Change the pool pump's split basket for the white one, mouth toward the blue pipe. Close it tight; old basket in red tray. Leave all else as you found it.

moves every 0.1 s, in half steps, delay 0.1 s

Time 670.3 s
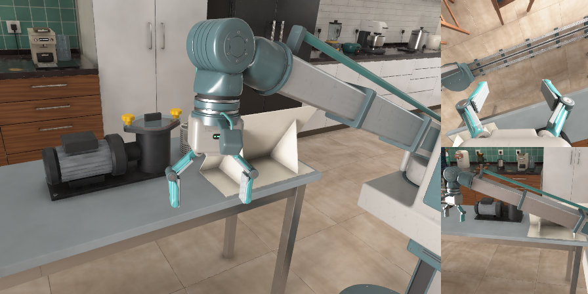C525 R501572354500599484403496476096e520525377

hold
R500496500
R500488500e500488500
R500474500e500474500
R500458500e500458500
R500444500e498446501
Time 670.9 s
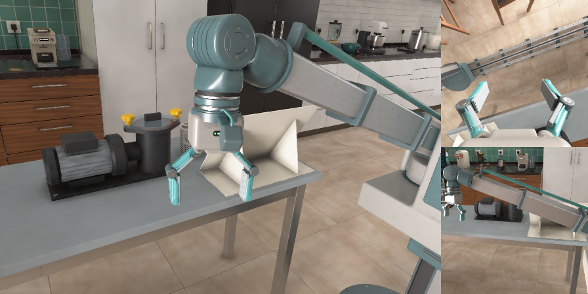C525 R501570354500599484403496476096e520523377

R500436500e500436502
R500440500e498442501
R500448500e500448500
R500452500e500452500
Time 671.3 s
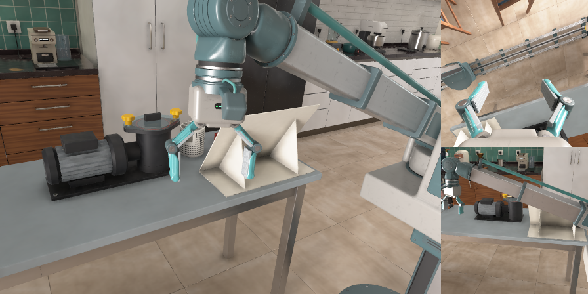C525 R501560354500599484403496476096e520513377

R500456500e500456500
R500460500e500460500
R500464500e500462502
R500456500e500456500
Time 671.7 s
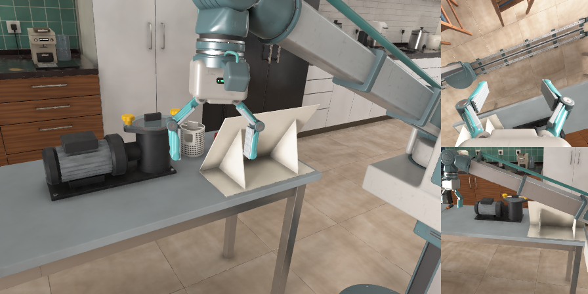C525 R501552354500599484403496476096e520504377

R500450500e500450500
R500448500e500448500
R500452500e500452500
R500456500e500456500
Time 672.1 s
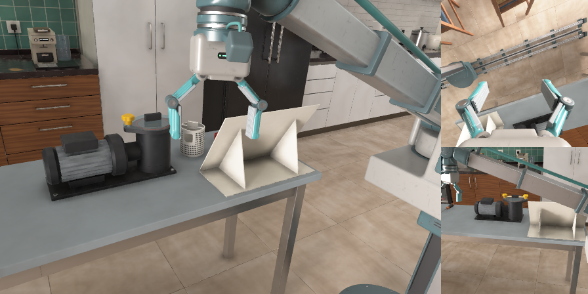C525 R501543354500599484403496476096e520495377

R500458500e500458500
R500458500e500458500
R500456500e500456500
R500462500e500460502
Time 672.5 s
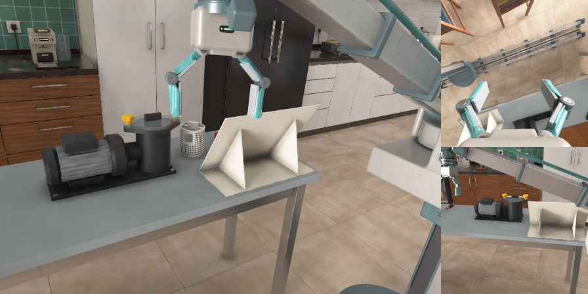C525 R501536354500599484403496476096e520488377

R500474500e500472502
R500488500
hold
hold
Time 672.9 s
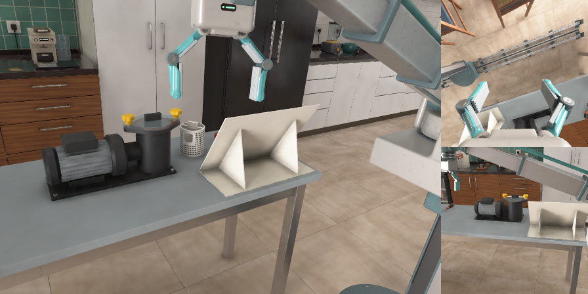C525 R501532354500599484403496476096e520484377

R500498500
hold
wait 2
B500507500
B500521500
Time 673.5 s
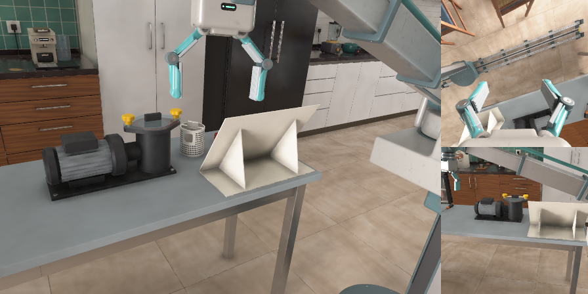C525 R501532354500599484403496476096e520484377

B500536500
B500547500
B500552500
B500549500
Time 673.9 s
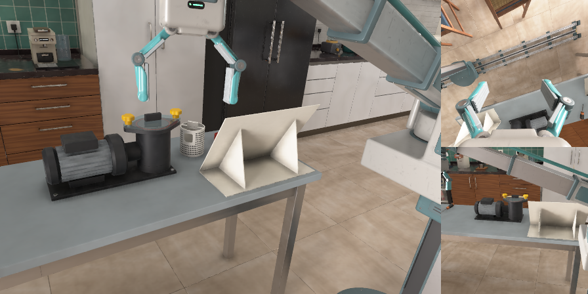C525 R489532347500599484403496476096e509484369

B500539500
B500524500
hold
hold
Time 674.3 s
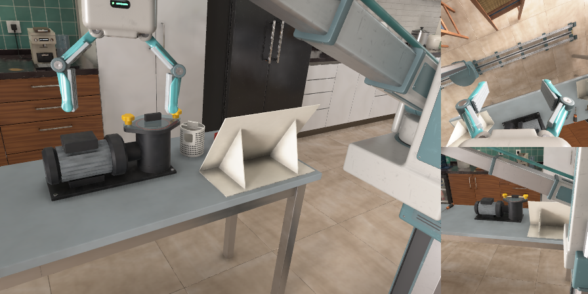C525 R474532337500599484403497476096e494484360

hold
hold
hold
hold
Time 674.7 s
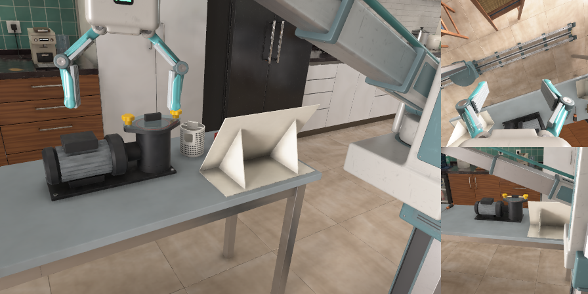C525 R475532338500599484403496476096e494484360

hold
hold
R491500529500508498464
R482502562500516498500
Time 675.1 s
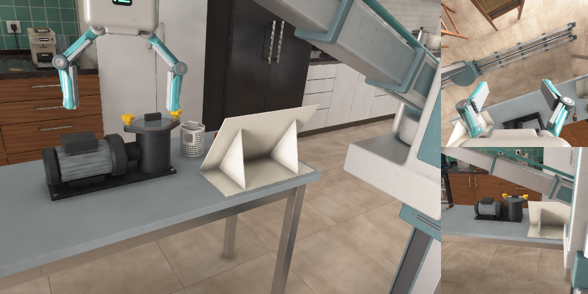C525 R475532338500599484403496476096e494484360

R473504600503526497500
R466508626503534495500
R463510639503538495500
R462514643503540495500
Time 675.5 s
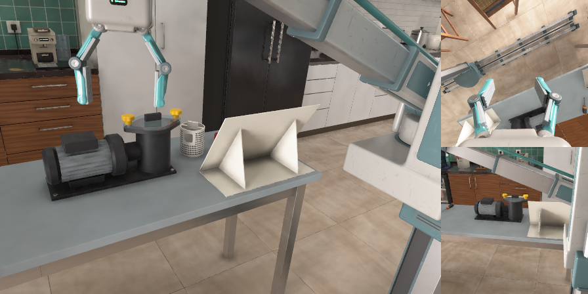C525 R471532352500599485401498489070e491485373

R461516645503540495500
R462520643503540495500
R461522645505540495500
R461524645505540495500
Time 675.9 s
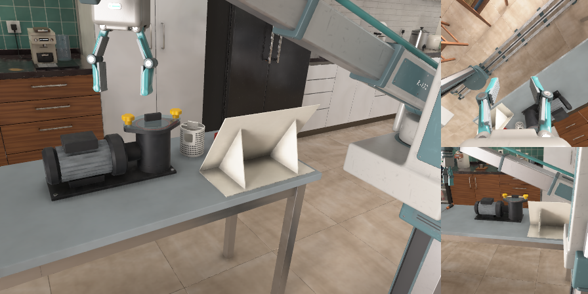C525 R464535377500599487401502513060e485487394

R461526645505540495500
R460528643505540495500
R460530643505538495500
R460530643503538495500
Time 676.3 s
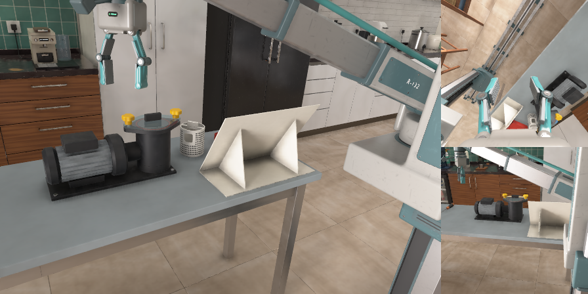C525 R457540405500599489408504539060e478492420

R462532643503540497500
R462532641505540497500
R462534641505540497500
R463536639505540497500
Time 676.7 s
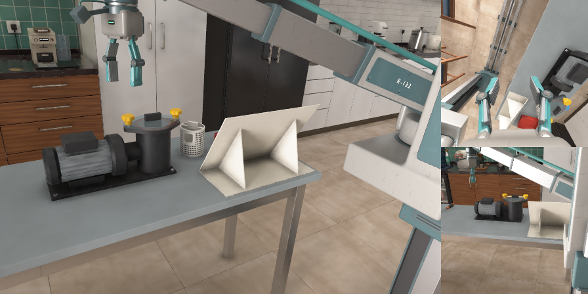C525 R450545430500600491420505560060e472497441

R462538641505540497500
R462540641505540497500
R460540641504540499500
R461544639504540499500
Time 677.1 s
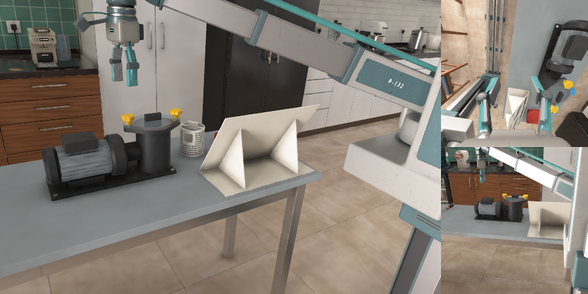C525 R443552454501600494437505577060e466503462

R463546639504540499500
R463548637504540499500
R463552637504540499500
R464556635504540499500
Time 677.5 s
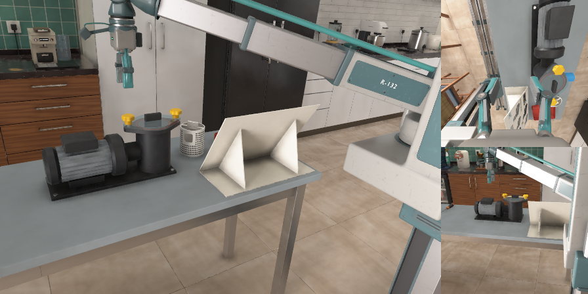C525 R437560478500600496457504590060e460510482

R464560633504540499500
R465566629504538499500
R467576622504538499500
R471582608504538499500
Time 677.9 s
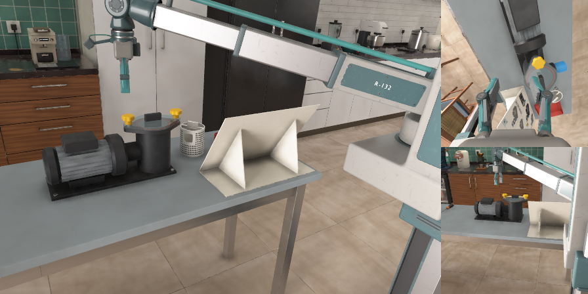C525 R432569498500600497477503597060e456517496

R478580581504532501500
R485568552504524501500
R494544525502514500500
hold
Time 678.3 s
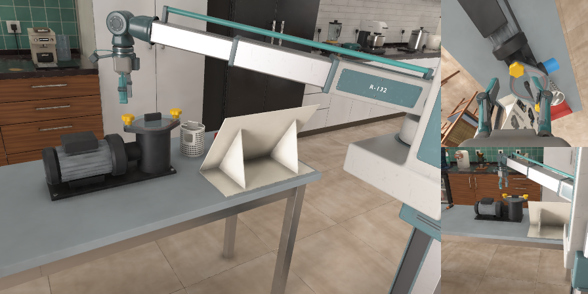C525 R427584514500600499498501600060e451531510

hold
hold
hold
R503520497500498500496
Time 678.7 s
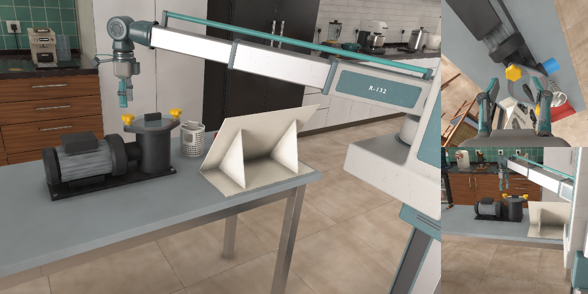C525 R427585515500600500499500600060e451531510

R505538495
R507556496
R505558497502498500500
R503554497
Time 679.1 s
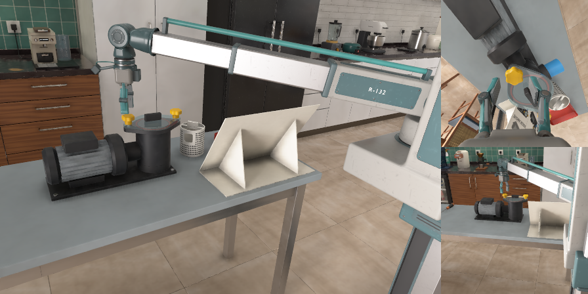C525 R428592514500600500498500600056e452536510

R500546498
R500530498
R500516500500500500472
R500508500
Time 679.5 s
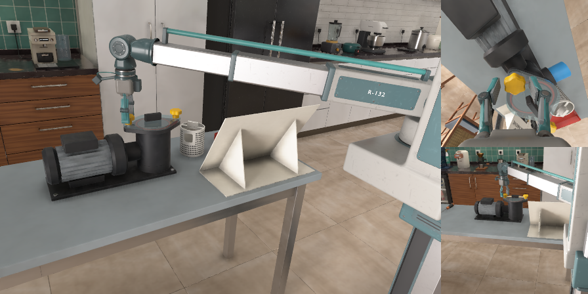C525 R428599514500600501498499600056e453543509

hold
hold
hold
hold
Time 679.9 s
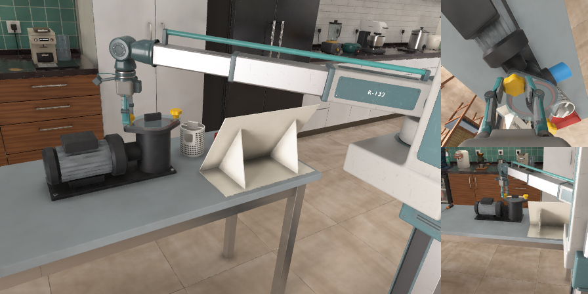C525 R428600514500600501498499600039e453544509

hold
hold
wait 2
R500500498498452500500
R500500498498404500500
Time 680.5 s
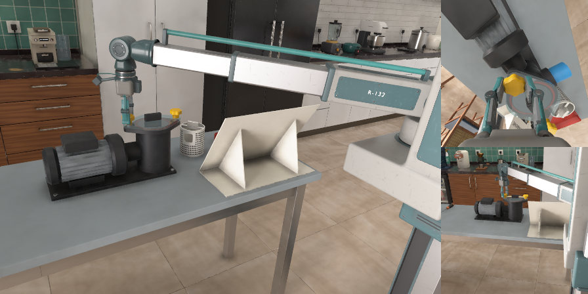C525 R428600514500600501492499600039e453544509

R500500498500368500500
R500500500500356500500
R500500500498354500500
R500500500500352500500
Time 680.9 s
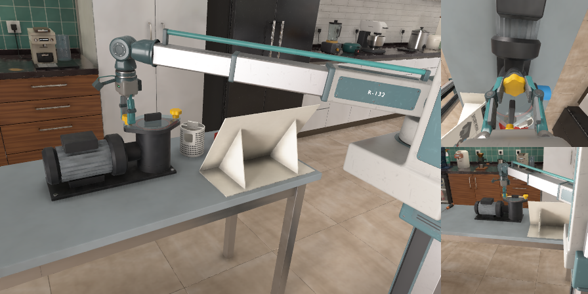C525 R428600514500600500429499571039e453544509

R500500500500354500500
R500500500500354500500
R500500500500354500500
R500500500500352498500
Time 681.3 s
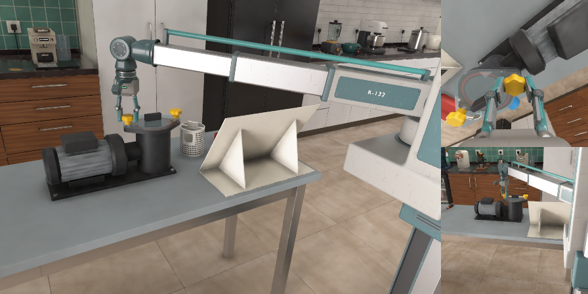C525 R428599514499600500400499492039e453544509

R500500500500352498500
R500500500500352500500
R500500500500354500500
R500500500500354500500
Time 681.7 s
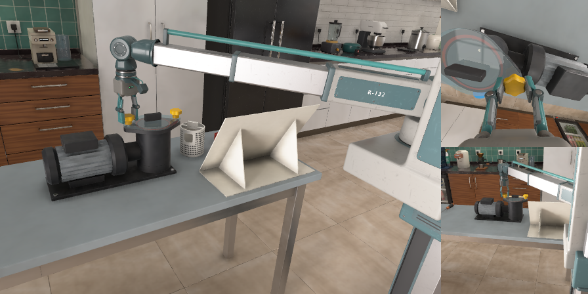C525 R428599514500600500452499412039e453544510

R500500500500354500500
R500500500500352500500
R500500500502352500500
R500500498502352500500
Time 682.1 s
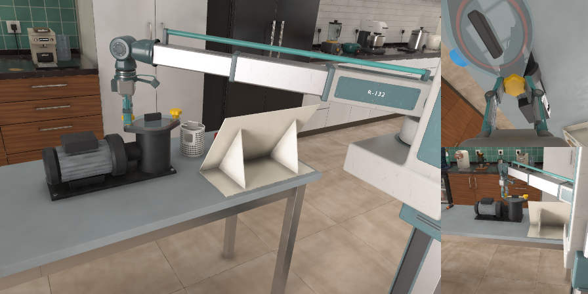C525 R428599514500600499526499403039e453544510

R500500498500354500500
R500500498500354500500
R500500498500352500500
R500500498500352500500
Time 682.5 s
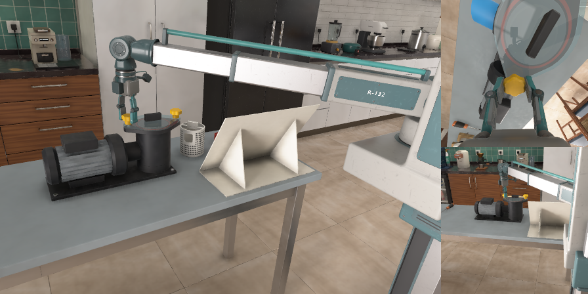C525 R428599514501600500590499457039e452544510

R500500498500352500500
R500500498500360502500
R500500498500398502500
R500500498500446500513
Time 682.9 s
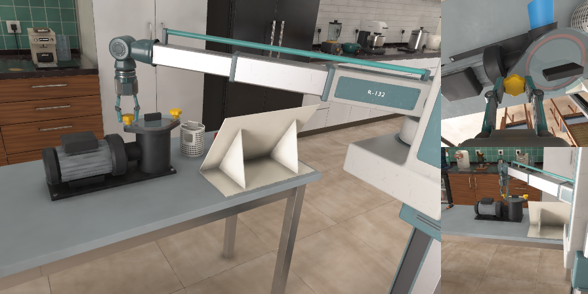C525 R428599514501600500592499540039e452544509

R500500498500504500500
R500500498500552502500
R500500500500596502500
R500500500500626500500
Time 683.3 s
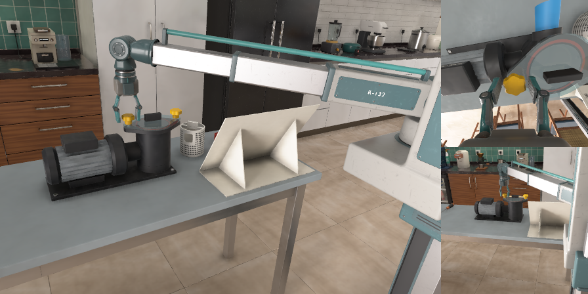C525 R428599514500600500593500536052e452544509

R500500500500642500500
R500500500500648500500
R500500500500650500500
R500500500500652500500
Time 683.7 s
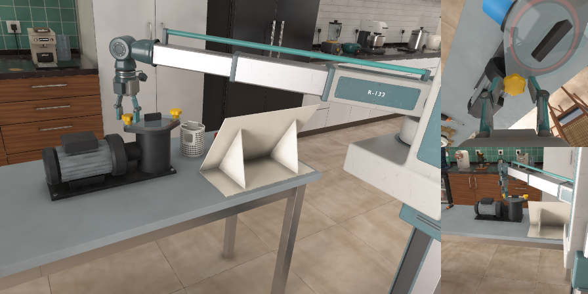C525 R428599514500600500589500455052e453544509

R500500500500652500500
R500500500500652500500
R500500500500652500500
R500500500500652500500
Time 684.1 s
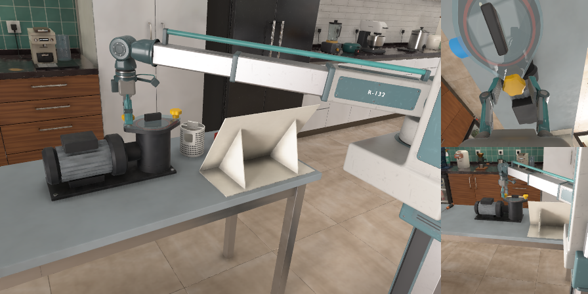C525 R428599514500600500520500402052e453544509

R500500500500650500500
R500500500500650500500
R500500500500650500500
R500500500500652500500
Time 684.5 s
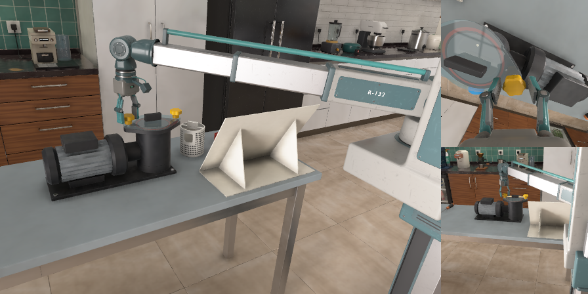C525 R428599514500600500428500431052e453544509

R500500500500652500500
R500500500500652500500
R500500500500650500500
R500500500500650500500
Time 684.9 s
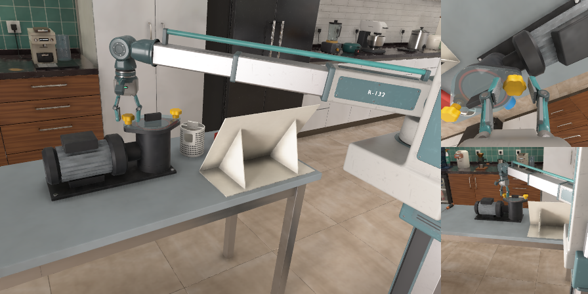C525 R428599514500600500400500503052e453544509

R500500500500650500500
R500500500500652500500
R500500500500652500500
R500500500500644500500
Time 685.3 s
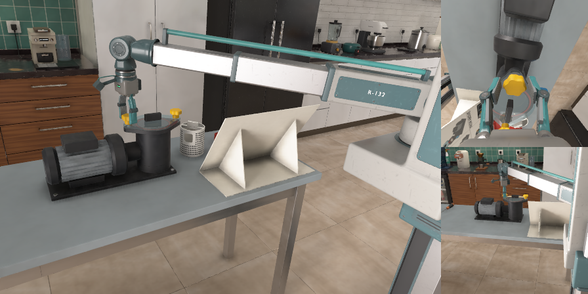C525 R428599514500600500440500580052e453544509

R500500500500608500500
R500500500500566500476
R500500500500528500500
R500500500500496500500
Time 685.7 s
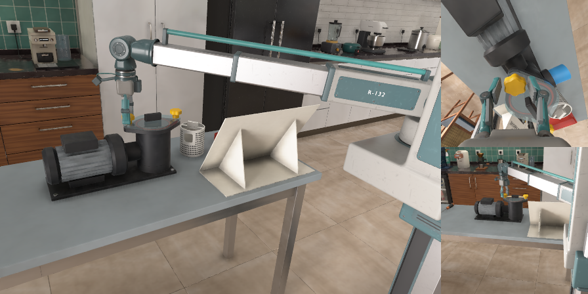C525 R428599514500600500496500600044e453544509

R500500500500448500500
R500502500500402500500
R500502500500370500500
R500502500500358500500
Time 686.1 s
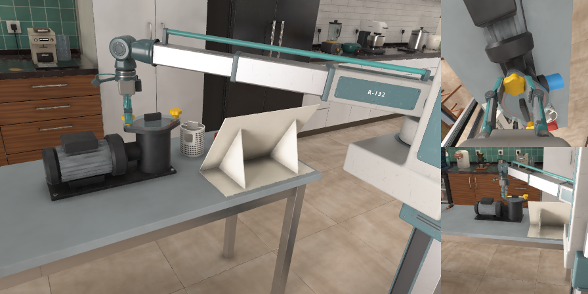C525 R428599514500600500453500588039e453544509

R500502498500354500500
R500502498500352500500
R500502498500352500500
R500502498500352500500
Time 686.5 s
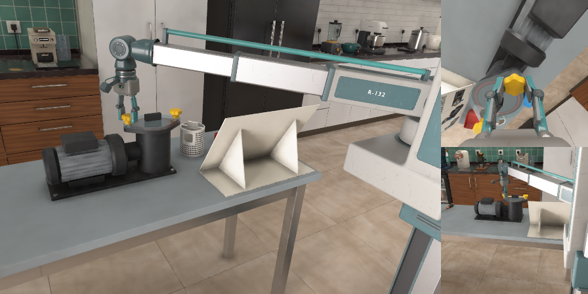C525 R428599514500600500405500531039e453544509

R500502498500354500500
R500502498500354500500
R500502498500354500500
R500502498500352500500
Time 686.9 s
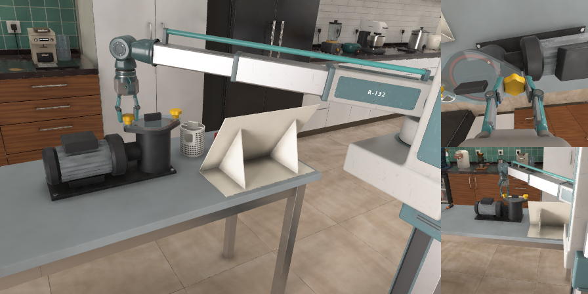C525 R428599514500600500415500447039e453544509

R500502498500352500500
R500502498500352500500
R500502498500354500500
R500502498500354500500
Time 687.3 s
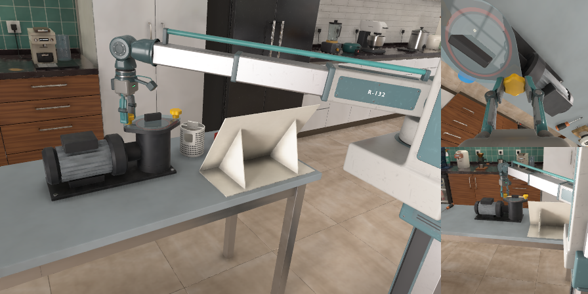C525 R428599514500600500486500401039e453544509

R500502498500354500500
R500502498500352500500
R500502498500352500500
R500502500500352500500
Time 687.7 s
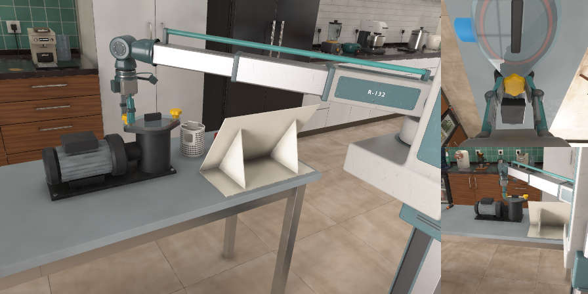C525 R428599514500600500567500425039e453544509

R500502500500352500500
R500502500500354500500
R500502498500354500500
R500502498500362500500
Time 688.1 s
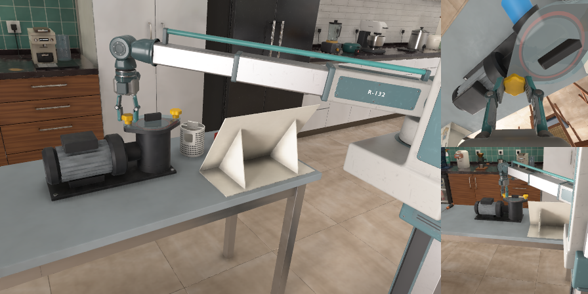C525 R428599514500600500600500503039e453544510

R500502498500400500500
hold
hold
hold
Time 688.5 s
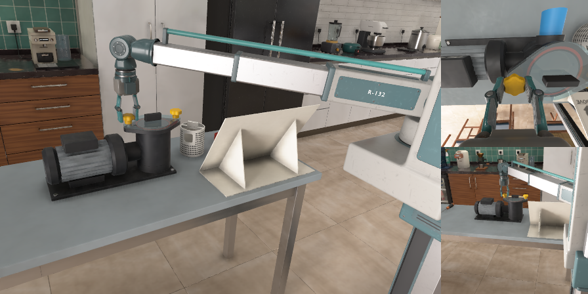C525 R428599514500600500584500554039e453544510

hold
hold
R500502500500530500513
R500502500500562500500
R500502500500600500500
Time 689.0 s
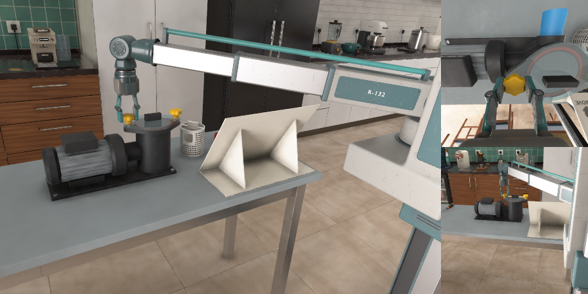C525 R428599514500600500588500548039e453544510

R500502500500626500500
R500500500500644500500
R500498500500650500500
R500498500500652500500
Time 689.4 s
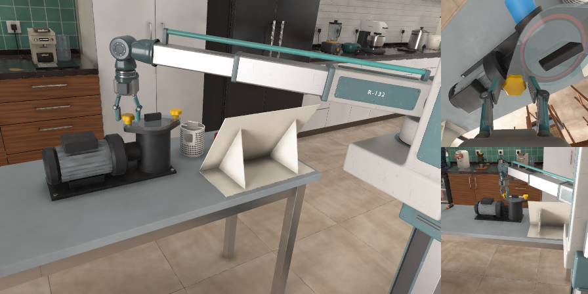C525 R428599514500600500599500487052e453544509

R500500500500650500500
R500500500500650500500
R500500500500650500500
R500500500500652500500
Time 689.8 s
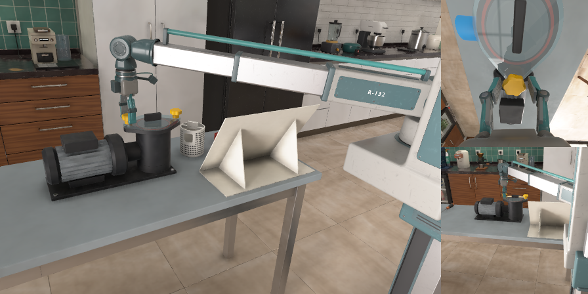C525 R428599514500600500552500414052e453544509

R500500500500652500500
R500500500498652500500
R500500500498650500500
R500500500500650500500
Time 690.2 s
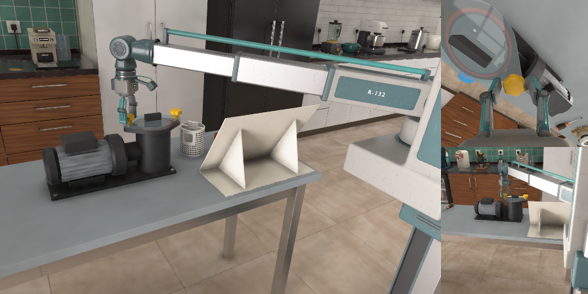C525 R428599514500600500465500406052e453544509

R500500500500650500500
R500500500500652500500
R500500500500652500500
R500500500500652500500
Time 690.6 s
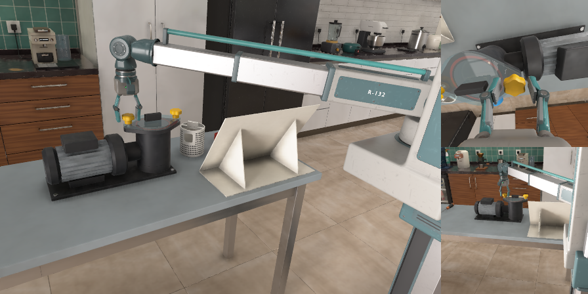C525 R428599514500600500405500469052e453544509

R500500500500652500500
R500500500500650500500
R500500500500650500500
R500500500500650500500
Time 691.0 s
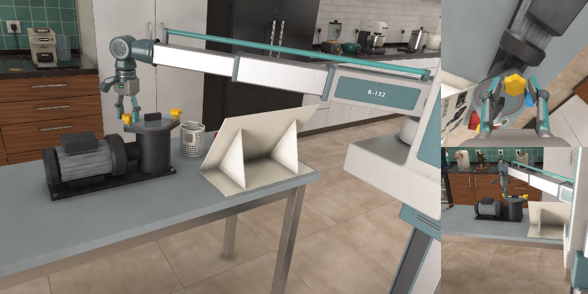C525 R428599514500600500417500555052e453544509

R500500500500644500500
R500500500500610500500
R500500500500566500476
hold
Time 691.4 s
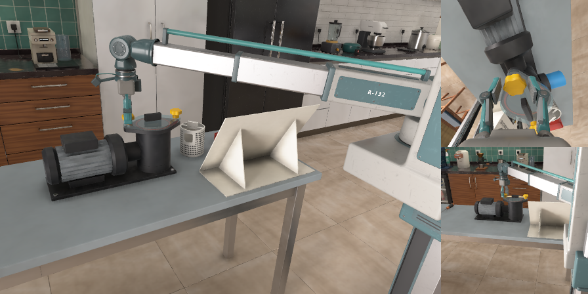C525 R428599514500600500484500599052e453544509

R500500500500496500500
R500500500500448500500
R498500500500402500500
R498500500500370500500
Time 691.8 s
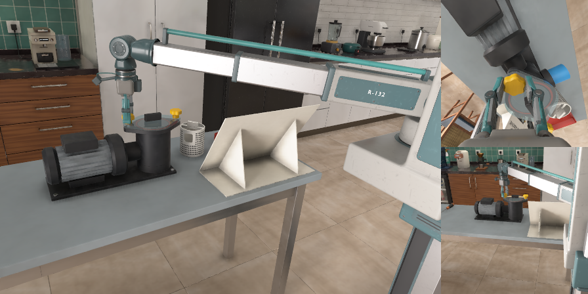C525 R428599514500600500487500599039e453544509

R498500500500358500500
R500500500500356500500
R500500498500354500500
R500500498500354500500
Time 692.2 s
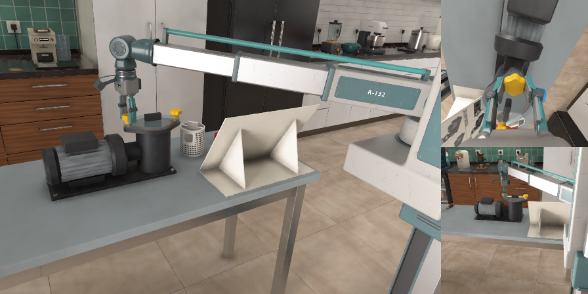C525 R428599514500600500420500560038e453544509

R500500498500354500500
R500500498500354500500
R500500498500354500500
R500500498500354500500
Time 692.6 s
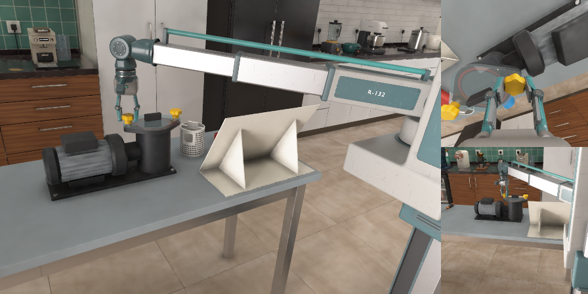C525 R428599514500600500402500478038e453544509

R500500498500354500500
R500500498500354500500
R500500498500354500500
R500500498500354500500
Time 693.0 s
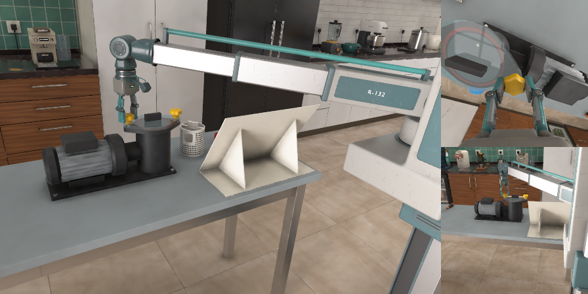C525 R428599514500600500453500412038e453544509

R500500498500354500500
R500500498500354500500
R500500498500354500500
R500500500500354500500
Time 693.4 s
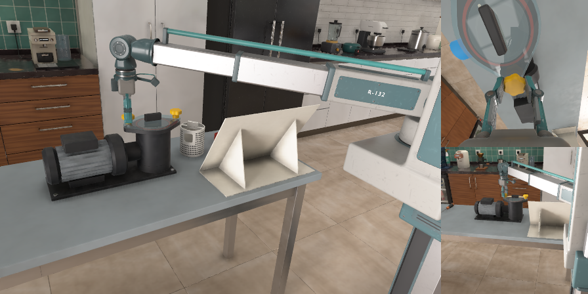C525 R428599514500600500537500407038e453544509

R500500500500354500500
R500500500500354500500
R500500500500354500500
R500500500500354500500
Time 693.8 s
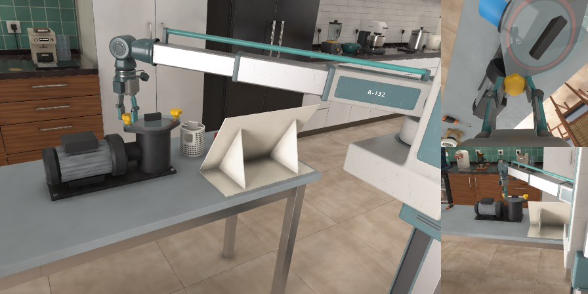C525 R428599514500600500595500468038e453544510

R500502500500362500500
R500502500500398500500
R500502500500446500513
R500502500500504500500
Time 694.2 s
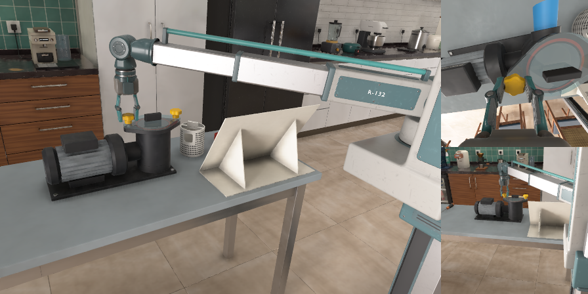C525 R428599514500600500589500545038e452544509

R500502500500552500500
R500500500500596500500
R500498500500626500500
R500498500500642500500
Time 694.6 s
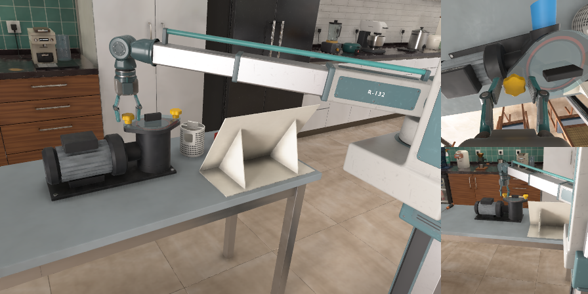C525 R428599514500600500596500528052e453544509

R500500500500648500500
R500500500500650500500
R500500500500652500500
R500500500500652500500
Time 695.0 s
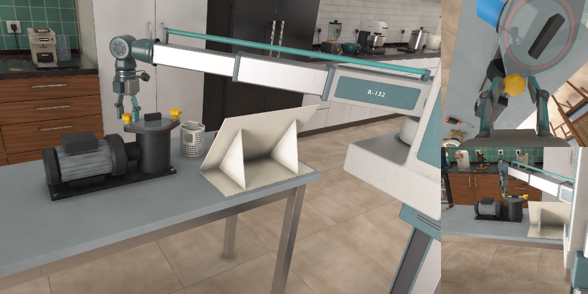C525 R428599514500600500577500436052e453544510

R500500500500652500500
R500500500500650500500
R500500500500650500500
R500500500500650500500
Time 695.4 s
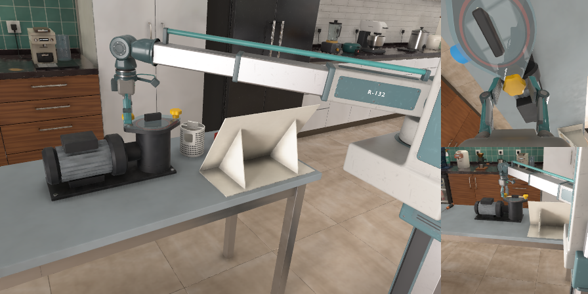C525 R428599514500600500509500400052e453544509

R500500500500652500500
R500500500500652500500
R500500500500652500500
R500500500500650500500
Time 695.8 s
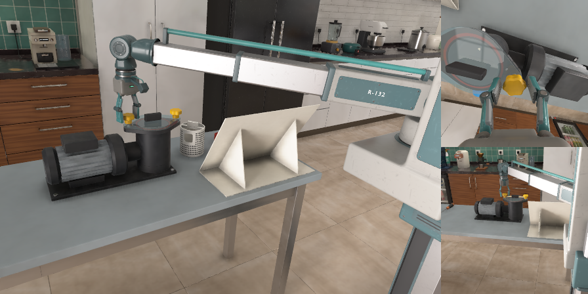C525 R428599514500600500428500431052e453544509

R500500500500650500500
R500500500500652500500
R500500500500652500500
R500500500500652502500
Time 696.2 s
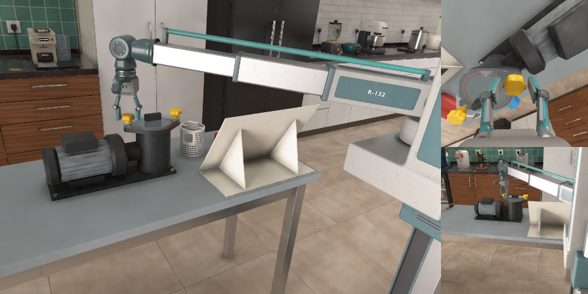C525 R428599514500600500401500513052e453544509

R500500500500650502500
R500500500500650500500
R500500500500644500500
R500500500500610500500
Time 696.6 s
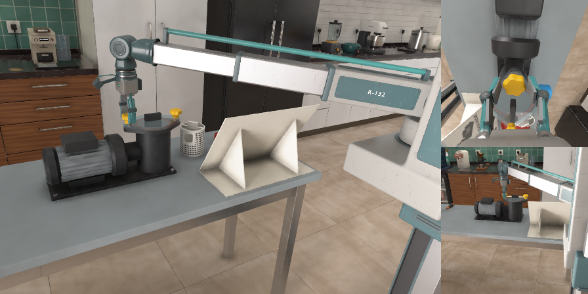C525 R428599514500600500458500591052e453544509

R500500500500568500500
hold
hold
R500500500500502500500
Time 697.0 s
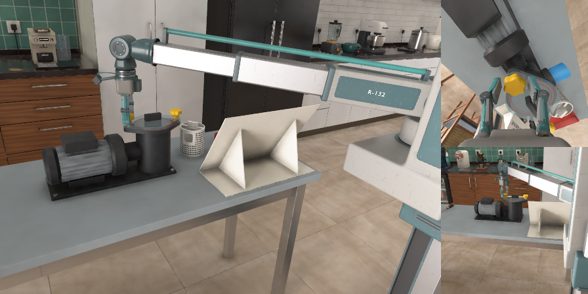C525 R428599514500600500497500600052e453544509

hold
hold
R500500500500496500476
R500500500500486500500
R500500500500446500500
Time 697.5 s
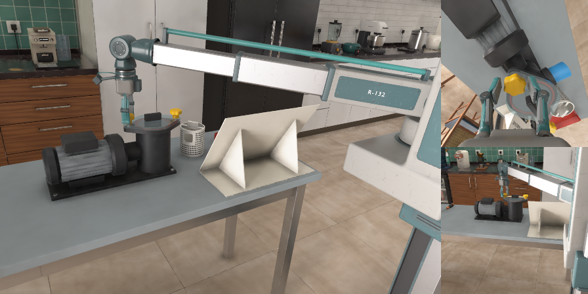C525 R428599514500600500497500600052e453544509

R500500500500402500500
R500500500500370500500
R500500500500358500500
R500500500500356500500
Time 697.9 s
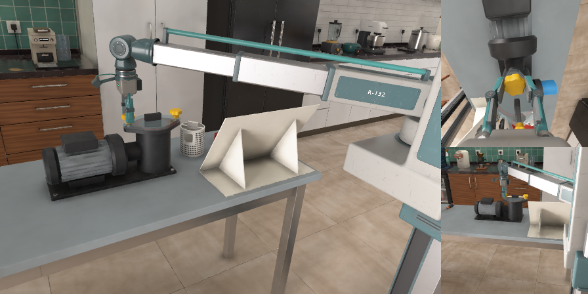C525 R428599514500600500444500583038e453544509

R500500498500354500500
R500500498500354500500
R500500498500354500500
R500500498500354500500
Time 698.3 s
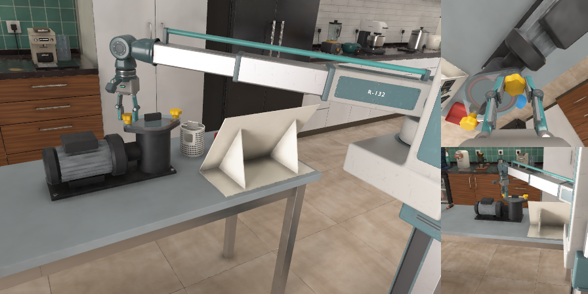C525 R428599514500600500401500511038e453543509

R500500498500354500500
R500500498500354500500
R500500498500354500500
R500500498500354500500
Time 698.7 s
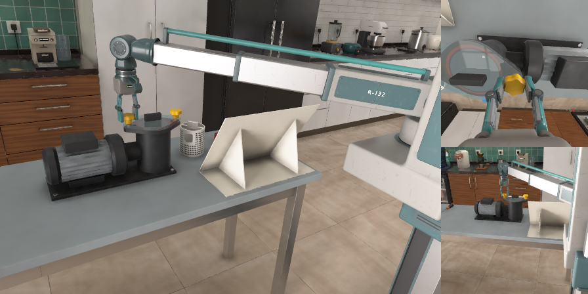C525 R428599514500600500427500431038e453543509

R500500498500354500500
R500500498500354500500
R500500498500354500500
R500500498500354500500
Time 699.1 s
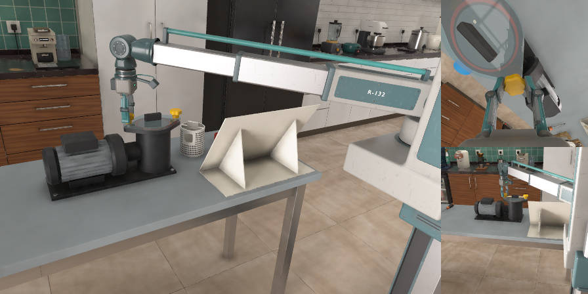C525 R428599514500600500505500400038e453543510

R500500498500354500500
R500500498500354500500
R500500500500354500500
R500500500500354500500
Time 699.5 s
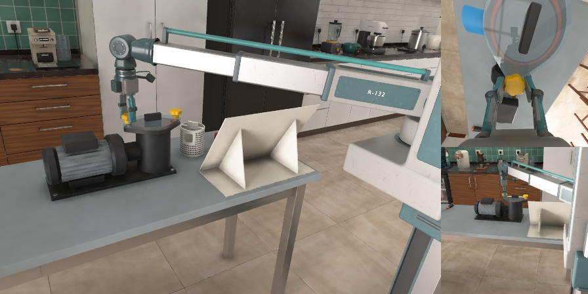C525 R428599514500600500580500439038e453543510

R500500500500354500500
R500500500500354500500
R500500498500360500500
R500502500500398500500
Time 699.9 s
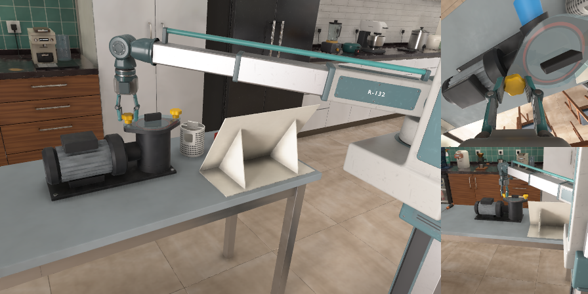C525 R428598514500600500598500521038e452543509

R500502500500446500514
R500502500500504500500
R500500500500552500500
R500500500500596500500
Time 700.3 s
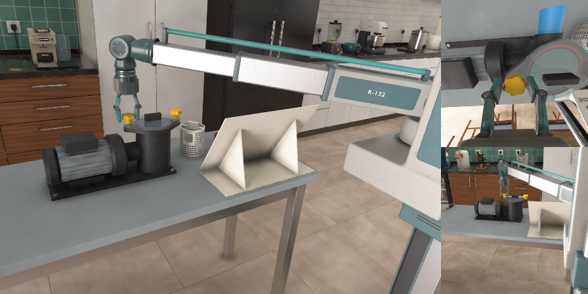C525 R428599514500600500591500542052e452544509

R500500500500626500500
R500500500500642500500
R500500500500648500500
R500500500500650500500
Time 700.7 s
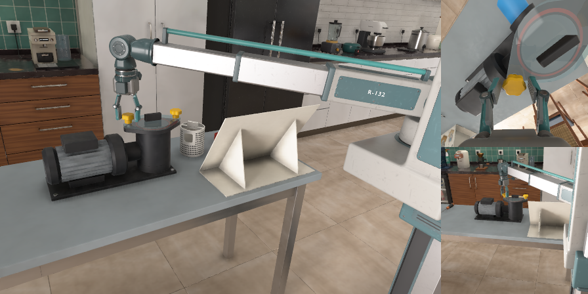C525 R428599514500600500597500476052e453544509

R500500500500652500500
R500500500500652500500
R500500500500652500500
R500500500500652500500
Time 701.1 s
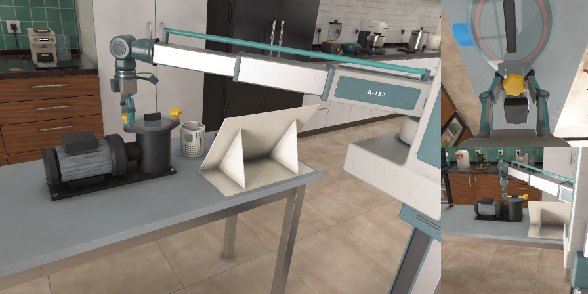C525 R428599514500600500531500405052e453543509

R500500500500650500500
R500500500500650500500
R500500500500650500500
R500500500500652500500
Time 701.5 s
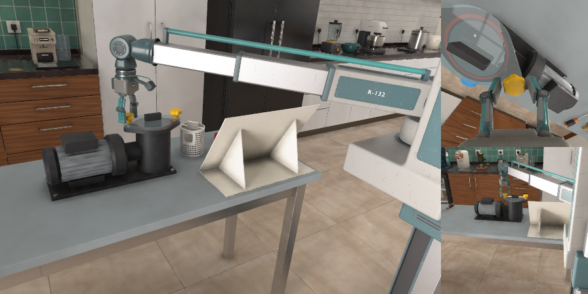C525 R428599514500600500445500416052e453543509

R500500500500652500500
R500500500500652500500
R500500500500650500500
R500500500500650500500
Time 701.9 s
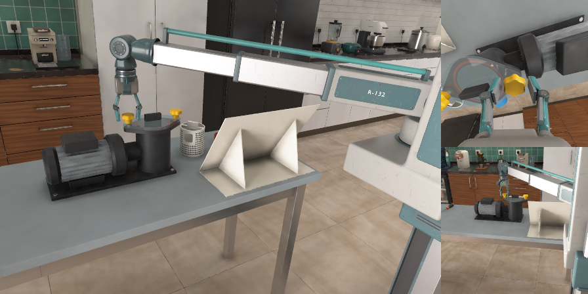C525 R428599514500600500400500491052e453543509

R500500500500652500500
R500500500500652500500
R500500500500652500500
R500500500500650500500
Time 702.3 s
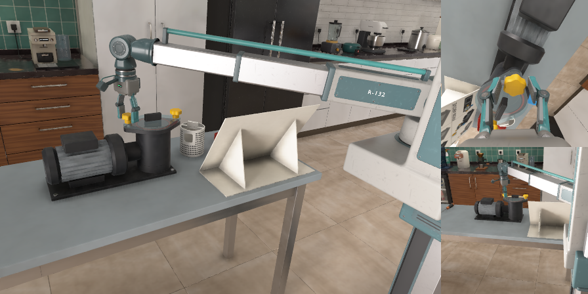C525 R428599514500600500423500564052e453543509

R500500500500644500500
R500500500500608500500
R500500500500566500476
hold
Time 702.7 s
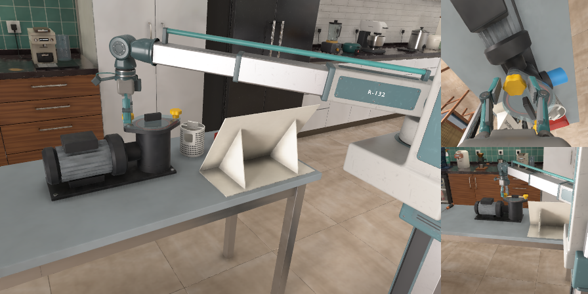C525 R428599514500600500493500600052e453543509

R500500500500496500500
R500500500500448500500
R500500500500402500500
R500500500500370500500
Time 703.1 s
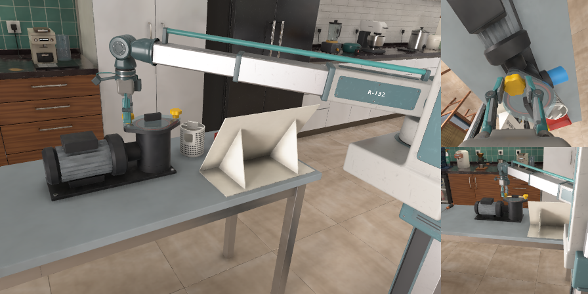C525 R428599514500600500480500598038e453543509

R500500500500358500500
R500500498500354500500
R500500498500352500500
R500500498500352500500
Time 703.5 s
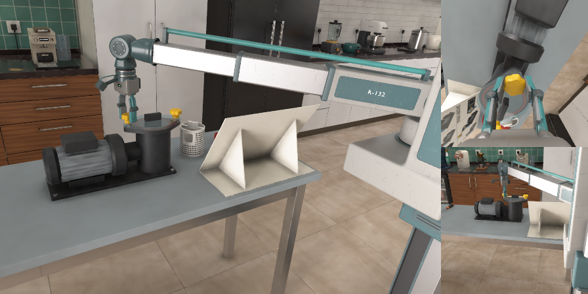C525 R428599514500600500414500551038e453543509

R500500498500352500500
R500500500500354500500
R500500500498354500500
R500500498500354500500
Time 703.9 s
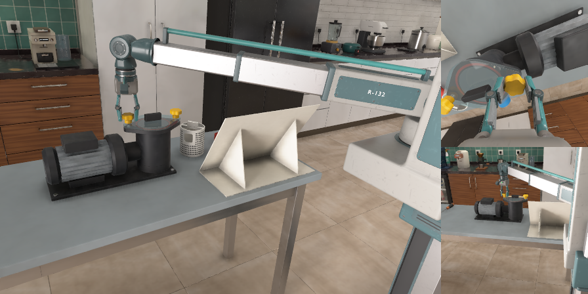C525 R428599514500600500406500467038e453543509

R500500498500352500500
R500500498500352500500
R500498498500352500500
R500498498500354500500
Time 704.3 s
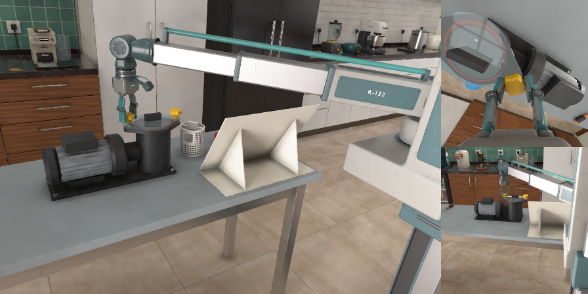C525 R428598514500600500465500406038e453543509

R500498498500354500500
R500498500500354500500
R500496500500352500500
R500496500500352500500
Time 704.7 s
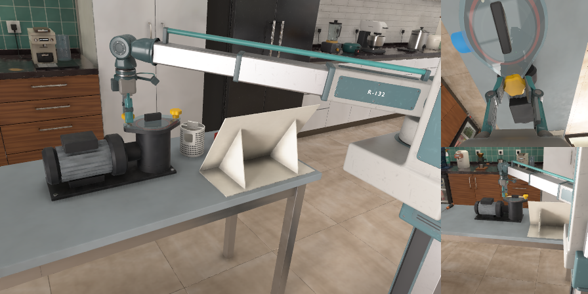C525 R428598514500600500549500413038e453543509

R500496498500352500500
R500496498500354500500
R500494498500354500500
R500494500500352500500
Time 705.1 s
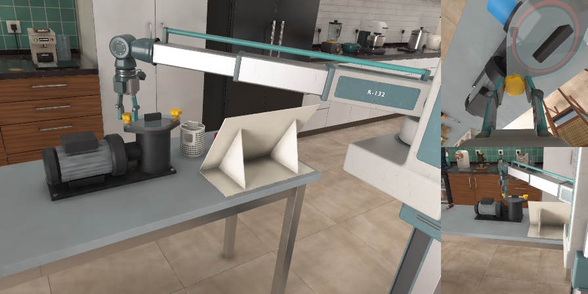C525 R428598514500600500598500481038e453543510

R500496500500360500500
R500500500500402500500
R500500500500448500500
hold
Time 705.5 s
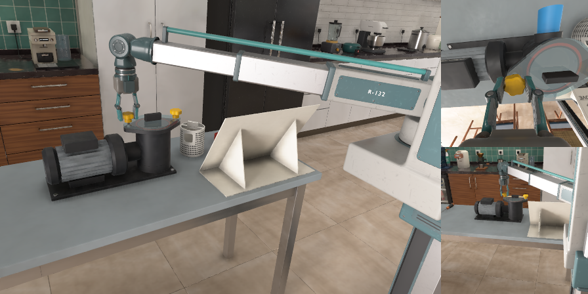C525 R428598514500600500585500553038e453543509

hold
hold
hold
R496474493500516500500
R491450479500536500500
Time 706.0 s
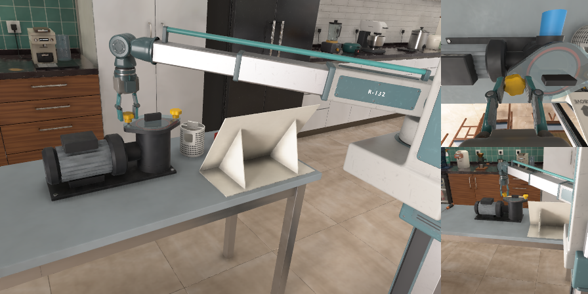C525 R428597514500600500584500555038e452542509

R481436446500568500500
R470444414500598500500
R460466389500618500500
R455486377500628500500
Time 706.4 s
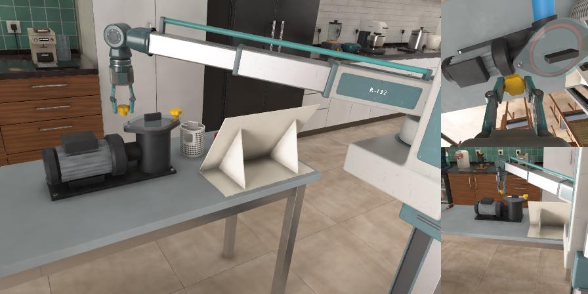C525 R425589506500600500597500524038e450535503

R454510373500634500500
R455534375500636500500
R457558384500636500500
R461578393500634500500
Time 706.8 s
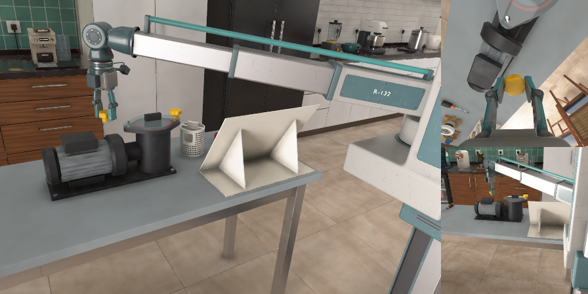C525 R418589485500600500586500449038e442535483

R466596407498634500500
R471608418498634501500
R477620436500636502500
R482628448500636500500
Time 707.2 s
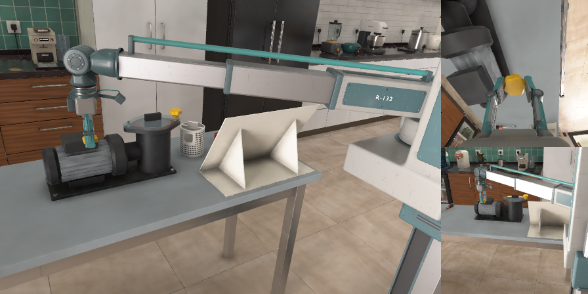C525 R411604468500600500523500403038e436548469

R487634462500636500500
R490636473500634500500
R494634482500630502500
R497626489500620502500
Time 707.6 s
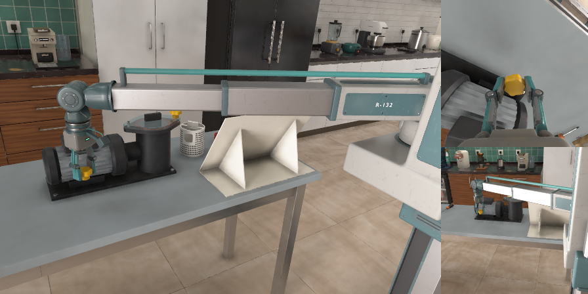C525 R408627461500600500446500416038e433569462

R500602494500586500500
R499572498500550500500
R500538500500522500500
R500518500
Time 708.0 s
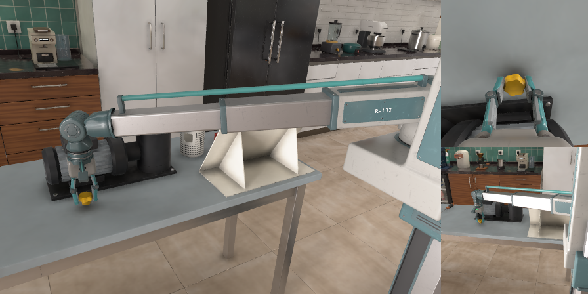C525 R408646459500600500409500458038e433586460

hold
hold
R500502500500500500522
hold
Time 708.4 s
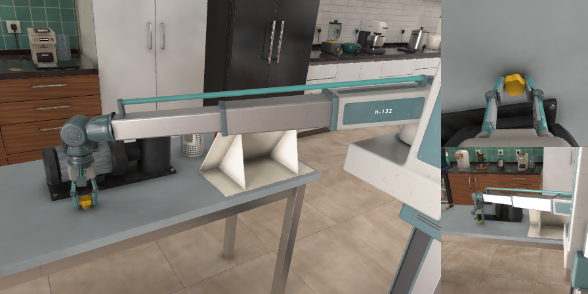C525 R408648459500600500408500461038e433588460

hold
hold
hold
hold
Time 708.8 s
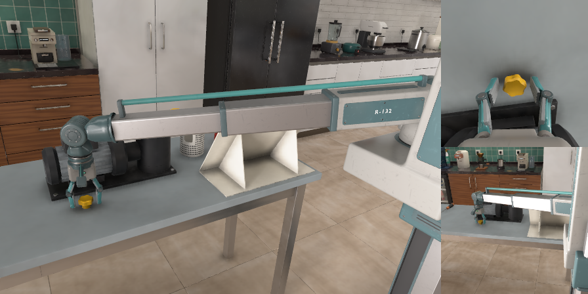C525 R408648459500600500408500461060e433588460

R500494500
R500470500500502500500
R502438500500506500500
R503400505500524500500
R508374510500542500500
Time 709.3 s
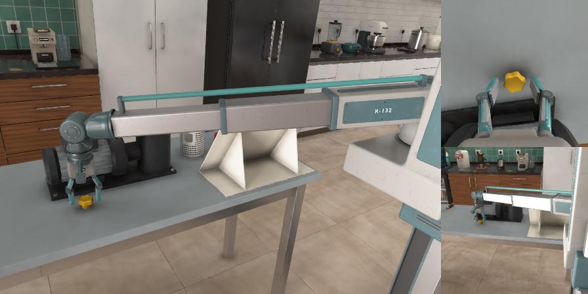C525 R408644459500600500407500462060e433584460

R514360520500554500500
R522358528500560500500
R531362541500562500500
R540368553500562500500
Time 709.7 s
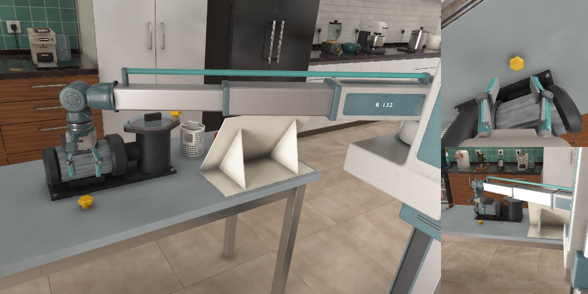C525 R410621462500600500401500489060e435563463

R549378566500562500500
R557388576500562500500
R563400586500562500500
R569410594500562498500
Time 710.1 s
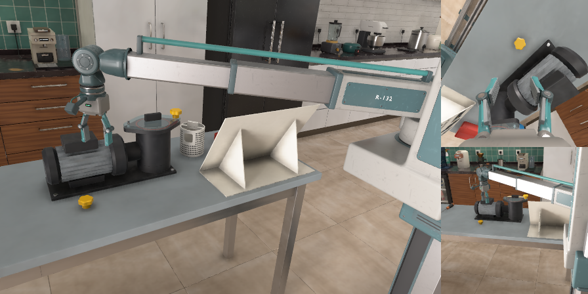C525 R418599472499600500404499527060e443544472

R574422601500562500500
R578434606500562500500
R583444612500560500500
R585456614500560498500
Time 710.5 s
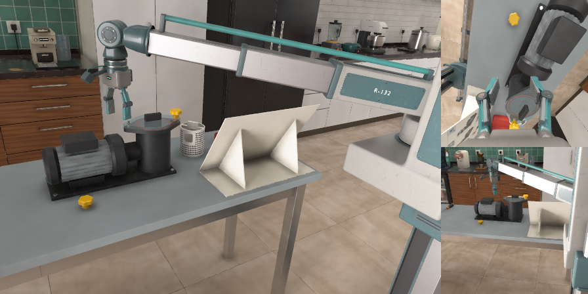C525 R430585489499600500420499560060e455531487

R586466617500560498500
R588476617500562500500
R588488619500562500500
R588498619500562500500
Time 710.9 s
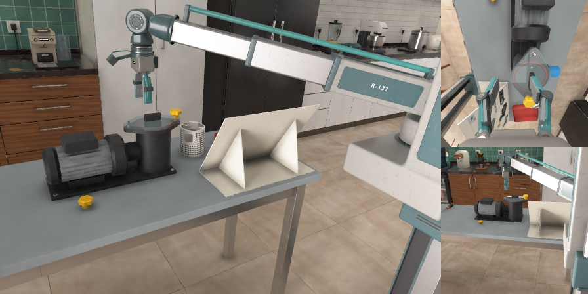C525 R447578512500600500451500587060e473525509

R586512617500560498500
R580526609500558498500
R563538586500548500500
R543542558500538500500
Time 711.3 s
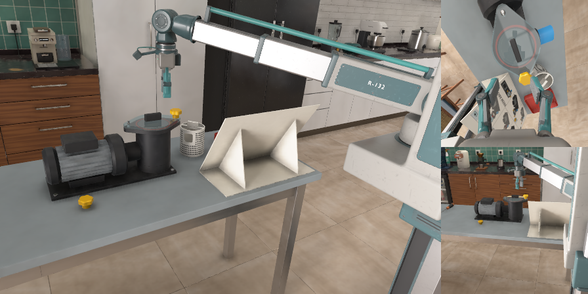C525 R460579529500600500481500598060e484527522

R523532531502522500500
hold
hold
hold
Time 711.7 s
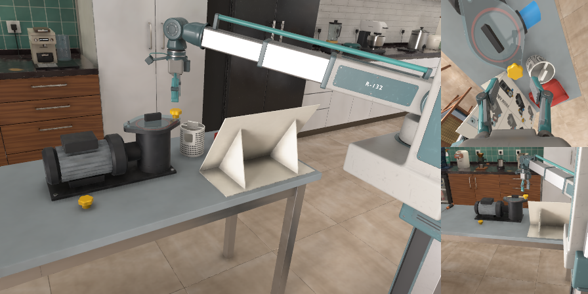C525 R466585537500600500498500600060e489532529

hold
R500520500500500500496
R500540500
R500556500
R500560500
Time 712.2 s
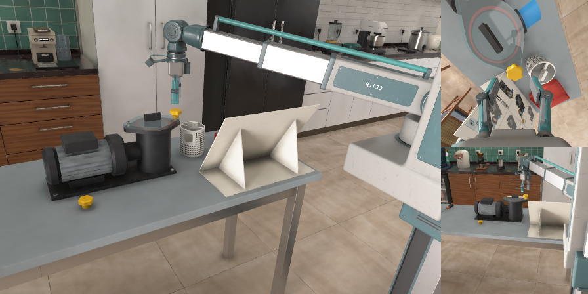C525 R466588537500600500498500600060e489534529

R500554500
R500544500
R500530500
R500518500500500500472
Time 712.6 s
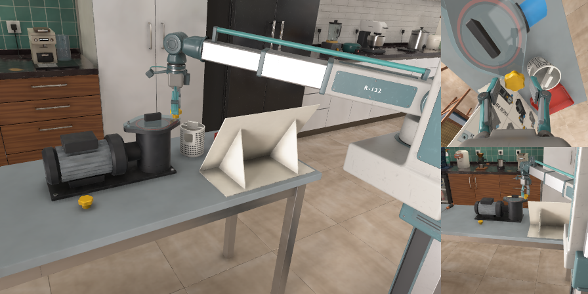C525 R466597537500600500498500600056e490542529

hold
R500504500
hold
hold
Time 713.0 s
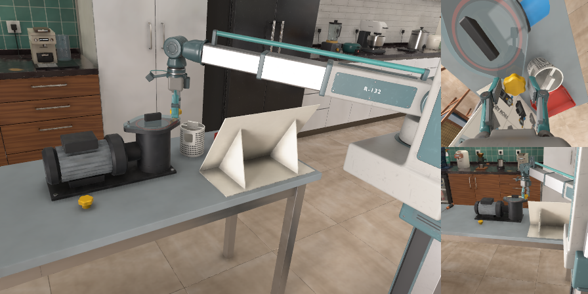C525 R466600537500600500498500600046e490544529

hold
hold
hold
R500500500498450500500
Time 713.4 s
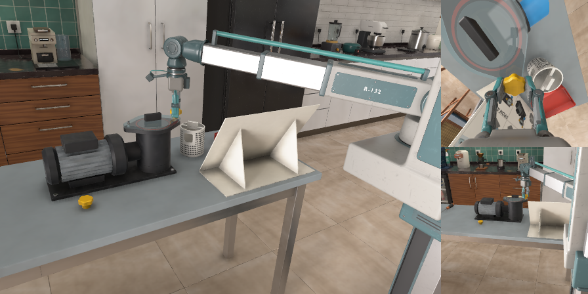C525 R466600537500600500498500600039e490544529

R500500500500402498500
R500500500500366498500
R500500500500358498500
R500500500500354500500
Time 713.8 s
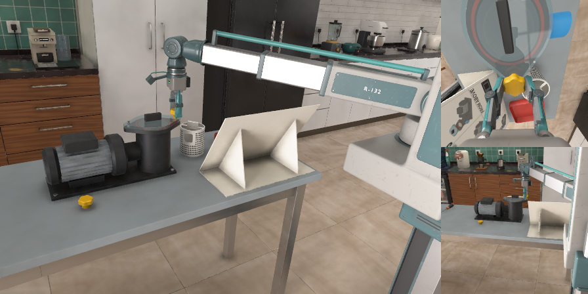C525 R466600537500600500446500584039e490544529

R500500500500354500500
R500500498500354500500
R500500498500354500500
R500500498500352500500
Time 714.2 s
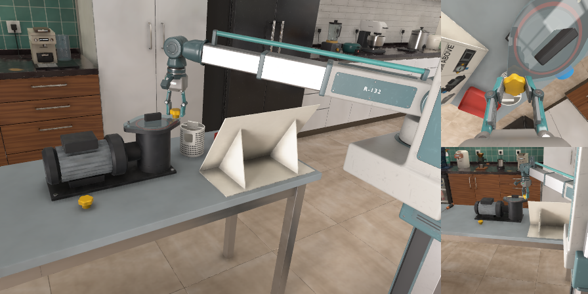C525 R466599537500600500401500513039e490544529

R500500498500352500500
R500500498500352500500
R500500498500354500500
R500500498500354500500
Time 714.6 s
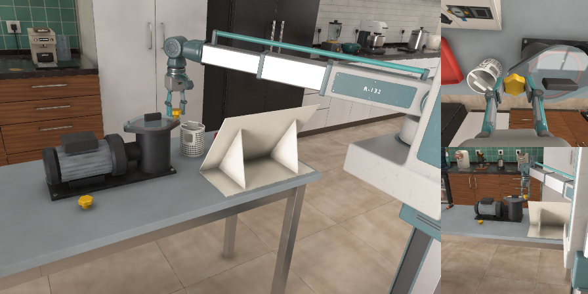C525 R466599537500600500434500425039e489544529

R500500498500354500500
R500500498500352500500
R500500498500352500500
R500500498500352500500
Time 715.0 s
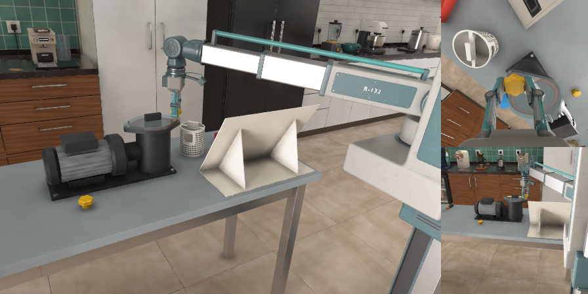C525 R466599537500600500504500400039e489544529

R500500500500352500500
R500500500500354500500
R500500500500354500500
R500500500500354500500
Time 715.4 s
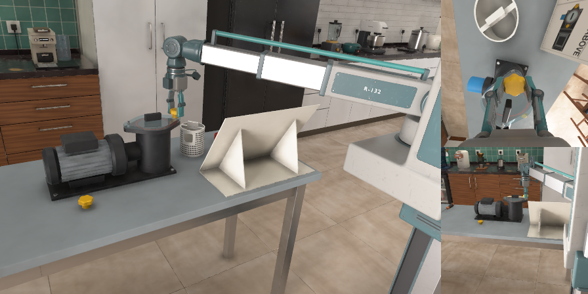C525 R466599537500600500585500448039e489544529

R500500500500352502500
R500500500500352502500
R500500500500360500500
R500500500500398500500
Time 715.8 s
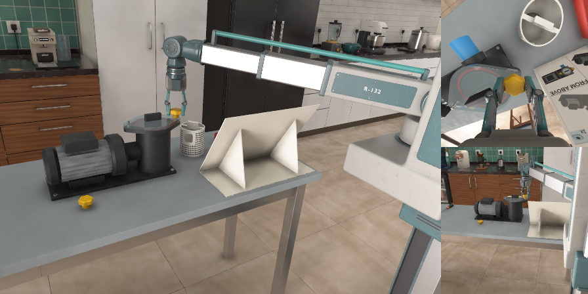C525 R466599537500600500598500522039e489544529

R500500500500446500513
R500500500500504500500
R500500500500552500500
R500500500500596500500
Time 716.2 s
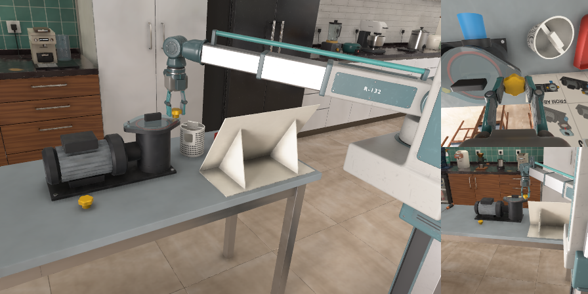C525 R466599537500600500588500547043e489544529

R500500500500626500500
R500500500500642500500
R500500500500648500500
R500500500500650500500
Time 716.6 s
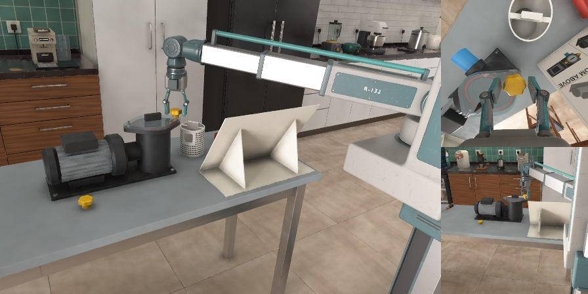C525 R466599537500600500597500476052e489544529

R500500500500652500500
R500500500500652500500
R500500500500652500500
R500500500500652500500
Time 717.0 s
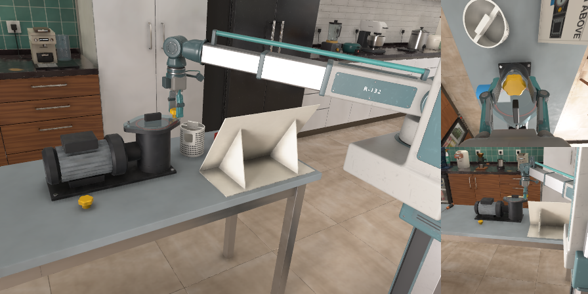C525 R466599537500600500542500409052e489544529

R500500500500650500500
R500500500500650500500
R500500500500650500500
R500500500500652500500
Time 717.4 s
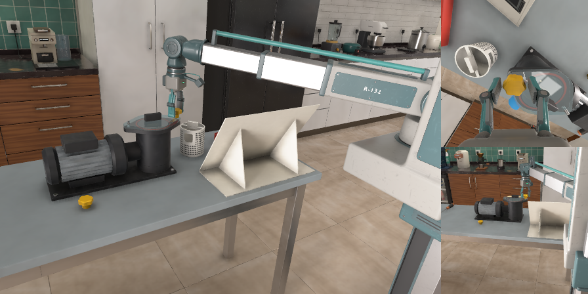C525 R466599537500600500455500411052e489544529

R500500500500652500500
R500500500500652500500
R500500500500650500500
R500500500500650500500
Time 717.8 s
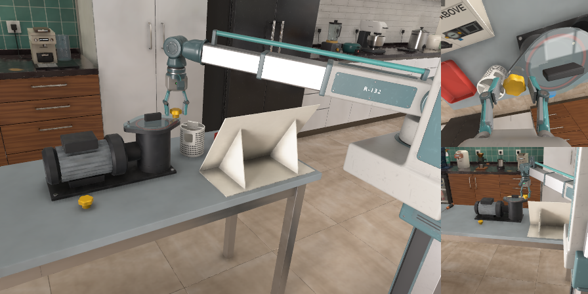C525 R466599537500600500400500491052e489544529

R500500500500652500500
R500500500500652500500
R500500500500652500500
R500500500500650500500
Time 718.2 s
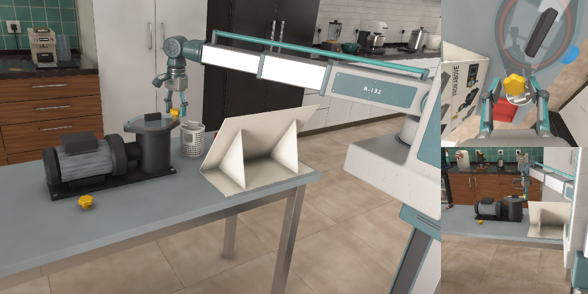C525 R466599537500600500431500572052e489544529

R500500500500644500500
R500500500500608500500
R500500500500566500476
R500500500500526500500
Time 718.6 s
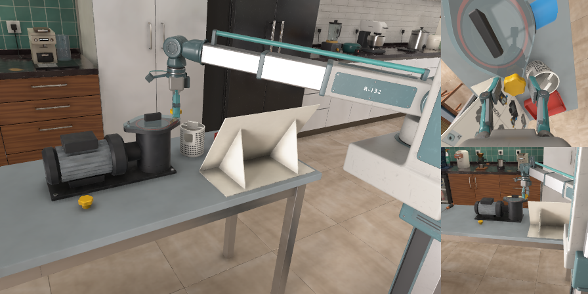C525 R466599537500600500489500599052e489544529

R500500500500496500500
R500500500500448500500
R500500500500402500500
R500500500500370500500
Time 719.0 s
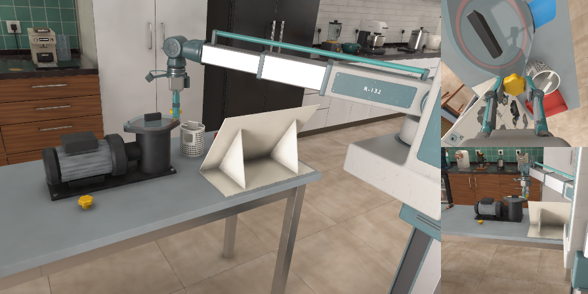C525 R466599537500600500479500598039e489544529

R500500500500358500500
R500500500500354500500
R500500500500354500500
R500500498500354500500
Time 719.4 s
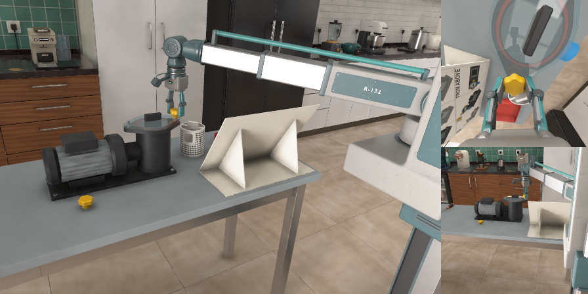C525 R466599537500600500414500551039e489544529

R500500498500352500500
R500500498500352500500
R500500498500352500500
R500500498500354500500
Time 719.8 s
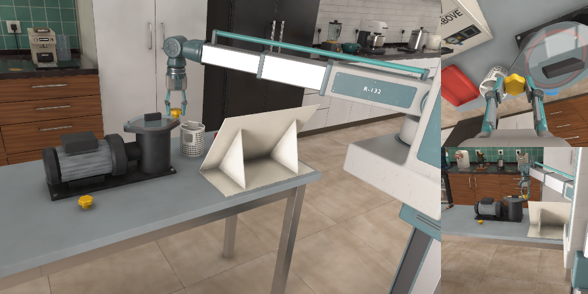C525 R466599537500600500406500466039e489544529

R500500498500354500500
R500500498500354500500
R500500498500352500500
R500500498500352500500
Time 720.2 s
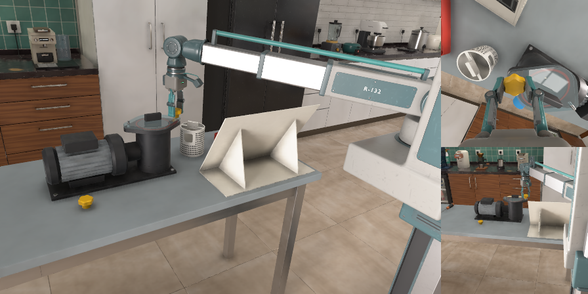C525 R466599537500600500465500406039e489544529

R500500500500352500500
R500500500500354500500
R500500500500354500500
R500500500500354500500
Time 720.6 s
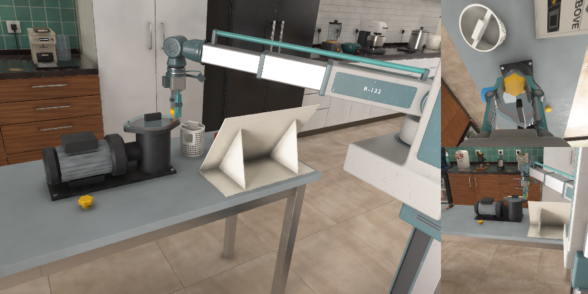C525 R466599537500600500558500419039e489544529

R500500500500352500500
R500500500500352500500
R500500500500352500500
R500500500500354500500
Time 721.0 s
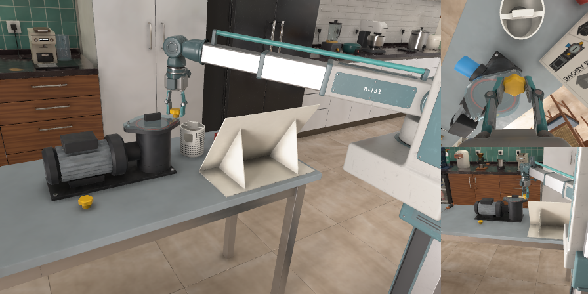C525 R466599537500600500600500493039e489544529

R500500500500362500500
R500500500500402500500
R500500500500446500500
hold
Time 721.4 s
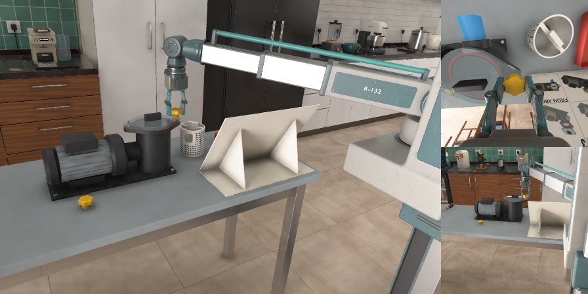C525 R466599537500600500585500553039e489544529

hold
hold
hold
R500500500500530500513
R500500500500562500500
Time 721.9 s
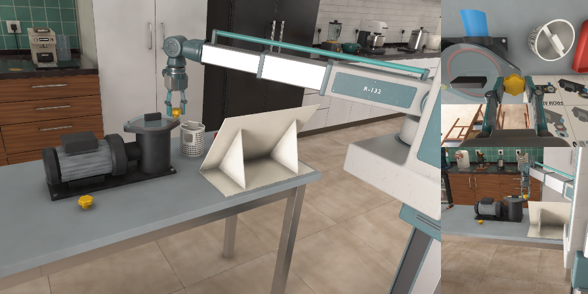C525 R466599537500600500583500555039e489544529

R500500500500602500500
R500500500500626500500
R500500500500642500500
R500500500500648500500
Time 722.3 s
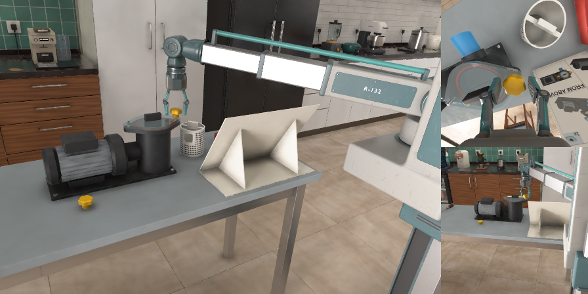C525 R466599537500600500600500509052e489544529

R500500500500652500500
R500500500500652500500
R500500500500652500500
R500500500500650500500
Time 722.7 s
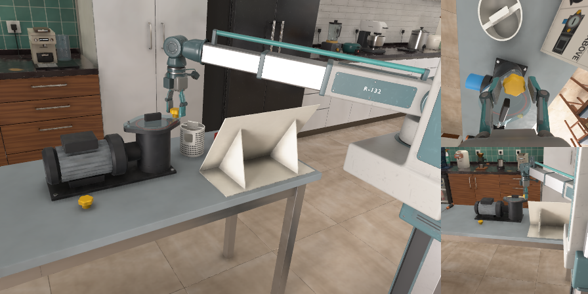C525 R466599537500600500569500428052e489544529

R498500500500650500500
R498500500500650500500
R500500500500652500500
R500500500500652500500
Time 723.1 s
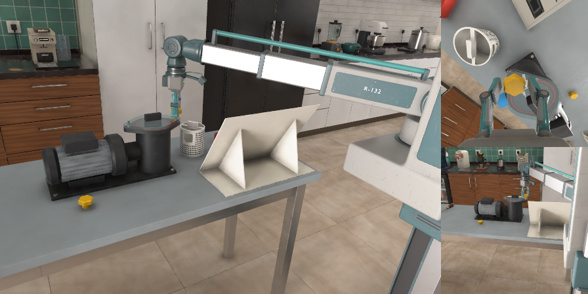C525 R466599537500600500476500403052e489544529

R500500500500652500500
R500500500500652500500
R500500500500650500500
R500500500500650500500
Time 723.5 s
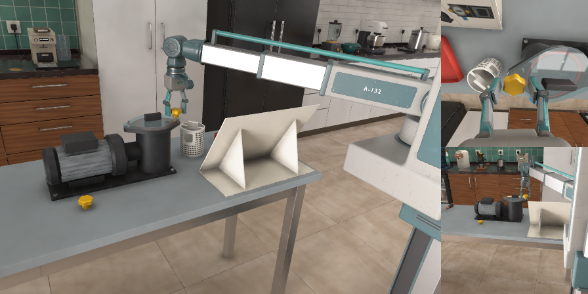C525 R466599537500600500414500449052e489544529

R500500500500650500500
R500500500500652502500
R500500500500652502500
R500500500500652500500
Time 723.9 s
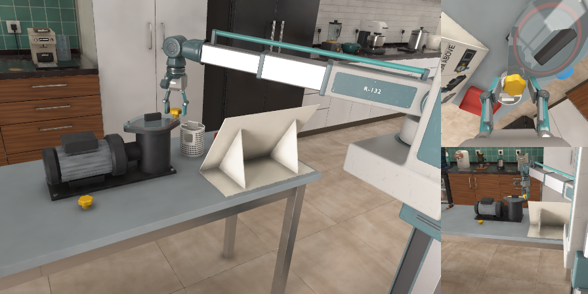C525 R466599537500600500411500545052e489544529

R500500500500650500500
R500500500500644500500
R500500500500608500500
R500500500500566500476
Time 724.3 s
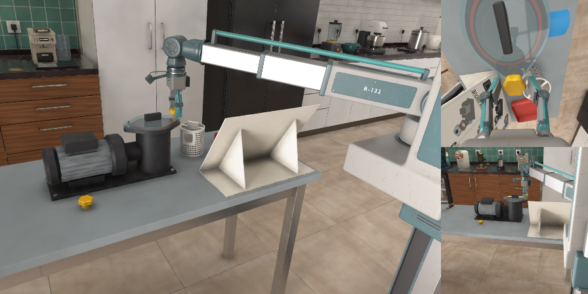C525 R466599537500600500468500595052e489544529

hold
R500500500500496500500
R500500500500448500500
R500500500500402500500
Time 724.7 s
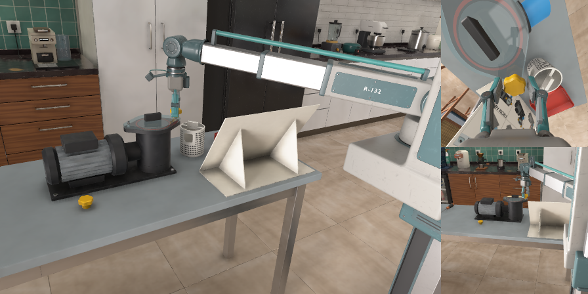C525 R466599537500600500492500600040e489544529

R500500500500372500500
R500500500500358500500
R500500500500354500500
R500500500500354500500
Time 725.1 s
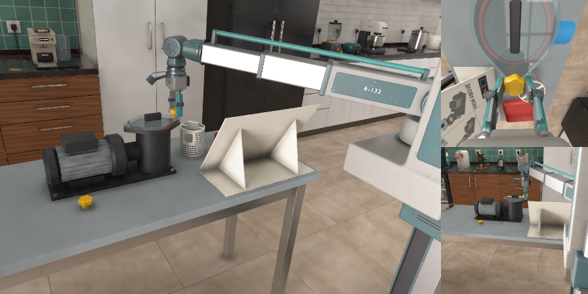C525 R466599537500600500427500568039e489544529

R500500500500354500500
R500500500500354500500
R500500500500354500500
R500500500500354500500
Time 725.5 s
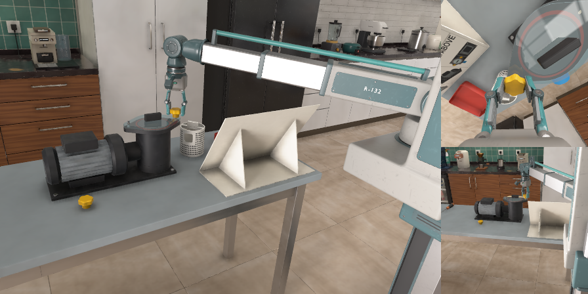C525 R466599537500600500401500489039e489544529

R500500500500354500500
R500500500500354500500
R498500500500354500500
R498500500500354500500
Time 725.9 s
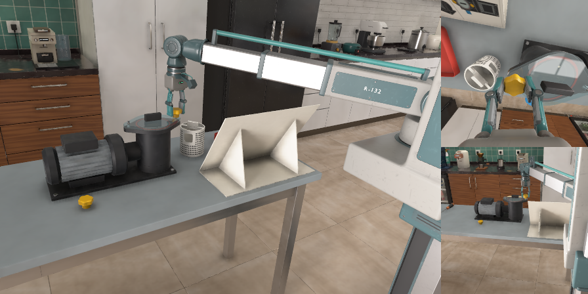C525 R466599537500600500436500423039e489544529

R498500500500354500500
R498500500500354500500
R498500500500354500500
R498500500500354500500
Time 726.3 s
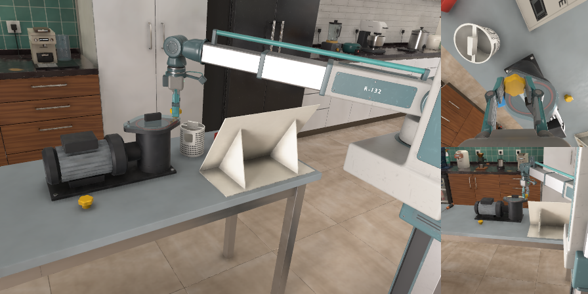C525 R466599537500600500527500404039e489544529

R498500500500354500500
R499500498500354500500
R499500498500354500500
R499500498500354500500
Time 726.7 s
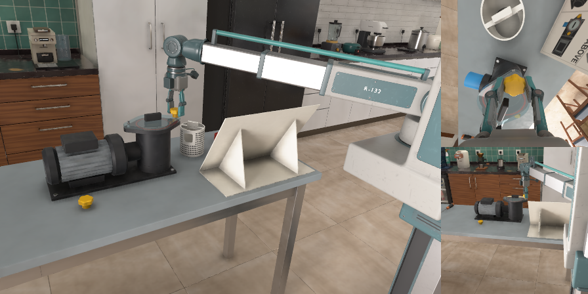C525 R466599537500600500586500449039e489544529

R499500498500354500500
R500500498500362500500
R500500498500398500500
R500500498500446500513
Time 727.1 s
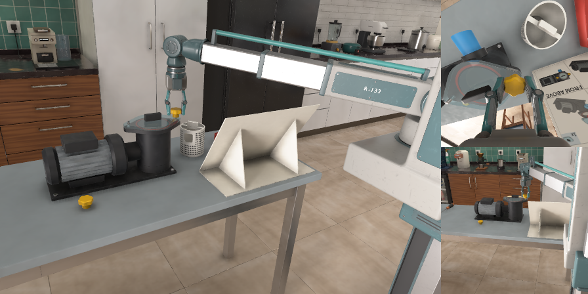C525 R466599537500600500595500531039e489544529

R500502498500504500500
R500502498500552500500
R500500500500596500500
R500500500500626500500
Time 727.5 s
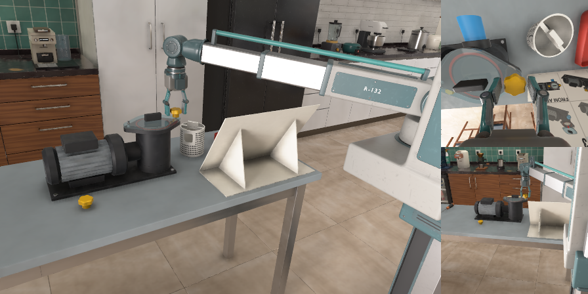C525 R466599537500600500591500542052e489544529

R500500500500642500500
R500500500500648500500
R500500500500650500500
R500500500500652500500
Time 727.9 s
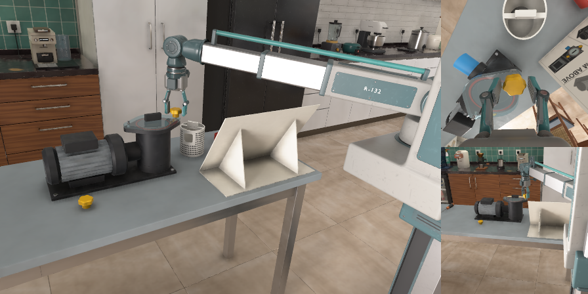C525 R466599537500600500594500465052e489544529

R500500500500652500500
R500500500500652500500
R500500500500650500500
R500500500500650500500
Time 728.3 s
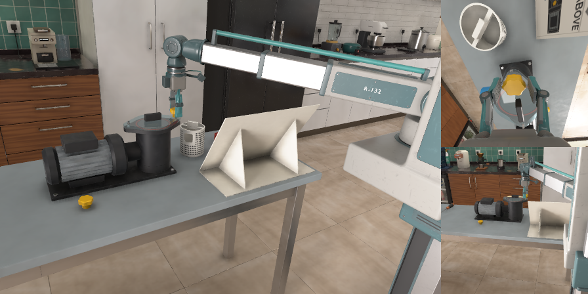C525 R466599537500600500531500405052e489544529

R500500500500650500500
R500500500500652500500
R500500500500652500500
R500500500500652500500
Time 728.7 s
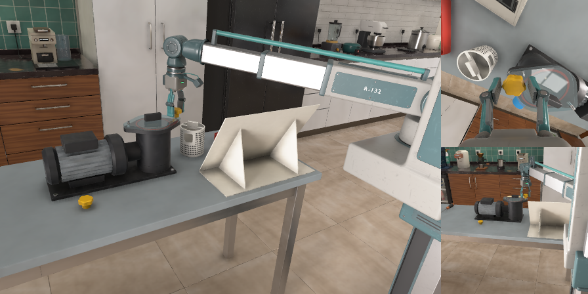C525 R466599537500600500436500423052e489544529

R500500500500650500500
R500500500500650500500
R500500500500652500500
R500500500500652500500
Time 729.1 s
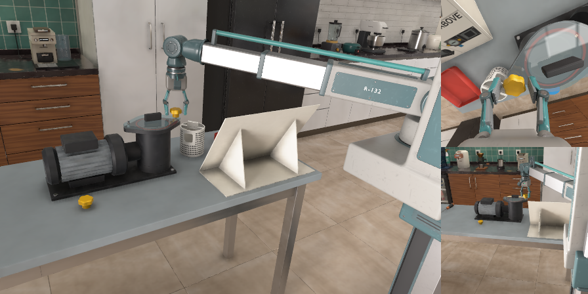C525 R466599537500600500400500491052e489544529

R500500500500652500500
R500500500500650500500
R500500500500650500500
R500500500500644500500
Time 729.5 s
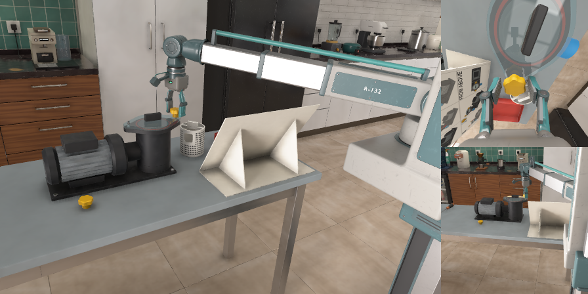C525 R466599537500600500439500579052e489544529

R500500500500610500500
R500500500500568500500
hold
hold
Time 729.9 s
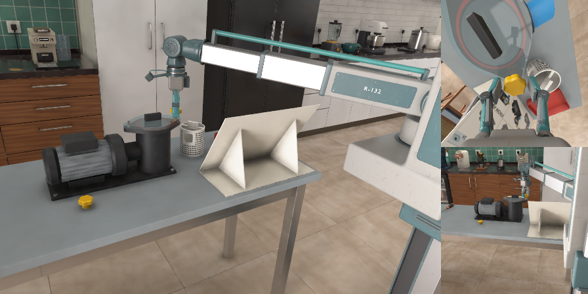C525 R466599537500600500493500600052e489544529

hold
hold
R500500500500496500476
R500500500500486500500
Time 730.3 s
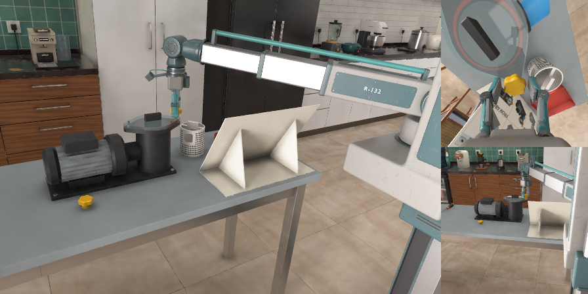C525 R466599537500600500497500600052e489544529

R500500500500446500500
R500500500500402500500
R500500500500370500500
R500500500500358500500
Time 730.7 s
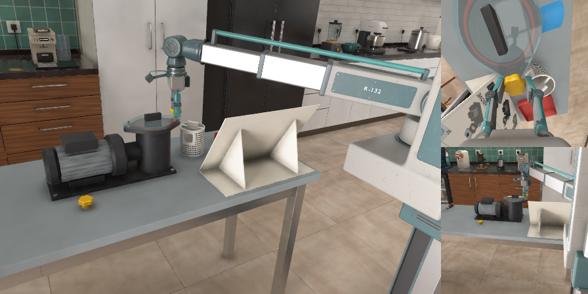C525 R466599537500600500452500588038e489544529

R500500500500356500500
R500500500500354500500
R500500500500354500500
R500500500500354500500
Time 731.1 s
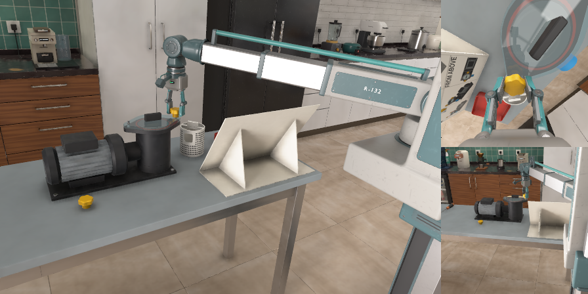C525 R466599537500600500405500532038e489544529

R500500500500354500500
R500500500500354500500
R500500500500354500500
R500500500500354500500
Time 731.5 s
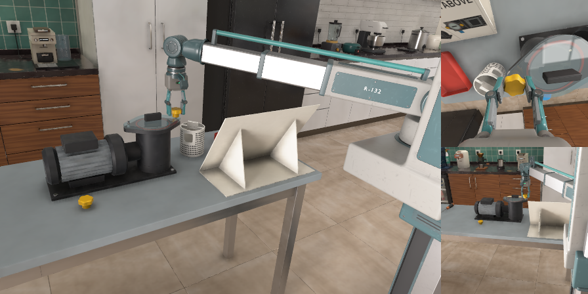C525 R466599537500600500415500448038e489544529

R500500500500354500500
R500500500500354500500
R500500500500354500500
R500500500500354500500
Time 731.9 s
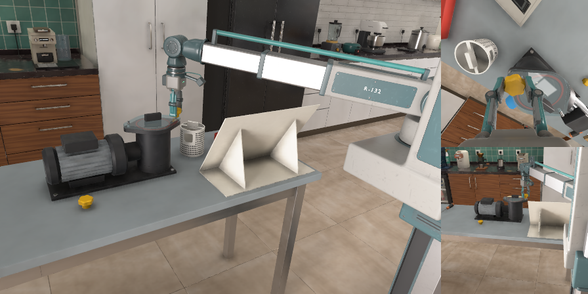C525 R466599537500600500495500400038e490544529

R500500500500354500500
R500500500500354500500
R500500500500354500500
R500500500500354500500
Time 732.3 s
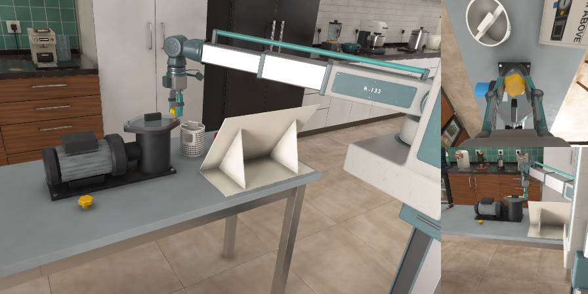C525 R466599537500600500565500424038e489544529

R500500500500354500500
R500500500500354500500
R500500500500354500500
R500500500500362500500
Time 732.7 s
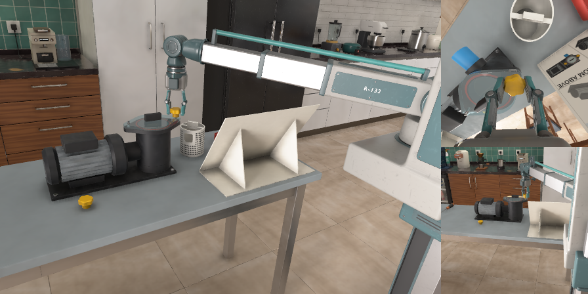C525 R466599537500600500600500500038e489544529

R500500498500398500500
R500500498500446500514
R500500500500504500500
R500500500500552500500
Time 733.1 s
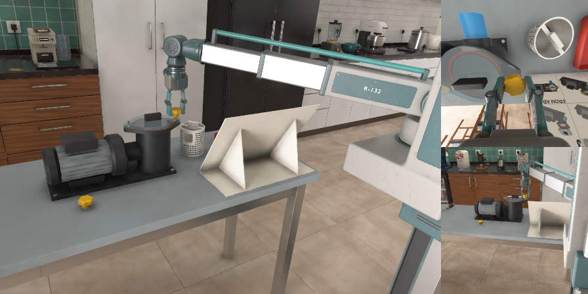C525 R466599537500600500586500552038e489544529

R500500500500596500500
R500500500500626500500
R500500500500642500500
R500500500500648500500
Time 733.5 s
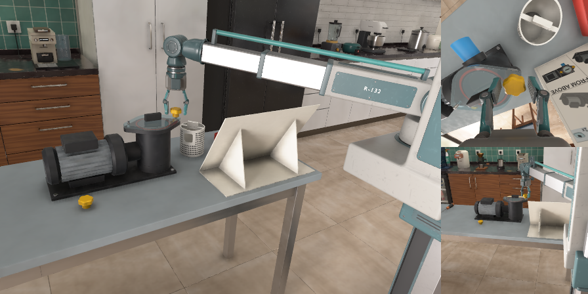C525 R466599537500600500600500498052e489544529

R500500500500650500500
R500500500500652500500
R500500500500652500500
R500500500500652500500
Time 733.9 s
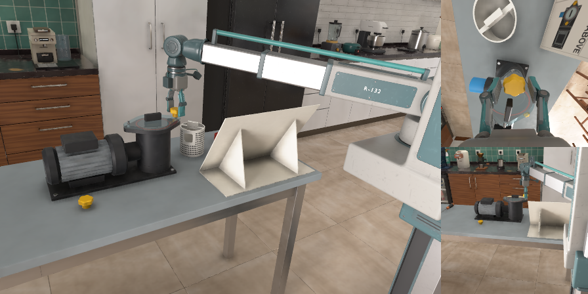C525 R466599537500600500561500421052e490544529

R498500500500650500500
R498500500500650500500
R500500500500650500500
R500500500500652500500
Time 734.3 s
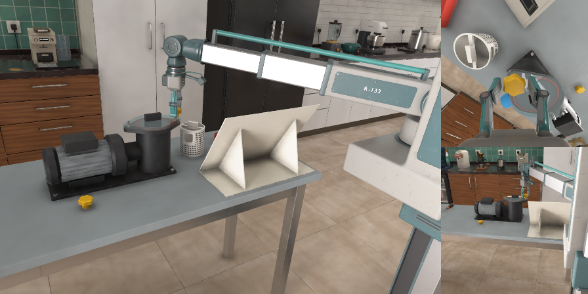C525 R466599537500600500476500403052e489544529

R500500500500652500500
R500500500500652500500
R500500500500652500500
R500500500500650500500
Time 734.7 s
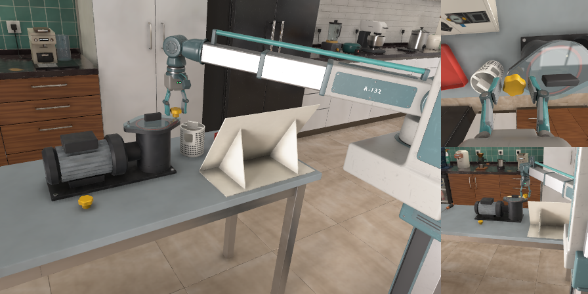C525 R466599537500600501409500459052e489544529

R500500500500650502500
R500500500500650502500
R500500500500652500500
R500500500500652500500
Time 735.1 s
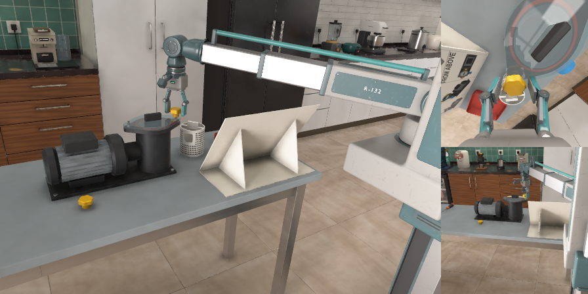C525 R466599537500600500411500545052e489544529

R500500500500652500500
R500500500500644500500
R500500500500608500500
R500500500500566500476
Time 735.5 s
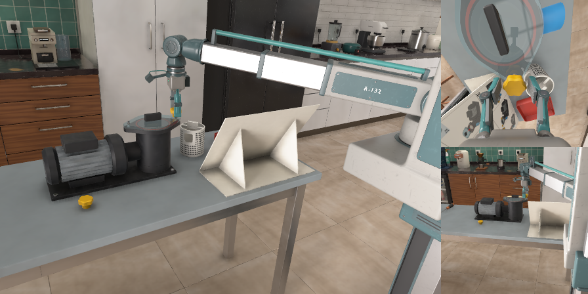C525 R466599537500600500477500597052e489544529

R500500500500526500500
R500500500500496500500
R500500500500448500500
R500500500500402500500
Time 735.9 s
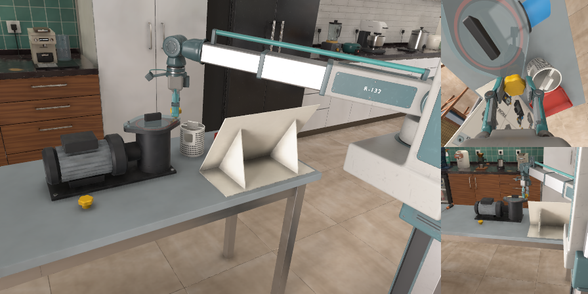C525 R466599537500600500487500599038e489544529

R500500500500370500500
R500500500500358500500
R500500500500354500500
R500500500500354500500
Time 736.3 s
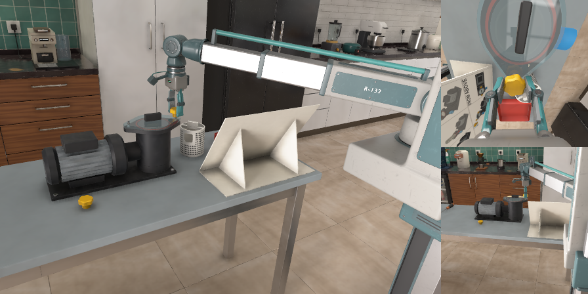C525 R466599537500600500420500560038e489544529

R500500500500352500500
R500500500500352500500
R500500500500352500500
R500500500500354500500
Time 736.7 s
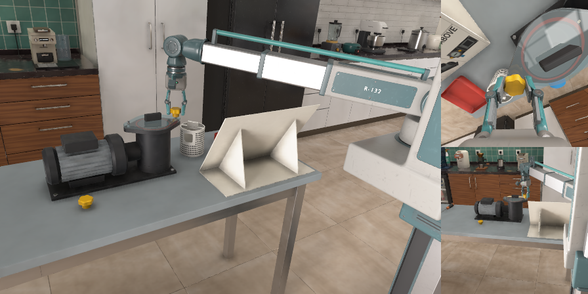C525 R466599537500600500401500487038e489544529

R500500500500354500500
R500500500500354500500
R498500500500352500500
R498498500500352500500
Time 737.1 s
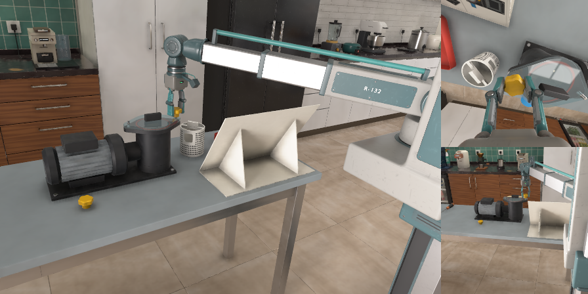C525 R466598537500600500445500416038e490544529

R498498500500352500500
R498498500500354500500
R498498500500354500500
R498496500500354500500
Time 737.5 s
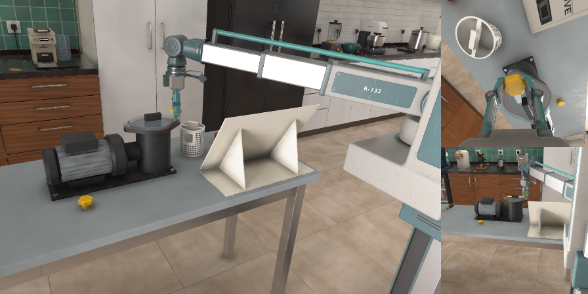C525 R466598537500600500529500404038e490544529

R498496500500352500500
R499496498500352500500
R499496498500352500500
R499494498500354500500
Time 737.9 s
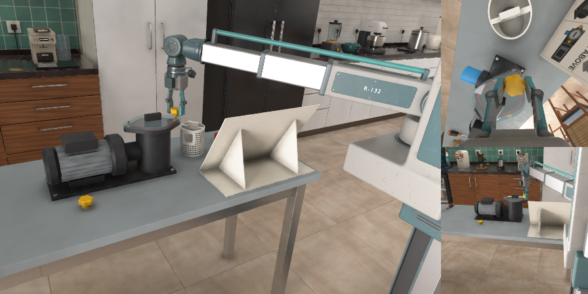C525 R466598537500600500596500471038e489543529

R500494498500354500500
R500496498500360500500
R500500500500400500500
hold
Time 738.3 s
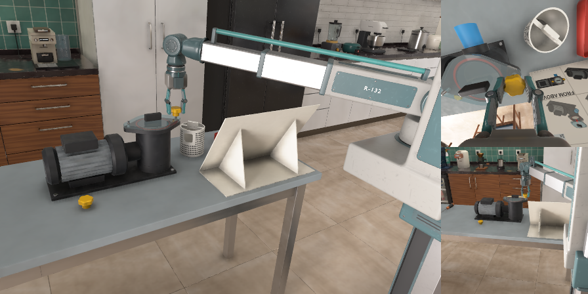C525 R466598537500600500590500543038e489543529

hold
hold
hold
hold
R501474496500506500500
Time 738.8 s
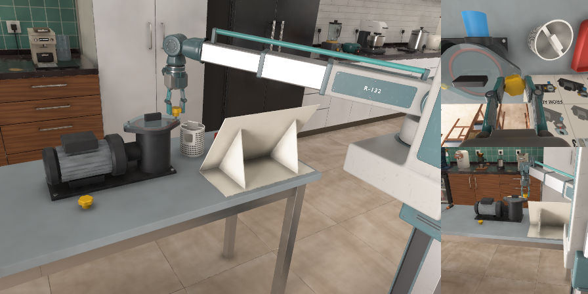C525 R466598537500600500584500555038e489543529

R503452488500516500500
R506444467500532500500
R510460443500546500500
R515492415500560500500
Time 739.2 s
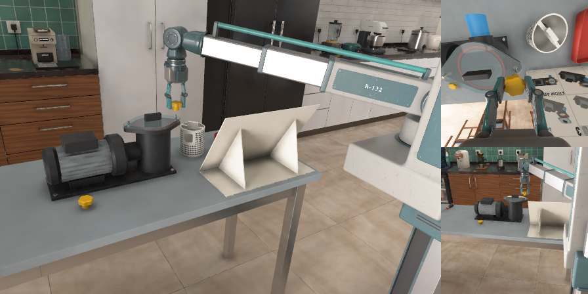C525 R466590532500600500591500541038e490536525

R521522394500572500500
R523550382500578500500
R524564380500582500500
R523576384500584500500
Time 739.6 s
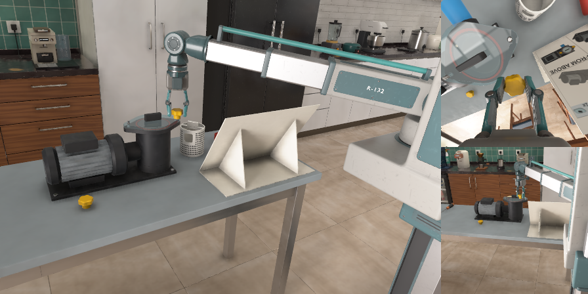C525 R470596513500600501600500498038e494542508

R520582387498586501500
R520588389498586501500
R521592394498586500500
R520596398500586500500
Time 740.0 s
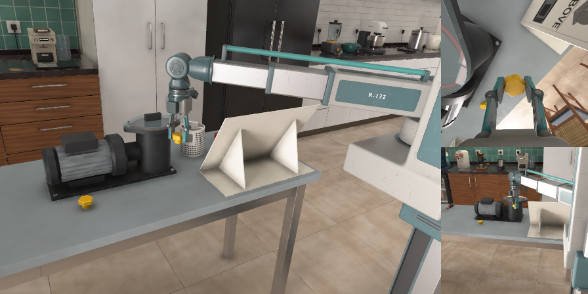C525 R473611494500600500586500449038e498555491

R518602404500586500500
R517608409500586500500
R516612420500584500500
R512614435500580500500
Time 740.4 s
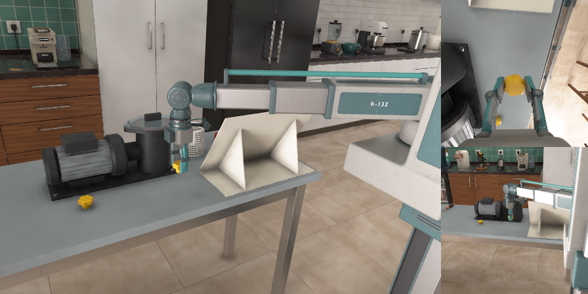C525 R476627480500600500556500417038e501566480

R510608453500572502500
R505588470498550501500
R503564486498528500500
R501536496
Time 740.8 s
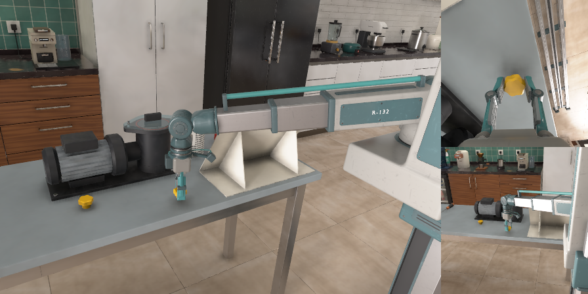C525 R478645472500600500520500402038e502582472

R500514500500504500500
hold
R500502500
hold
hold
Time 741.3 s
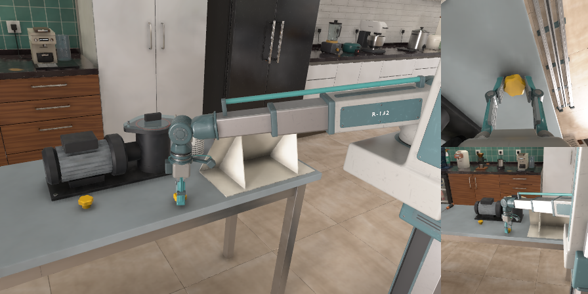C525 R478648471500600500517500402038e502586472

R500502500500500500522
hold
hold
hold
hold
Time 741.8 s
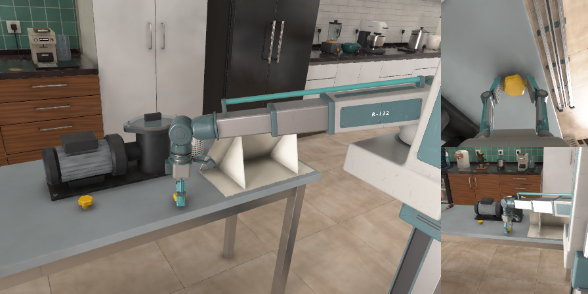C525 R478648471500600500517500402055e502586472

hold
R500484500500502500500
R500454502500506502500
R497420512497530505478
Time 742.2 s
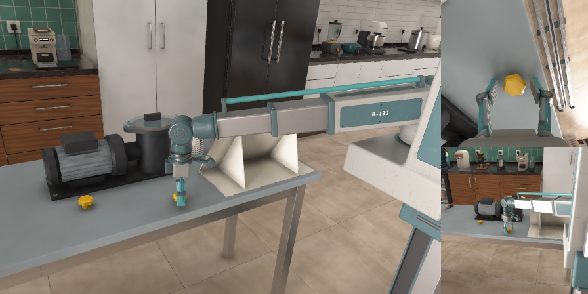C525 R478647471500600500517500401060e502586472

R493390527491568510500
R490376549484602513500
R483374566478620513500
R479378581474624512500
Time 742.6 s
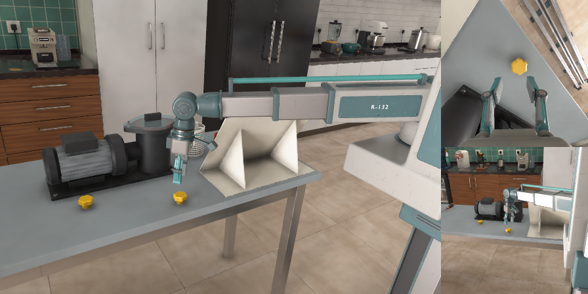C525 R476628477493600496476494403041e505572477

R477384591470626511500
R473390598467626508500
R472394604464626505500
R469400608458624504500
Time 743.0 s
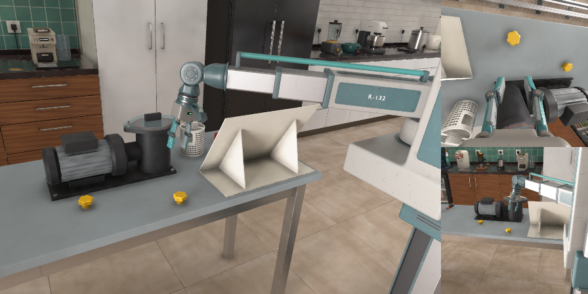C525 R472608492481597488418477448038e508555493

R466404611454622501500
R461410614451620500500
R456416617447618497500
R451432613446612495500
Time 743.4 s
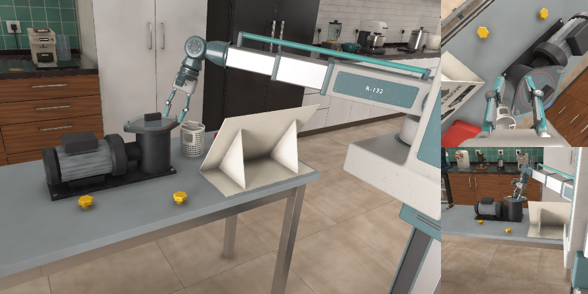C525 R466592511468593480406473522038e509543513

R445452604448600493500
R445480579454584493500
R450510549461568492500
R464522522472548495500
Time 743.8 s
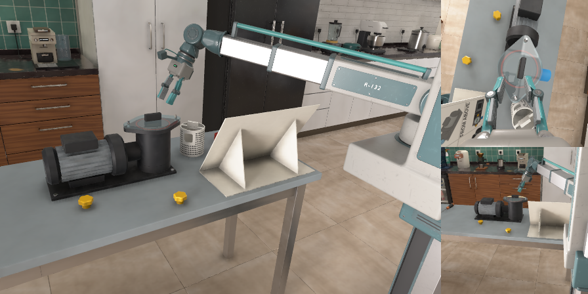C525 R456585529458587474438494578038e503538534

R480518507484526498500
hold
hold
hold
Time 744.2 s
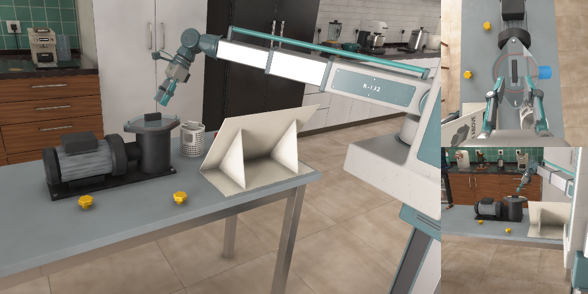C525 R454587530456585473448500585038e502541536

R491518494
R482534489
R475550483
R473554483
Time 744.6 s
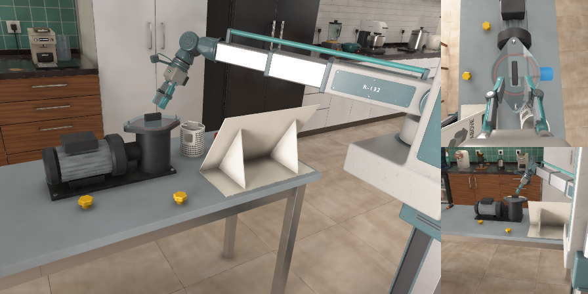C525 R452590528456585473448500585038e501543535

R475548485
R480540489
R485526492
R491514494500500500462
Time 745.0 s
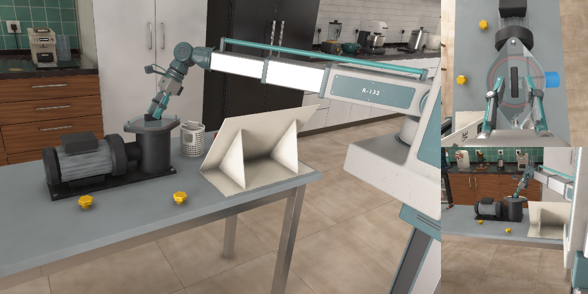C525 R448598526456585473448500585038e497550533

hold
hold
R500502500
hold
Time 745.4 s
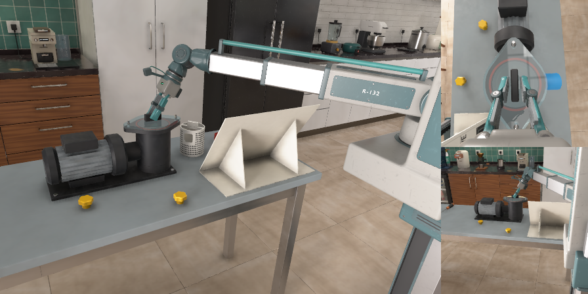C525 R447600526456585473448500585016e496552532

hold
hold
hold
R500492500
R500482500
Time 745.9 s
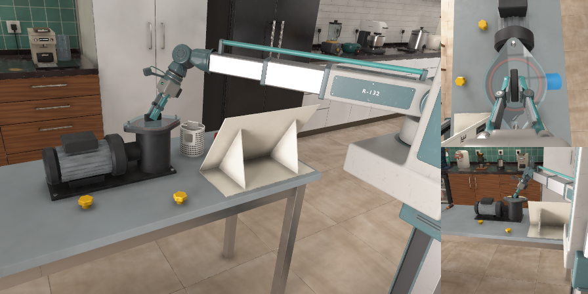C525 R447600526456585473448500585013e496552532

R500460500
R500440498
R499422487
R498420468
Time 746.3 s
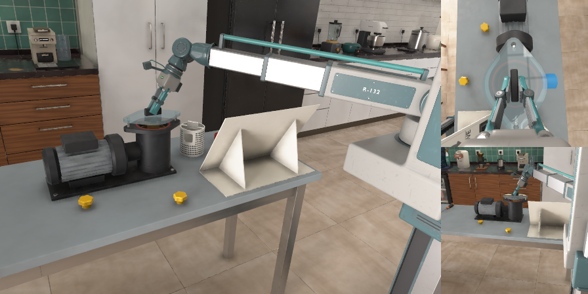C525 R447593525456585473448500585013e496547532

R494438435
R492462401
R491490374
R488510361
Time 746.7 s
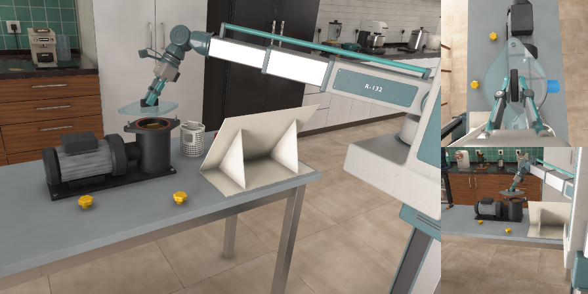C525 R446583511456586473448500585013e495537519

R488530359
R488546361
R489560365
R491574372500500500500
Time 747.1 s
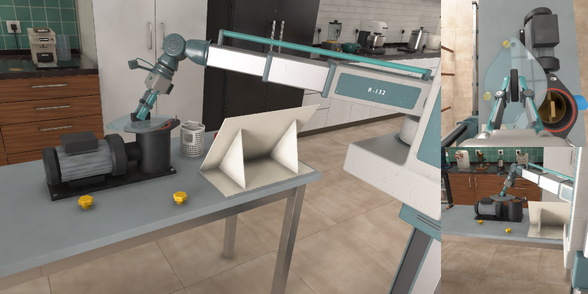C525 R444589489456585473448500585013e494541503

R492588383
R492598393
R493610405
R494620418
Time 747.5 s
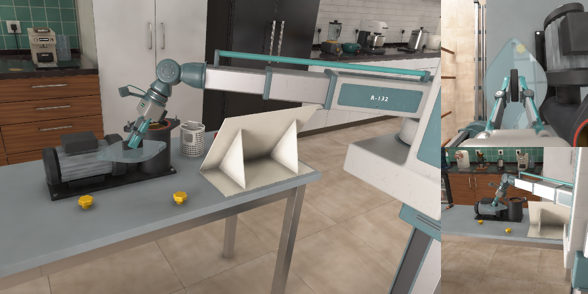C525 R442604469456586473448500585013e492554485

R496630435
R497636448
R499634465
R499626479
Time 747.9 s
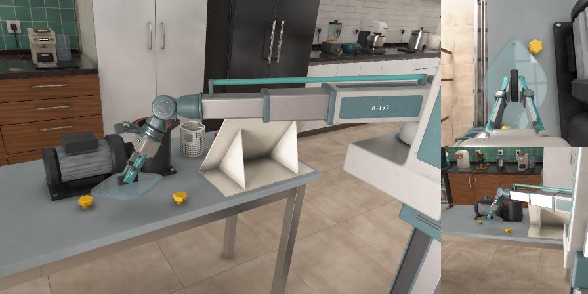C525 R441627458456585473448500585013e491573474

R500598492
R501570496
R502536499
hold
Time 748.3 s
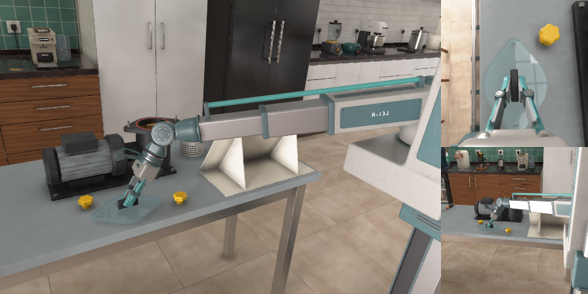C525 R441645456456585473448500585013e491591471

hold
R500498500
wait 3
R500500500500500500524
hold
hold
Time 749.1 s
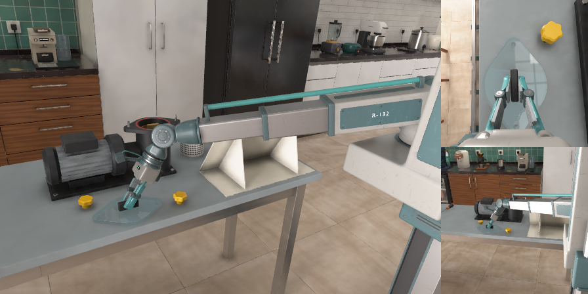C525 R441645456456585473448500585013e491591471

hold
hold
hold
R500498500
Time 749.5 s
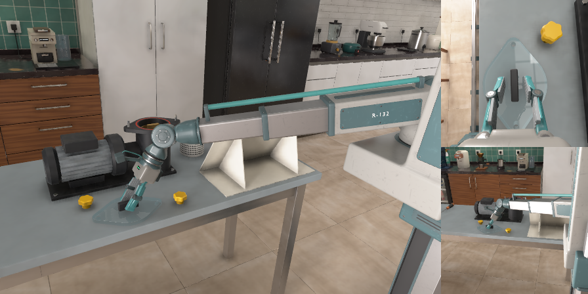C525 R441645456456585473448500585038e491591471

R505480503
R512456509
R521426524
R529404540
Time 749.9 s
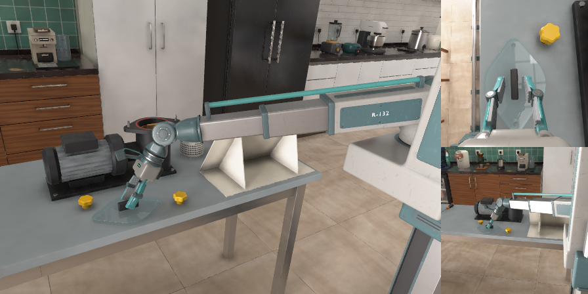C525 R442642456456585473448500585038e491588472

R532392562
R534394579
R532402593
R530410602
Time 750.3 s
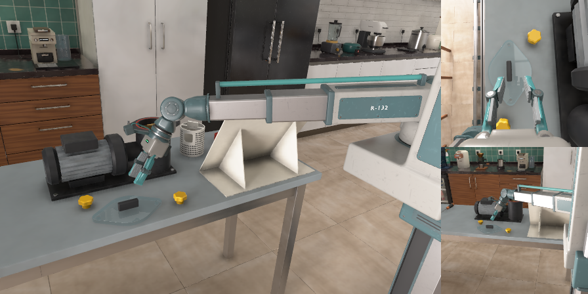C525 R448622468456585473448500585038e498570483

R528416608
R527422612500500502500
R526426616
R526430618
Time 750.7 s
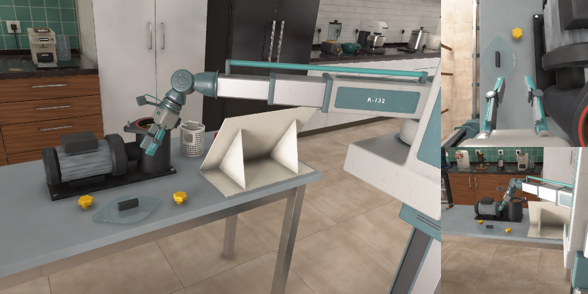C525 R452609484455585473448500585038e502560495

R523434621
R523438623
R520444627
R515452628
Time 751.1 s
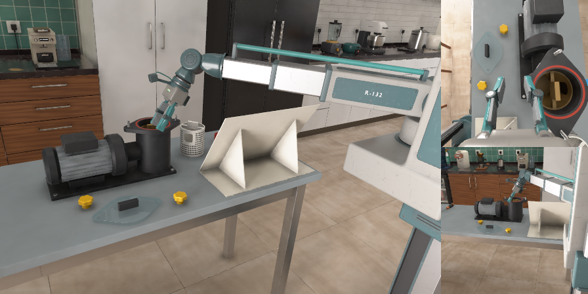C525 R456597504455585472448500585038e506550513

R507470619
R496492604
R488514573
R481528543500500500500
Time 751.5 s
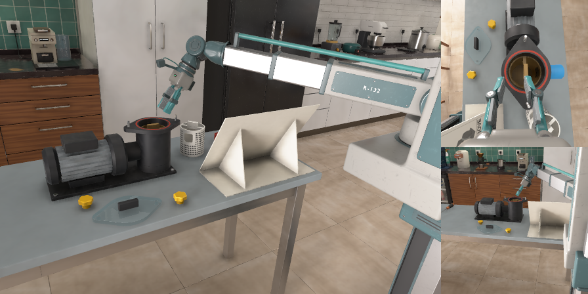C525 R458591525455585472448500585038e507545532

R483528516
hold
hold
R500500500
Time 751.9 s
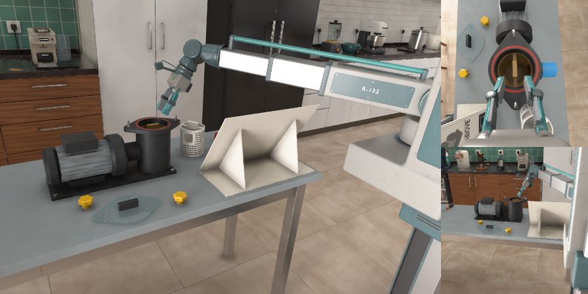C525 R455596530455585472448500585038e504549537

hold
hold
R489520493
R479540486
R468558482
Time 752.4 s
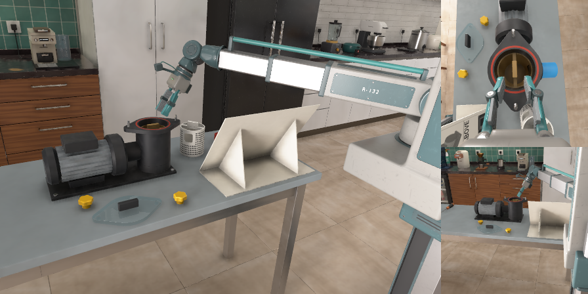C525 R455597530455585472448500585038e504549536

R466562479500500502500
R469556482
R475546485
R484530490
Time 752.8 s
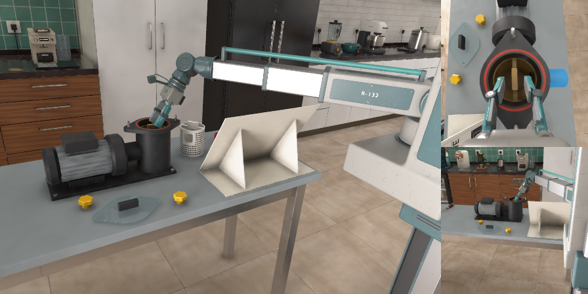C525 R449607527454584472448500585038e499558534

R491516494500500500462
R497506497
hold
hold
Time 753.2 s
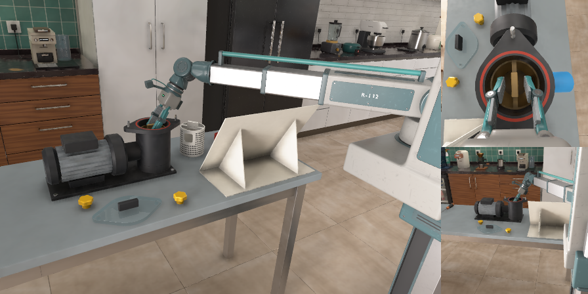C525 R447610526454584472448500585035e497561533

hold
hold
hold
hold
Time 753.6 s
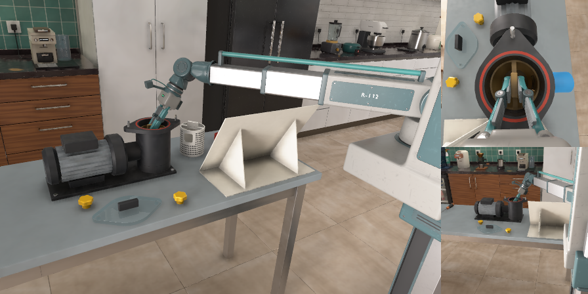C525 R447610526454584472448500585011e497562533

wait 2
R500476500
R500448500
R500412500
R500390500
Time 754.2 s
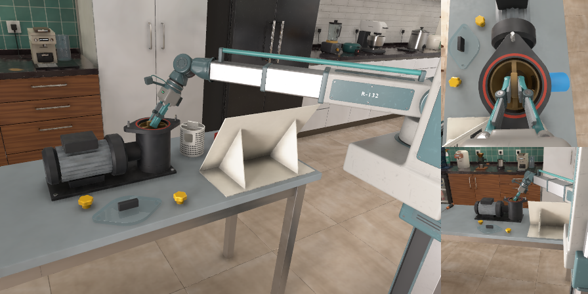C525 R447605526454584472448500585011e497559533

R500378500
R500374500
R502372500500502500500
R505374503
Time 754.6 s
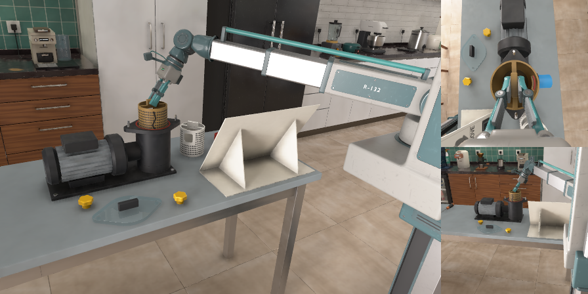C525 R447584526454585472448500585011e497541533

R523386516500506500500
R546402532500510500500
R577432554500514502500
R602458571498516500500
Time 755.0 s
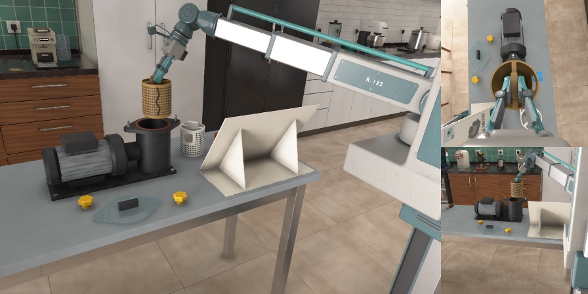C525 R454564530453585475452500588011e503521535

R616484581500516500500
R619504584500516500500
R622518582500516500500
R620528582500516500500
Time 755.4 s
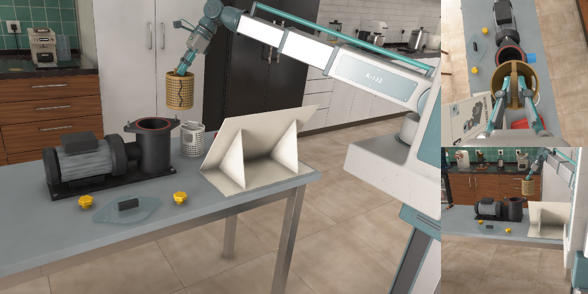C525 R474563544450584479461500592011e524521545

R619536584500518500500
R617542583500518500500
R616548581500518498500
R614554578500516498500
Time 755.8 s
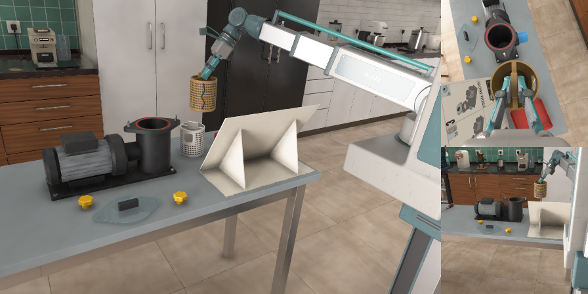C525 R492569557448584483470500595011e539526551

R612560578500516498500
R610566577500516500500
R607572574500516500500
R604578571502518500500
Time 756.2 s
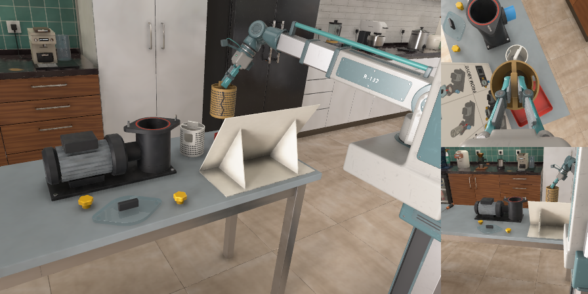C525 R512580570447584488479500598011e558534560

R599588566502518499500
R590598562500518498500
R572610551500516498500
R554614538500514498500
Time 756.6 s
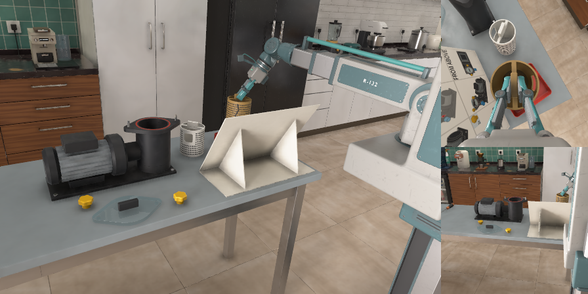C525 R528595582446584494489500599011e574547566

R534606521500510498500
R516590510
R506574501
R502560500
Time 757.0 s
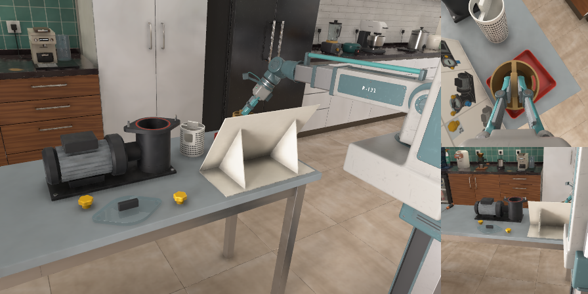C525 R534613586446584497495500600011e580563568

R500538500
R500518500
hold
hold
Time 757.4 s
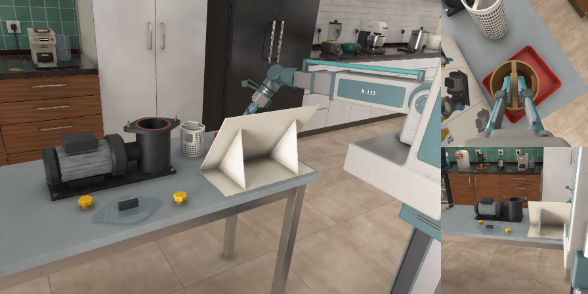C525 R534619586446584497495500600011e580569568

R500502500500500500527
hold
hold
hold
hold
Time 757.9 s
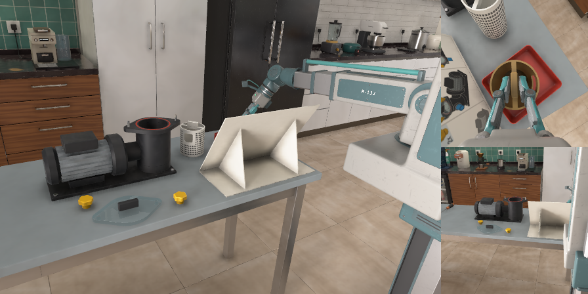C525 R534620586446584497495500600023e580569568

hold
R502496500
R508472500500498500500
R511446499505492497500
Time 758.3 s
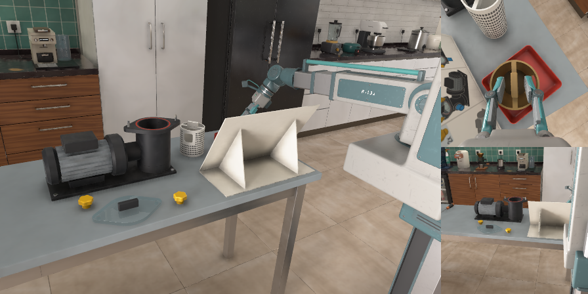C525 R534619586446584497495500600038e580569568

R502422492522464493500
R483416485540434487500
R453422476552408482500
R429436470555394479500
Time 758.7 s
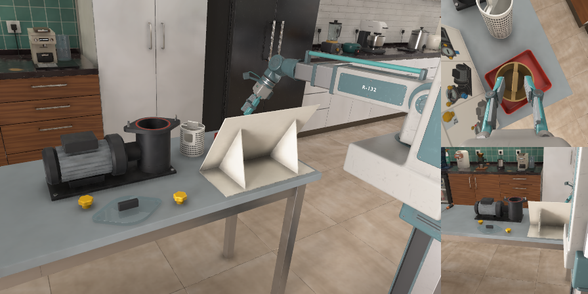C525 R534608585450587497477490597038e579559567

R410450465553386478500
R402460463549382477500
R398470462545380478500
R396478461540378479500
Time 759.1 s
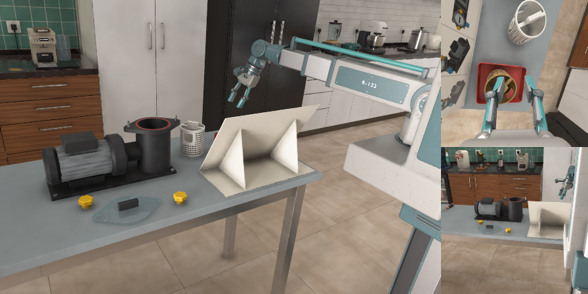C525 R521598579464593498422471555038e559547563

R396486461536378478500
R394492461532376479500
R394500461528376478500
R396508461522374477500
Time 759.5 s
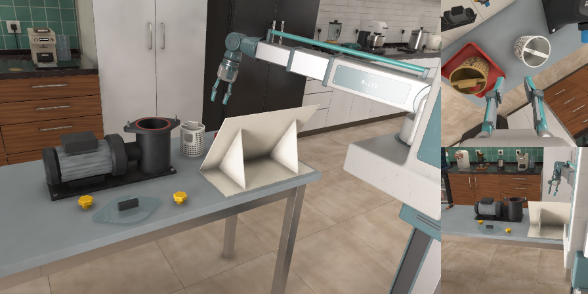C525 R500595572480598499406480473038e529542558

R400524462518374478500
R409538467512378476500
R432546475507396481500
R457544483504420484500
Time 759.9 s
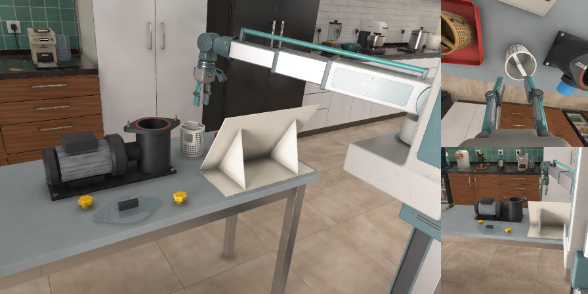C525 R485599566493600499441495420038e511544554

R481530493502452492500
R493516496
hold
hold
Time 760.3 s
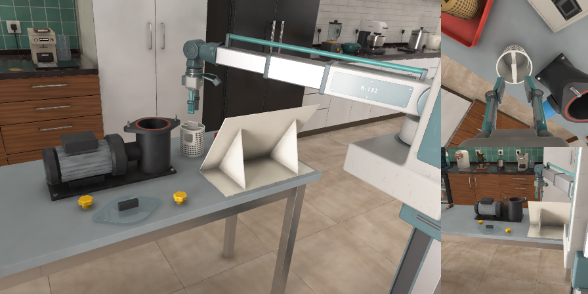C525 R480605564500600500473500404038e502549553

R500500500500500500500
hold
R500512502
R500532502
R500554502
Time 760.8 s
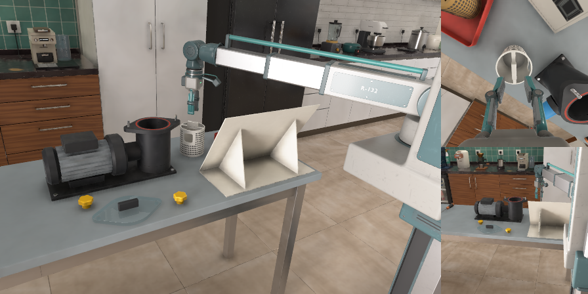C525 R480606564500600500474500404038e502549553

R500566502
R501566502
R500558502
R500544500
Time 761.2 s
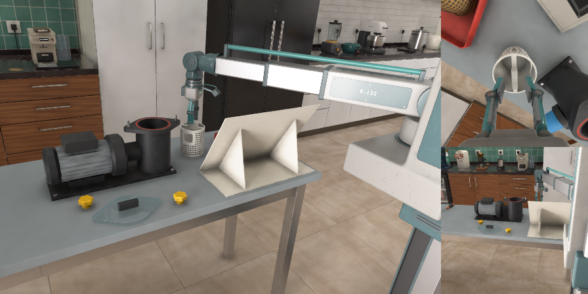C525 R480616565500600500473500404038e502558553

R500526500
R500512500500500500462
hold
R500502500
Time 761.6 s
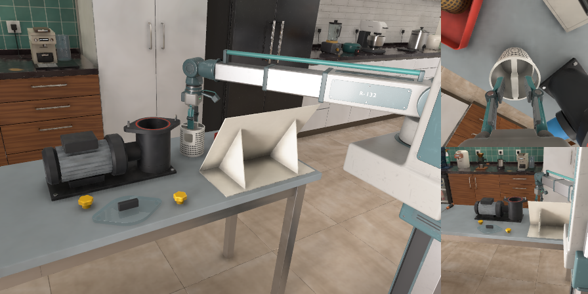C525 R480621565500600500473500404035e502563553

hold
hold
hold
hold
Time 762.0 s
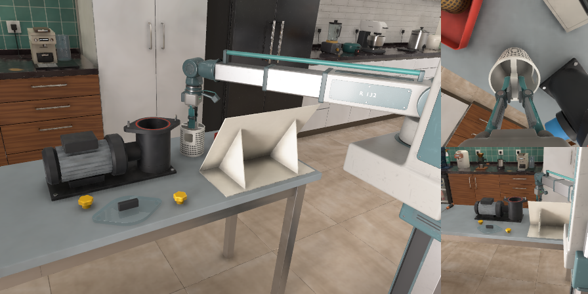C525 R480621565500600500473500404011e502563553

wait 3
R500472500500510500500
R500440498500524500500
R497400495500548500500
R494374492500570500500
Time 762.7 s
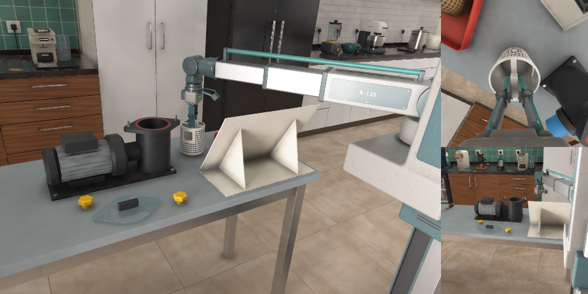C525 R480617565500600500468500405011e502560553

R489360487500584500500
R484356482500590500500
R480358474500590500500
R473360466500592500500
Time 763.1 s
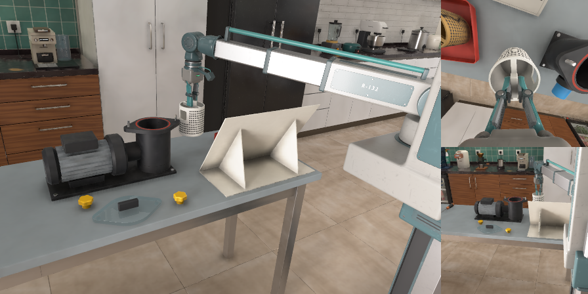C525 R478595563500600500430500429011e500540551

R464366456500592500500
R455370448500592500500
R448380437498592500500
R438392427498592500500
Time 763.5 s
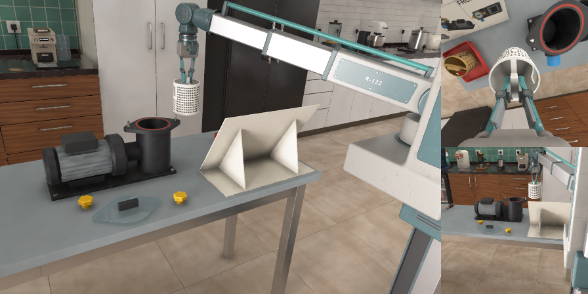C525 R472571556500600500403500475011e495519545

R429414414500592500500
R419438403500592500500
R418476399500590500500
R421516404500590500500
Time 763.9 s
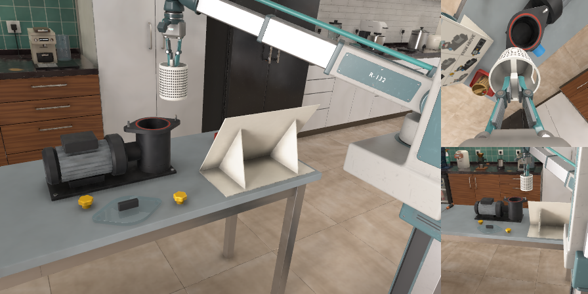C525 R459554540500600500407500536011e480504530

R435562422500588502500
R451590442500584502500
R473594466500564502500
R488578483500544500500
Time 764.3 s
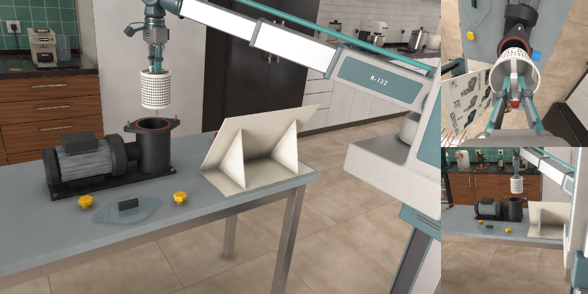C525 R448565527500600500436500577011e471515520

R497548495
R500522500500510500500
R500506500
hold
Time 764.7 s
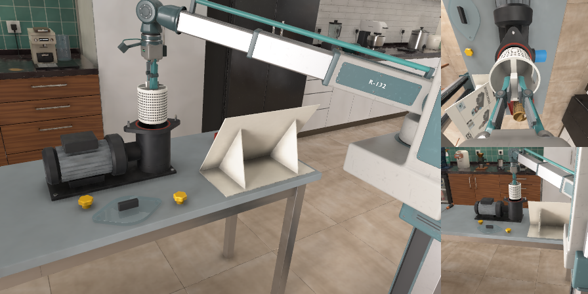C525 R447573525500600500448500585011e471521519

hold
R500512500
R500524500
R500538500
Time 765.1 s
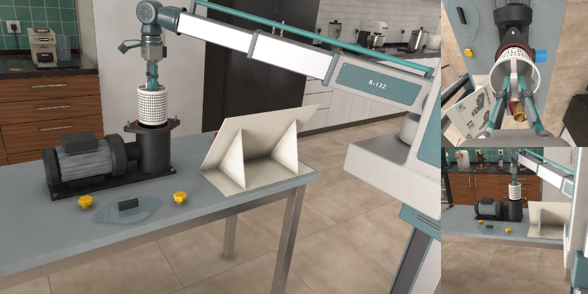C525 R447574525500600500448500585011e471522519

R500548500
R500570500
R500590500
R500606500
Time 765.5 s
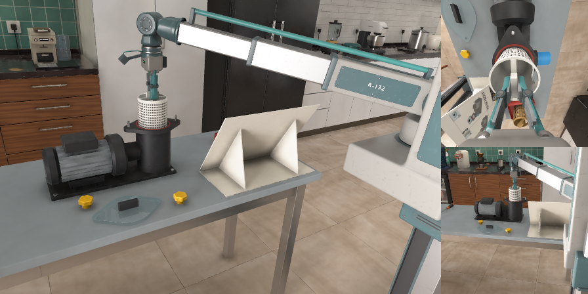C525 R447586525500600500448500585011e471532519

R500610500
R500606500
R500598500
R500576500
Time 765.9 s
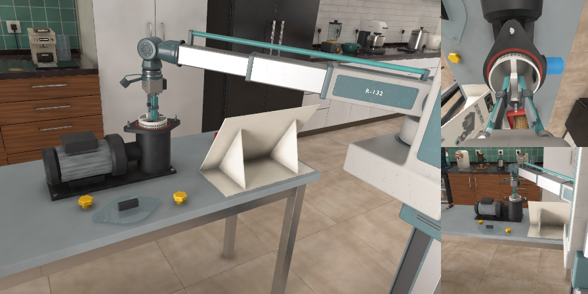C525 R447602525500600500448500585011e471545519

R502554500
R502530500
hold
R500502500
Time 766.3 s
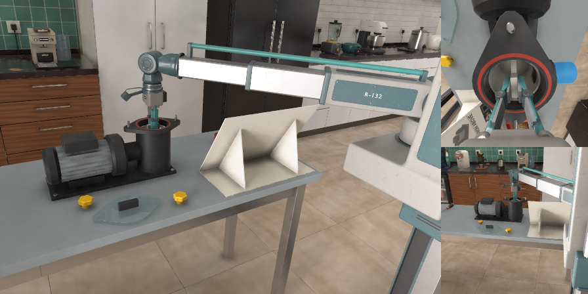C525 R447611526500600500448500585011e471555519

hold
hold
R500500500
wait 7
R500500500500500500527
hold
hold
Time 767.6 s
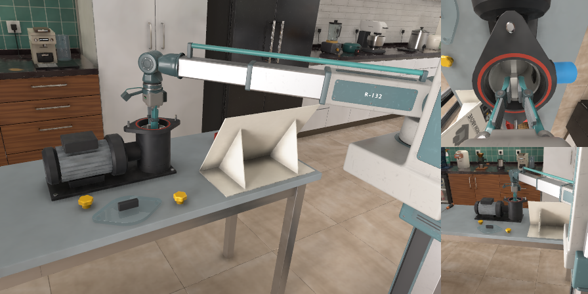C525 R447611526500600500448500585012e471555519

hold
hold
hold
R500494500
R500472500
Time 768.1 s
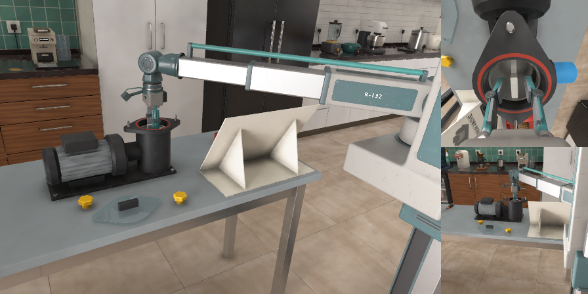C525 R447611526500600500448500585038e471555519

R501448496500500502500
R501430486497500505500
R504428468494500509500
R507446438493500513500
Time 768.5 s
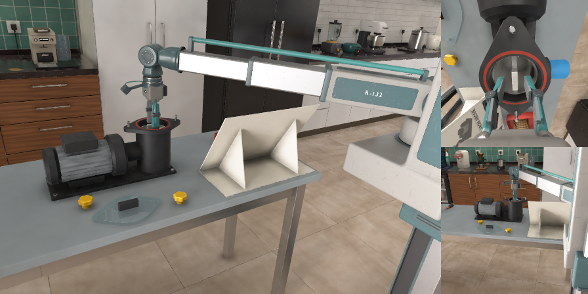C525 R447602524498600499448500585038e473545518

R513472406490500516500
R515502382487500519500
R516524372486500523500
R514542370486500523500
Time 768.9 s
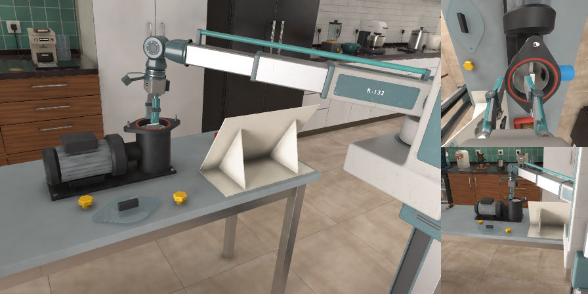C525 R449598511490599494448500585038e479543509

R514554370486500523500
R511562373486500523500
R508568378486500523500
R503574381484500523500
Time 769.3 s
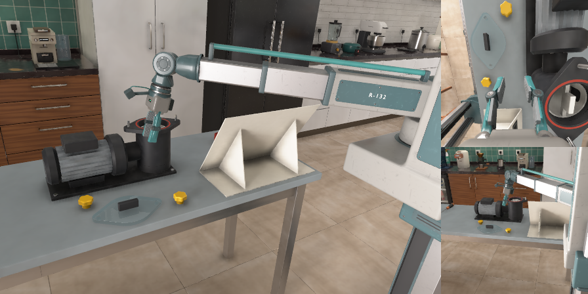C525 R451607486475596485448499585038e491555490

R500580386484500523500
R493588397486500523500
R485590412486500523500
R481580437489500518500
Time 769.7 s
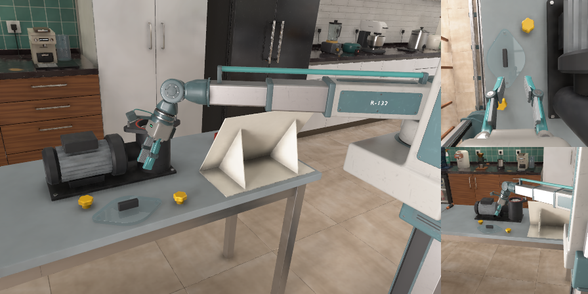C525 R451620469464591478448500585038e496567480

R481562462490500514500
R486538482
hold
hold
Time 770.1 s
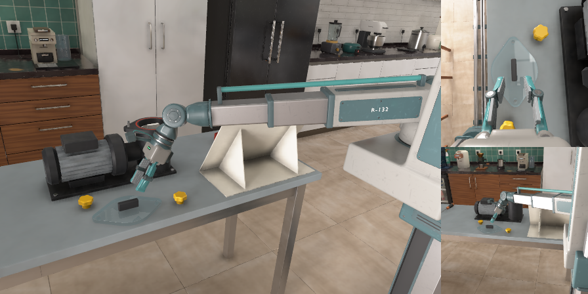C525 R448632460456585473448500585038e498580475

R500500500
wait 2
R495510497
R486526490
R477542486
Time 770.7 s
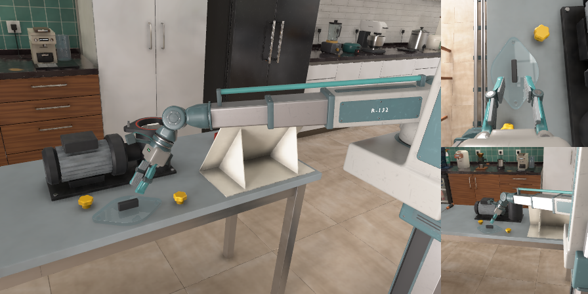C525 R448632460455585473448500585038e498580475

R473552483
R475552483
R477546486
R484532490
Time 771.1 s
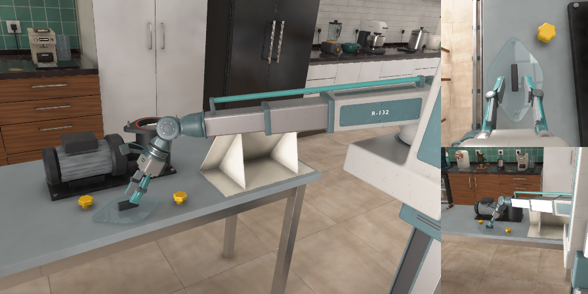C525 R443640457455585473448500585038e493587473

R491520494500500500462
R495508497
R498504500
hold
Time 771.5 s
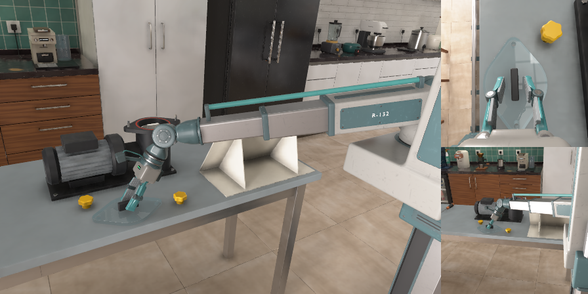C525 R441644456455585473448500585038e491591471

hold
hold
hold
hold
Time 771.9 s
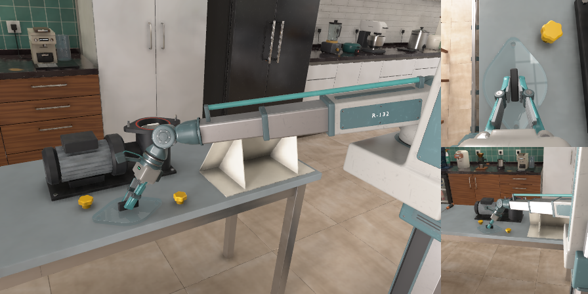C525 R441645456455585473448500585013e491591471

R500470500
R500440502
R500400506
R502378515
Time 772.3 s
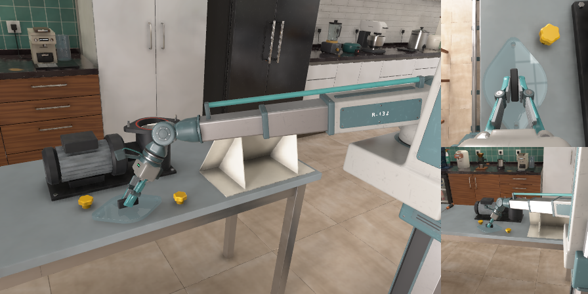C525 R441641456455585473448500585013e491588471

R503364530
R504364542
R506368559
R507376572
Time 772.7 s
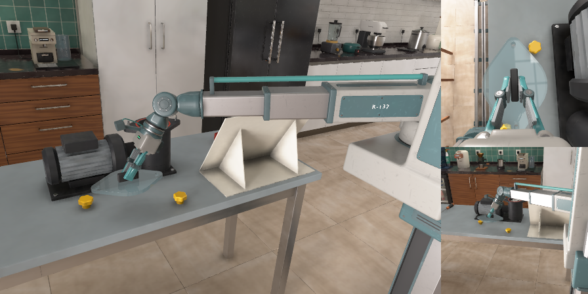C525 R441619460456585473448500585013e492569475

R507386586
R508398599
R509412612
R509424620
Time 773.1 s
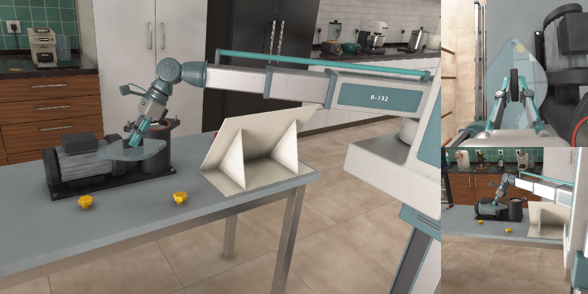C525 R443599474456585473448500585013e493551487

R511436627
R512448633
R513462637
R512478639
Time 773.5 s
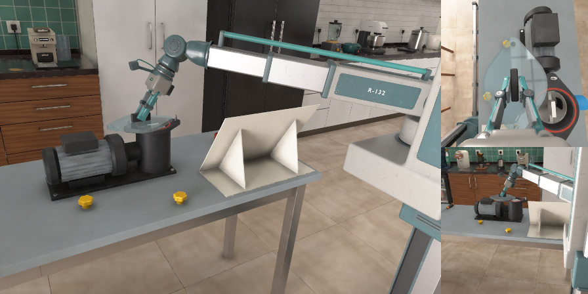C525 R445586498455585473448500585013e495540511

R512496633
R511514620
R509532589
R504540557
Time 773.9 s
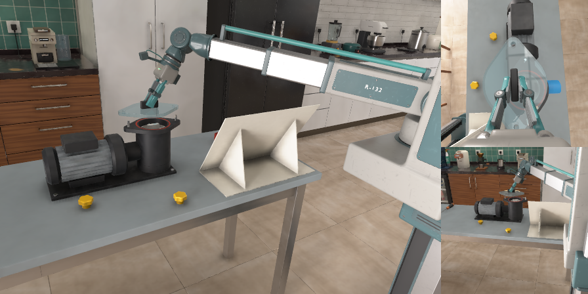C525 R447586518455585472448500585013e496540526

R501532527
R501516511
hold
hold
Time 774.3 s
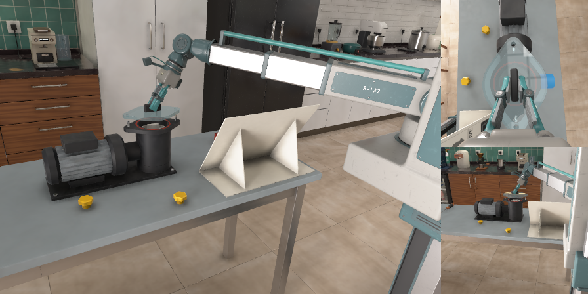C525 R447591526455585473448500585013e496545533

hold
R500510500
R500520500
R500528500
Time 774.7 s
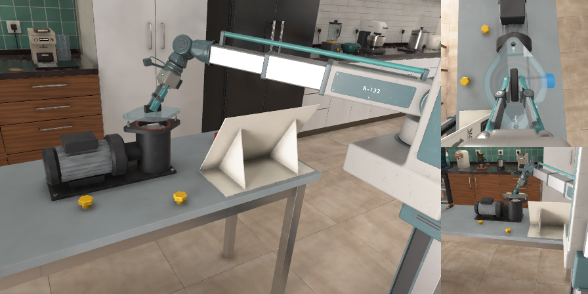C525 R447593526455585473448500585013e496546532

R502532499
R502532499
R500530500
R500520500
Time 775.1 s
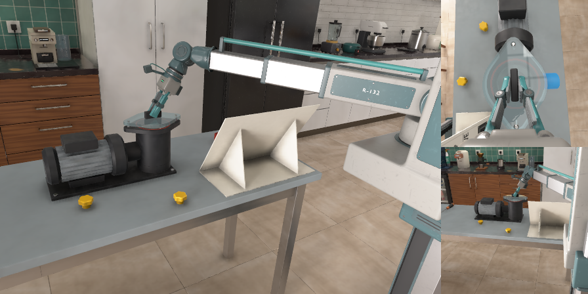C525 R447599526455585473448500585013e496551532

hold
hold
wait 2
R500502500500500500524
hold
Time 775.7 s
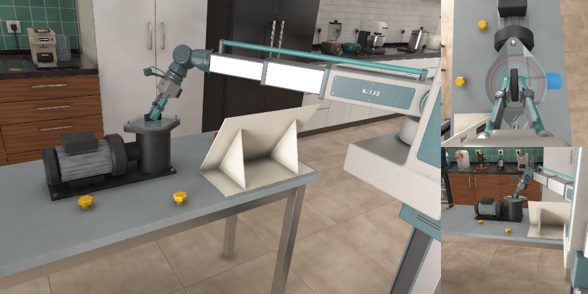C525 R447600526455585473448500585013e496552532

hold
hold
hold
hold
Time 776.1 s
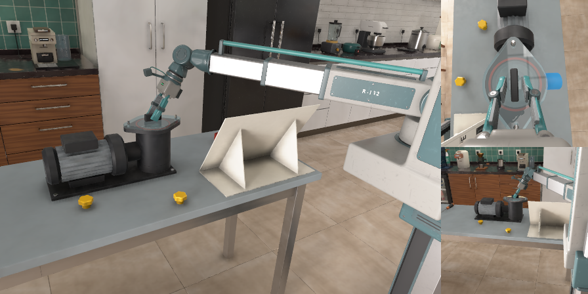C525 R447600526455585473448500585036e496552532

R503486503
R509460504502498500500
R520440501508486500522
R530434489520468503500
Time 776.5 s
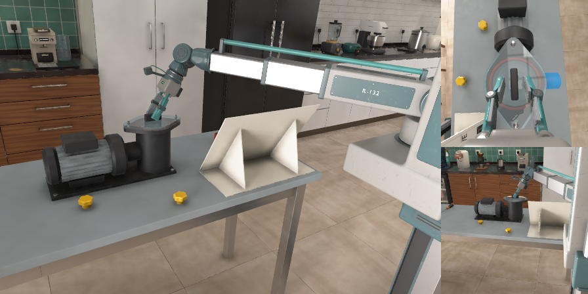C525 R448596526456585473447499585038e497548533

R540450463532446504500
R550480432542426504500
R558512407549410504500
R560538393551400503500
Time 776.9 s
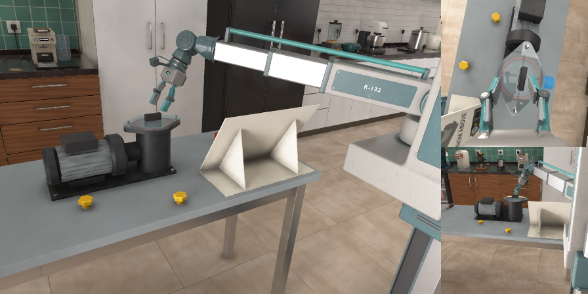C525 R454589521461589476427486567059e500541526

R559556389551394503500
R555568388548390500500
R552578391544388497500
R547582394541386494500
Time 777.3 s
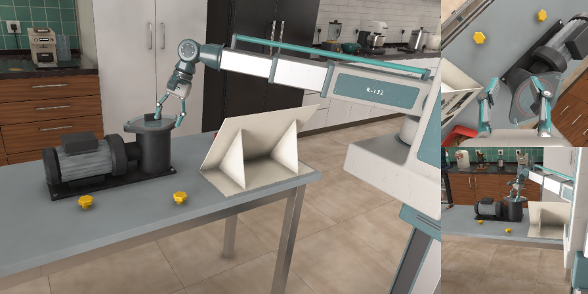C525 R464597502472595483404473506059e504545506

R546588398537384493500
R543594402532382489500
R541602411528384486500
R534606422524386485500
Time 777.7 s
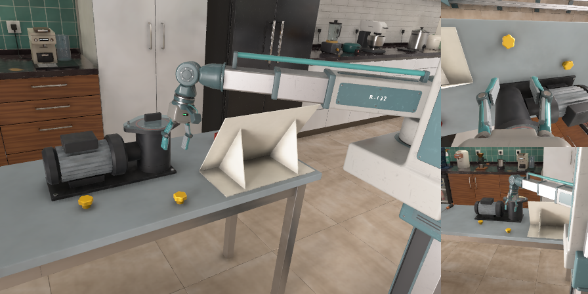C525 R472612484485599491423483439059e505556487

R526600438518398484500
R519586459514418487500
R509560480507444489500
R504532491503470495500
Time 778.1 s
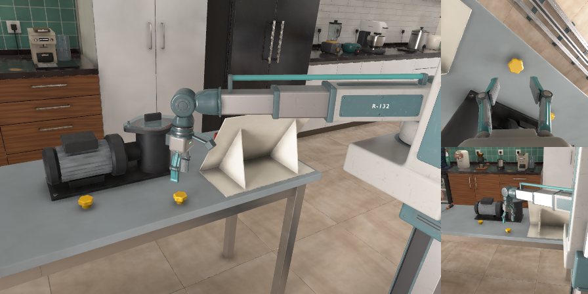C525 R477631472498600499477499403059e503573472

hold
hold
hold
R500518502500500500496
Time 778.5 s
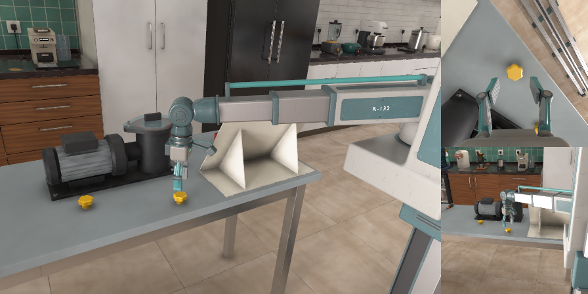C525 R478634471500600500485500401060e503574472

R500536502
R498552500
R498558500
R500554500
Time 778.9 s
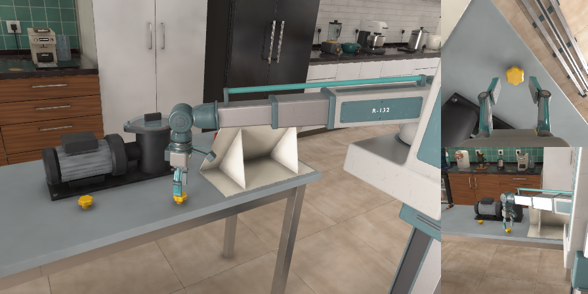C525 R478640472500600500486500401055e502578472

R500544500
R500528500
R500516500500500500472
hold
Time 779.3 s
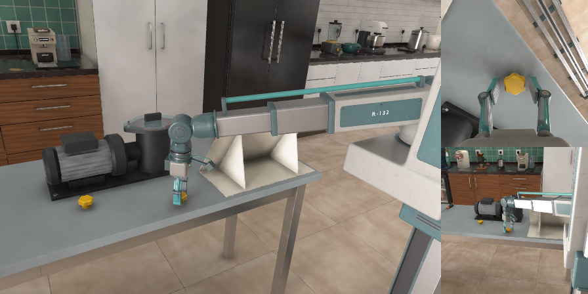C525 R478647472500600500486500401056e502585472

hold
hold
hold
hold
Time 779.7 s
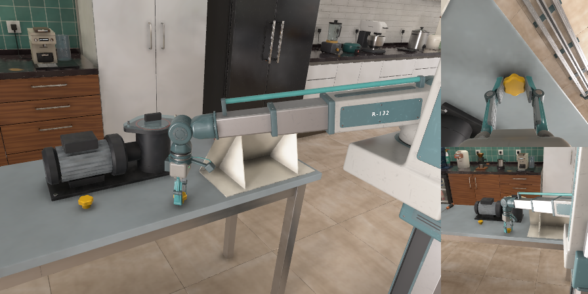C525 R478647472500600500486500401039e502586472

hold
hold
R499470504500486500500
R498436510500466500500
R495400528500434500500
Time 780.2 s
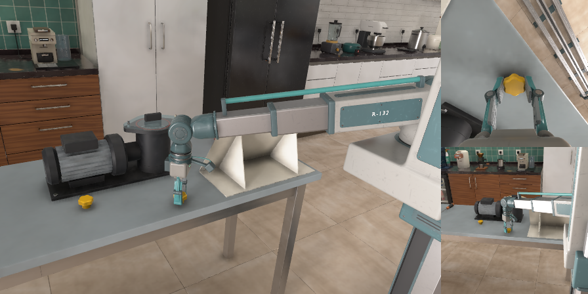C525 R478647472500600500487500401039e502585472

R492380549500406500500
R486374571500388500500
R485376585500380500500
R482384596500378500500
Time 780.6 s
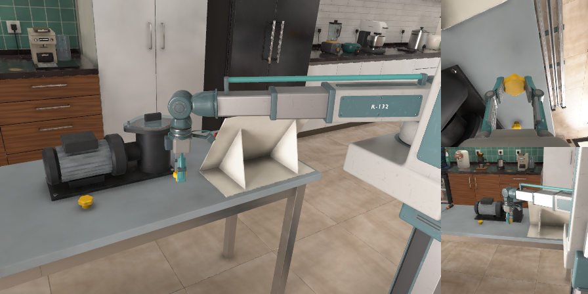C525 R476628479500600500535500406039e501569478

R480388602500378500500
R478394610502378500500
R479400614502376500500
R478406620502376500500
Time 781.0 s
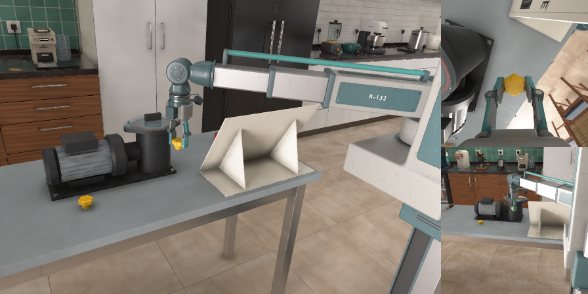C525 R473606498500600500592500461039e497548497

R477412622500376500500
R476422628500378500500
R476436630502380500500
R478466618502392500500
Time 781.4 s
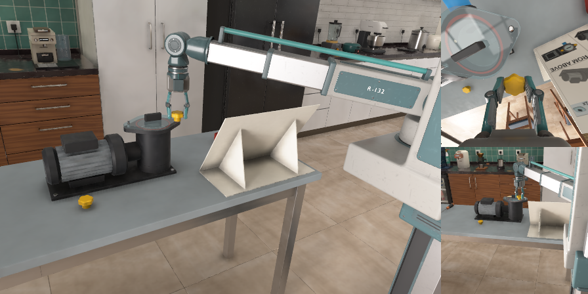C525 R469591520500600499595500533039e492536517

R483498601502406500500
R487530567502428500500
R493546537502450500500
R498538516500472500500
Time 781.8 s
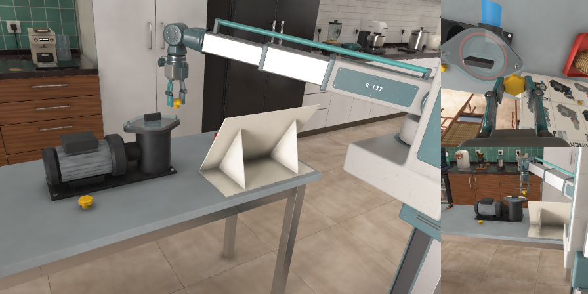C525 R466590535500600500568500573039e490536527

R501520504500488500500
hold
hold
hold
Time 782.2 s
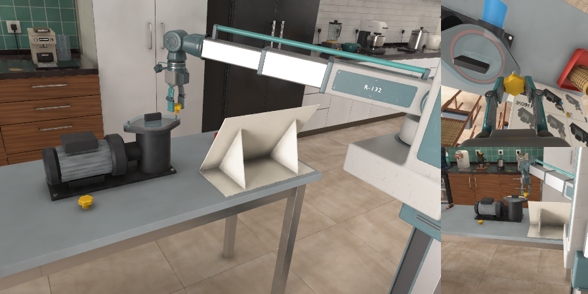C525 R466594537500600500558500581039e489540529

hold
R498508500
R498516500
R498520500
R500520500
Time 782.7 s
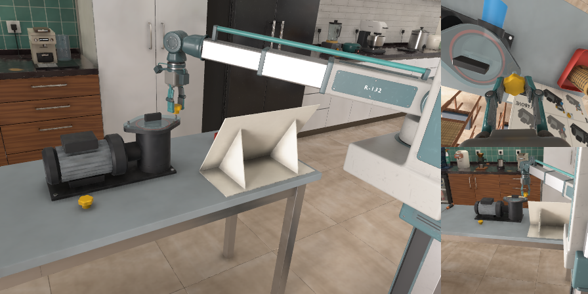C525 R466596537500600500558500581039e489541529

R500514500500504500500
R500508500500516500500
R500502500500556500500
R500502500500598500500
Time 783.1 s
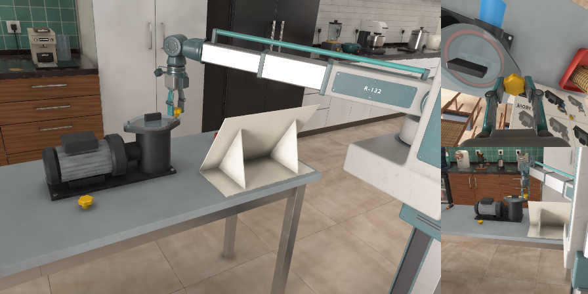C525 R466598537500600500563500578039e489543529

R500502500500630500500
R500502500500642500500
R498502500500648500500
R498502500500648500500
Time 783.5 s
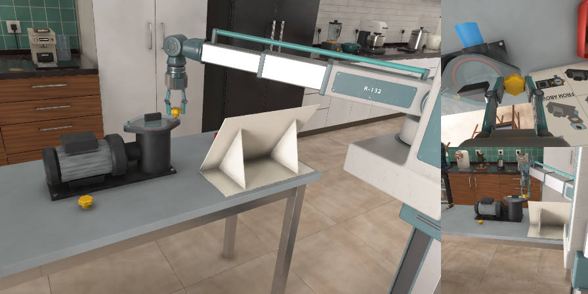C525 R466598537500600500597500526039e489543529

R498502500500648500500
R500502500500648500500
R500502500500648500500
R500502500500646500500
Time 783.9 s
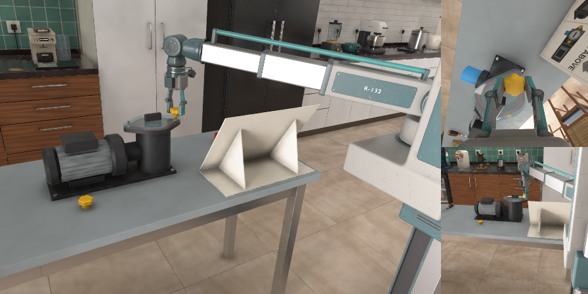C525 R466598537500600500582500442039e489543529

R498502500500646500500
R498502500500646500500
R498502500500648500500
R498502500500648500500
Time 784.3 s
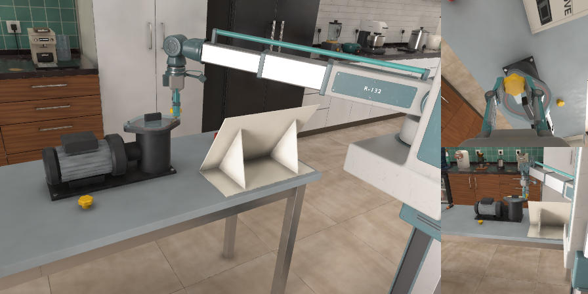C525 R466598537500600500508500400039e489543529

R498502500500648500500
R498502500500646500500
R498502500500646500500
R498502500500646500500
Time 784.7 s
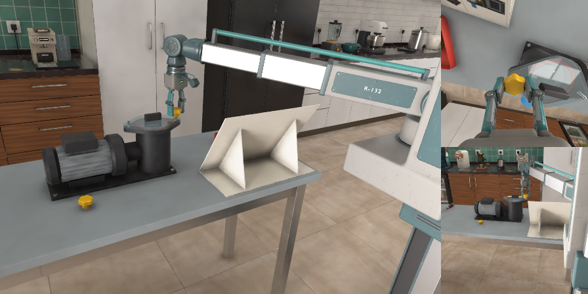C525 R466598537500600500429500430039e489543529

R500502500500648500500
R500502500500648500500
R498502500500648500500
R498502500500646500500
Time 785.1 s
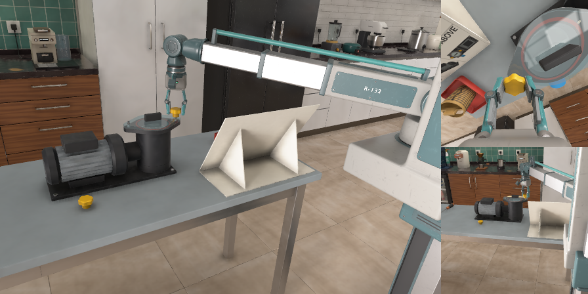C525 R466598537500600500400500509039e489543529

R498502500500646500500
R498502500500638500500
R500502500500598500500
R500502500500552500500
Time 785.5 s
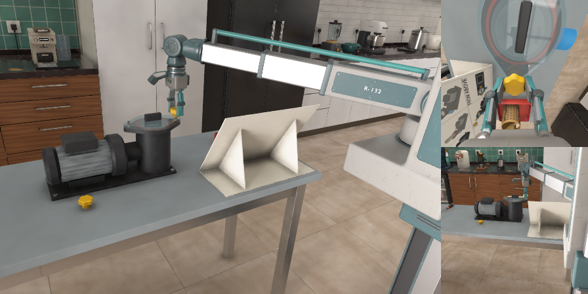C525 R466598537500600500442500582039e489544529

hold
hold
hold
R498502500500500500500
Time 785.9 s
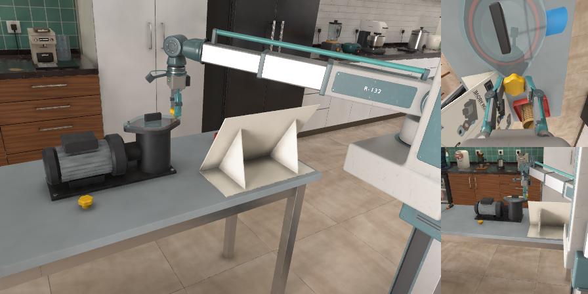C525 R466598537500600500462500593039e489544529

hold
R500502500500484500513
R500502500500456500500
R500502500500420500500
R500502500500386500500
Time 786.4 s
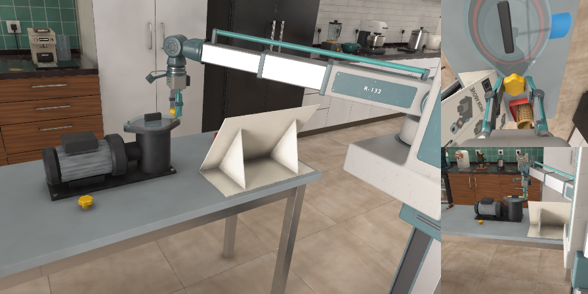C525 R466599537500600500449500586043e489544529

R502500500500364500500
R502500500500354500500
R500500500500350500500
R500500500500350500500
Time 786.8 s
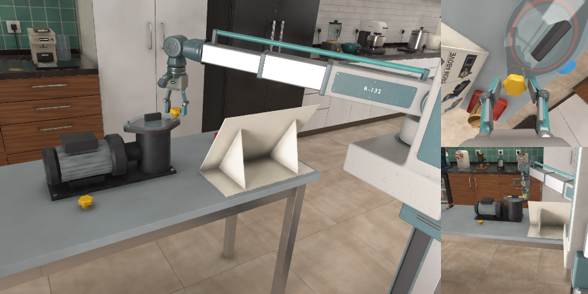C525 R466599537500600500401500514052e490544529

R500500500500350500500
R500500500500348500500
R500500500500348500500
R500500500500348500500
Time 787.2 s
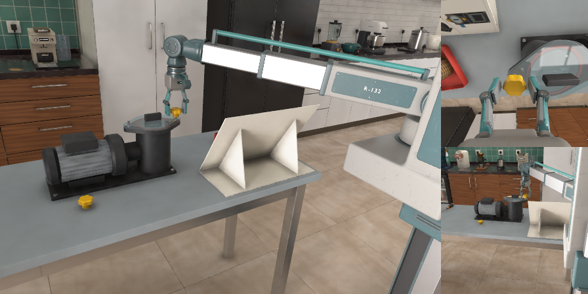C525 R466599537500600500420500439052e490544529

R500500500500350500500
R500500500500350500500
R500500500500350500500
R500500500500348500500
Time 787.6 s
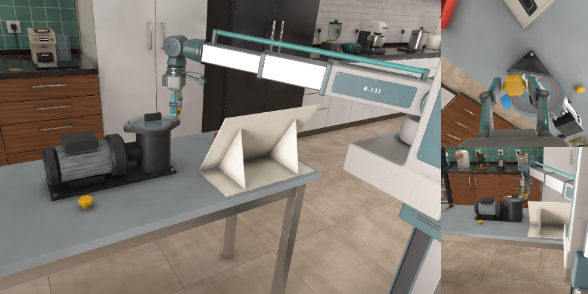C525 R466599537500600500498500400052e489544529

R500500500500348500500
R500500500500348500500
R500500500500348500500
R500500500502350500500
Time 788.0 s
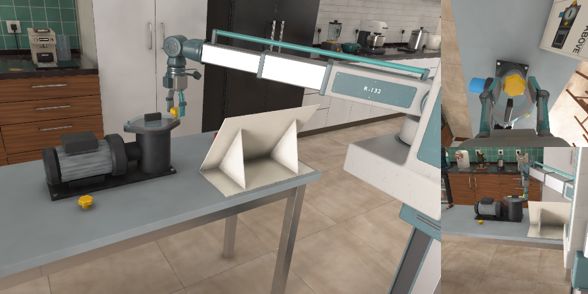C525 R466599537500600500584500445052e489544529

R500500500502350500500
R500500500500350500500
R500500500500348500500
R500500500500348500500
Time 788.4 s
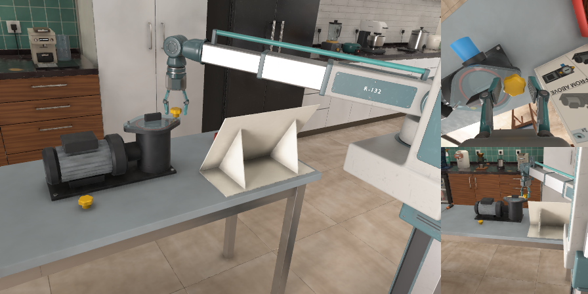C525 R466599537500600500595500531052e489544529

R500500500500372500500
R500500500500412500500
R500500500500456500476
R500500500500486500500
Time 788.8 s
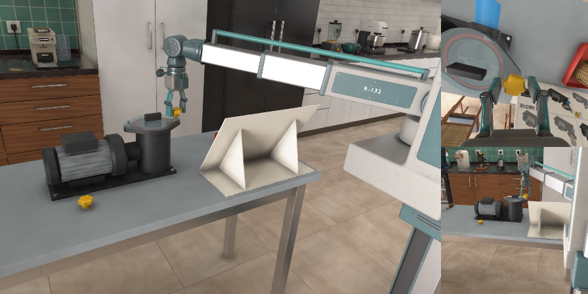C525 R466599537500600500563500578052e489544529

R500500500500526500500
R500500500500576500500
R500500500500616500500
R500500500500638500500
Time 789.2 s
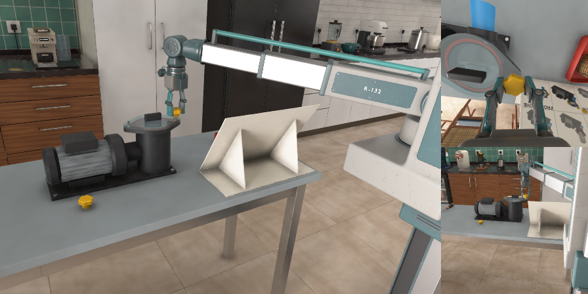C525 R466599537500600500578500563039e489544529

R500500500500644500500
R500500500500646500500
R500500500500646500500
R500500500500646500500
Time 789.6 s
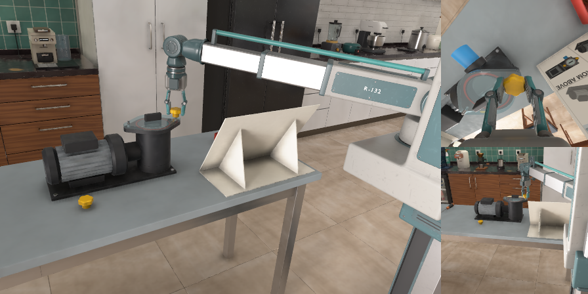C525 R466599537500600500596500472039e489544529

R500500500500646500500
R500500500500646500500
R500500500500646500500
R502500500500646500500
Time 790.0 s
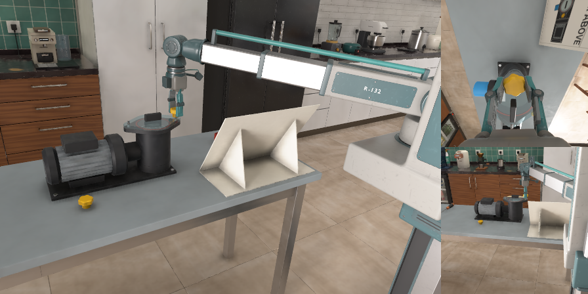C525 R466599537500600500551500414039e489544529

R502500500500646500500
R502500500500646500500
R500500500500646500500
R500500500500646500500
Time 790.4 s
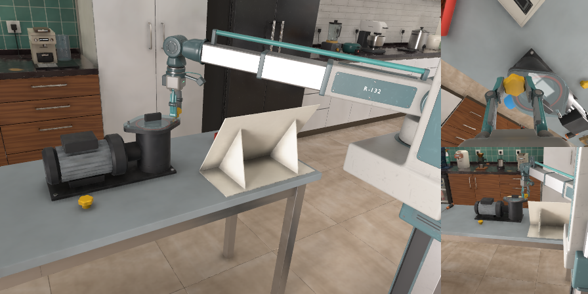C525 R466599537500600500467500406039e489544529

R500500500500646500500
R500500500500646500500
R500500500500646500500
R500500500500646500500
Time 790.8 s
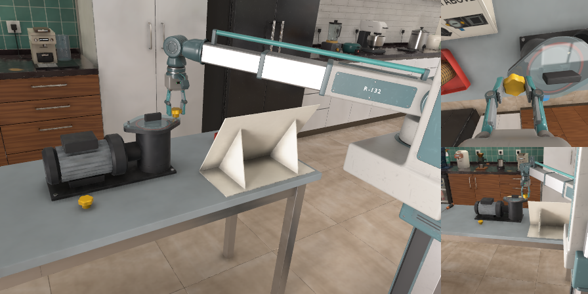C525 R466599537500600500407500464039e489544529

R500500500500646500500
R500500500500646500500
R500500500500646500500
R500500500500646500500
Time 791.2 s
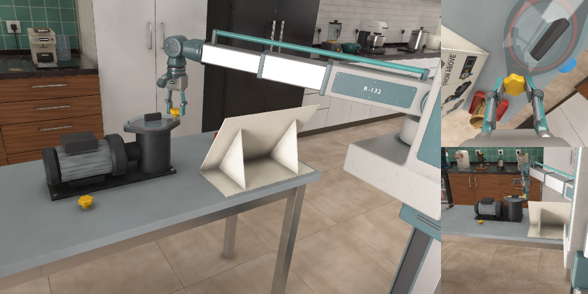C525 R466599537500600500412500548039e489544529

R500500500500622500500
R500500500500580500500
R500500500500524500513
R500500500500472500500
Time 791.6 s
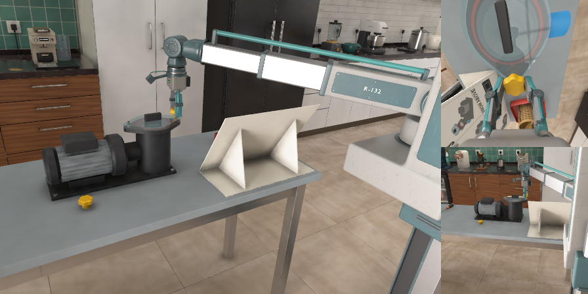C525 R466599537500600500459500591039e489544529

R500500500500424500500
R500500500500388500500
R500500500500364500500
R500500500500354500500
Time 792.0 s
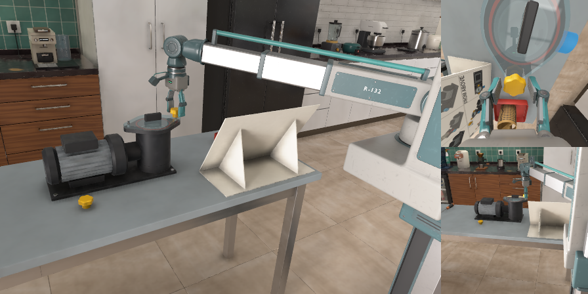C525 R466599537500600500423500564052e490544529

R500500500500350500500
R500500500500348500500
R500500500500348500500
R500500500500348500500
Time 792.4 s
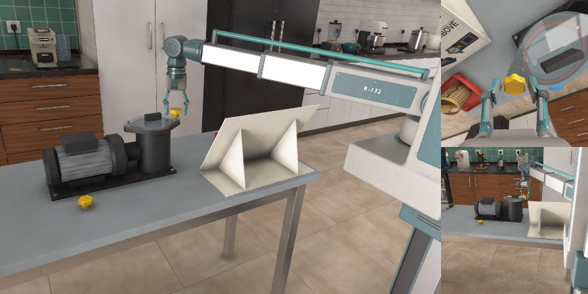C525 R466599537500600500402500480052e490544529

R500500500500350500500
R500500500500350500500
R500500500500350500500
R500500500500348500500
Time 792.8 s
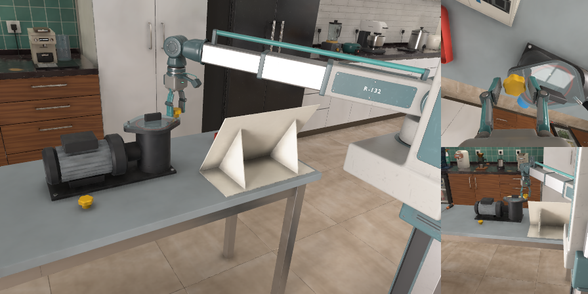C525 R466599537500600500465500406052e489544529

R500500500500348500500
R500500500500348500500
R500500500500348500500
R500500500502350500500
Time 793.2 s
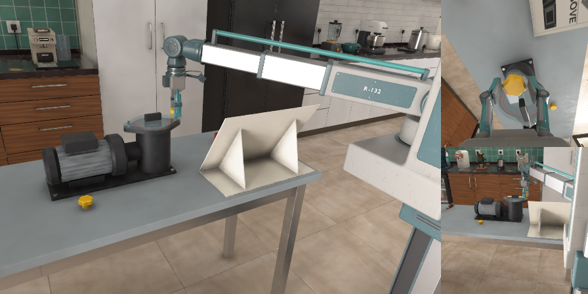C525 R466599537500600499542499409052e489544529

R500500500502350500500
R500500500500350500500
R500500500500348500500
R500500500500348500500
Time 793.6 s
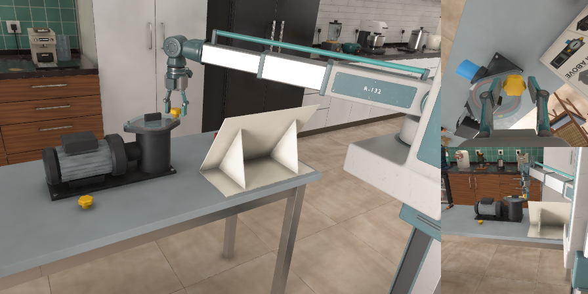C525 R466599537500600500597500476052e489544529

R500500500500348500500
R500500500500348500500
R500500500500372500500
R500500500500414500500
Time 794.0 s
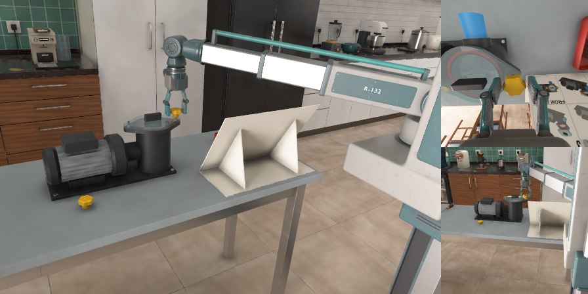C525 R466599537500600500579500561052e489544529

R500500500500454500500
hold
hold
hold
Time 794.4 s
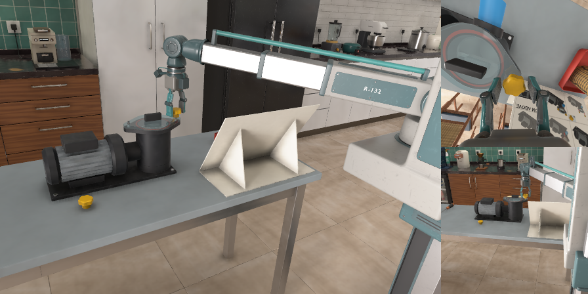C525 R466599537500600500559500581052e489544529

hold
R500500500500504500476
R500500500500514500500
R500500500500554500500
R500500500500598500500
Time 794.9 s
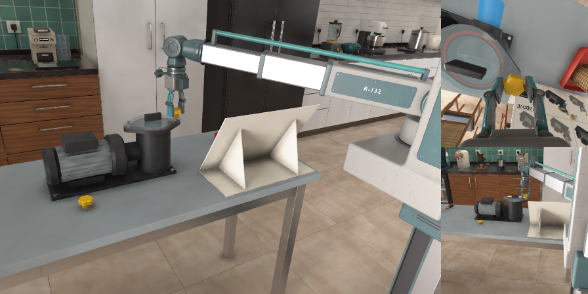C525 R466599537500600500563500578039e489544529

R500500500500630500500
R500500500500642500500
R500500500500644500500
R500500500500646500500
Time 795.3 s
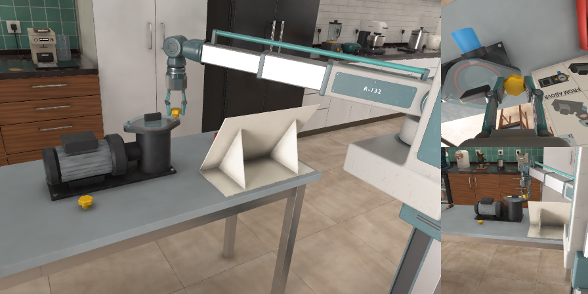C525 R466599537500600500600500504038e489544529

R500500500500646500500
R500500500500646500500
R500500500500646500500
R500500500500646500500
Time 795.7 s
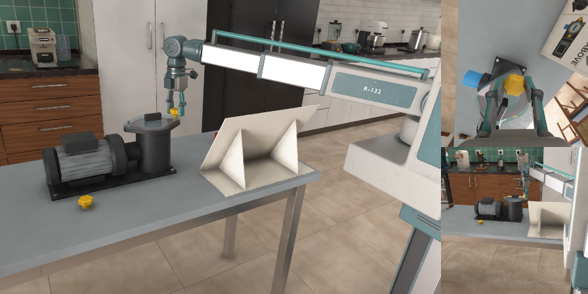C525 R466599537500600500568500427038e489544529

R500500500500646500500
R500500500500646500500
R500500500500646500500
R500500500500646500500
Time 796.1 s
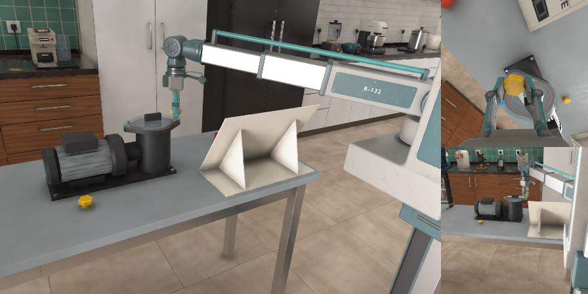C525 R466599537500600500499500400038e489544529

R500500500500646500500
R500500500500646500500
R500500500500646500500
R500500500500646500500
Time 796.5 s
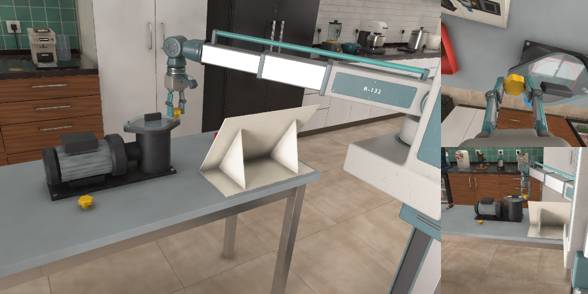C525 R466599537500600500417500445038e489544529

R500500500500646500500
R500500500500646500500
R500500500500646500500
R500500500500646500500
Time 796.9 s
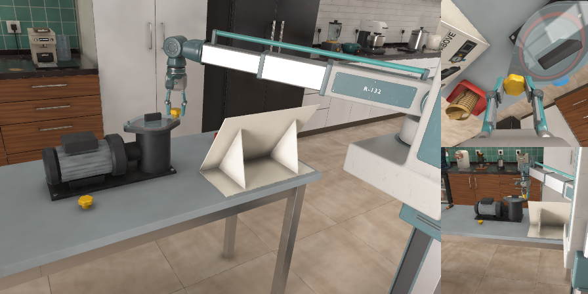C525 R466599537500600500401500517038e489544529

R500500500500646500500
R500500500500638500500
R500500500500602500500
R500500500500554500514
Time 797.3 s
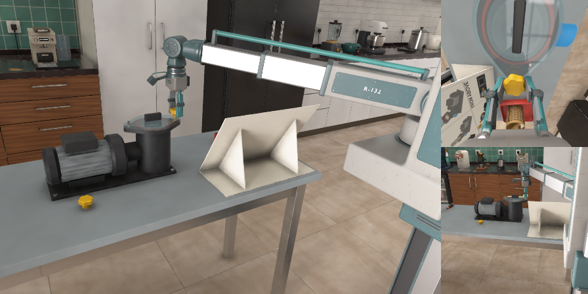C525 R466599537500600500452500588038e489544529

R500500500500496500500
R500500500500448500500
R500500500500404500500
R500500500500374500500
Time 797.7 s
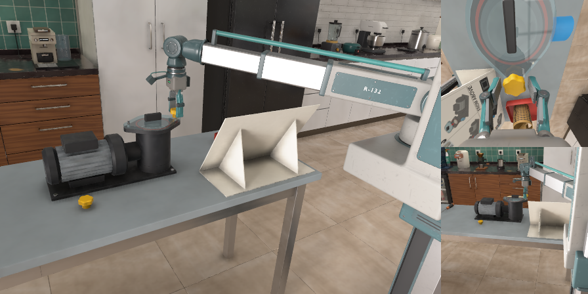C525 R466599537500600500443500582052e489544529

R500500500500358500500
R500500500500352500500
R500500500500350500500
R500500500500348500500
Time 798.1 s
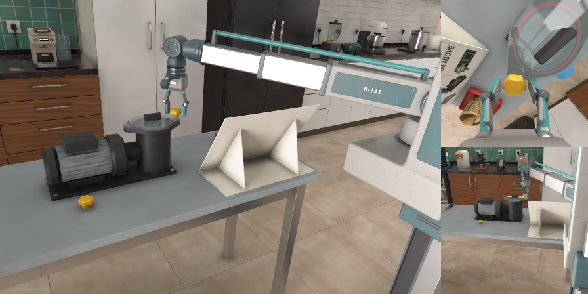C525 R466599537500600500401500514052e489544529

R500500500500348500500
R500500500500348500500
R500500500500350500500
R500500500500350500500
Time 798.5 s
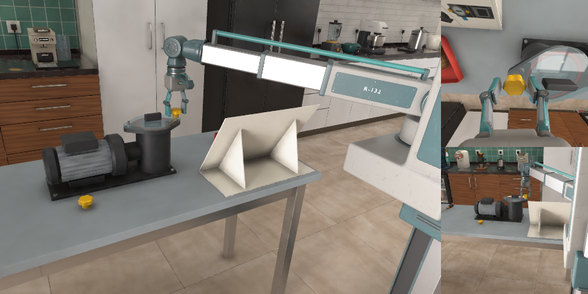C525 R466599537500600500428500431052e489544529

R500500500500350500500
R500500500500348500500
R500500500500348500500
R500500500500348500500
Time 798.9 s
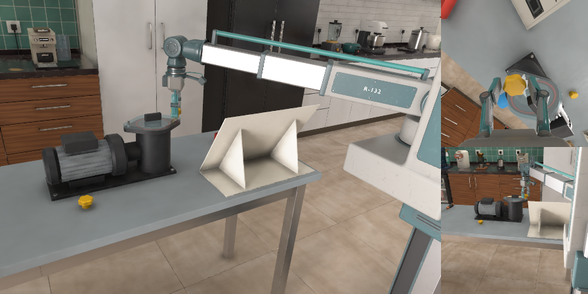C525 R466599537500600500520500402052e489544529

R500500500500350500500
R500500500500350500500
R500500500500348500500
R500500500500348500500
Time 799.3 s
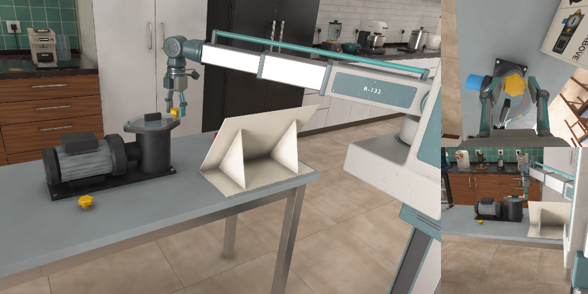C525 R466599537500600500583500445052e489544529

R500500500502348500500
R500500500502350500500
R500500500500350500500
R500500500500356500500
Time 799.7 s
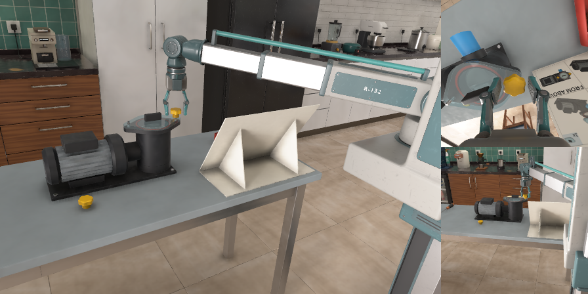C525 R466599537500600500595500531052e489544529

R500500500500390500500
R500500500500434500476
hold
R500500500500504500500
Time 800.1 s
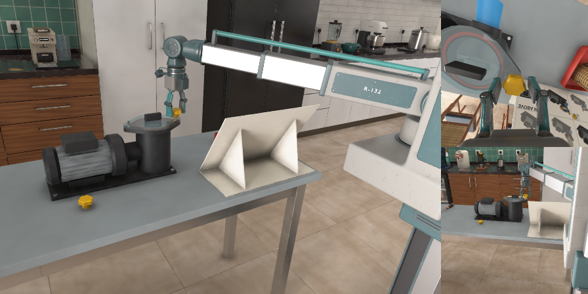C525 R466599537500600500561500579050e489544529

R500500500500552500500
R500500500500598500500
R500500500500630500500
R500500500500642500500
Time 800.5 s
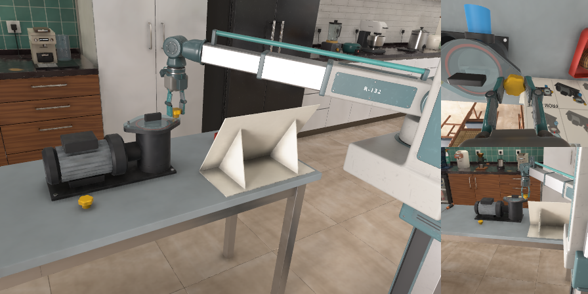C525 R466599537500600500584500555038e489544529

R500500500500646500500
R500500500500648500500
R500500500500648500500
R500500500500648500500
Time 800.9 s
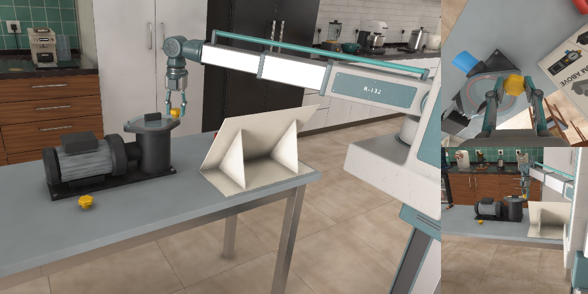C525 R466599537500600500592500461038e489544529

R500500500500646500500
R500500500500646500500
R500500500500646500500
R500500500500648500500
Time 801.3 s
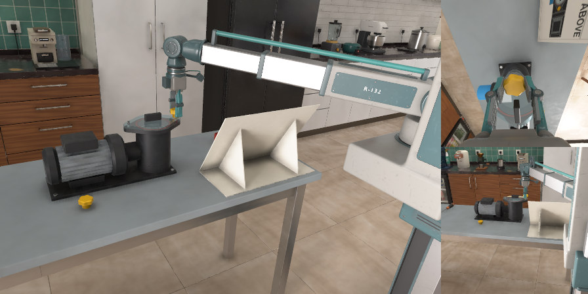C525 R466599537500600500540500408038e489544529

R500500500500648500500
R500500500500648500500
R500500500500646500500
R500500500500646500500
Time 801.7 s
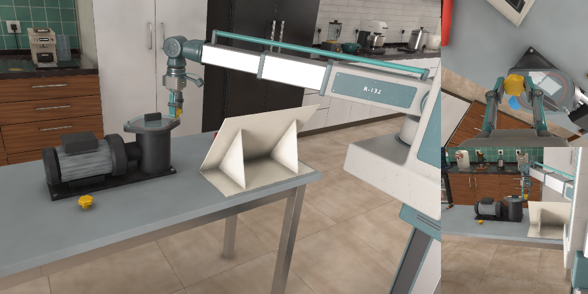C525 R466599537500600500455500411038e489544529

R500500500500646500500
R500500500500648500500
R500500500500648500500
R500500500500648500500
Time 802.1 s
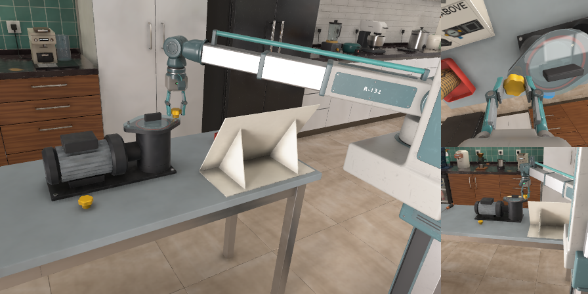C525 R466599537500600500403500477038e489544529

R500500500500646500500
R500500500500646500500
R500500500500646500500
R500500500500640500500
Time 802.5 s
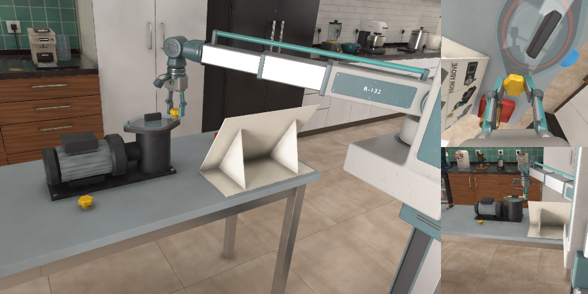C525 R466599537500600500419500559038e489544529

R500500500500600500500
hold
R500500500500518500500
hold
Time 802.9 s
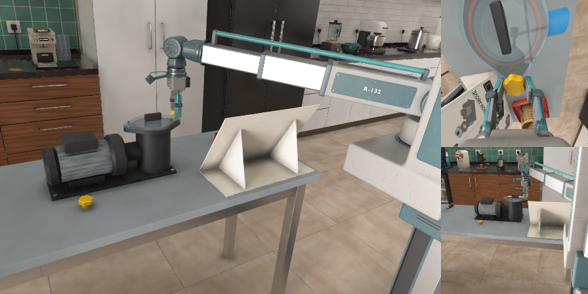C525 R466599537500600500461500592038e489544529

hold
hold
R500500500500472500514
R500500500500438500500
R500500500500400500500
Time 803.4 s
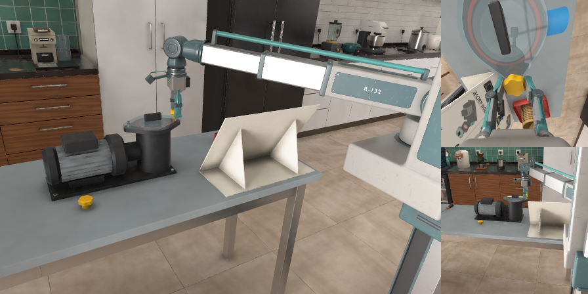C525 R466599537500600500455500589039e489544529

R500500500500374500500
R500500500500358500500
R500500500500350500500
R500500500500348500500
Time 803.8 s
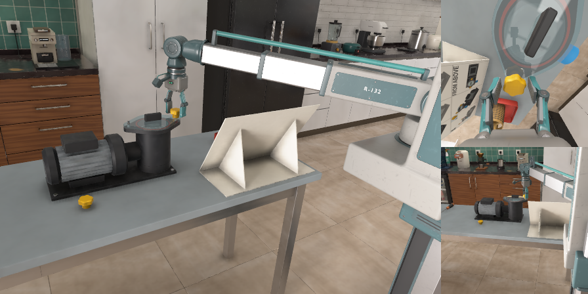C525 R466599537500600500411500546052e489544529

R500500500500348500500
R500500500500350500500
R500500500500350500500
R500500500500350500500
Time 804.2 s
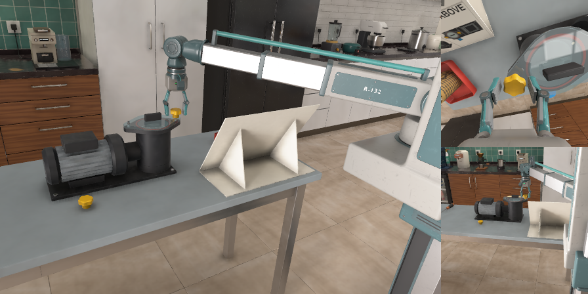C525 R466599537500600500409500459052e490544529

R500500500500348500500
R500500500500348500500
R500500500500348500500
R500500500500348500500
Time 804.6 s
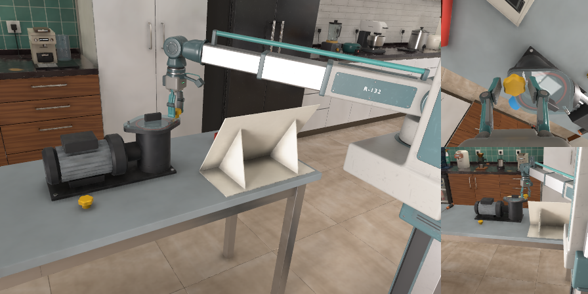C525 R466599537500600499487499401052e489544529

R500500500502350500500
R500500500502350500500
R500500500500350500500
R500500500500348500500
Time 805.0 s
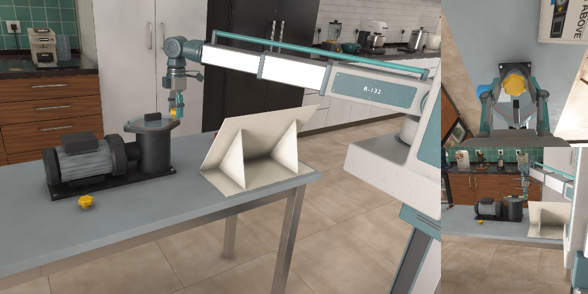C525 R466599537500600500561500420052e489544529

R500500500500348500500
R500500500500348500500
R500500500500348500500
R500500500500350500500
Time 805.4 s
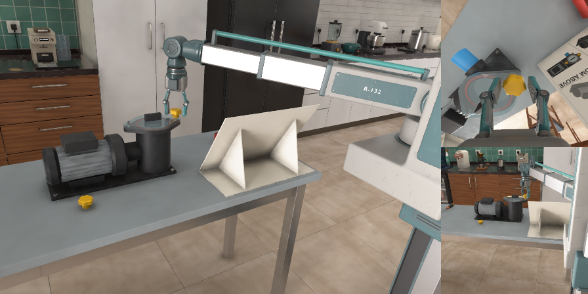C525 R466599537500600500600500498052e489544529

R500500500500356500500
R500500500500392500500
R500500500500434500460
R500500500500474500460
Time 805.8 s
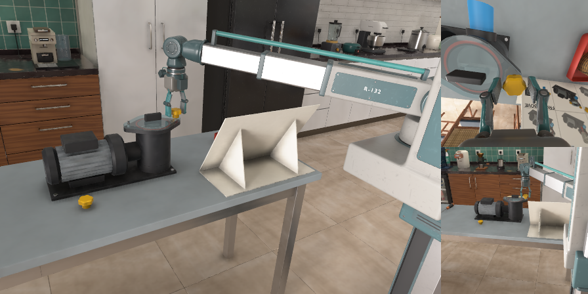C525 R466599537500600500569500572052e489544529

R500500500500504500460
R500500500500550500500
R500500500500594500460
R500500500500624500490
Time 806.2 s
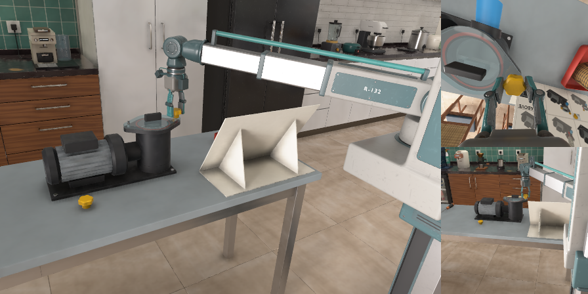C525 R466599537500600500572500569039e489544529

R500500500500638500490
R500500500500640500490
R500500500500642500500
R500500500500642500500
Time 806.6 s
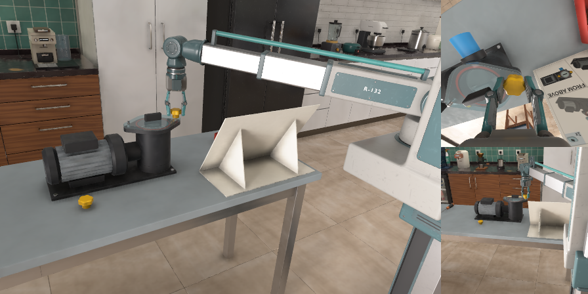C525 R466599537500600500600500507038e489544529

R500500500500642500500
R500500500500642500500
R500500500500642500500
R500500500500642500500
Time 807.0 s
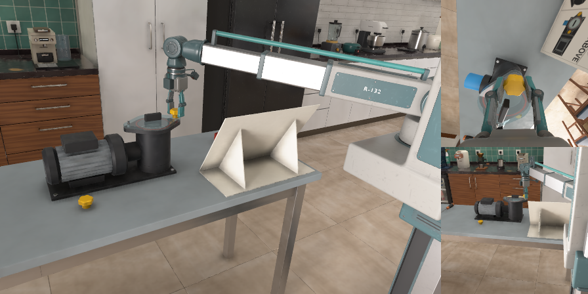C525 R466599537500600500564500423038e489544529

R500500500500642500500
R500500500500642500500
R500500500500642500500
R500500500500640500500
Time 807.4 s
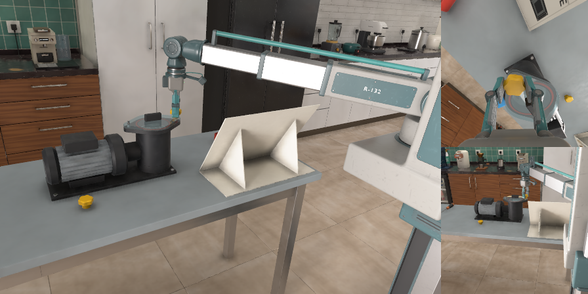C525 R466600537500600500485500401038e489544529

R500500500500640500500
R500500500500642500500
R500500500500642500500
R500500500500642500500
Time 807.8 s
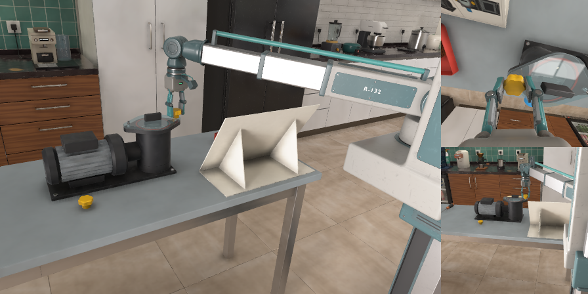C525 R466600537500600500423500436038e489545529

R500500500500638500500
R500500500500620500500
R500500500500598500500
R500500500500574500500
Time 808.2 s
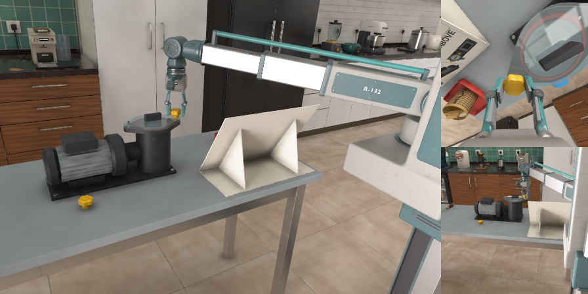C525 R466600537500600500401500512038e489545529

R500500500500558500500
R500500500500550500500
R500500500500546500500
R500500500500546500500
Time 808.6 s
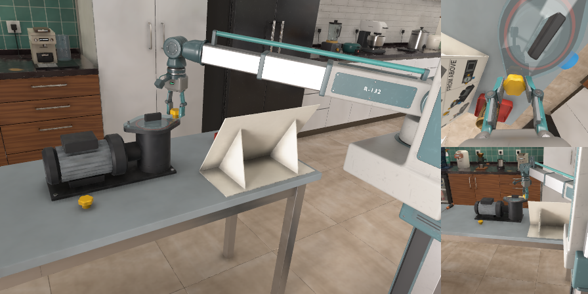C525 R466600537500600500413500549038e489545529

R500500500500546500500
R500500500500546500500
R500500500500546500500
R500500500500546500500
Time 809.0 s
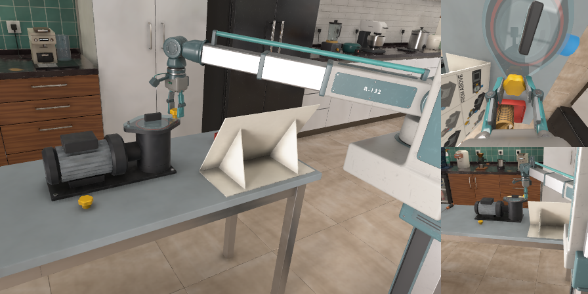C525 R466600537500600500429500570038e489545529

R500500500500546500500
R500500500500538500500
R500500500500530500500
R500500500500500500500
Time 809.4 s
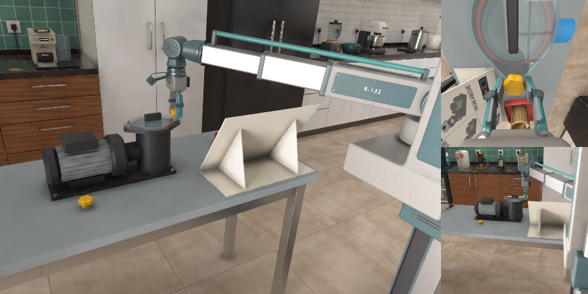C525 R466600537500600500448500585038e489545529

R500500500500492500500
hold
hold
hold
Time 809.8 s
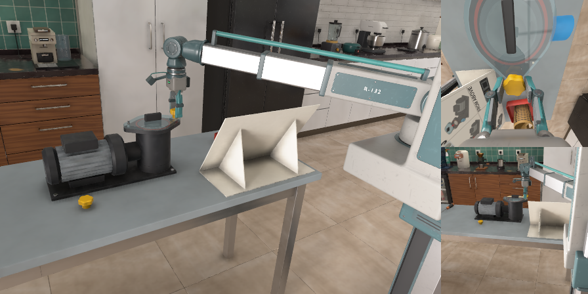C525 R466600537500600500450500586038e489545529

R500500500500496500521
hold
hold
hold
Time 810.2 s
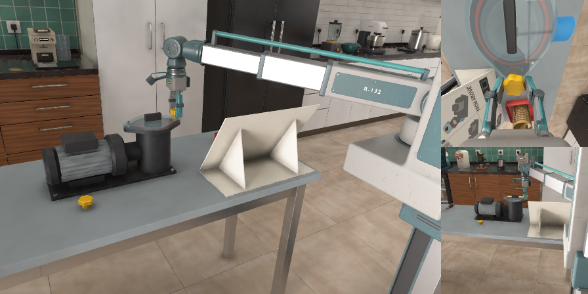C525 R466600537500600500448500586044e489545529

hold
hold
hold
R500480500
R499452498500498500500
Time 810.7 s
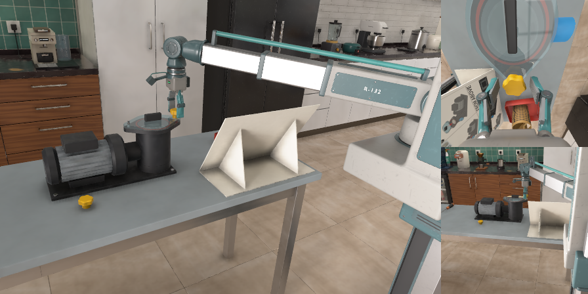C525 R466600537500600500447500585059e489545529

R491426487500490500500
R479412470500482500500
R459420442500474500500
R439438416500468500500
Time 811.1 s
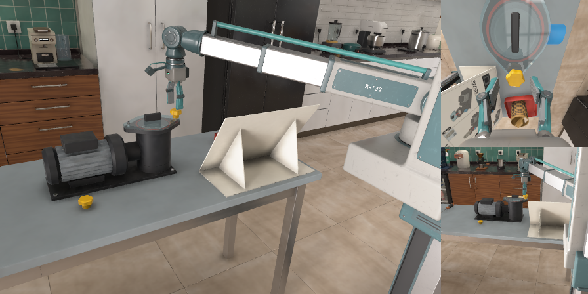C525 R464589535500600500443500582059e488535527

R425464398500464500500
R417484388500464500500
R415504386500464500500
R416516384500464500500
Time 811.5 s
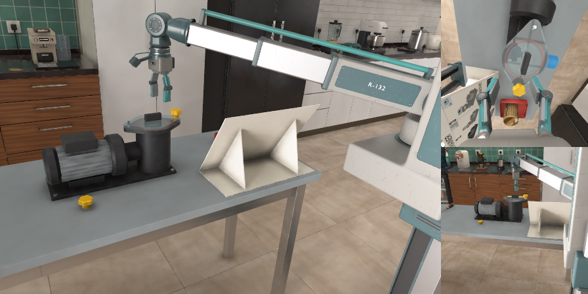C525 R453581519500600500428500570059e477528513

R417528386498464500500
R417536388498464500500
R418544391500464500500
R420552391500464500500
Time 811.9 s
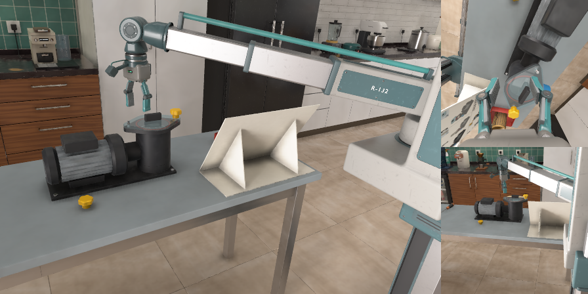C525 R438585500500600500415500552059e462531496

R424560394500464500500
R425568397500464502500
R429578404500464502500
R433586407498464500500
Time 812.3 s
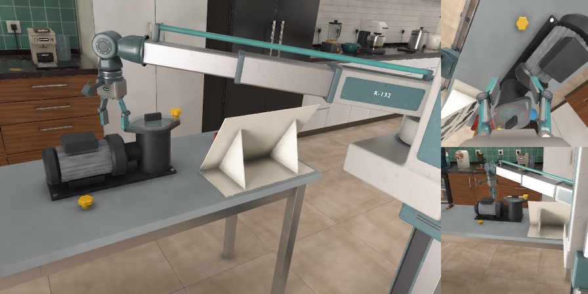C525 R424595481500600501406500533059e449540480

R439596416498464500500
R443606424498464500500
R454616437500464502500
R463622449500466502500
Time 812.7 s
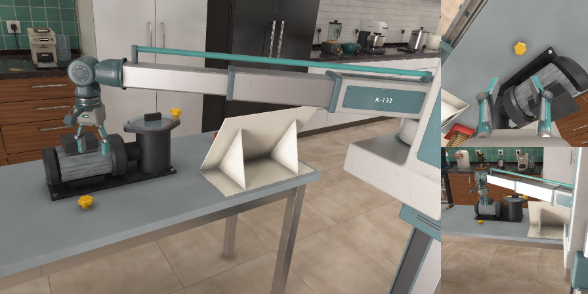C525 R413611466501600500401501512059e438554467

R477610467500470502500
R486588480500476500500
R494556490500484500500
hold
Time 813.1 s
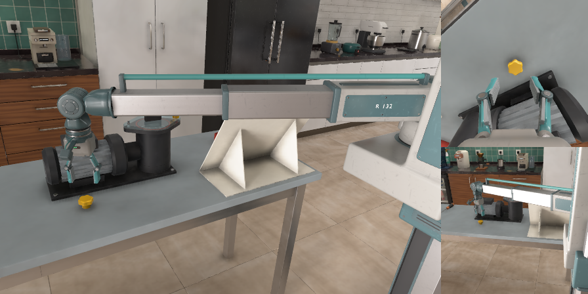C525 R408631459500600500400500492059e433574460

R500510500
hold
hold
hold
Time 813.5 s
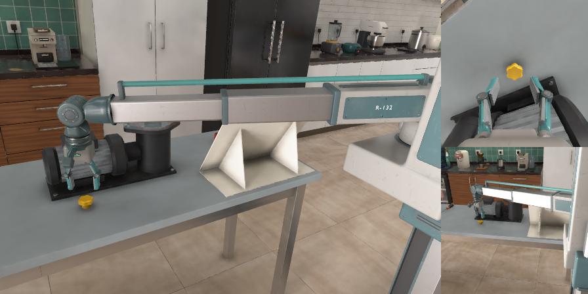C525 R408634459500600500401500489059e433575460

R500518500500502500496
R500536500
R500554500
R500558500
R500554500
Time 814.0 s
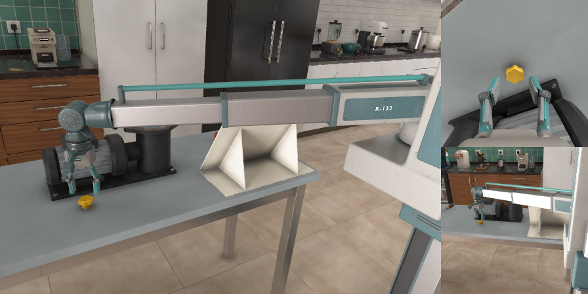C525 R408638459500600500400500490055e433579460

R500544500
R500528500
R500518500500502500473
hold
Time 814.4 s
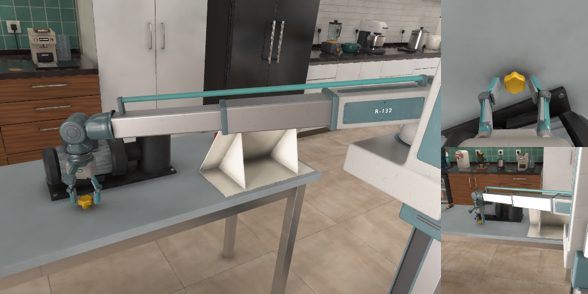C525 R408646459500600500400500490055e433586460

hold
hold
hold
hold
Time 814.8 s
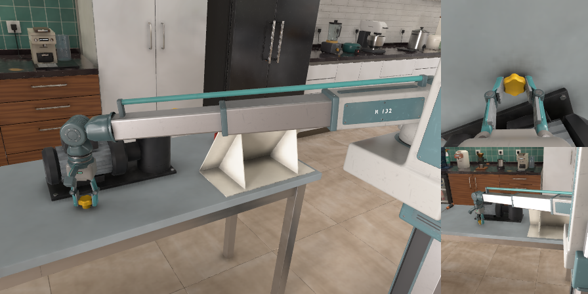C525 R408647459500600500400500491040e433587460

hold
hold
R500474500500482500500
R500444502500462500500
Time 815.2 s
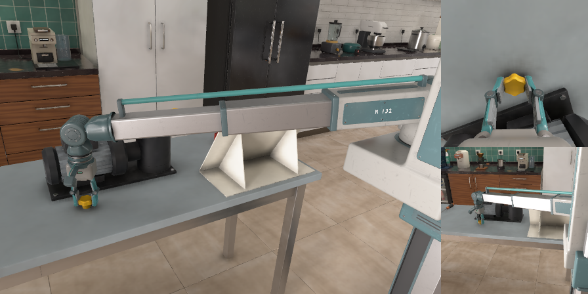C525 R408647459500600500401500489039e433587460

R501414502500428500500
R503400505500400500500
R504392509500380500500
R505392514500372500500
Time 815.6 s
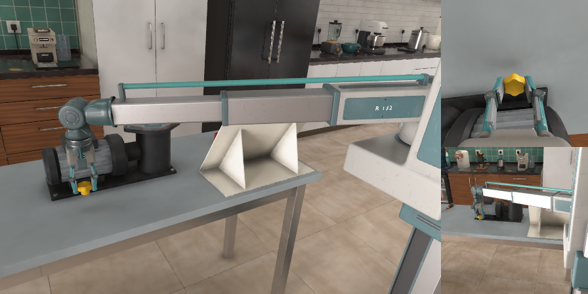C525 R408633460500600500414500449039e433576461

R507390520500370500500
R510392525500370500500
R513396532500370498500
R513398538500368498500
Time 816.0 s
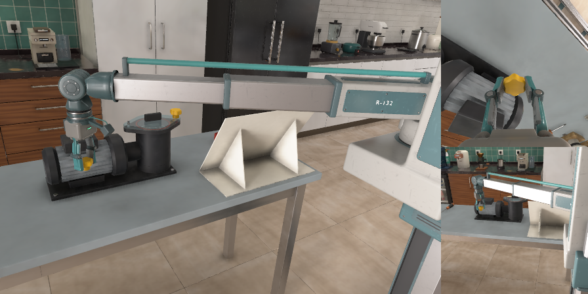C525 R410612464500600500484500401039e435555465

R517404548500368500500
R521408557500368500500
R525416566500370500500
R527424573500370500500
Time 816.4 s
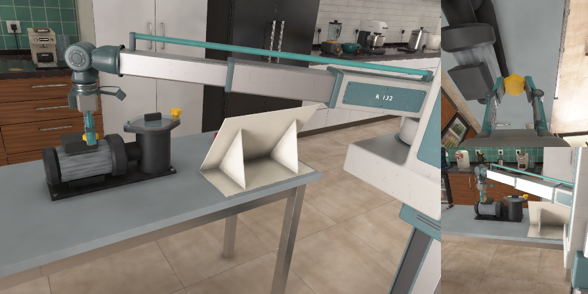C525 R413598471500600500550500413039e437544470

R528436583500370500500
R531448588500368500500
R534462595500368500500
R537474598502368500500
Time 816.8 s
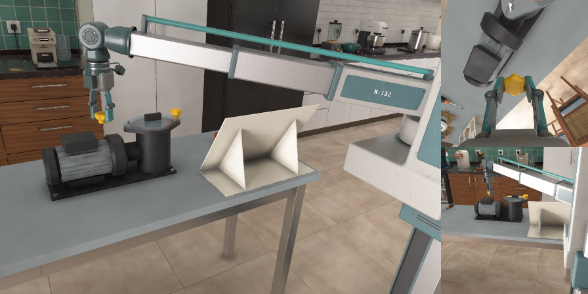C525 R418586488500600499598500483039e443532486

R538490602502370500500
R537504600502370500500
R535522598500370500500
R532538586500376500500
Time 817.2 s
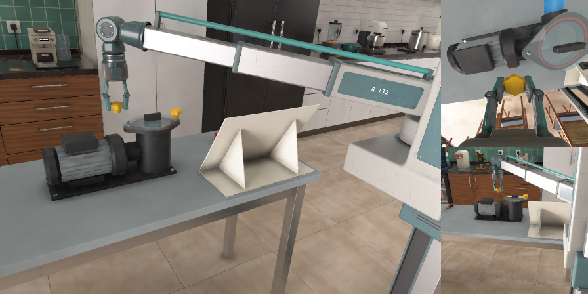C525 R425586505500600500582500557039e450532502

R523548564500400500500
R515550539502432500500
R506536518502462500500
hold
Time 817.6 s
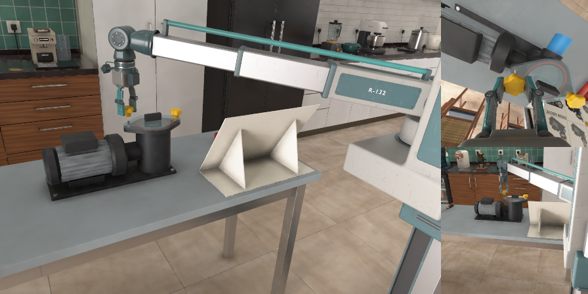C525 R428594514500600500547500588039e453539509

hold
hold
hold
R500508500
R500516500
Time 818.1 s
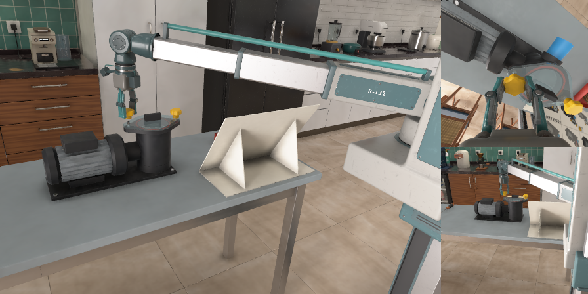C525 R428595514500600500545500589039e453540509

R500522500
R500520500
R500514500500504500500
R500506500500514500500
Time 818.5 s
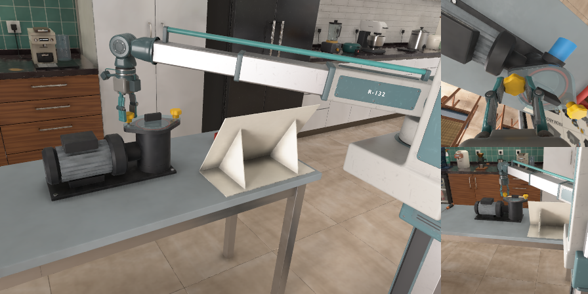C525 R428598514500600500545500589039e453542509

R500502500500554500500
R500502500500598500500
R500502500500630500500
R500502500500642500500
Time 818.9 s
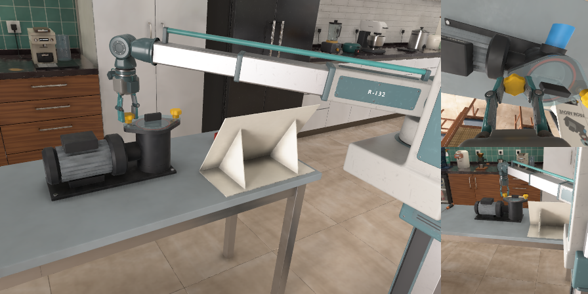C525 R428598514500600500581500559039e453543509

R500502500500646500500
R500502500500648500500
R500502500500648500500
R500502500500646500500
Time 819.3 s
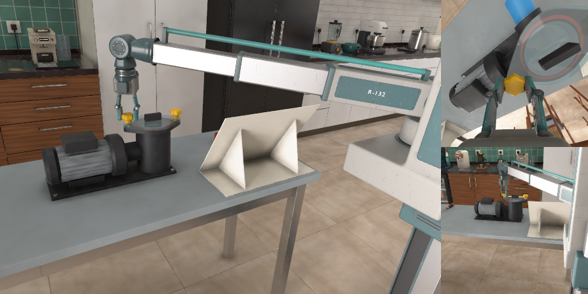C525 R428598514500600500599500487039e452543509

R500502500500646500500
R500502500500646500500
R500502500500648500500
R500502500500648500500
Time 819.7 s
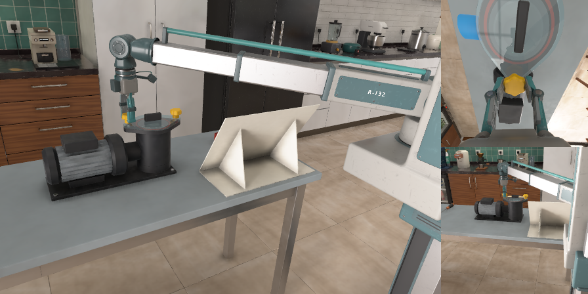C525 R428598514500600500544500410039e452543510

R500502500500648500500
R500502500500646500500
R500502500500646500500
R500502500500646500500
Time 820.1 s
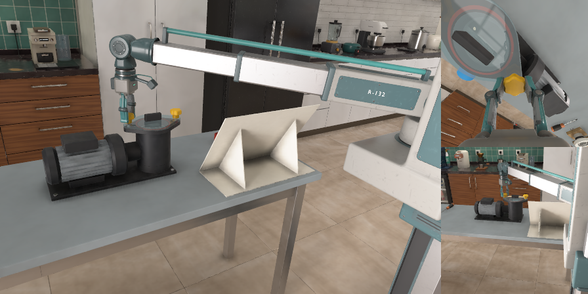C525 R428598514500600500470500405039e453543510

R500502500500648500500
R500502500500648500500
R500502500500648500500
R500502500500646500500
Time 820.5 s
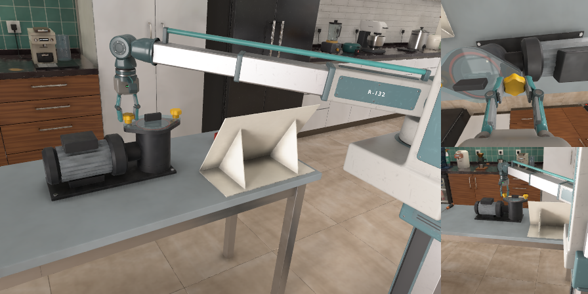C525 R428598514500600500408500462039e453543510

R500502500500646500500
R500502500500646500500
R500502500500648500500
R500502500500640500500
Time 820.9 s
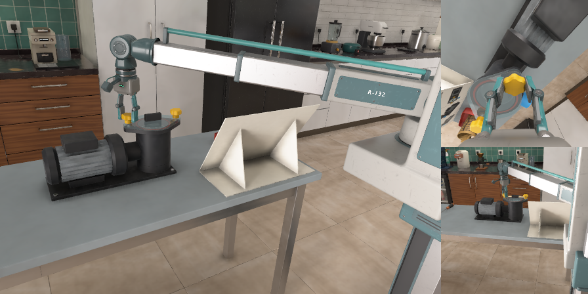C525 R428598514500600500417500555039e453543510

R500502500500600500500
hold
hold
hold
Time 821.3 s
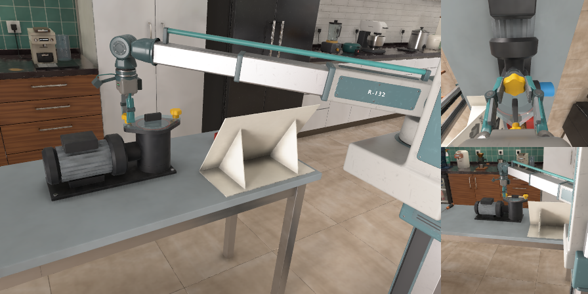C525 R428598514500600500447500585039e453543509

hold
hold
R500502500500472500513
R500502500500440500500
R500502500500400500500
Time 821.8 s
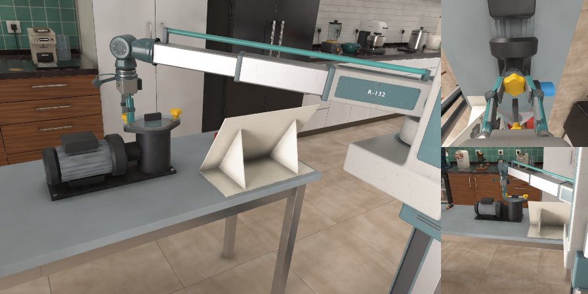C525 R428598514500600500445500583039e453543509

R500500500500372500500
R500500500500356500500
R500500500500352500500
R500500500500350500500
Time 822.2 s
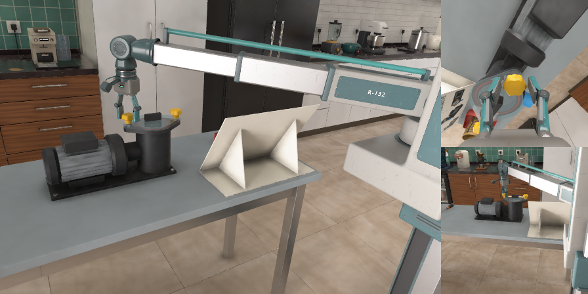C525 R428599514500600500402500520052e453544510

R500500500500350500500
R500500500500348500500
R500500500500348500500
R500500500500348500500
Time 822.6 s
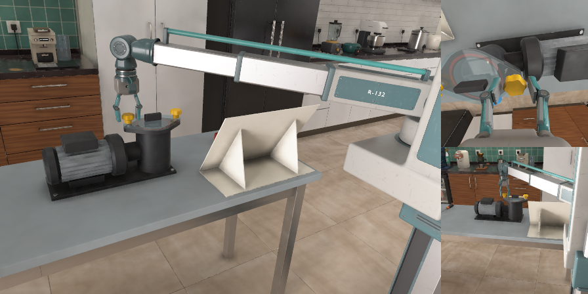C525 R428599514500600500417500445052e453544510

R500500500500350500500
R500500500502350500500
R500500500502350500500
R500500500500348500500
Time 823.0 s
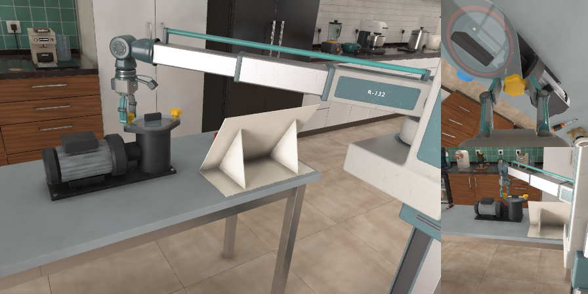C525 R428599514500600500491500400052e453544510

R500500500500348500500
R500500500500348500500
R500500500500348500500
R500500500500350500500
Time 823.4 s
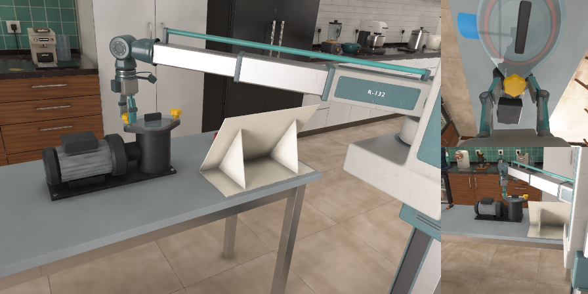C525 R428599514500600500580500440052e453544510

R500500500500350500500
R500500500500350500500
R500500500500348500500
R500500500500348500500
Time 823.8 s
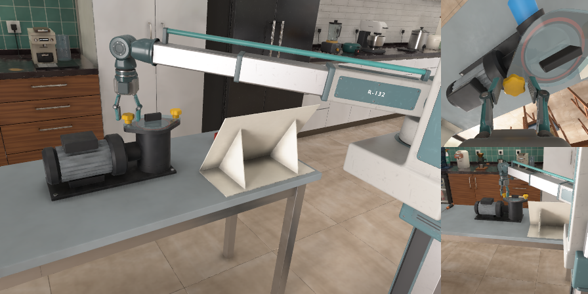C525 R428599514500600500597500525052e453544510

R500500500500356500500
R500500500500392500500
R500500500500434500476
R500500500500472500500
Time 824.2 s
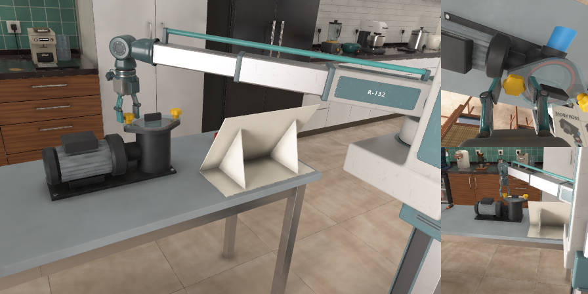C525 R428599514500600500557500582052e453544509

R500500500500504500500
R500500500500552500500
R500500500500598500500
R500500500500628500500
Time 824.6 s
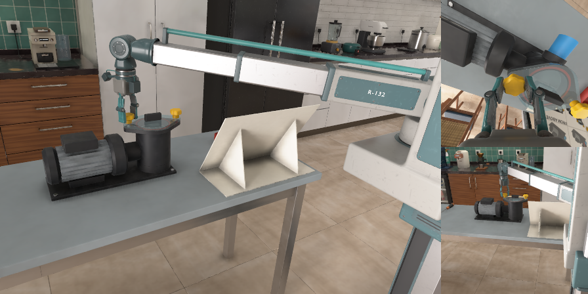C525 R428599514500600500554500584040e453543509

R500500500500642500500
R500500500500646500500
R500500500500646500500
R500500500500646500500
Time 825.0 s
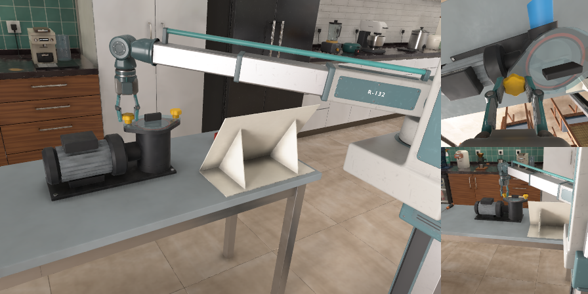C525 R428599514500600500598500520039e453543509

R500500500500646500500
R500500500500646500500
R502500500500646500500
R502500500500646500500
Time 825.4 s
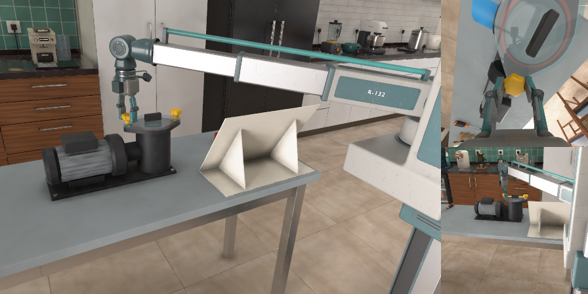C525 R428599514500600500572500430039e453544510

R502500500500646500500
R502500500500646500500
R502500500500646500500
R502500500500646500500
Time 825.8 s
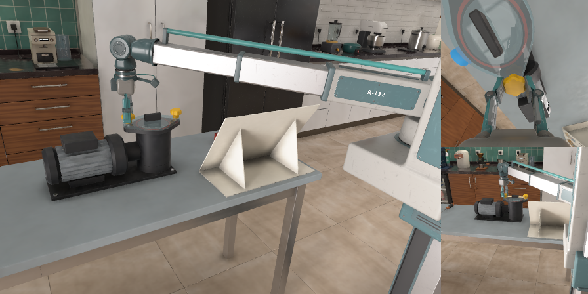C525 R428599514500600500504500400039e453544510

R502500500500646500500
R502500500500646500500
R500500500500646500500
R500500498500646500500
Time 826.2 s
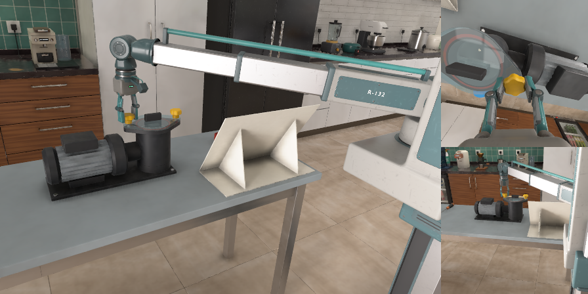C525 R428599514500600500419500441039e453544509

R500500498500646500500
R500500500500646500500
R500500500500646500500
R500500500500646500500
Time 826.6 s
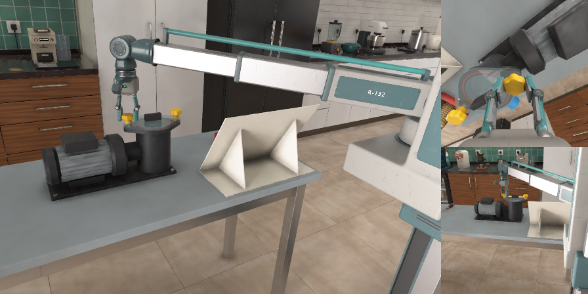C525 R428599514500600500403500523039e453544509

R500500500500638500500
R500500500500602500500
R500500500500554500513
R500500500500496500500
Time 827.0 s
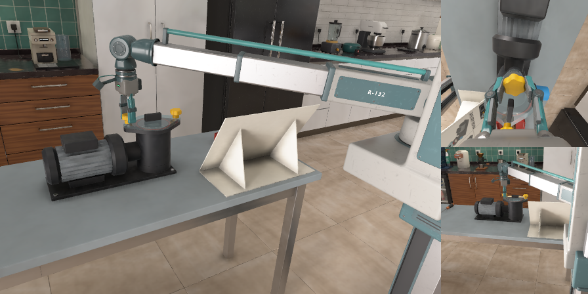C525 R428599514500600500443500582039e453544509

R500500500500448500500
R500500500500404500500
R500500500500374500500
R500500500500358500500
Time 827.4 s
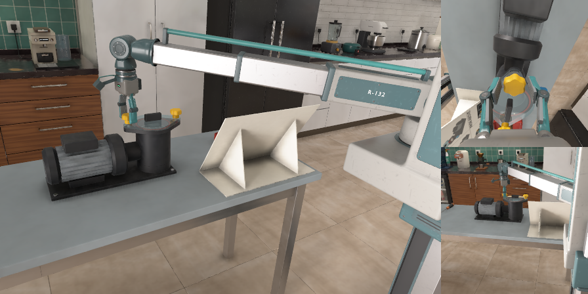C525 R428599514500600500419500559052e453544509

R500500500500352500500
R500500500500350500500
R500500500500348500500
R500500500500348500500
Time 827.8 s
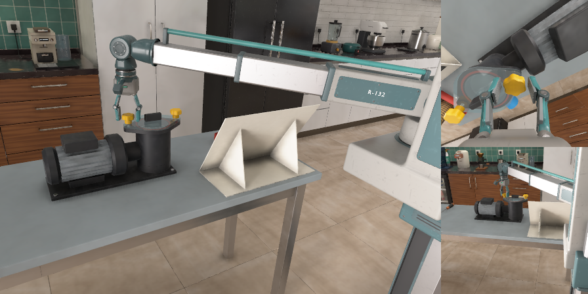C525 R428599514500600500401500487052e453544509

R500500500500348500500
R500500500500348500500
R500500500500350498500
R500500500500350498500
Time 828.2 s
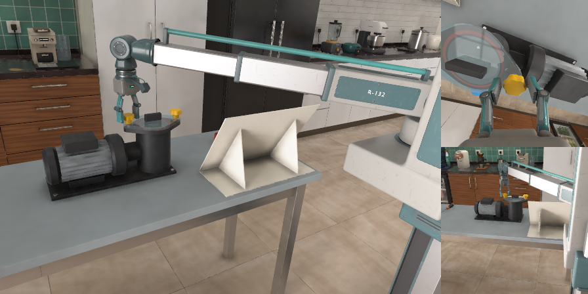C525 R428599514500600500449500414052e453544510

R500500500500350500500
R500500500500348500500
R500500500500348500500
R500500500500348500500
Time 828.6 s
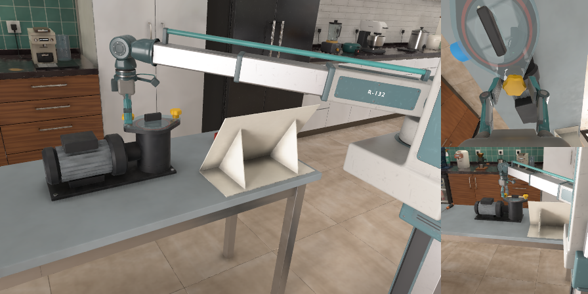C525 R428599514500600500535500406052e453544510

R500500500500348500500
R500500500500350500500
R500500500500350500500
R500500500500350500500
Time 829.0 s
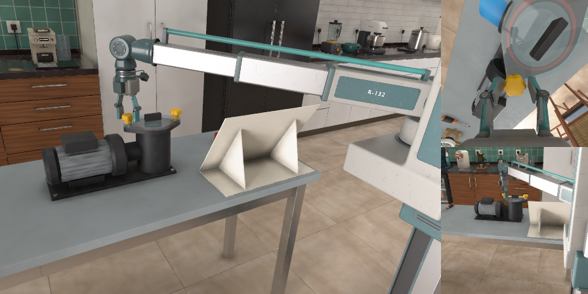C525 R428599514500600500595500470052e453544510

R500500500500348500500
R500500500500348500500
R500500500500356500500
R500500500500392500500
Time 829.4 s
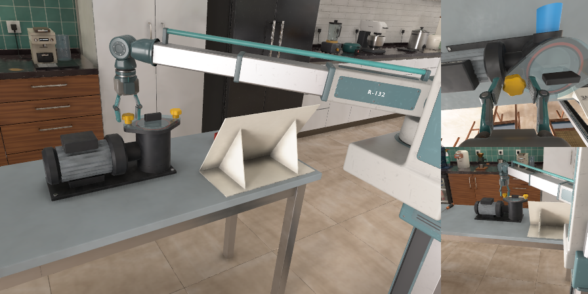C525 R428599514500600500583500556052e453544509

R500500500500434500500
R500500500500468500500
hold
hold
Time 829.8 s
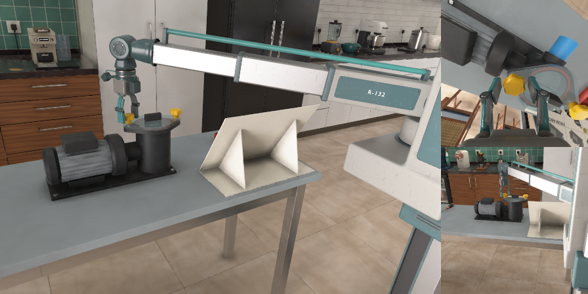C525 R428599514500600500546500589052e453544509

hold
hold
R500500500500506500476
R500500500500516500500
R500500500500556500500
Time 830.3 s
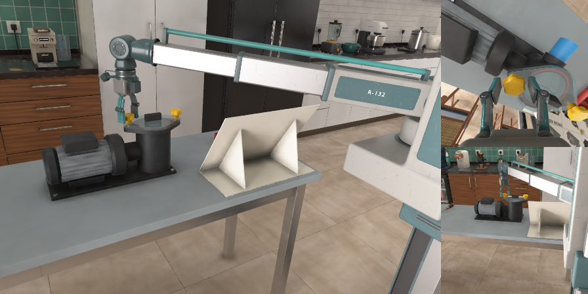C525 R428599514500600500546500589050e453544509

R500500500500598500500
R500502500500628500500
R500502500500640500500
R500502500500644500500
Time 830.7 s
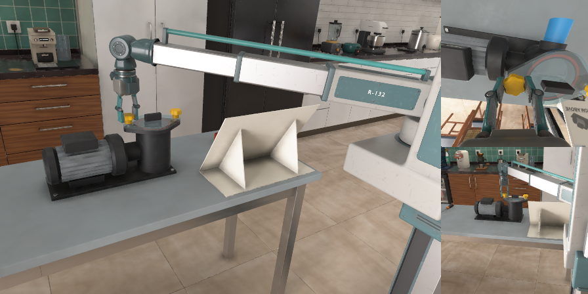C525 R428599514500600500581500559038e453544509

R500502500500646500500
R500502500500646500500
R500502500500646500500
R500502500500646500500
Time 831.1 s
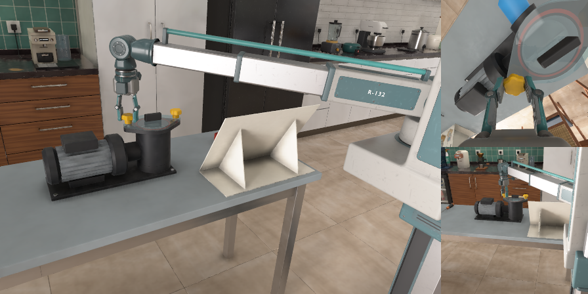C525 R428599514500600500594500467038e453544510

R500502500500646500500
R502502500500646500500
R502502500500646500500
R502502500500646500500
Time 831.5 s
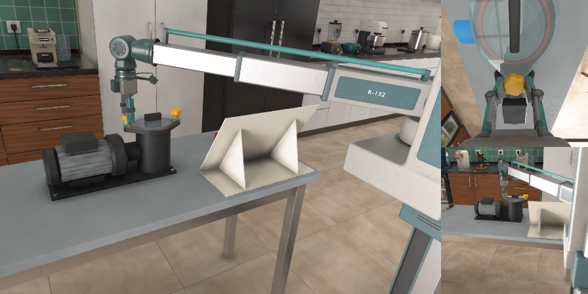C525 R428599514500600500546500411038e453544510

R502502500500646500500
R502502500500646500500
R500502500500646500500
R500502500500646500500
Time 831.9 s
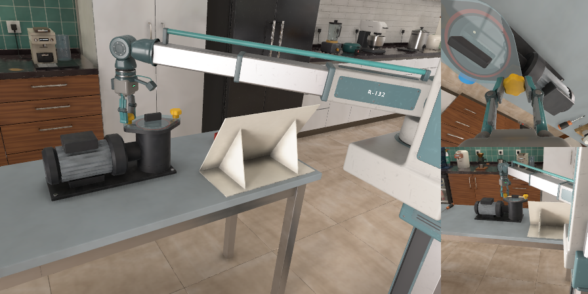C525 R428599514500600500452500412038e453544510

R500502500500646500500
R500502500500646500500
R500502500500646500500
R500502500500646500500
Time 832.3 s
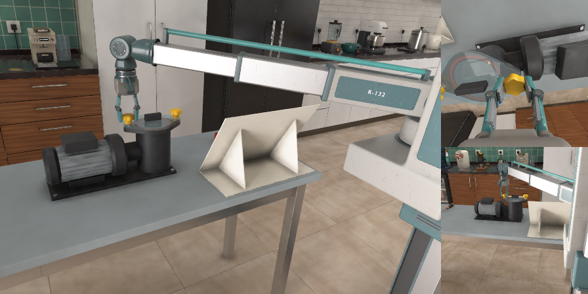C525 R428599514500600500405500469038e453544510

R500502500500646500500
R500502500500646500500
R500502500500640500500
R500502500500602500500
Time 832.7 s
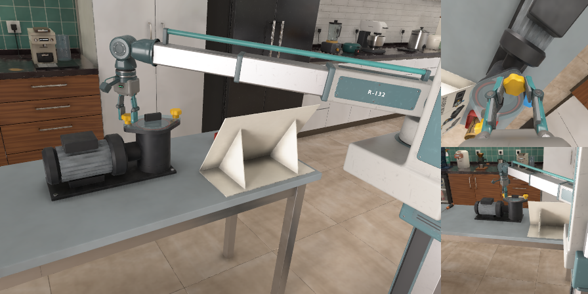C525 R428599514500600500415500552038e453544509

R500502500500554500513
R500500500500496500500
R500500500500448500500
R500500500500404500500
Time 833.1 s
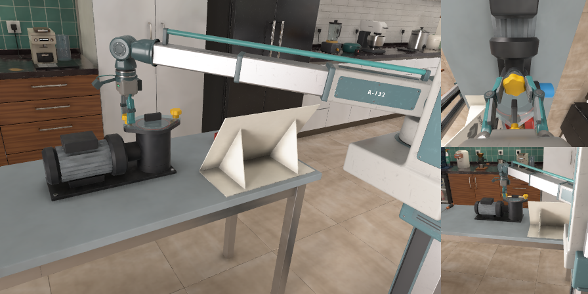C525 R428599514500600500443500582045e453544509

R500500500500374500500
R500500500500358500500
R500500500500352500500
R500500500500350500500
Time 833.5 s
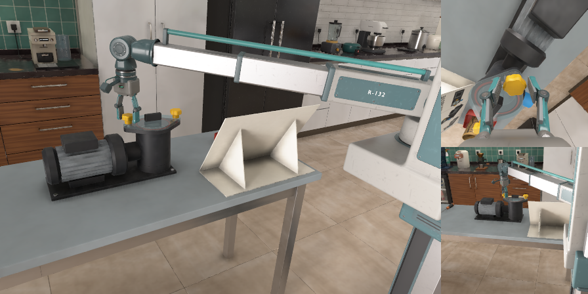C525 R428599514500600500402500520052e453544509

R500500500500348500500
R500500500500348500500
R500500500500348500500
R500500500500350498500
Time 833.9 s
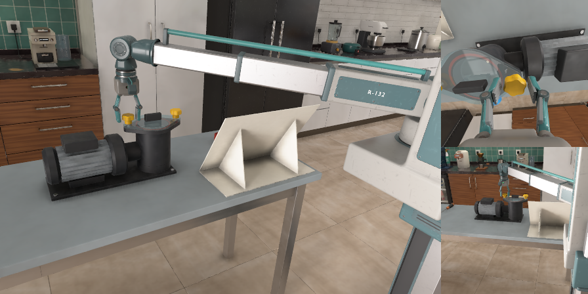C525 R428599514500600500417500445052e453544509

R500500500500350498500
R500500500500350500500
R500500500500348500500
R500500500500348500500
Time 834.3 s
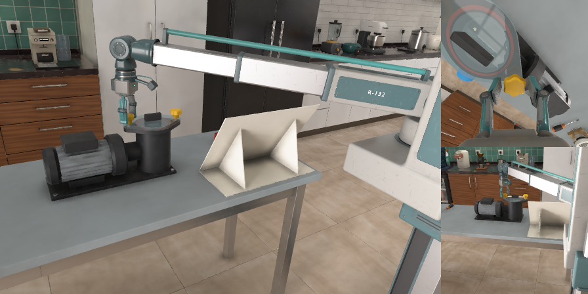C525 R428599514500600500491500400052e453544510

R500500500500348500500
R500500500500350500500
R500500500500350500500
R500500500500348500500
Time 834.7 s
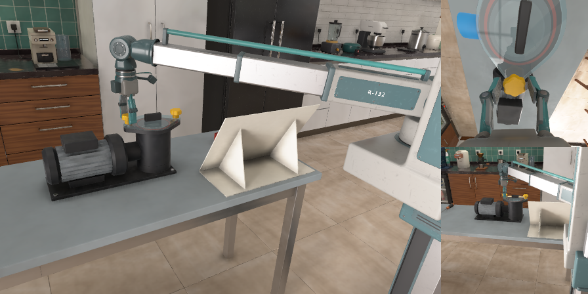C525 R428599514500600500580500440052e453544510

R500500500500348500500
R500500500500348500500
R500500500500350500500
R500500500500350500500
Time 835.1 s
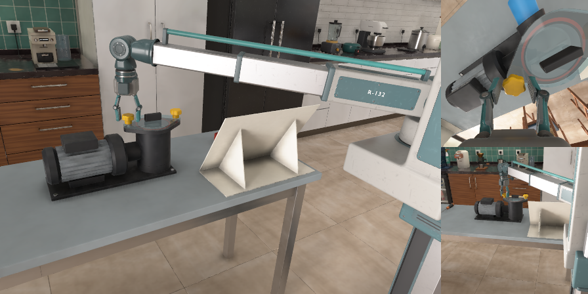C525 R428599514500600500597500525052e453544509

R500500500500356500500
R500500500500390500500
R500500500500434500476
hold
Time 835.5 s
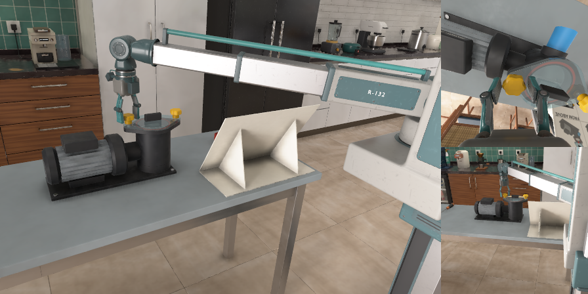C525 R428599514500600500557500582052e453544509

R500500500500504500500
R500500500500552500500
R500500500500600500500
R500500500500630500500
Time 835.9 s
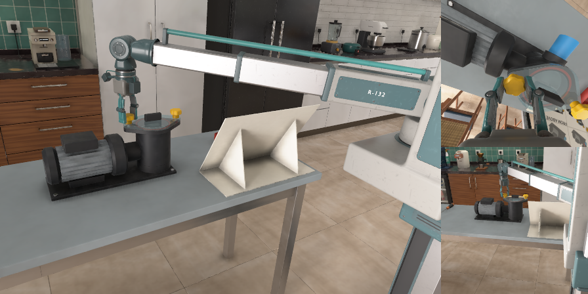C525 R428599514500600500554500584039e453544509

R500500500500642500500
R500502500500646500500
R500502500500648500500
R500502500500648500500
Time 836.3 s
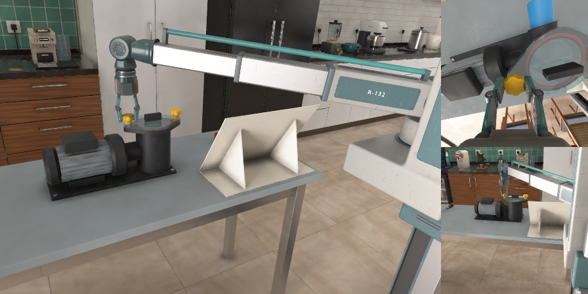C525 R428599514500600500598500520038e453544509

R500502500500646500500
R500502500500646500500
R500502500500646500500
R502502500500648500500
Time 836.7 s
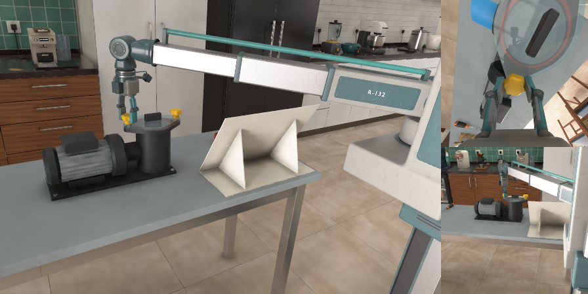C525 R428599514500600500571500429038e453544510

R502502500500648500500
R502502500500648500500
R502502500500646500500
R500502500500646500500
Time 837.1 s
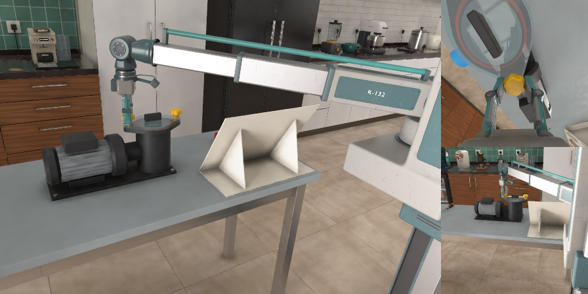C525 R428599514500600500502500400038e453544510

R500502500500646500500
R500502500500648500500
R500502500500648500500
R500502500500648500500
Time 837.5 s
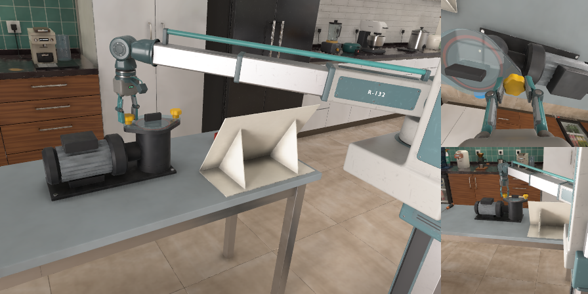C525 R428599514500600500425500434038e453544510

R500502500500646500500
R500502500500646500500
R500502500500646500500
R500502500500648500500
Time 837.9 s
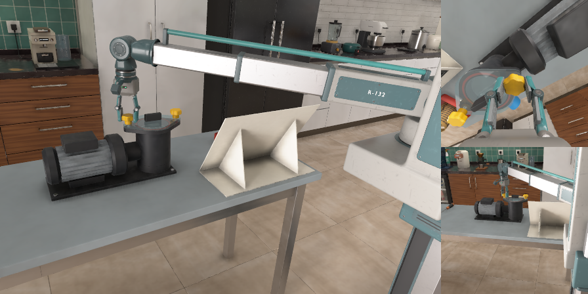C525 R428599514500600500401500515038e453544509

R500502500500640500500
R500500500500598500500
R500500500500552500500
hold
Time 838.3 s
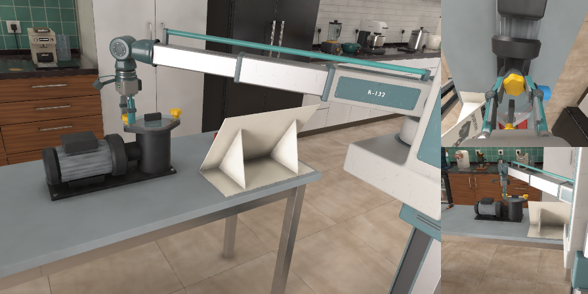C525 R428599514500600500441500581038e453544509

hold
hold
hold
R500500500500472500514
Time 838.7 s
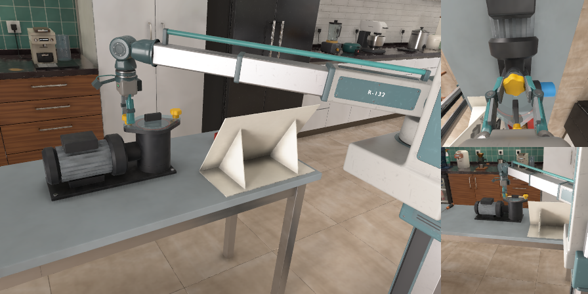C525 R428599514500600500448500585038e453544509

R500500500500438500500
R500500500500400500500
R500500500500374500500
R500500500500358500500
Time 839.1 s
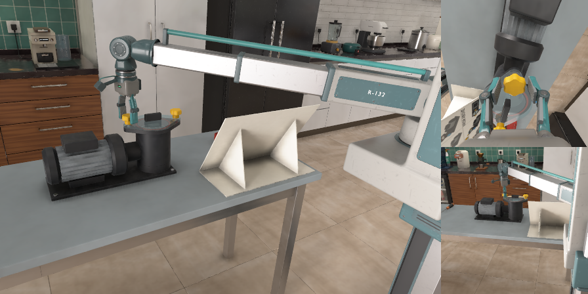C525 R428599514500600500419500559052e453544509

R500500500500350500500
R500500500500348500500
R500500500500348500500
R500500500500350500500
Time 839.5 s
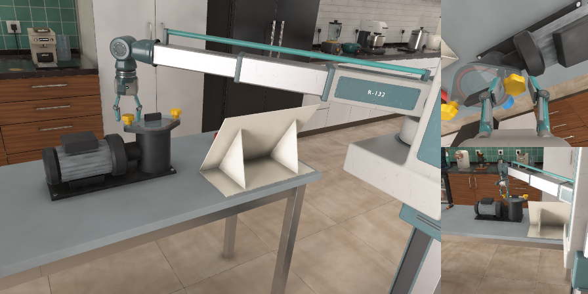C525 R428599514500600500403500475052e453544509

R500500500500350500500
R500500500500350500500
R500500500500348498500
R500500500500348498500
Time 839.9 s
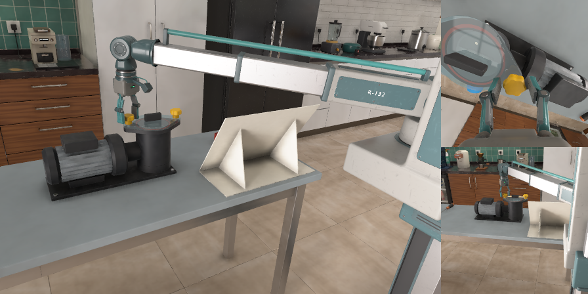C525 R428599514500600500469500405052e453544510

R500502500500348500500
R500502500500350500500
R500500500500350500500
R500500500500348500500
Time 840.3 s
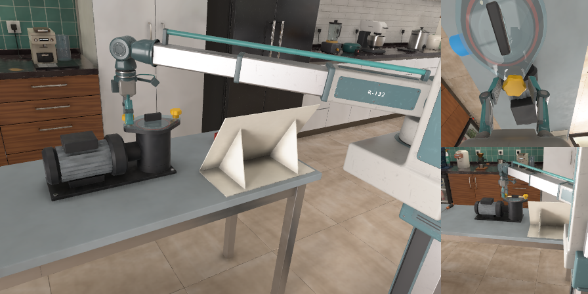C525 R428600514500600500555500417052e453544510

R500500500500348500500
R500500500500348500500
R500500500500350500500
R500500500500350500500
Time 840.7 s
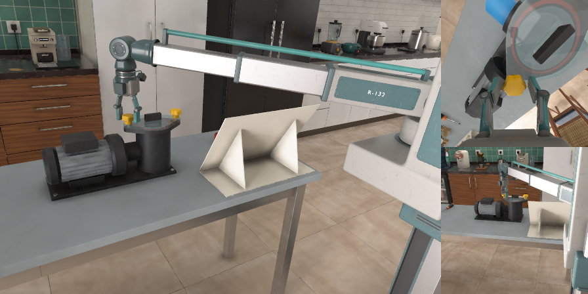C525 R428600514500600500600500492052e453544509

R500500500500350500500
R500500500500348500500
R500500500500356500500
R500500500500390500500
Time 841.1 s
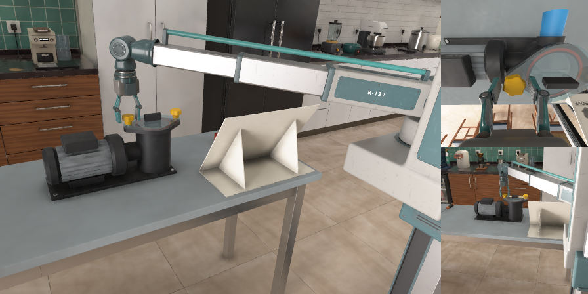C525 R428600514500600500577500564052e453544509

R500500500500434500460
R500500500500474500460
R500500500500504500460
R500500500500550500460
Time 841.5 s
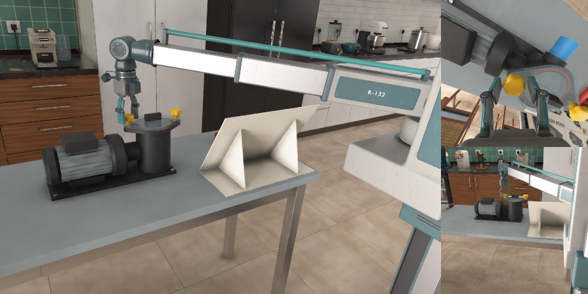C525 R428600514500600500547499588047e453544509

R500500500500594500460
R500500500500626500490
R500500500500638500490
R500500500500640500490
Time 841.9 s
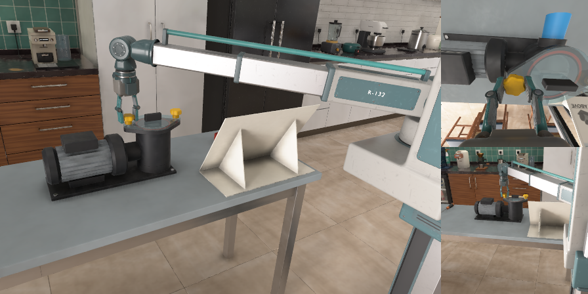C525 R428600514500600500591500542038e453544509

R500500500500642500500
R500500500500642500500
R500500500500642500500
R500500500500642500500
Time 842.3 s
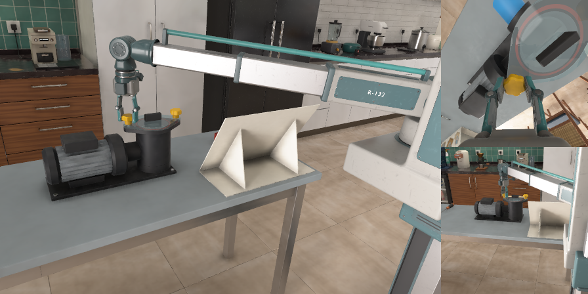C525 R428600514500600500592500461038e453544509

R500500500500642500500
R500500500500642500500
R502500500500640500500
R502500500500640500500
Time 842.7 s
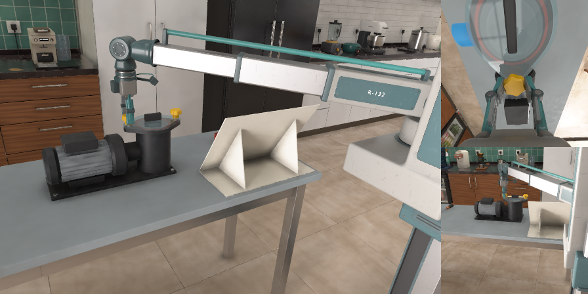C525 R428600514500600500542500409038e453544510

R502500500500642500500
R500500500500642500500
R500500500500642500500
R500500500500642500500
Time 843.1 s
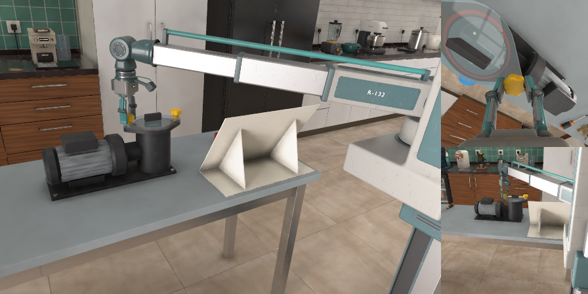C525 R428600514500600500460500408038e453544510

R500500500500642500500
R500500500500642500500
R500500500500638500500
R500500500500620500500
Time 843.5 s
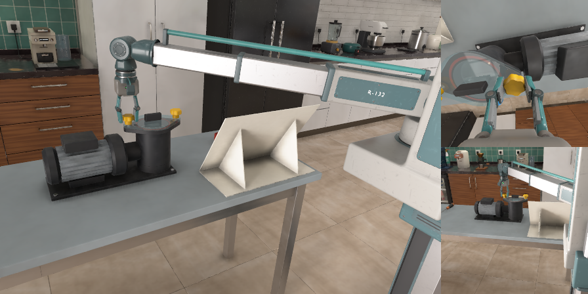C525 R428600514500600500405500469038e453544510

R500500500500598500500
R500500500500574500500
R500500500500558500500
R500500500500550500500
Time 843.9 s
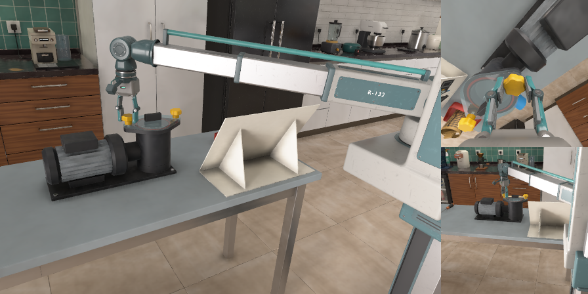C525 R428600514500600500403500524038e453544510

R500500500500548500500
R500500500500546500500
R500500500500544500500
R500500500500538500500
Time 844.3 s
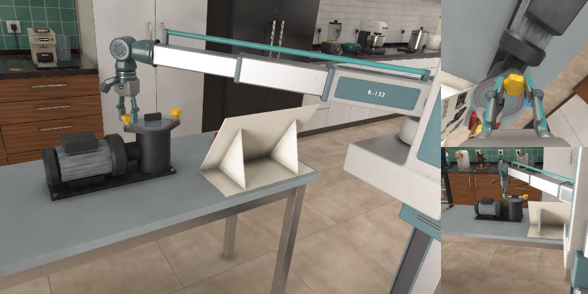C525 R428600514500600500413500549038e453544509

R500500500500528500500
R500500500500522500500
R500500500500520500500
R500500500500498500500
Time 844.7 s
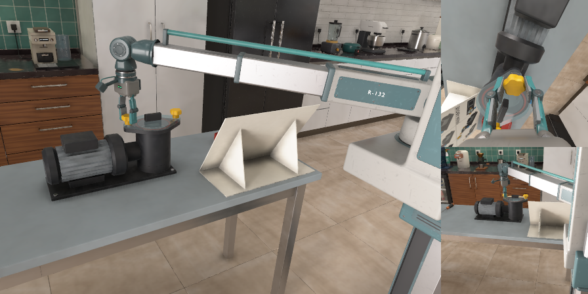C525 R428600514500600500421500561038e453544509

R500500500500494500500
hold
hold
hold
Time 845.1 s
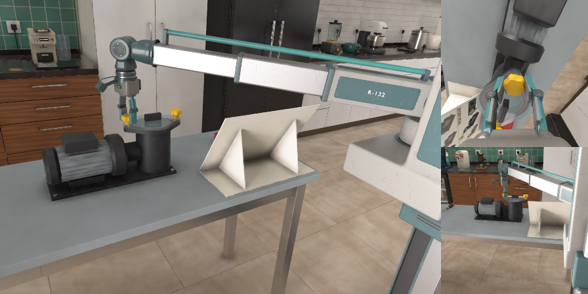C525 R428600514500600500422500562038e453544509

R500500500500494500522
hold
hold
hold
R500498500
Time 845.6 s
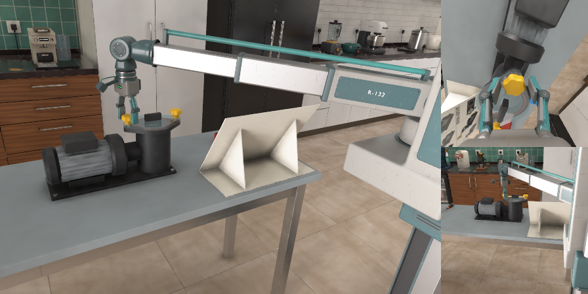C525 R428600514500600500420500560059e453544509

R500482500
R502458500500500502536
R511430499504500517500
R526408496507500537500
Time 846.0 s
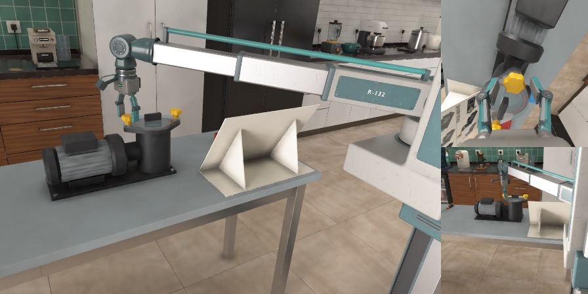C525 R428596514499600500420499560061e455539509

R544402490510500552500
R556408489511500556500
R556432489509500554500
R548456491509500548500
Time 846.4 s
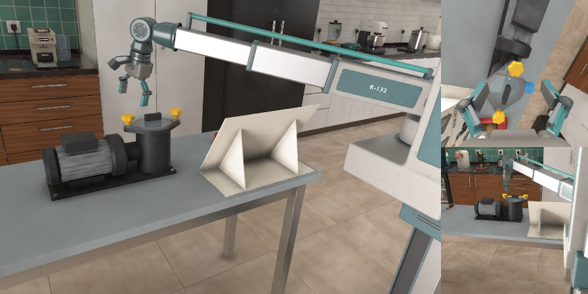C525 R436580513471595506424473559096e480529504

R533478494506500533500
hold
R504498499500500506500
hold
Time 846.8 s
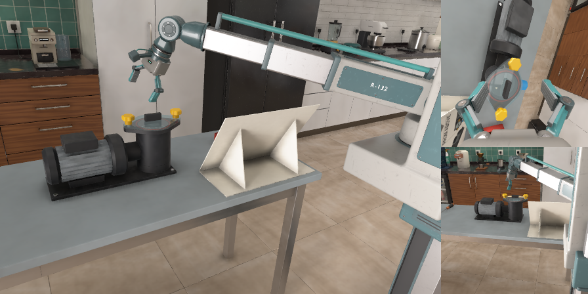C525 R441576512454589509430458558096e491529502

hold
R500500500
hold
hold
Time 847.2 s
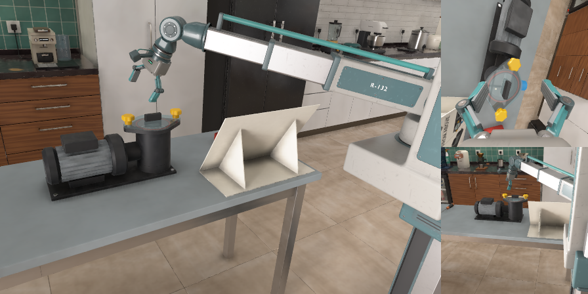C525 R441576512454588509430458558096e492530502

hold
hold
hold
hold
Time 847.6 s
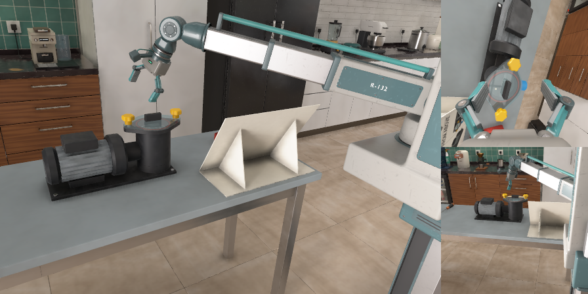C525 R441576512454588509430458558096e491529502

hold
hold
hold
hold
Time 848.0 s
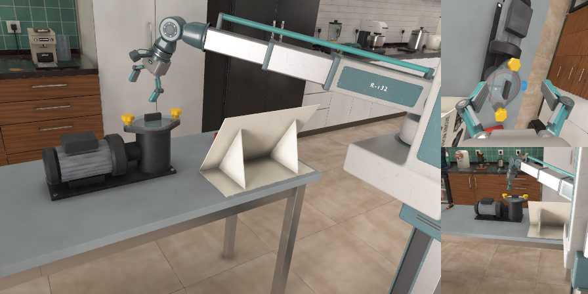C525 R441576512454588509430458558096e491529502

done
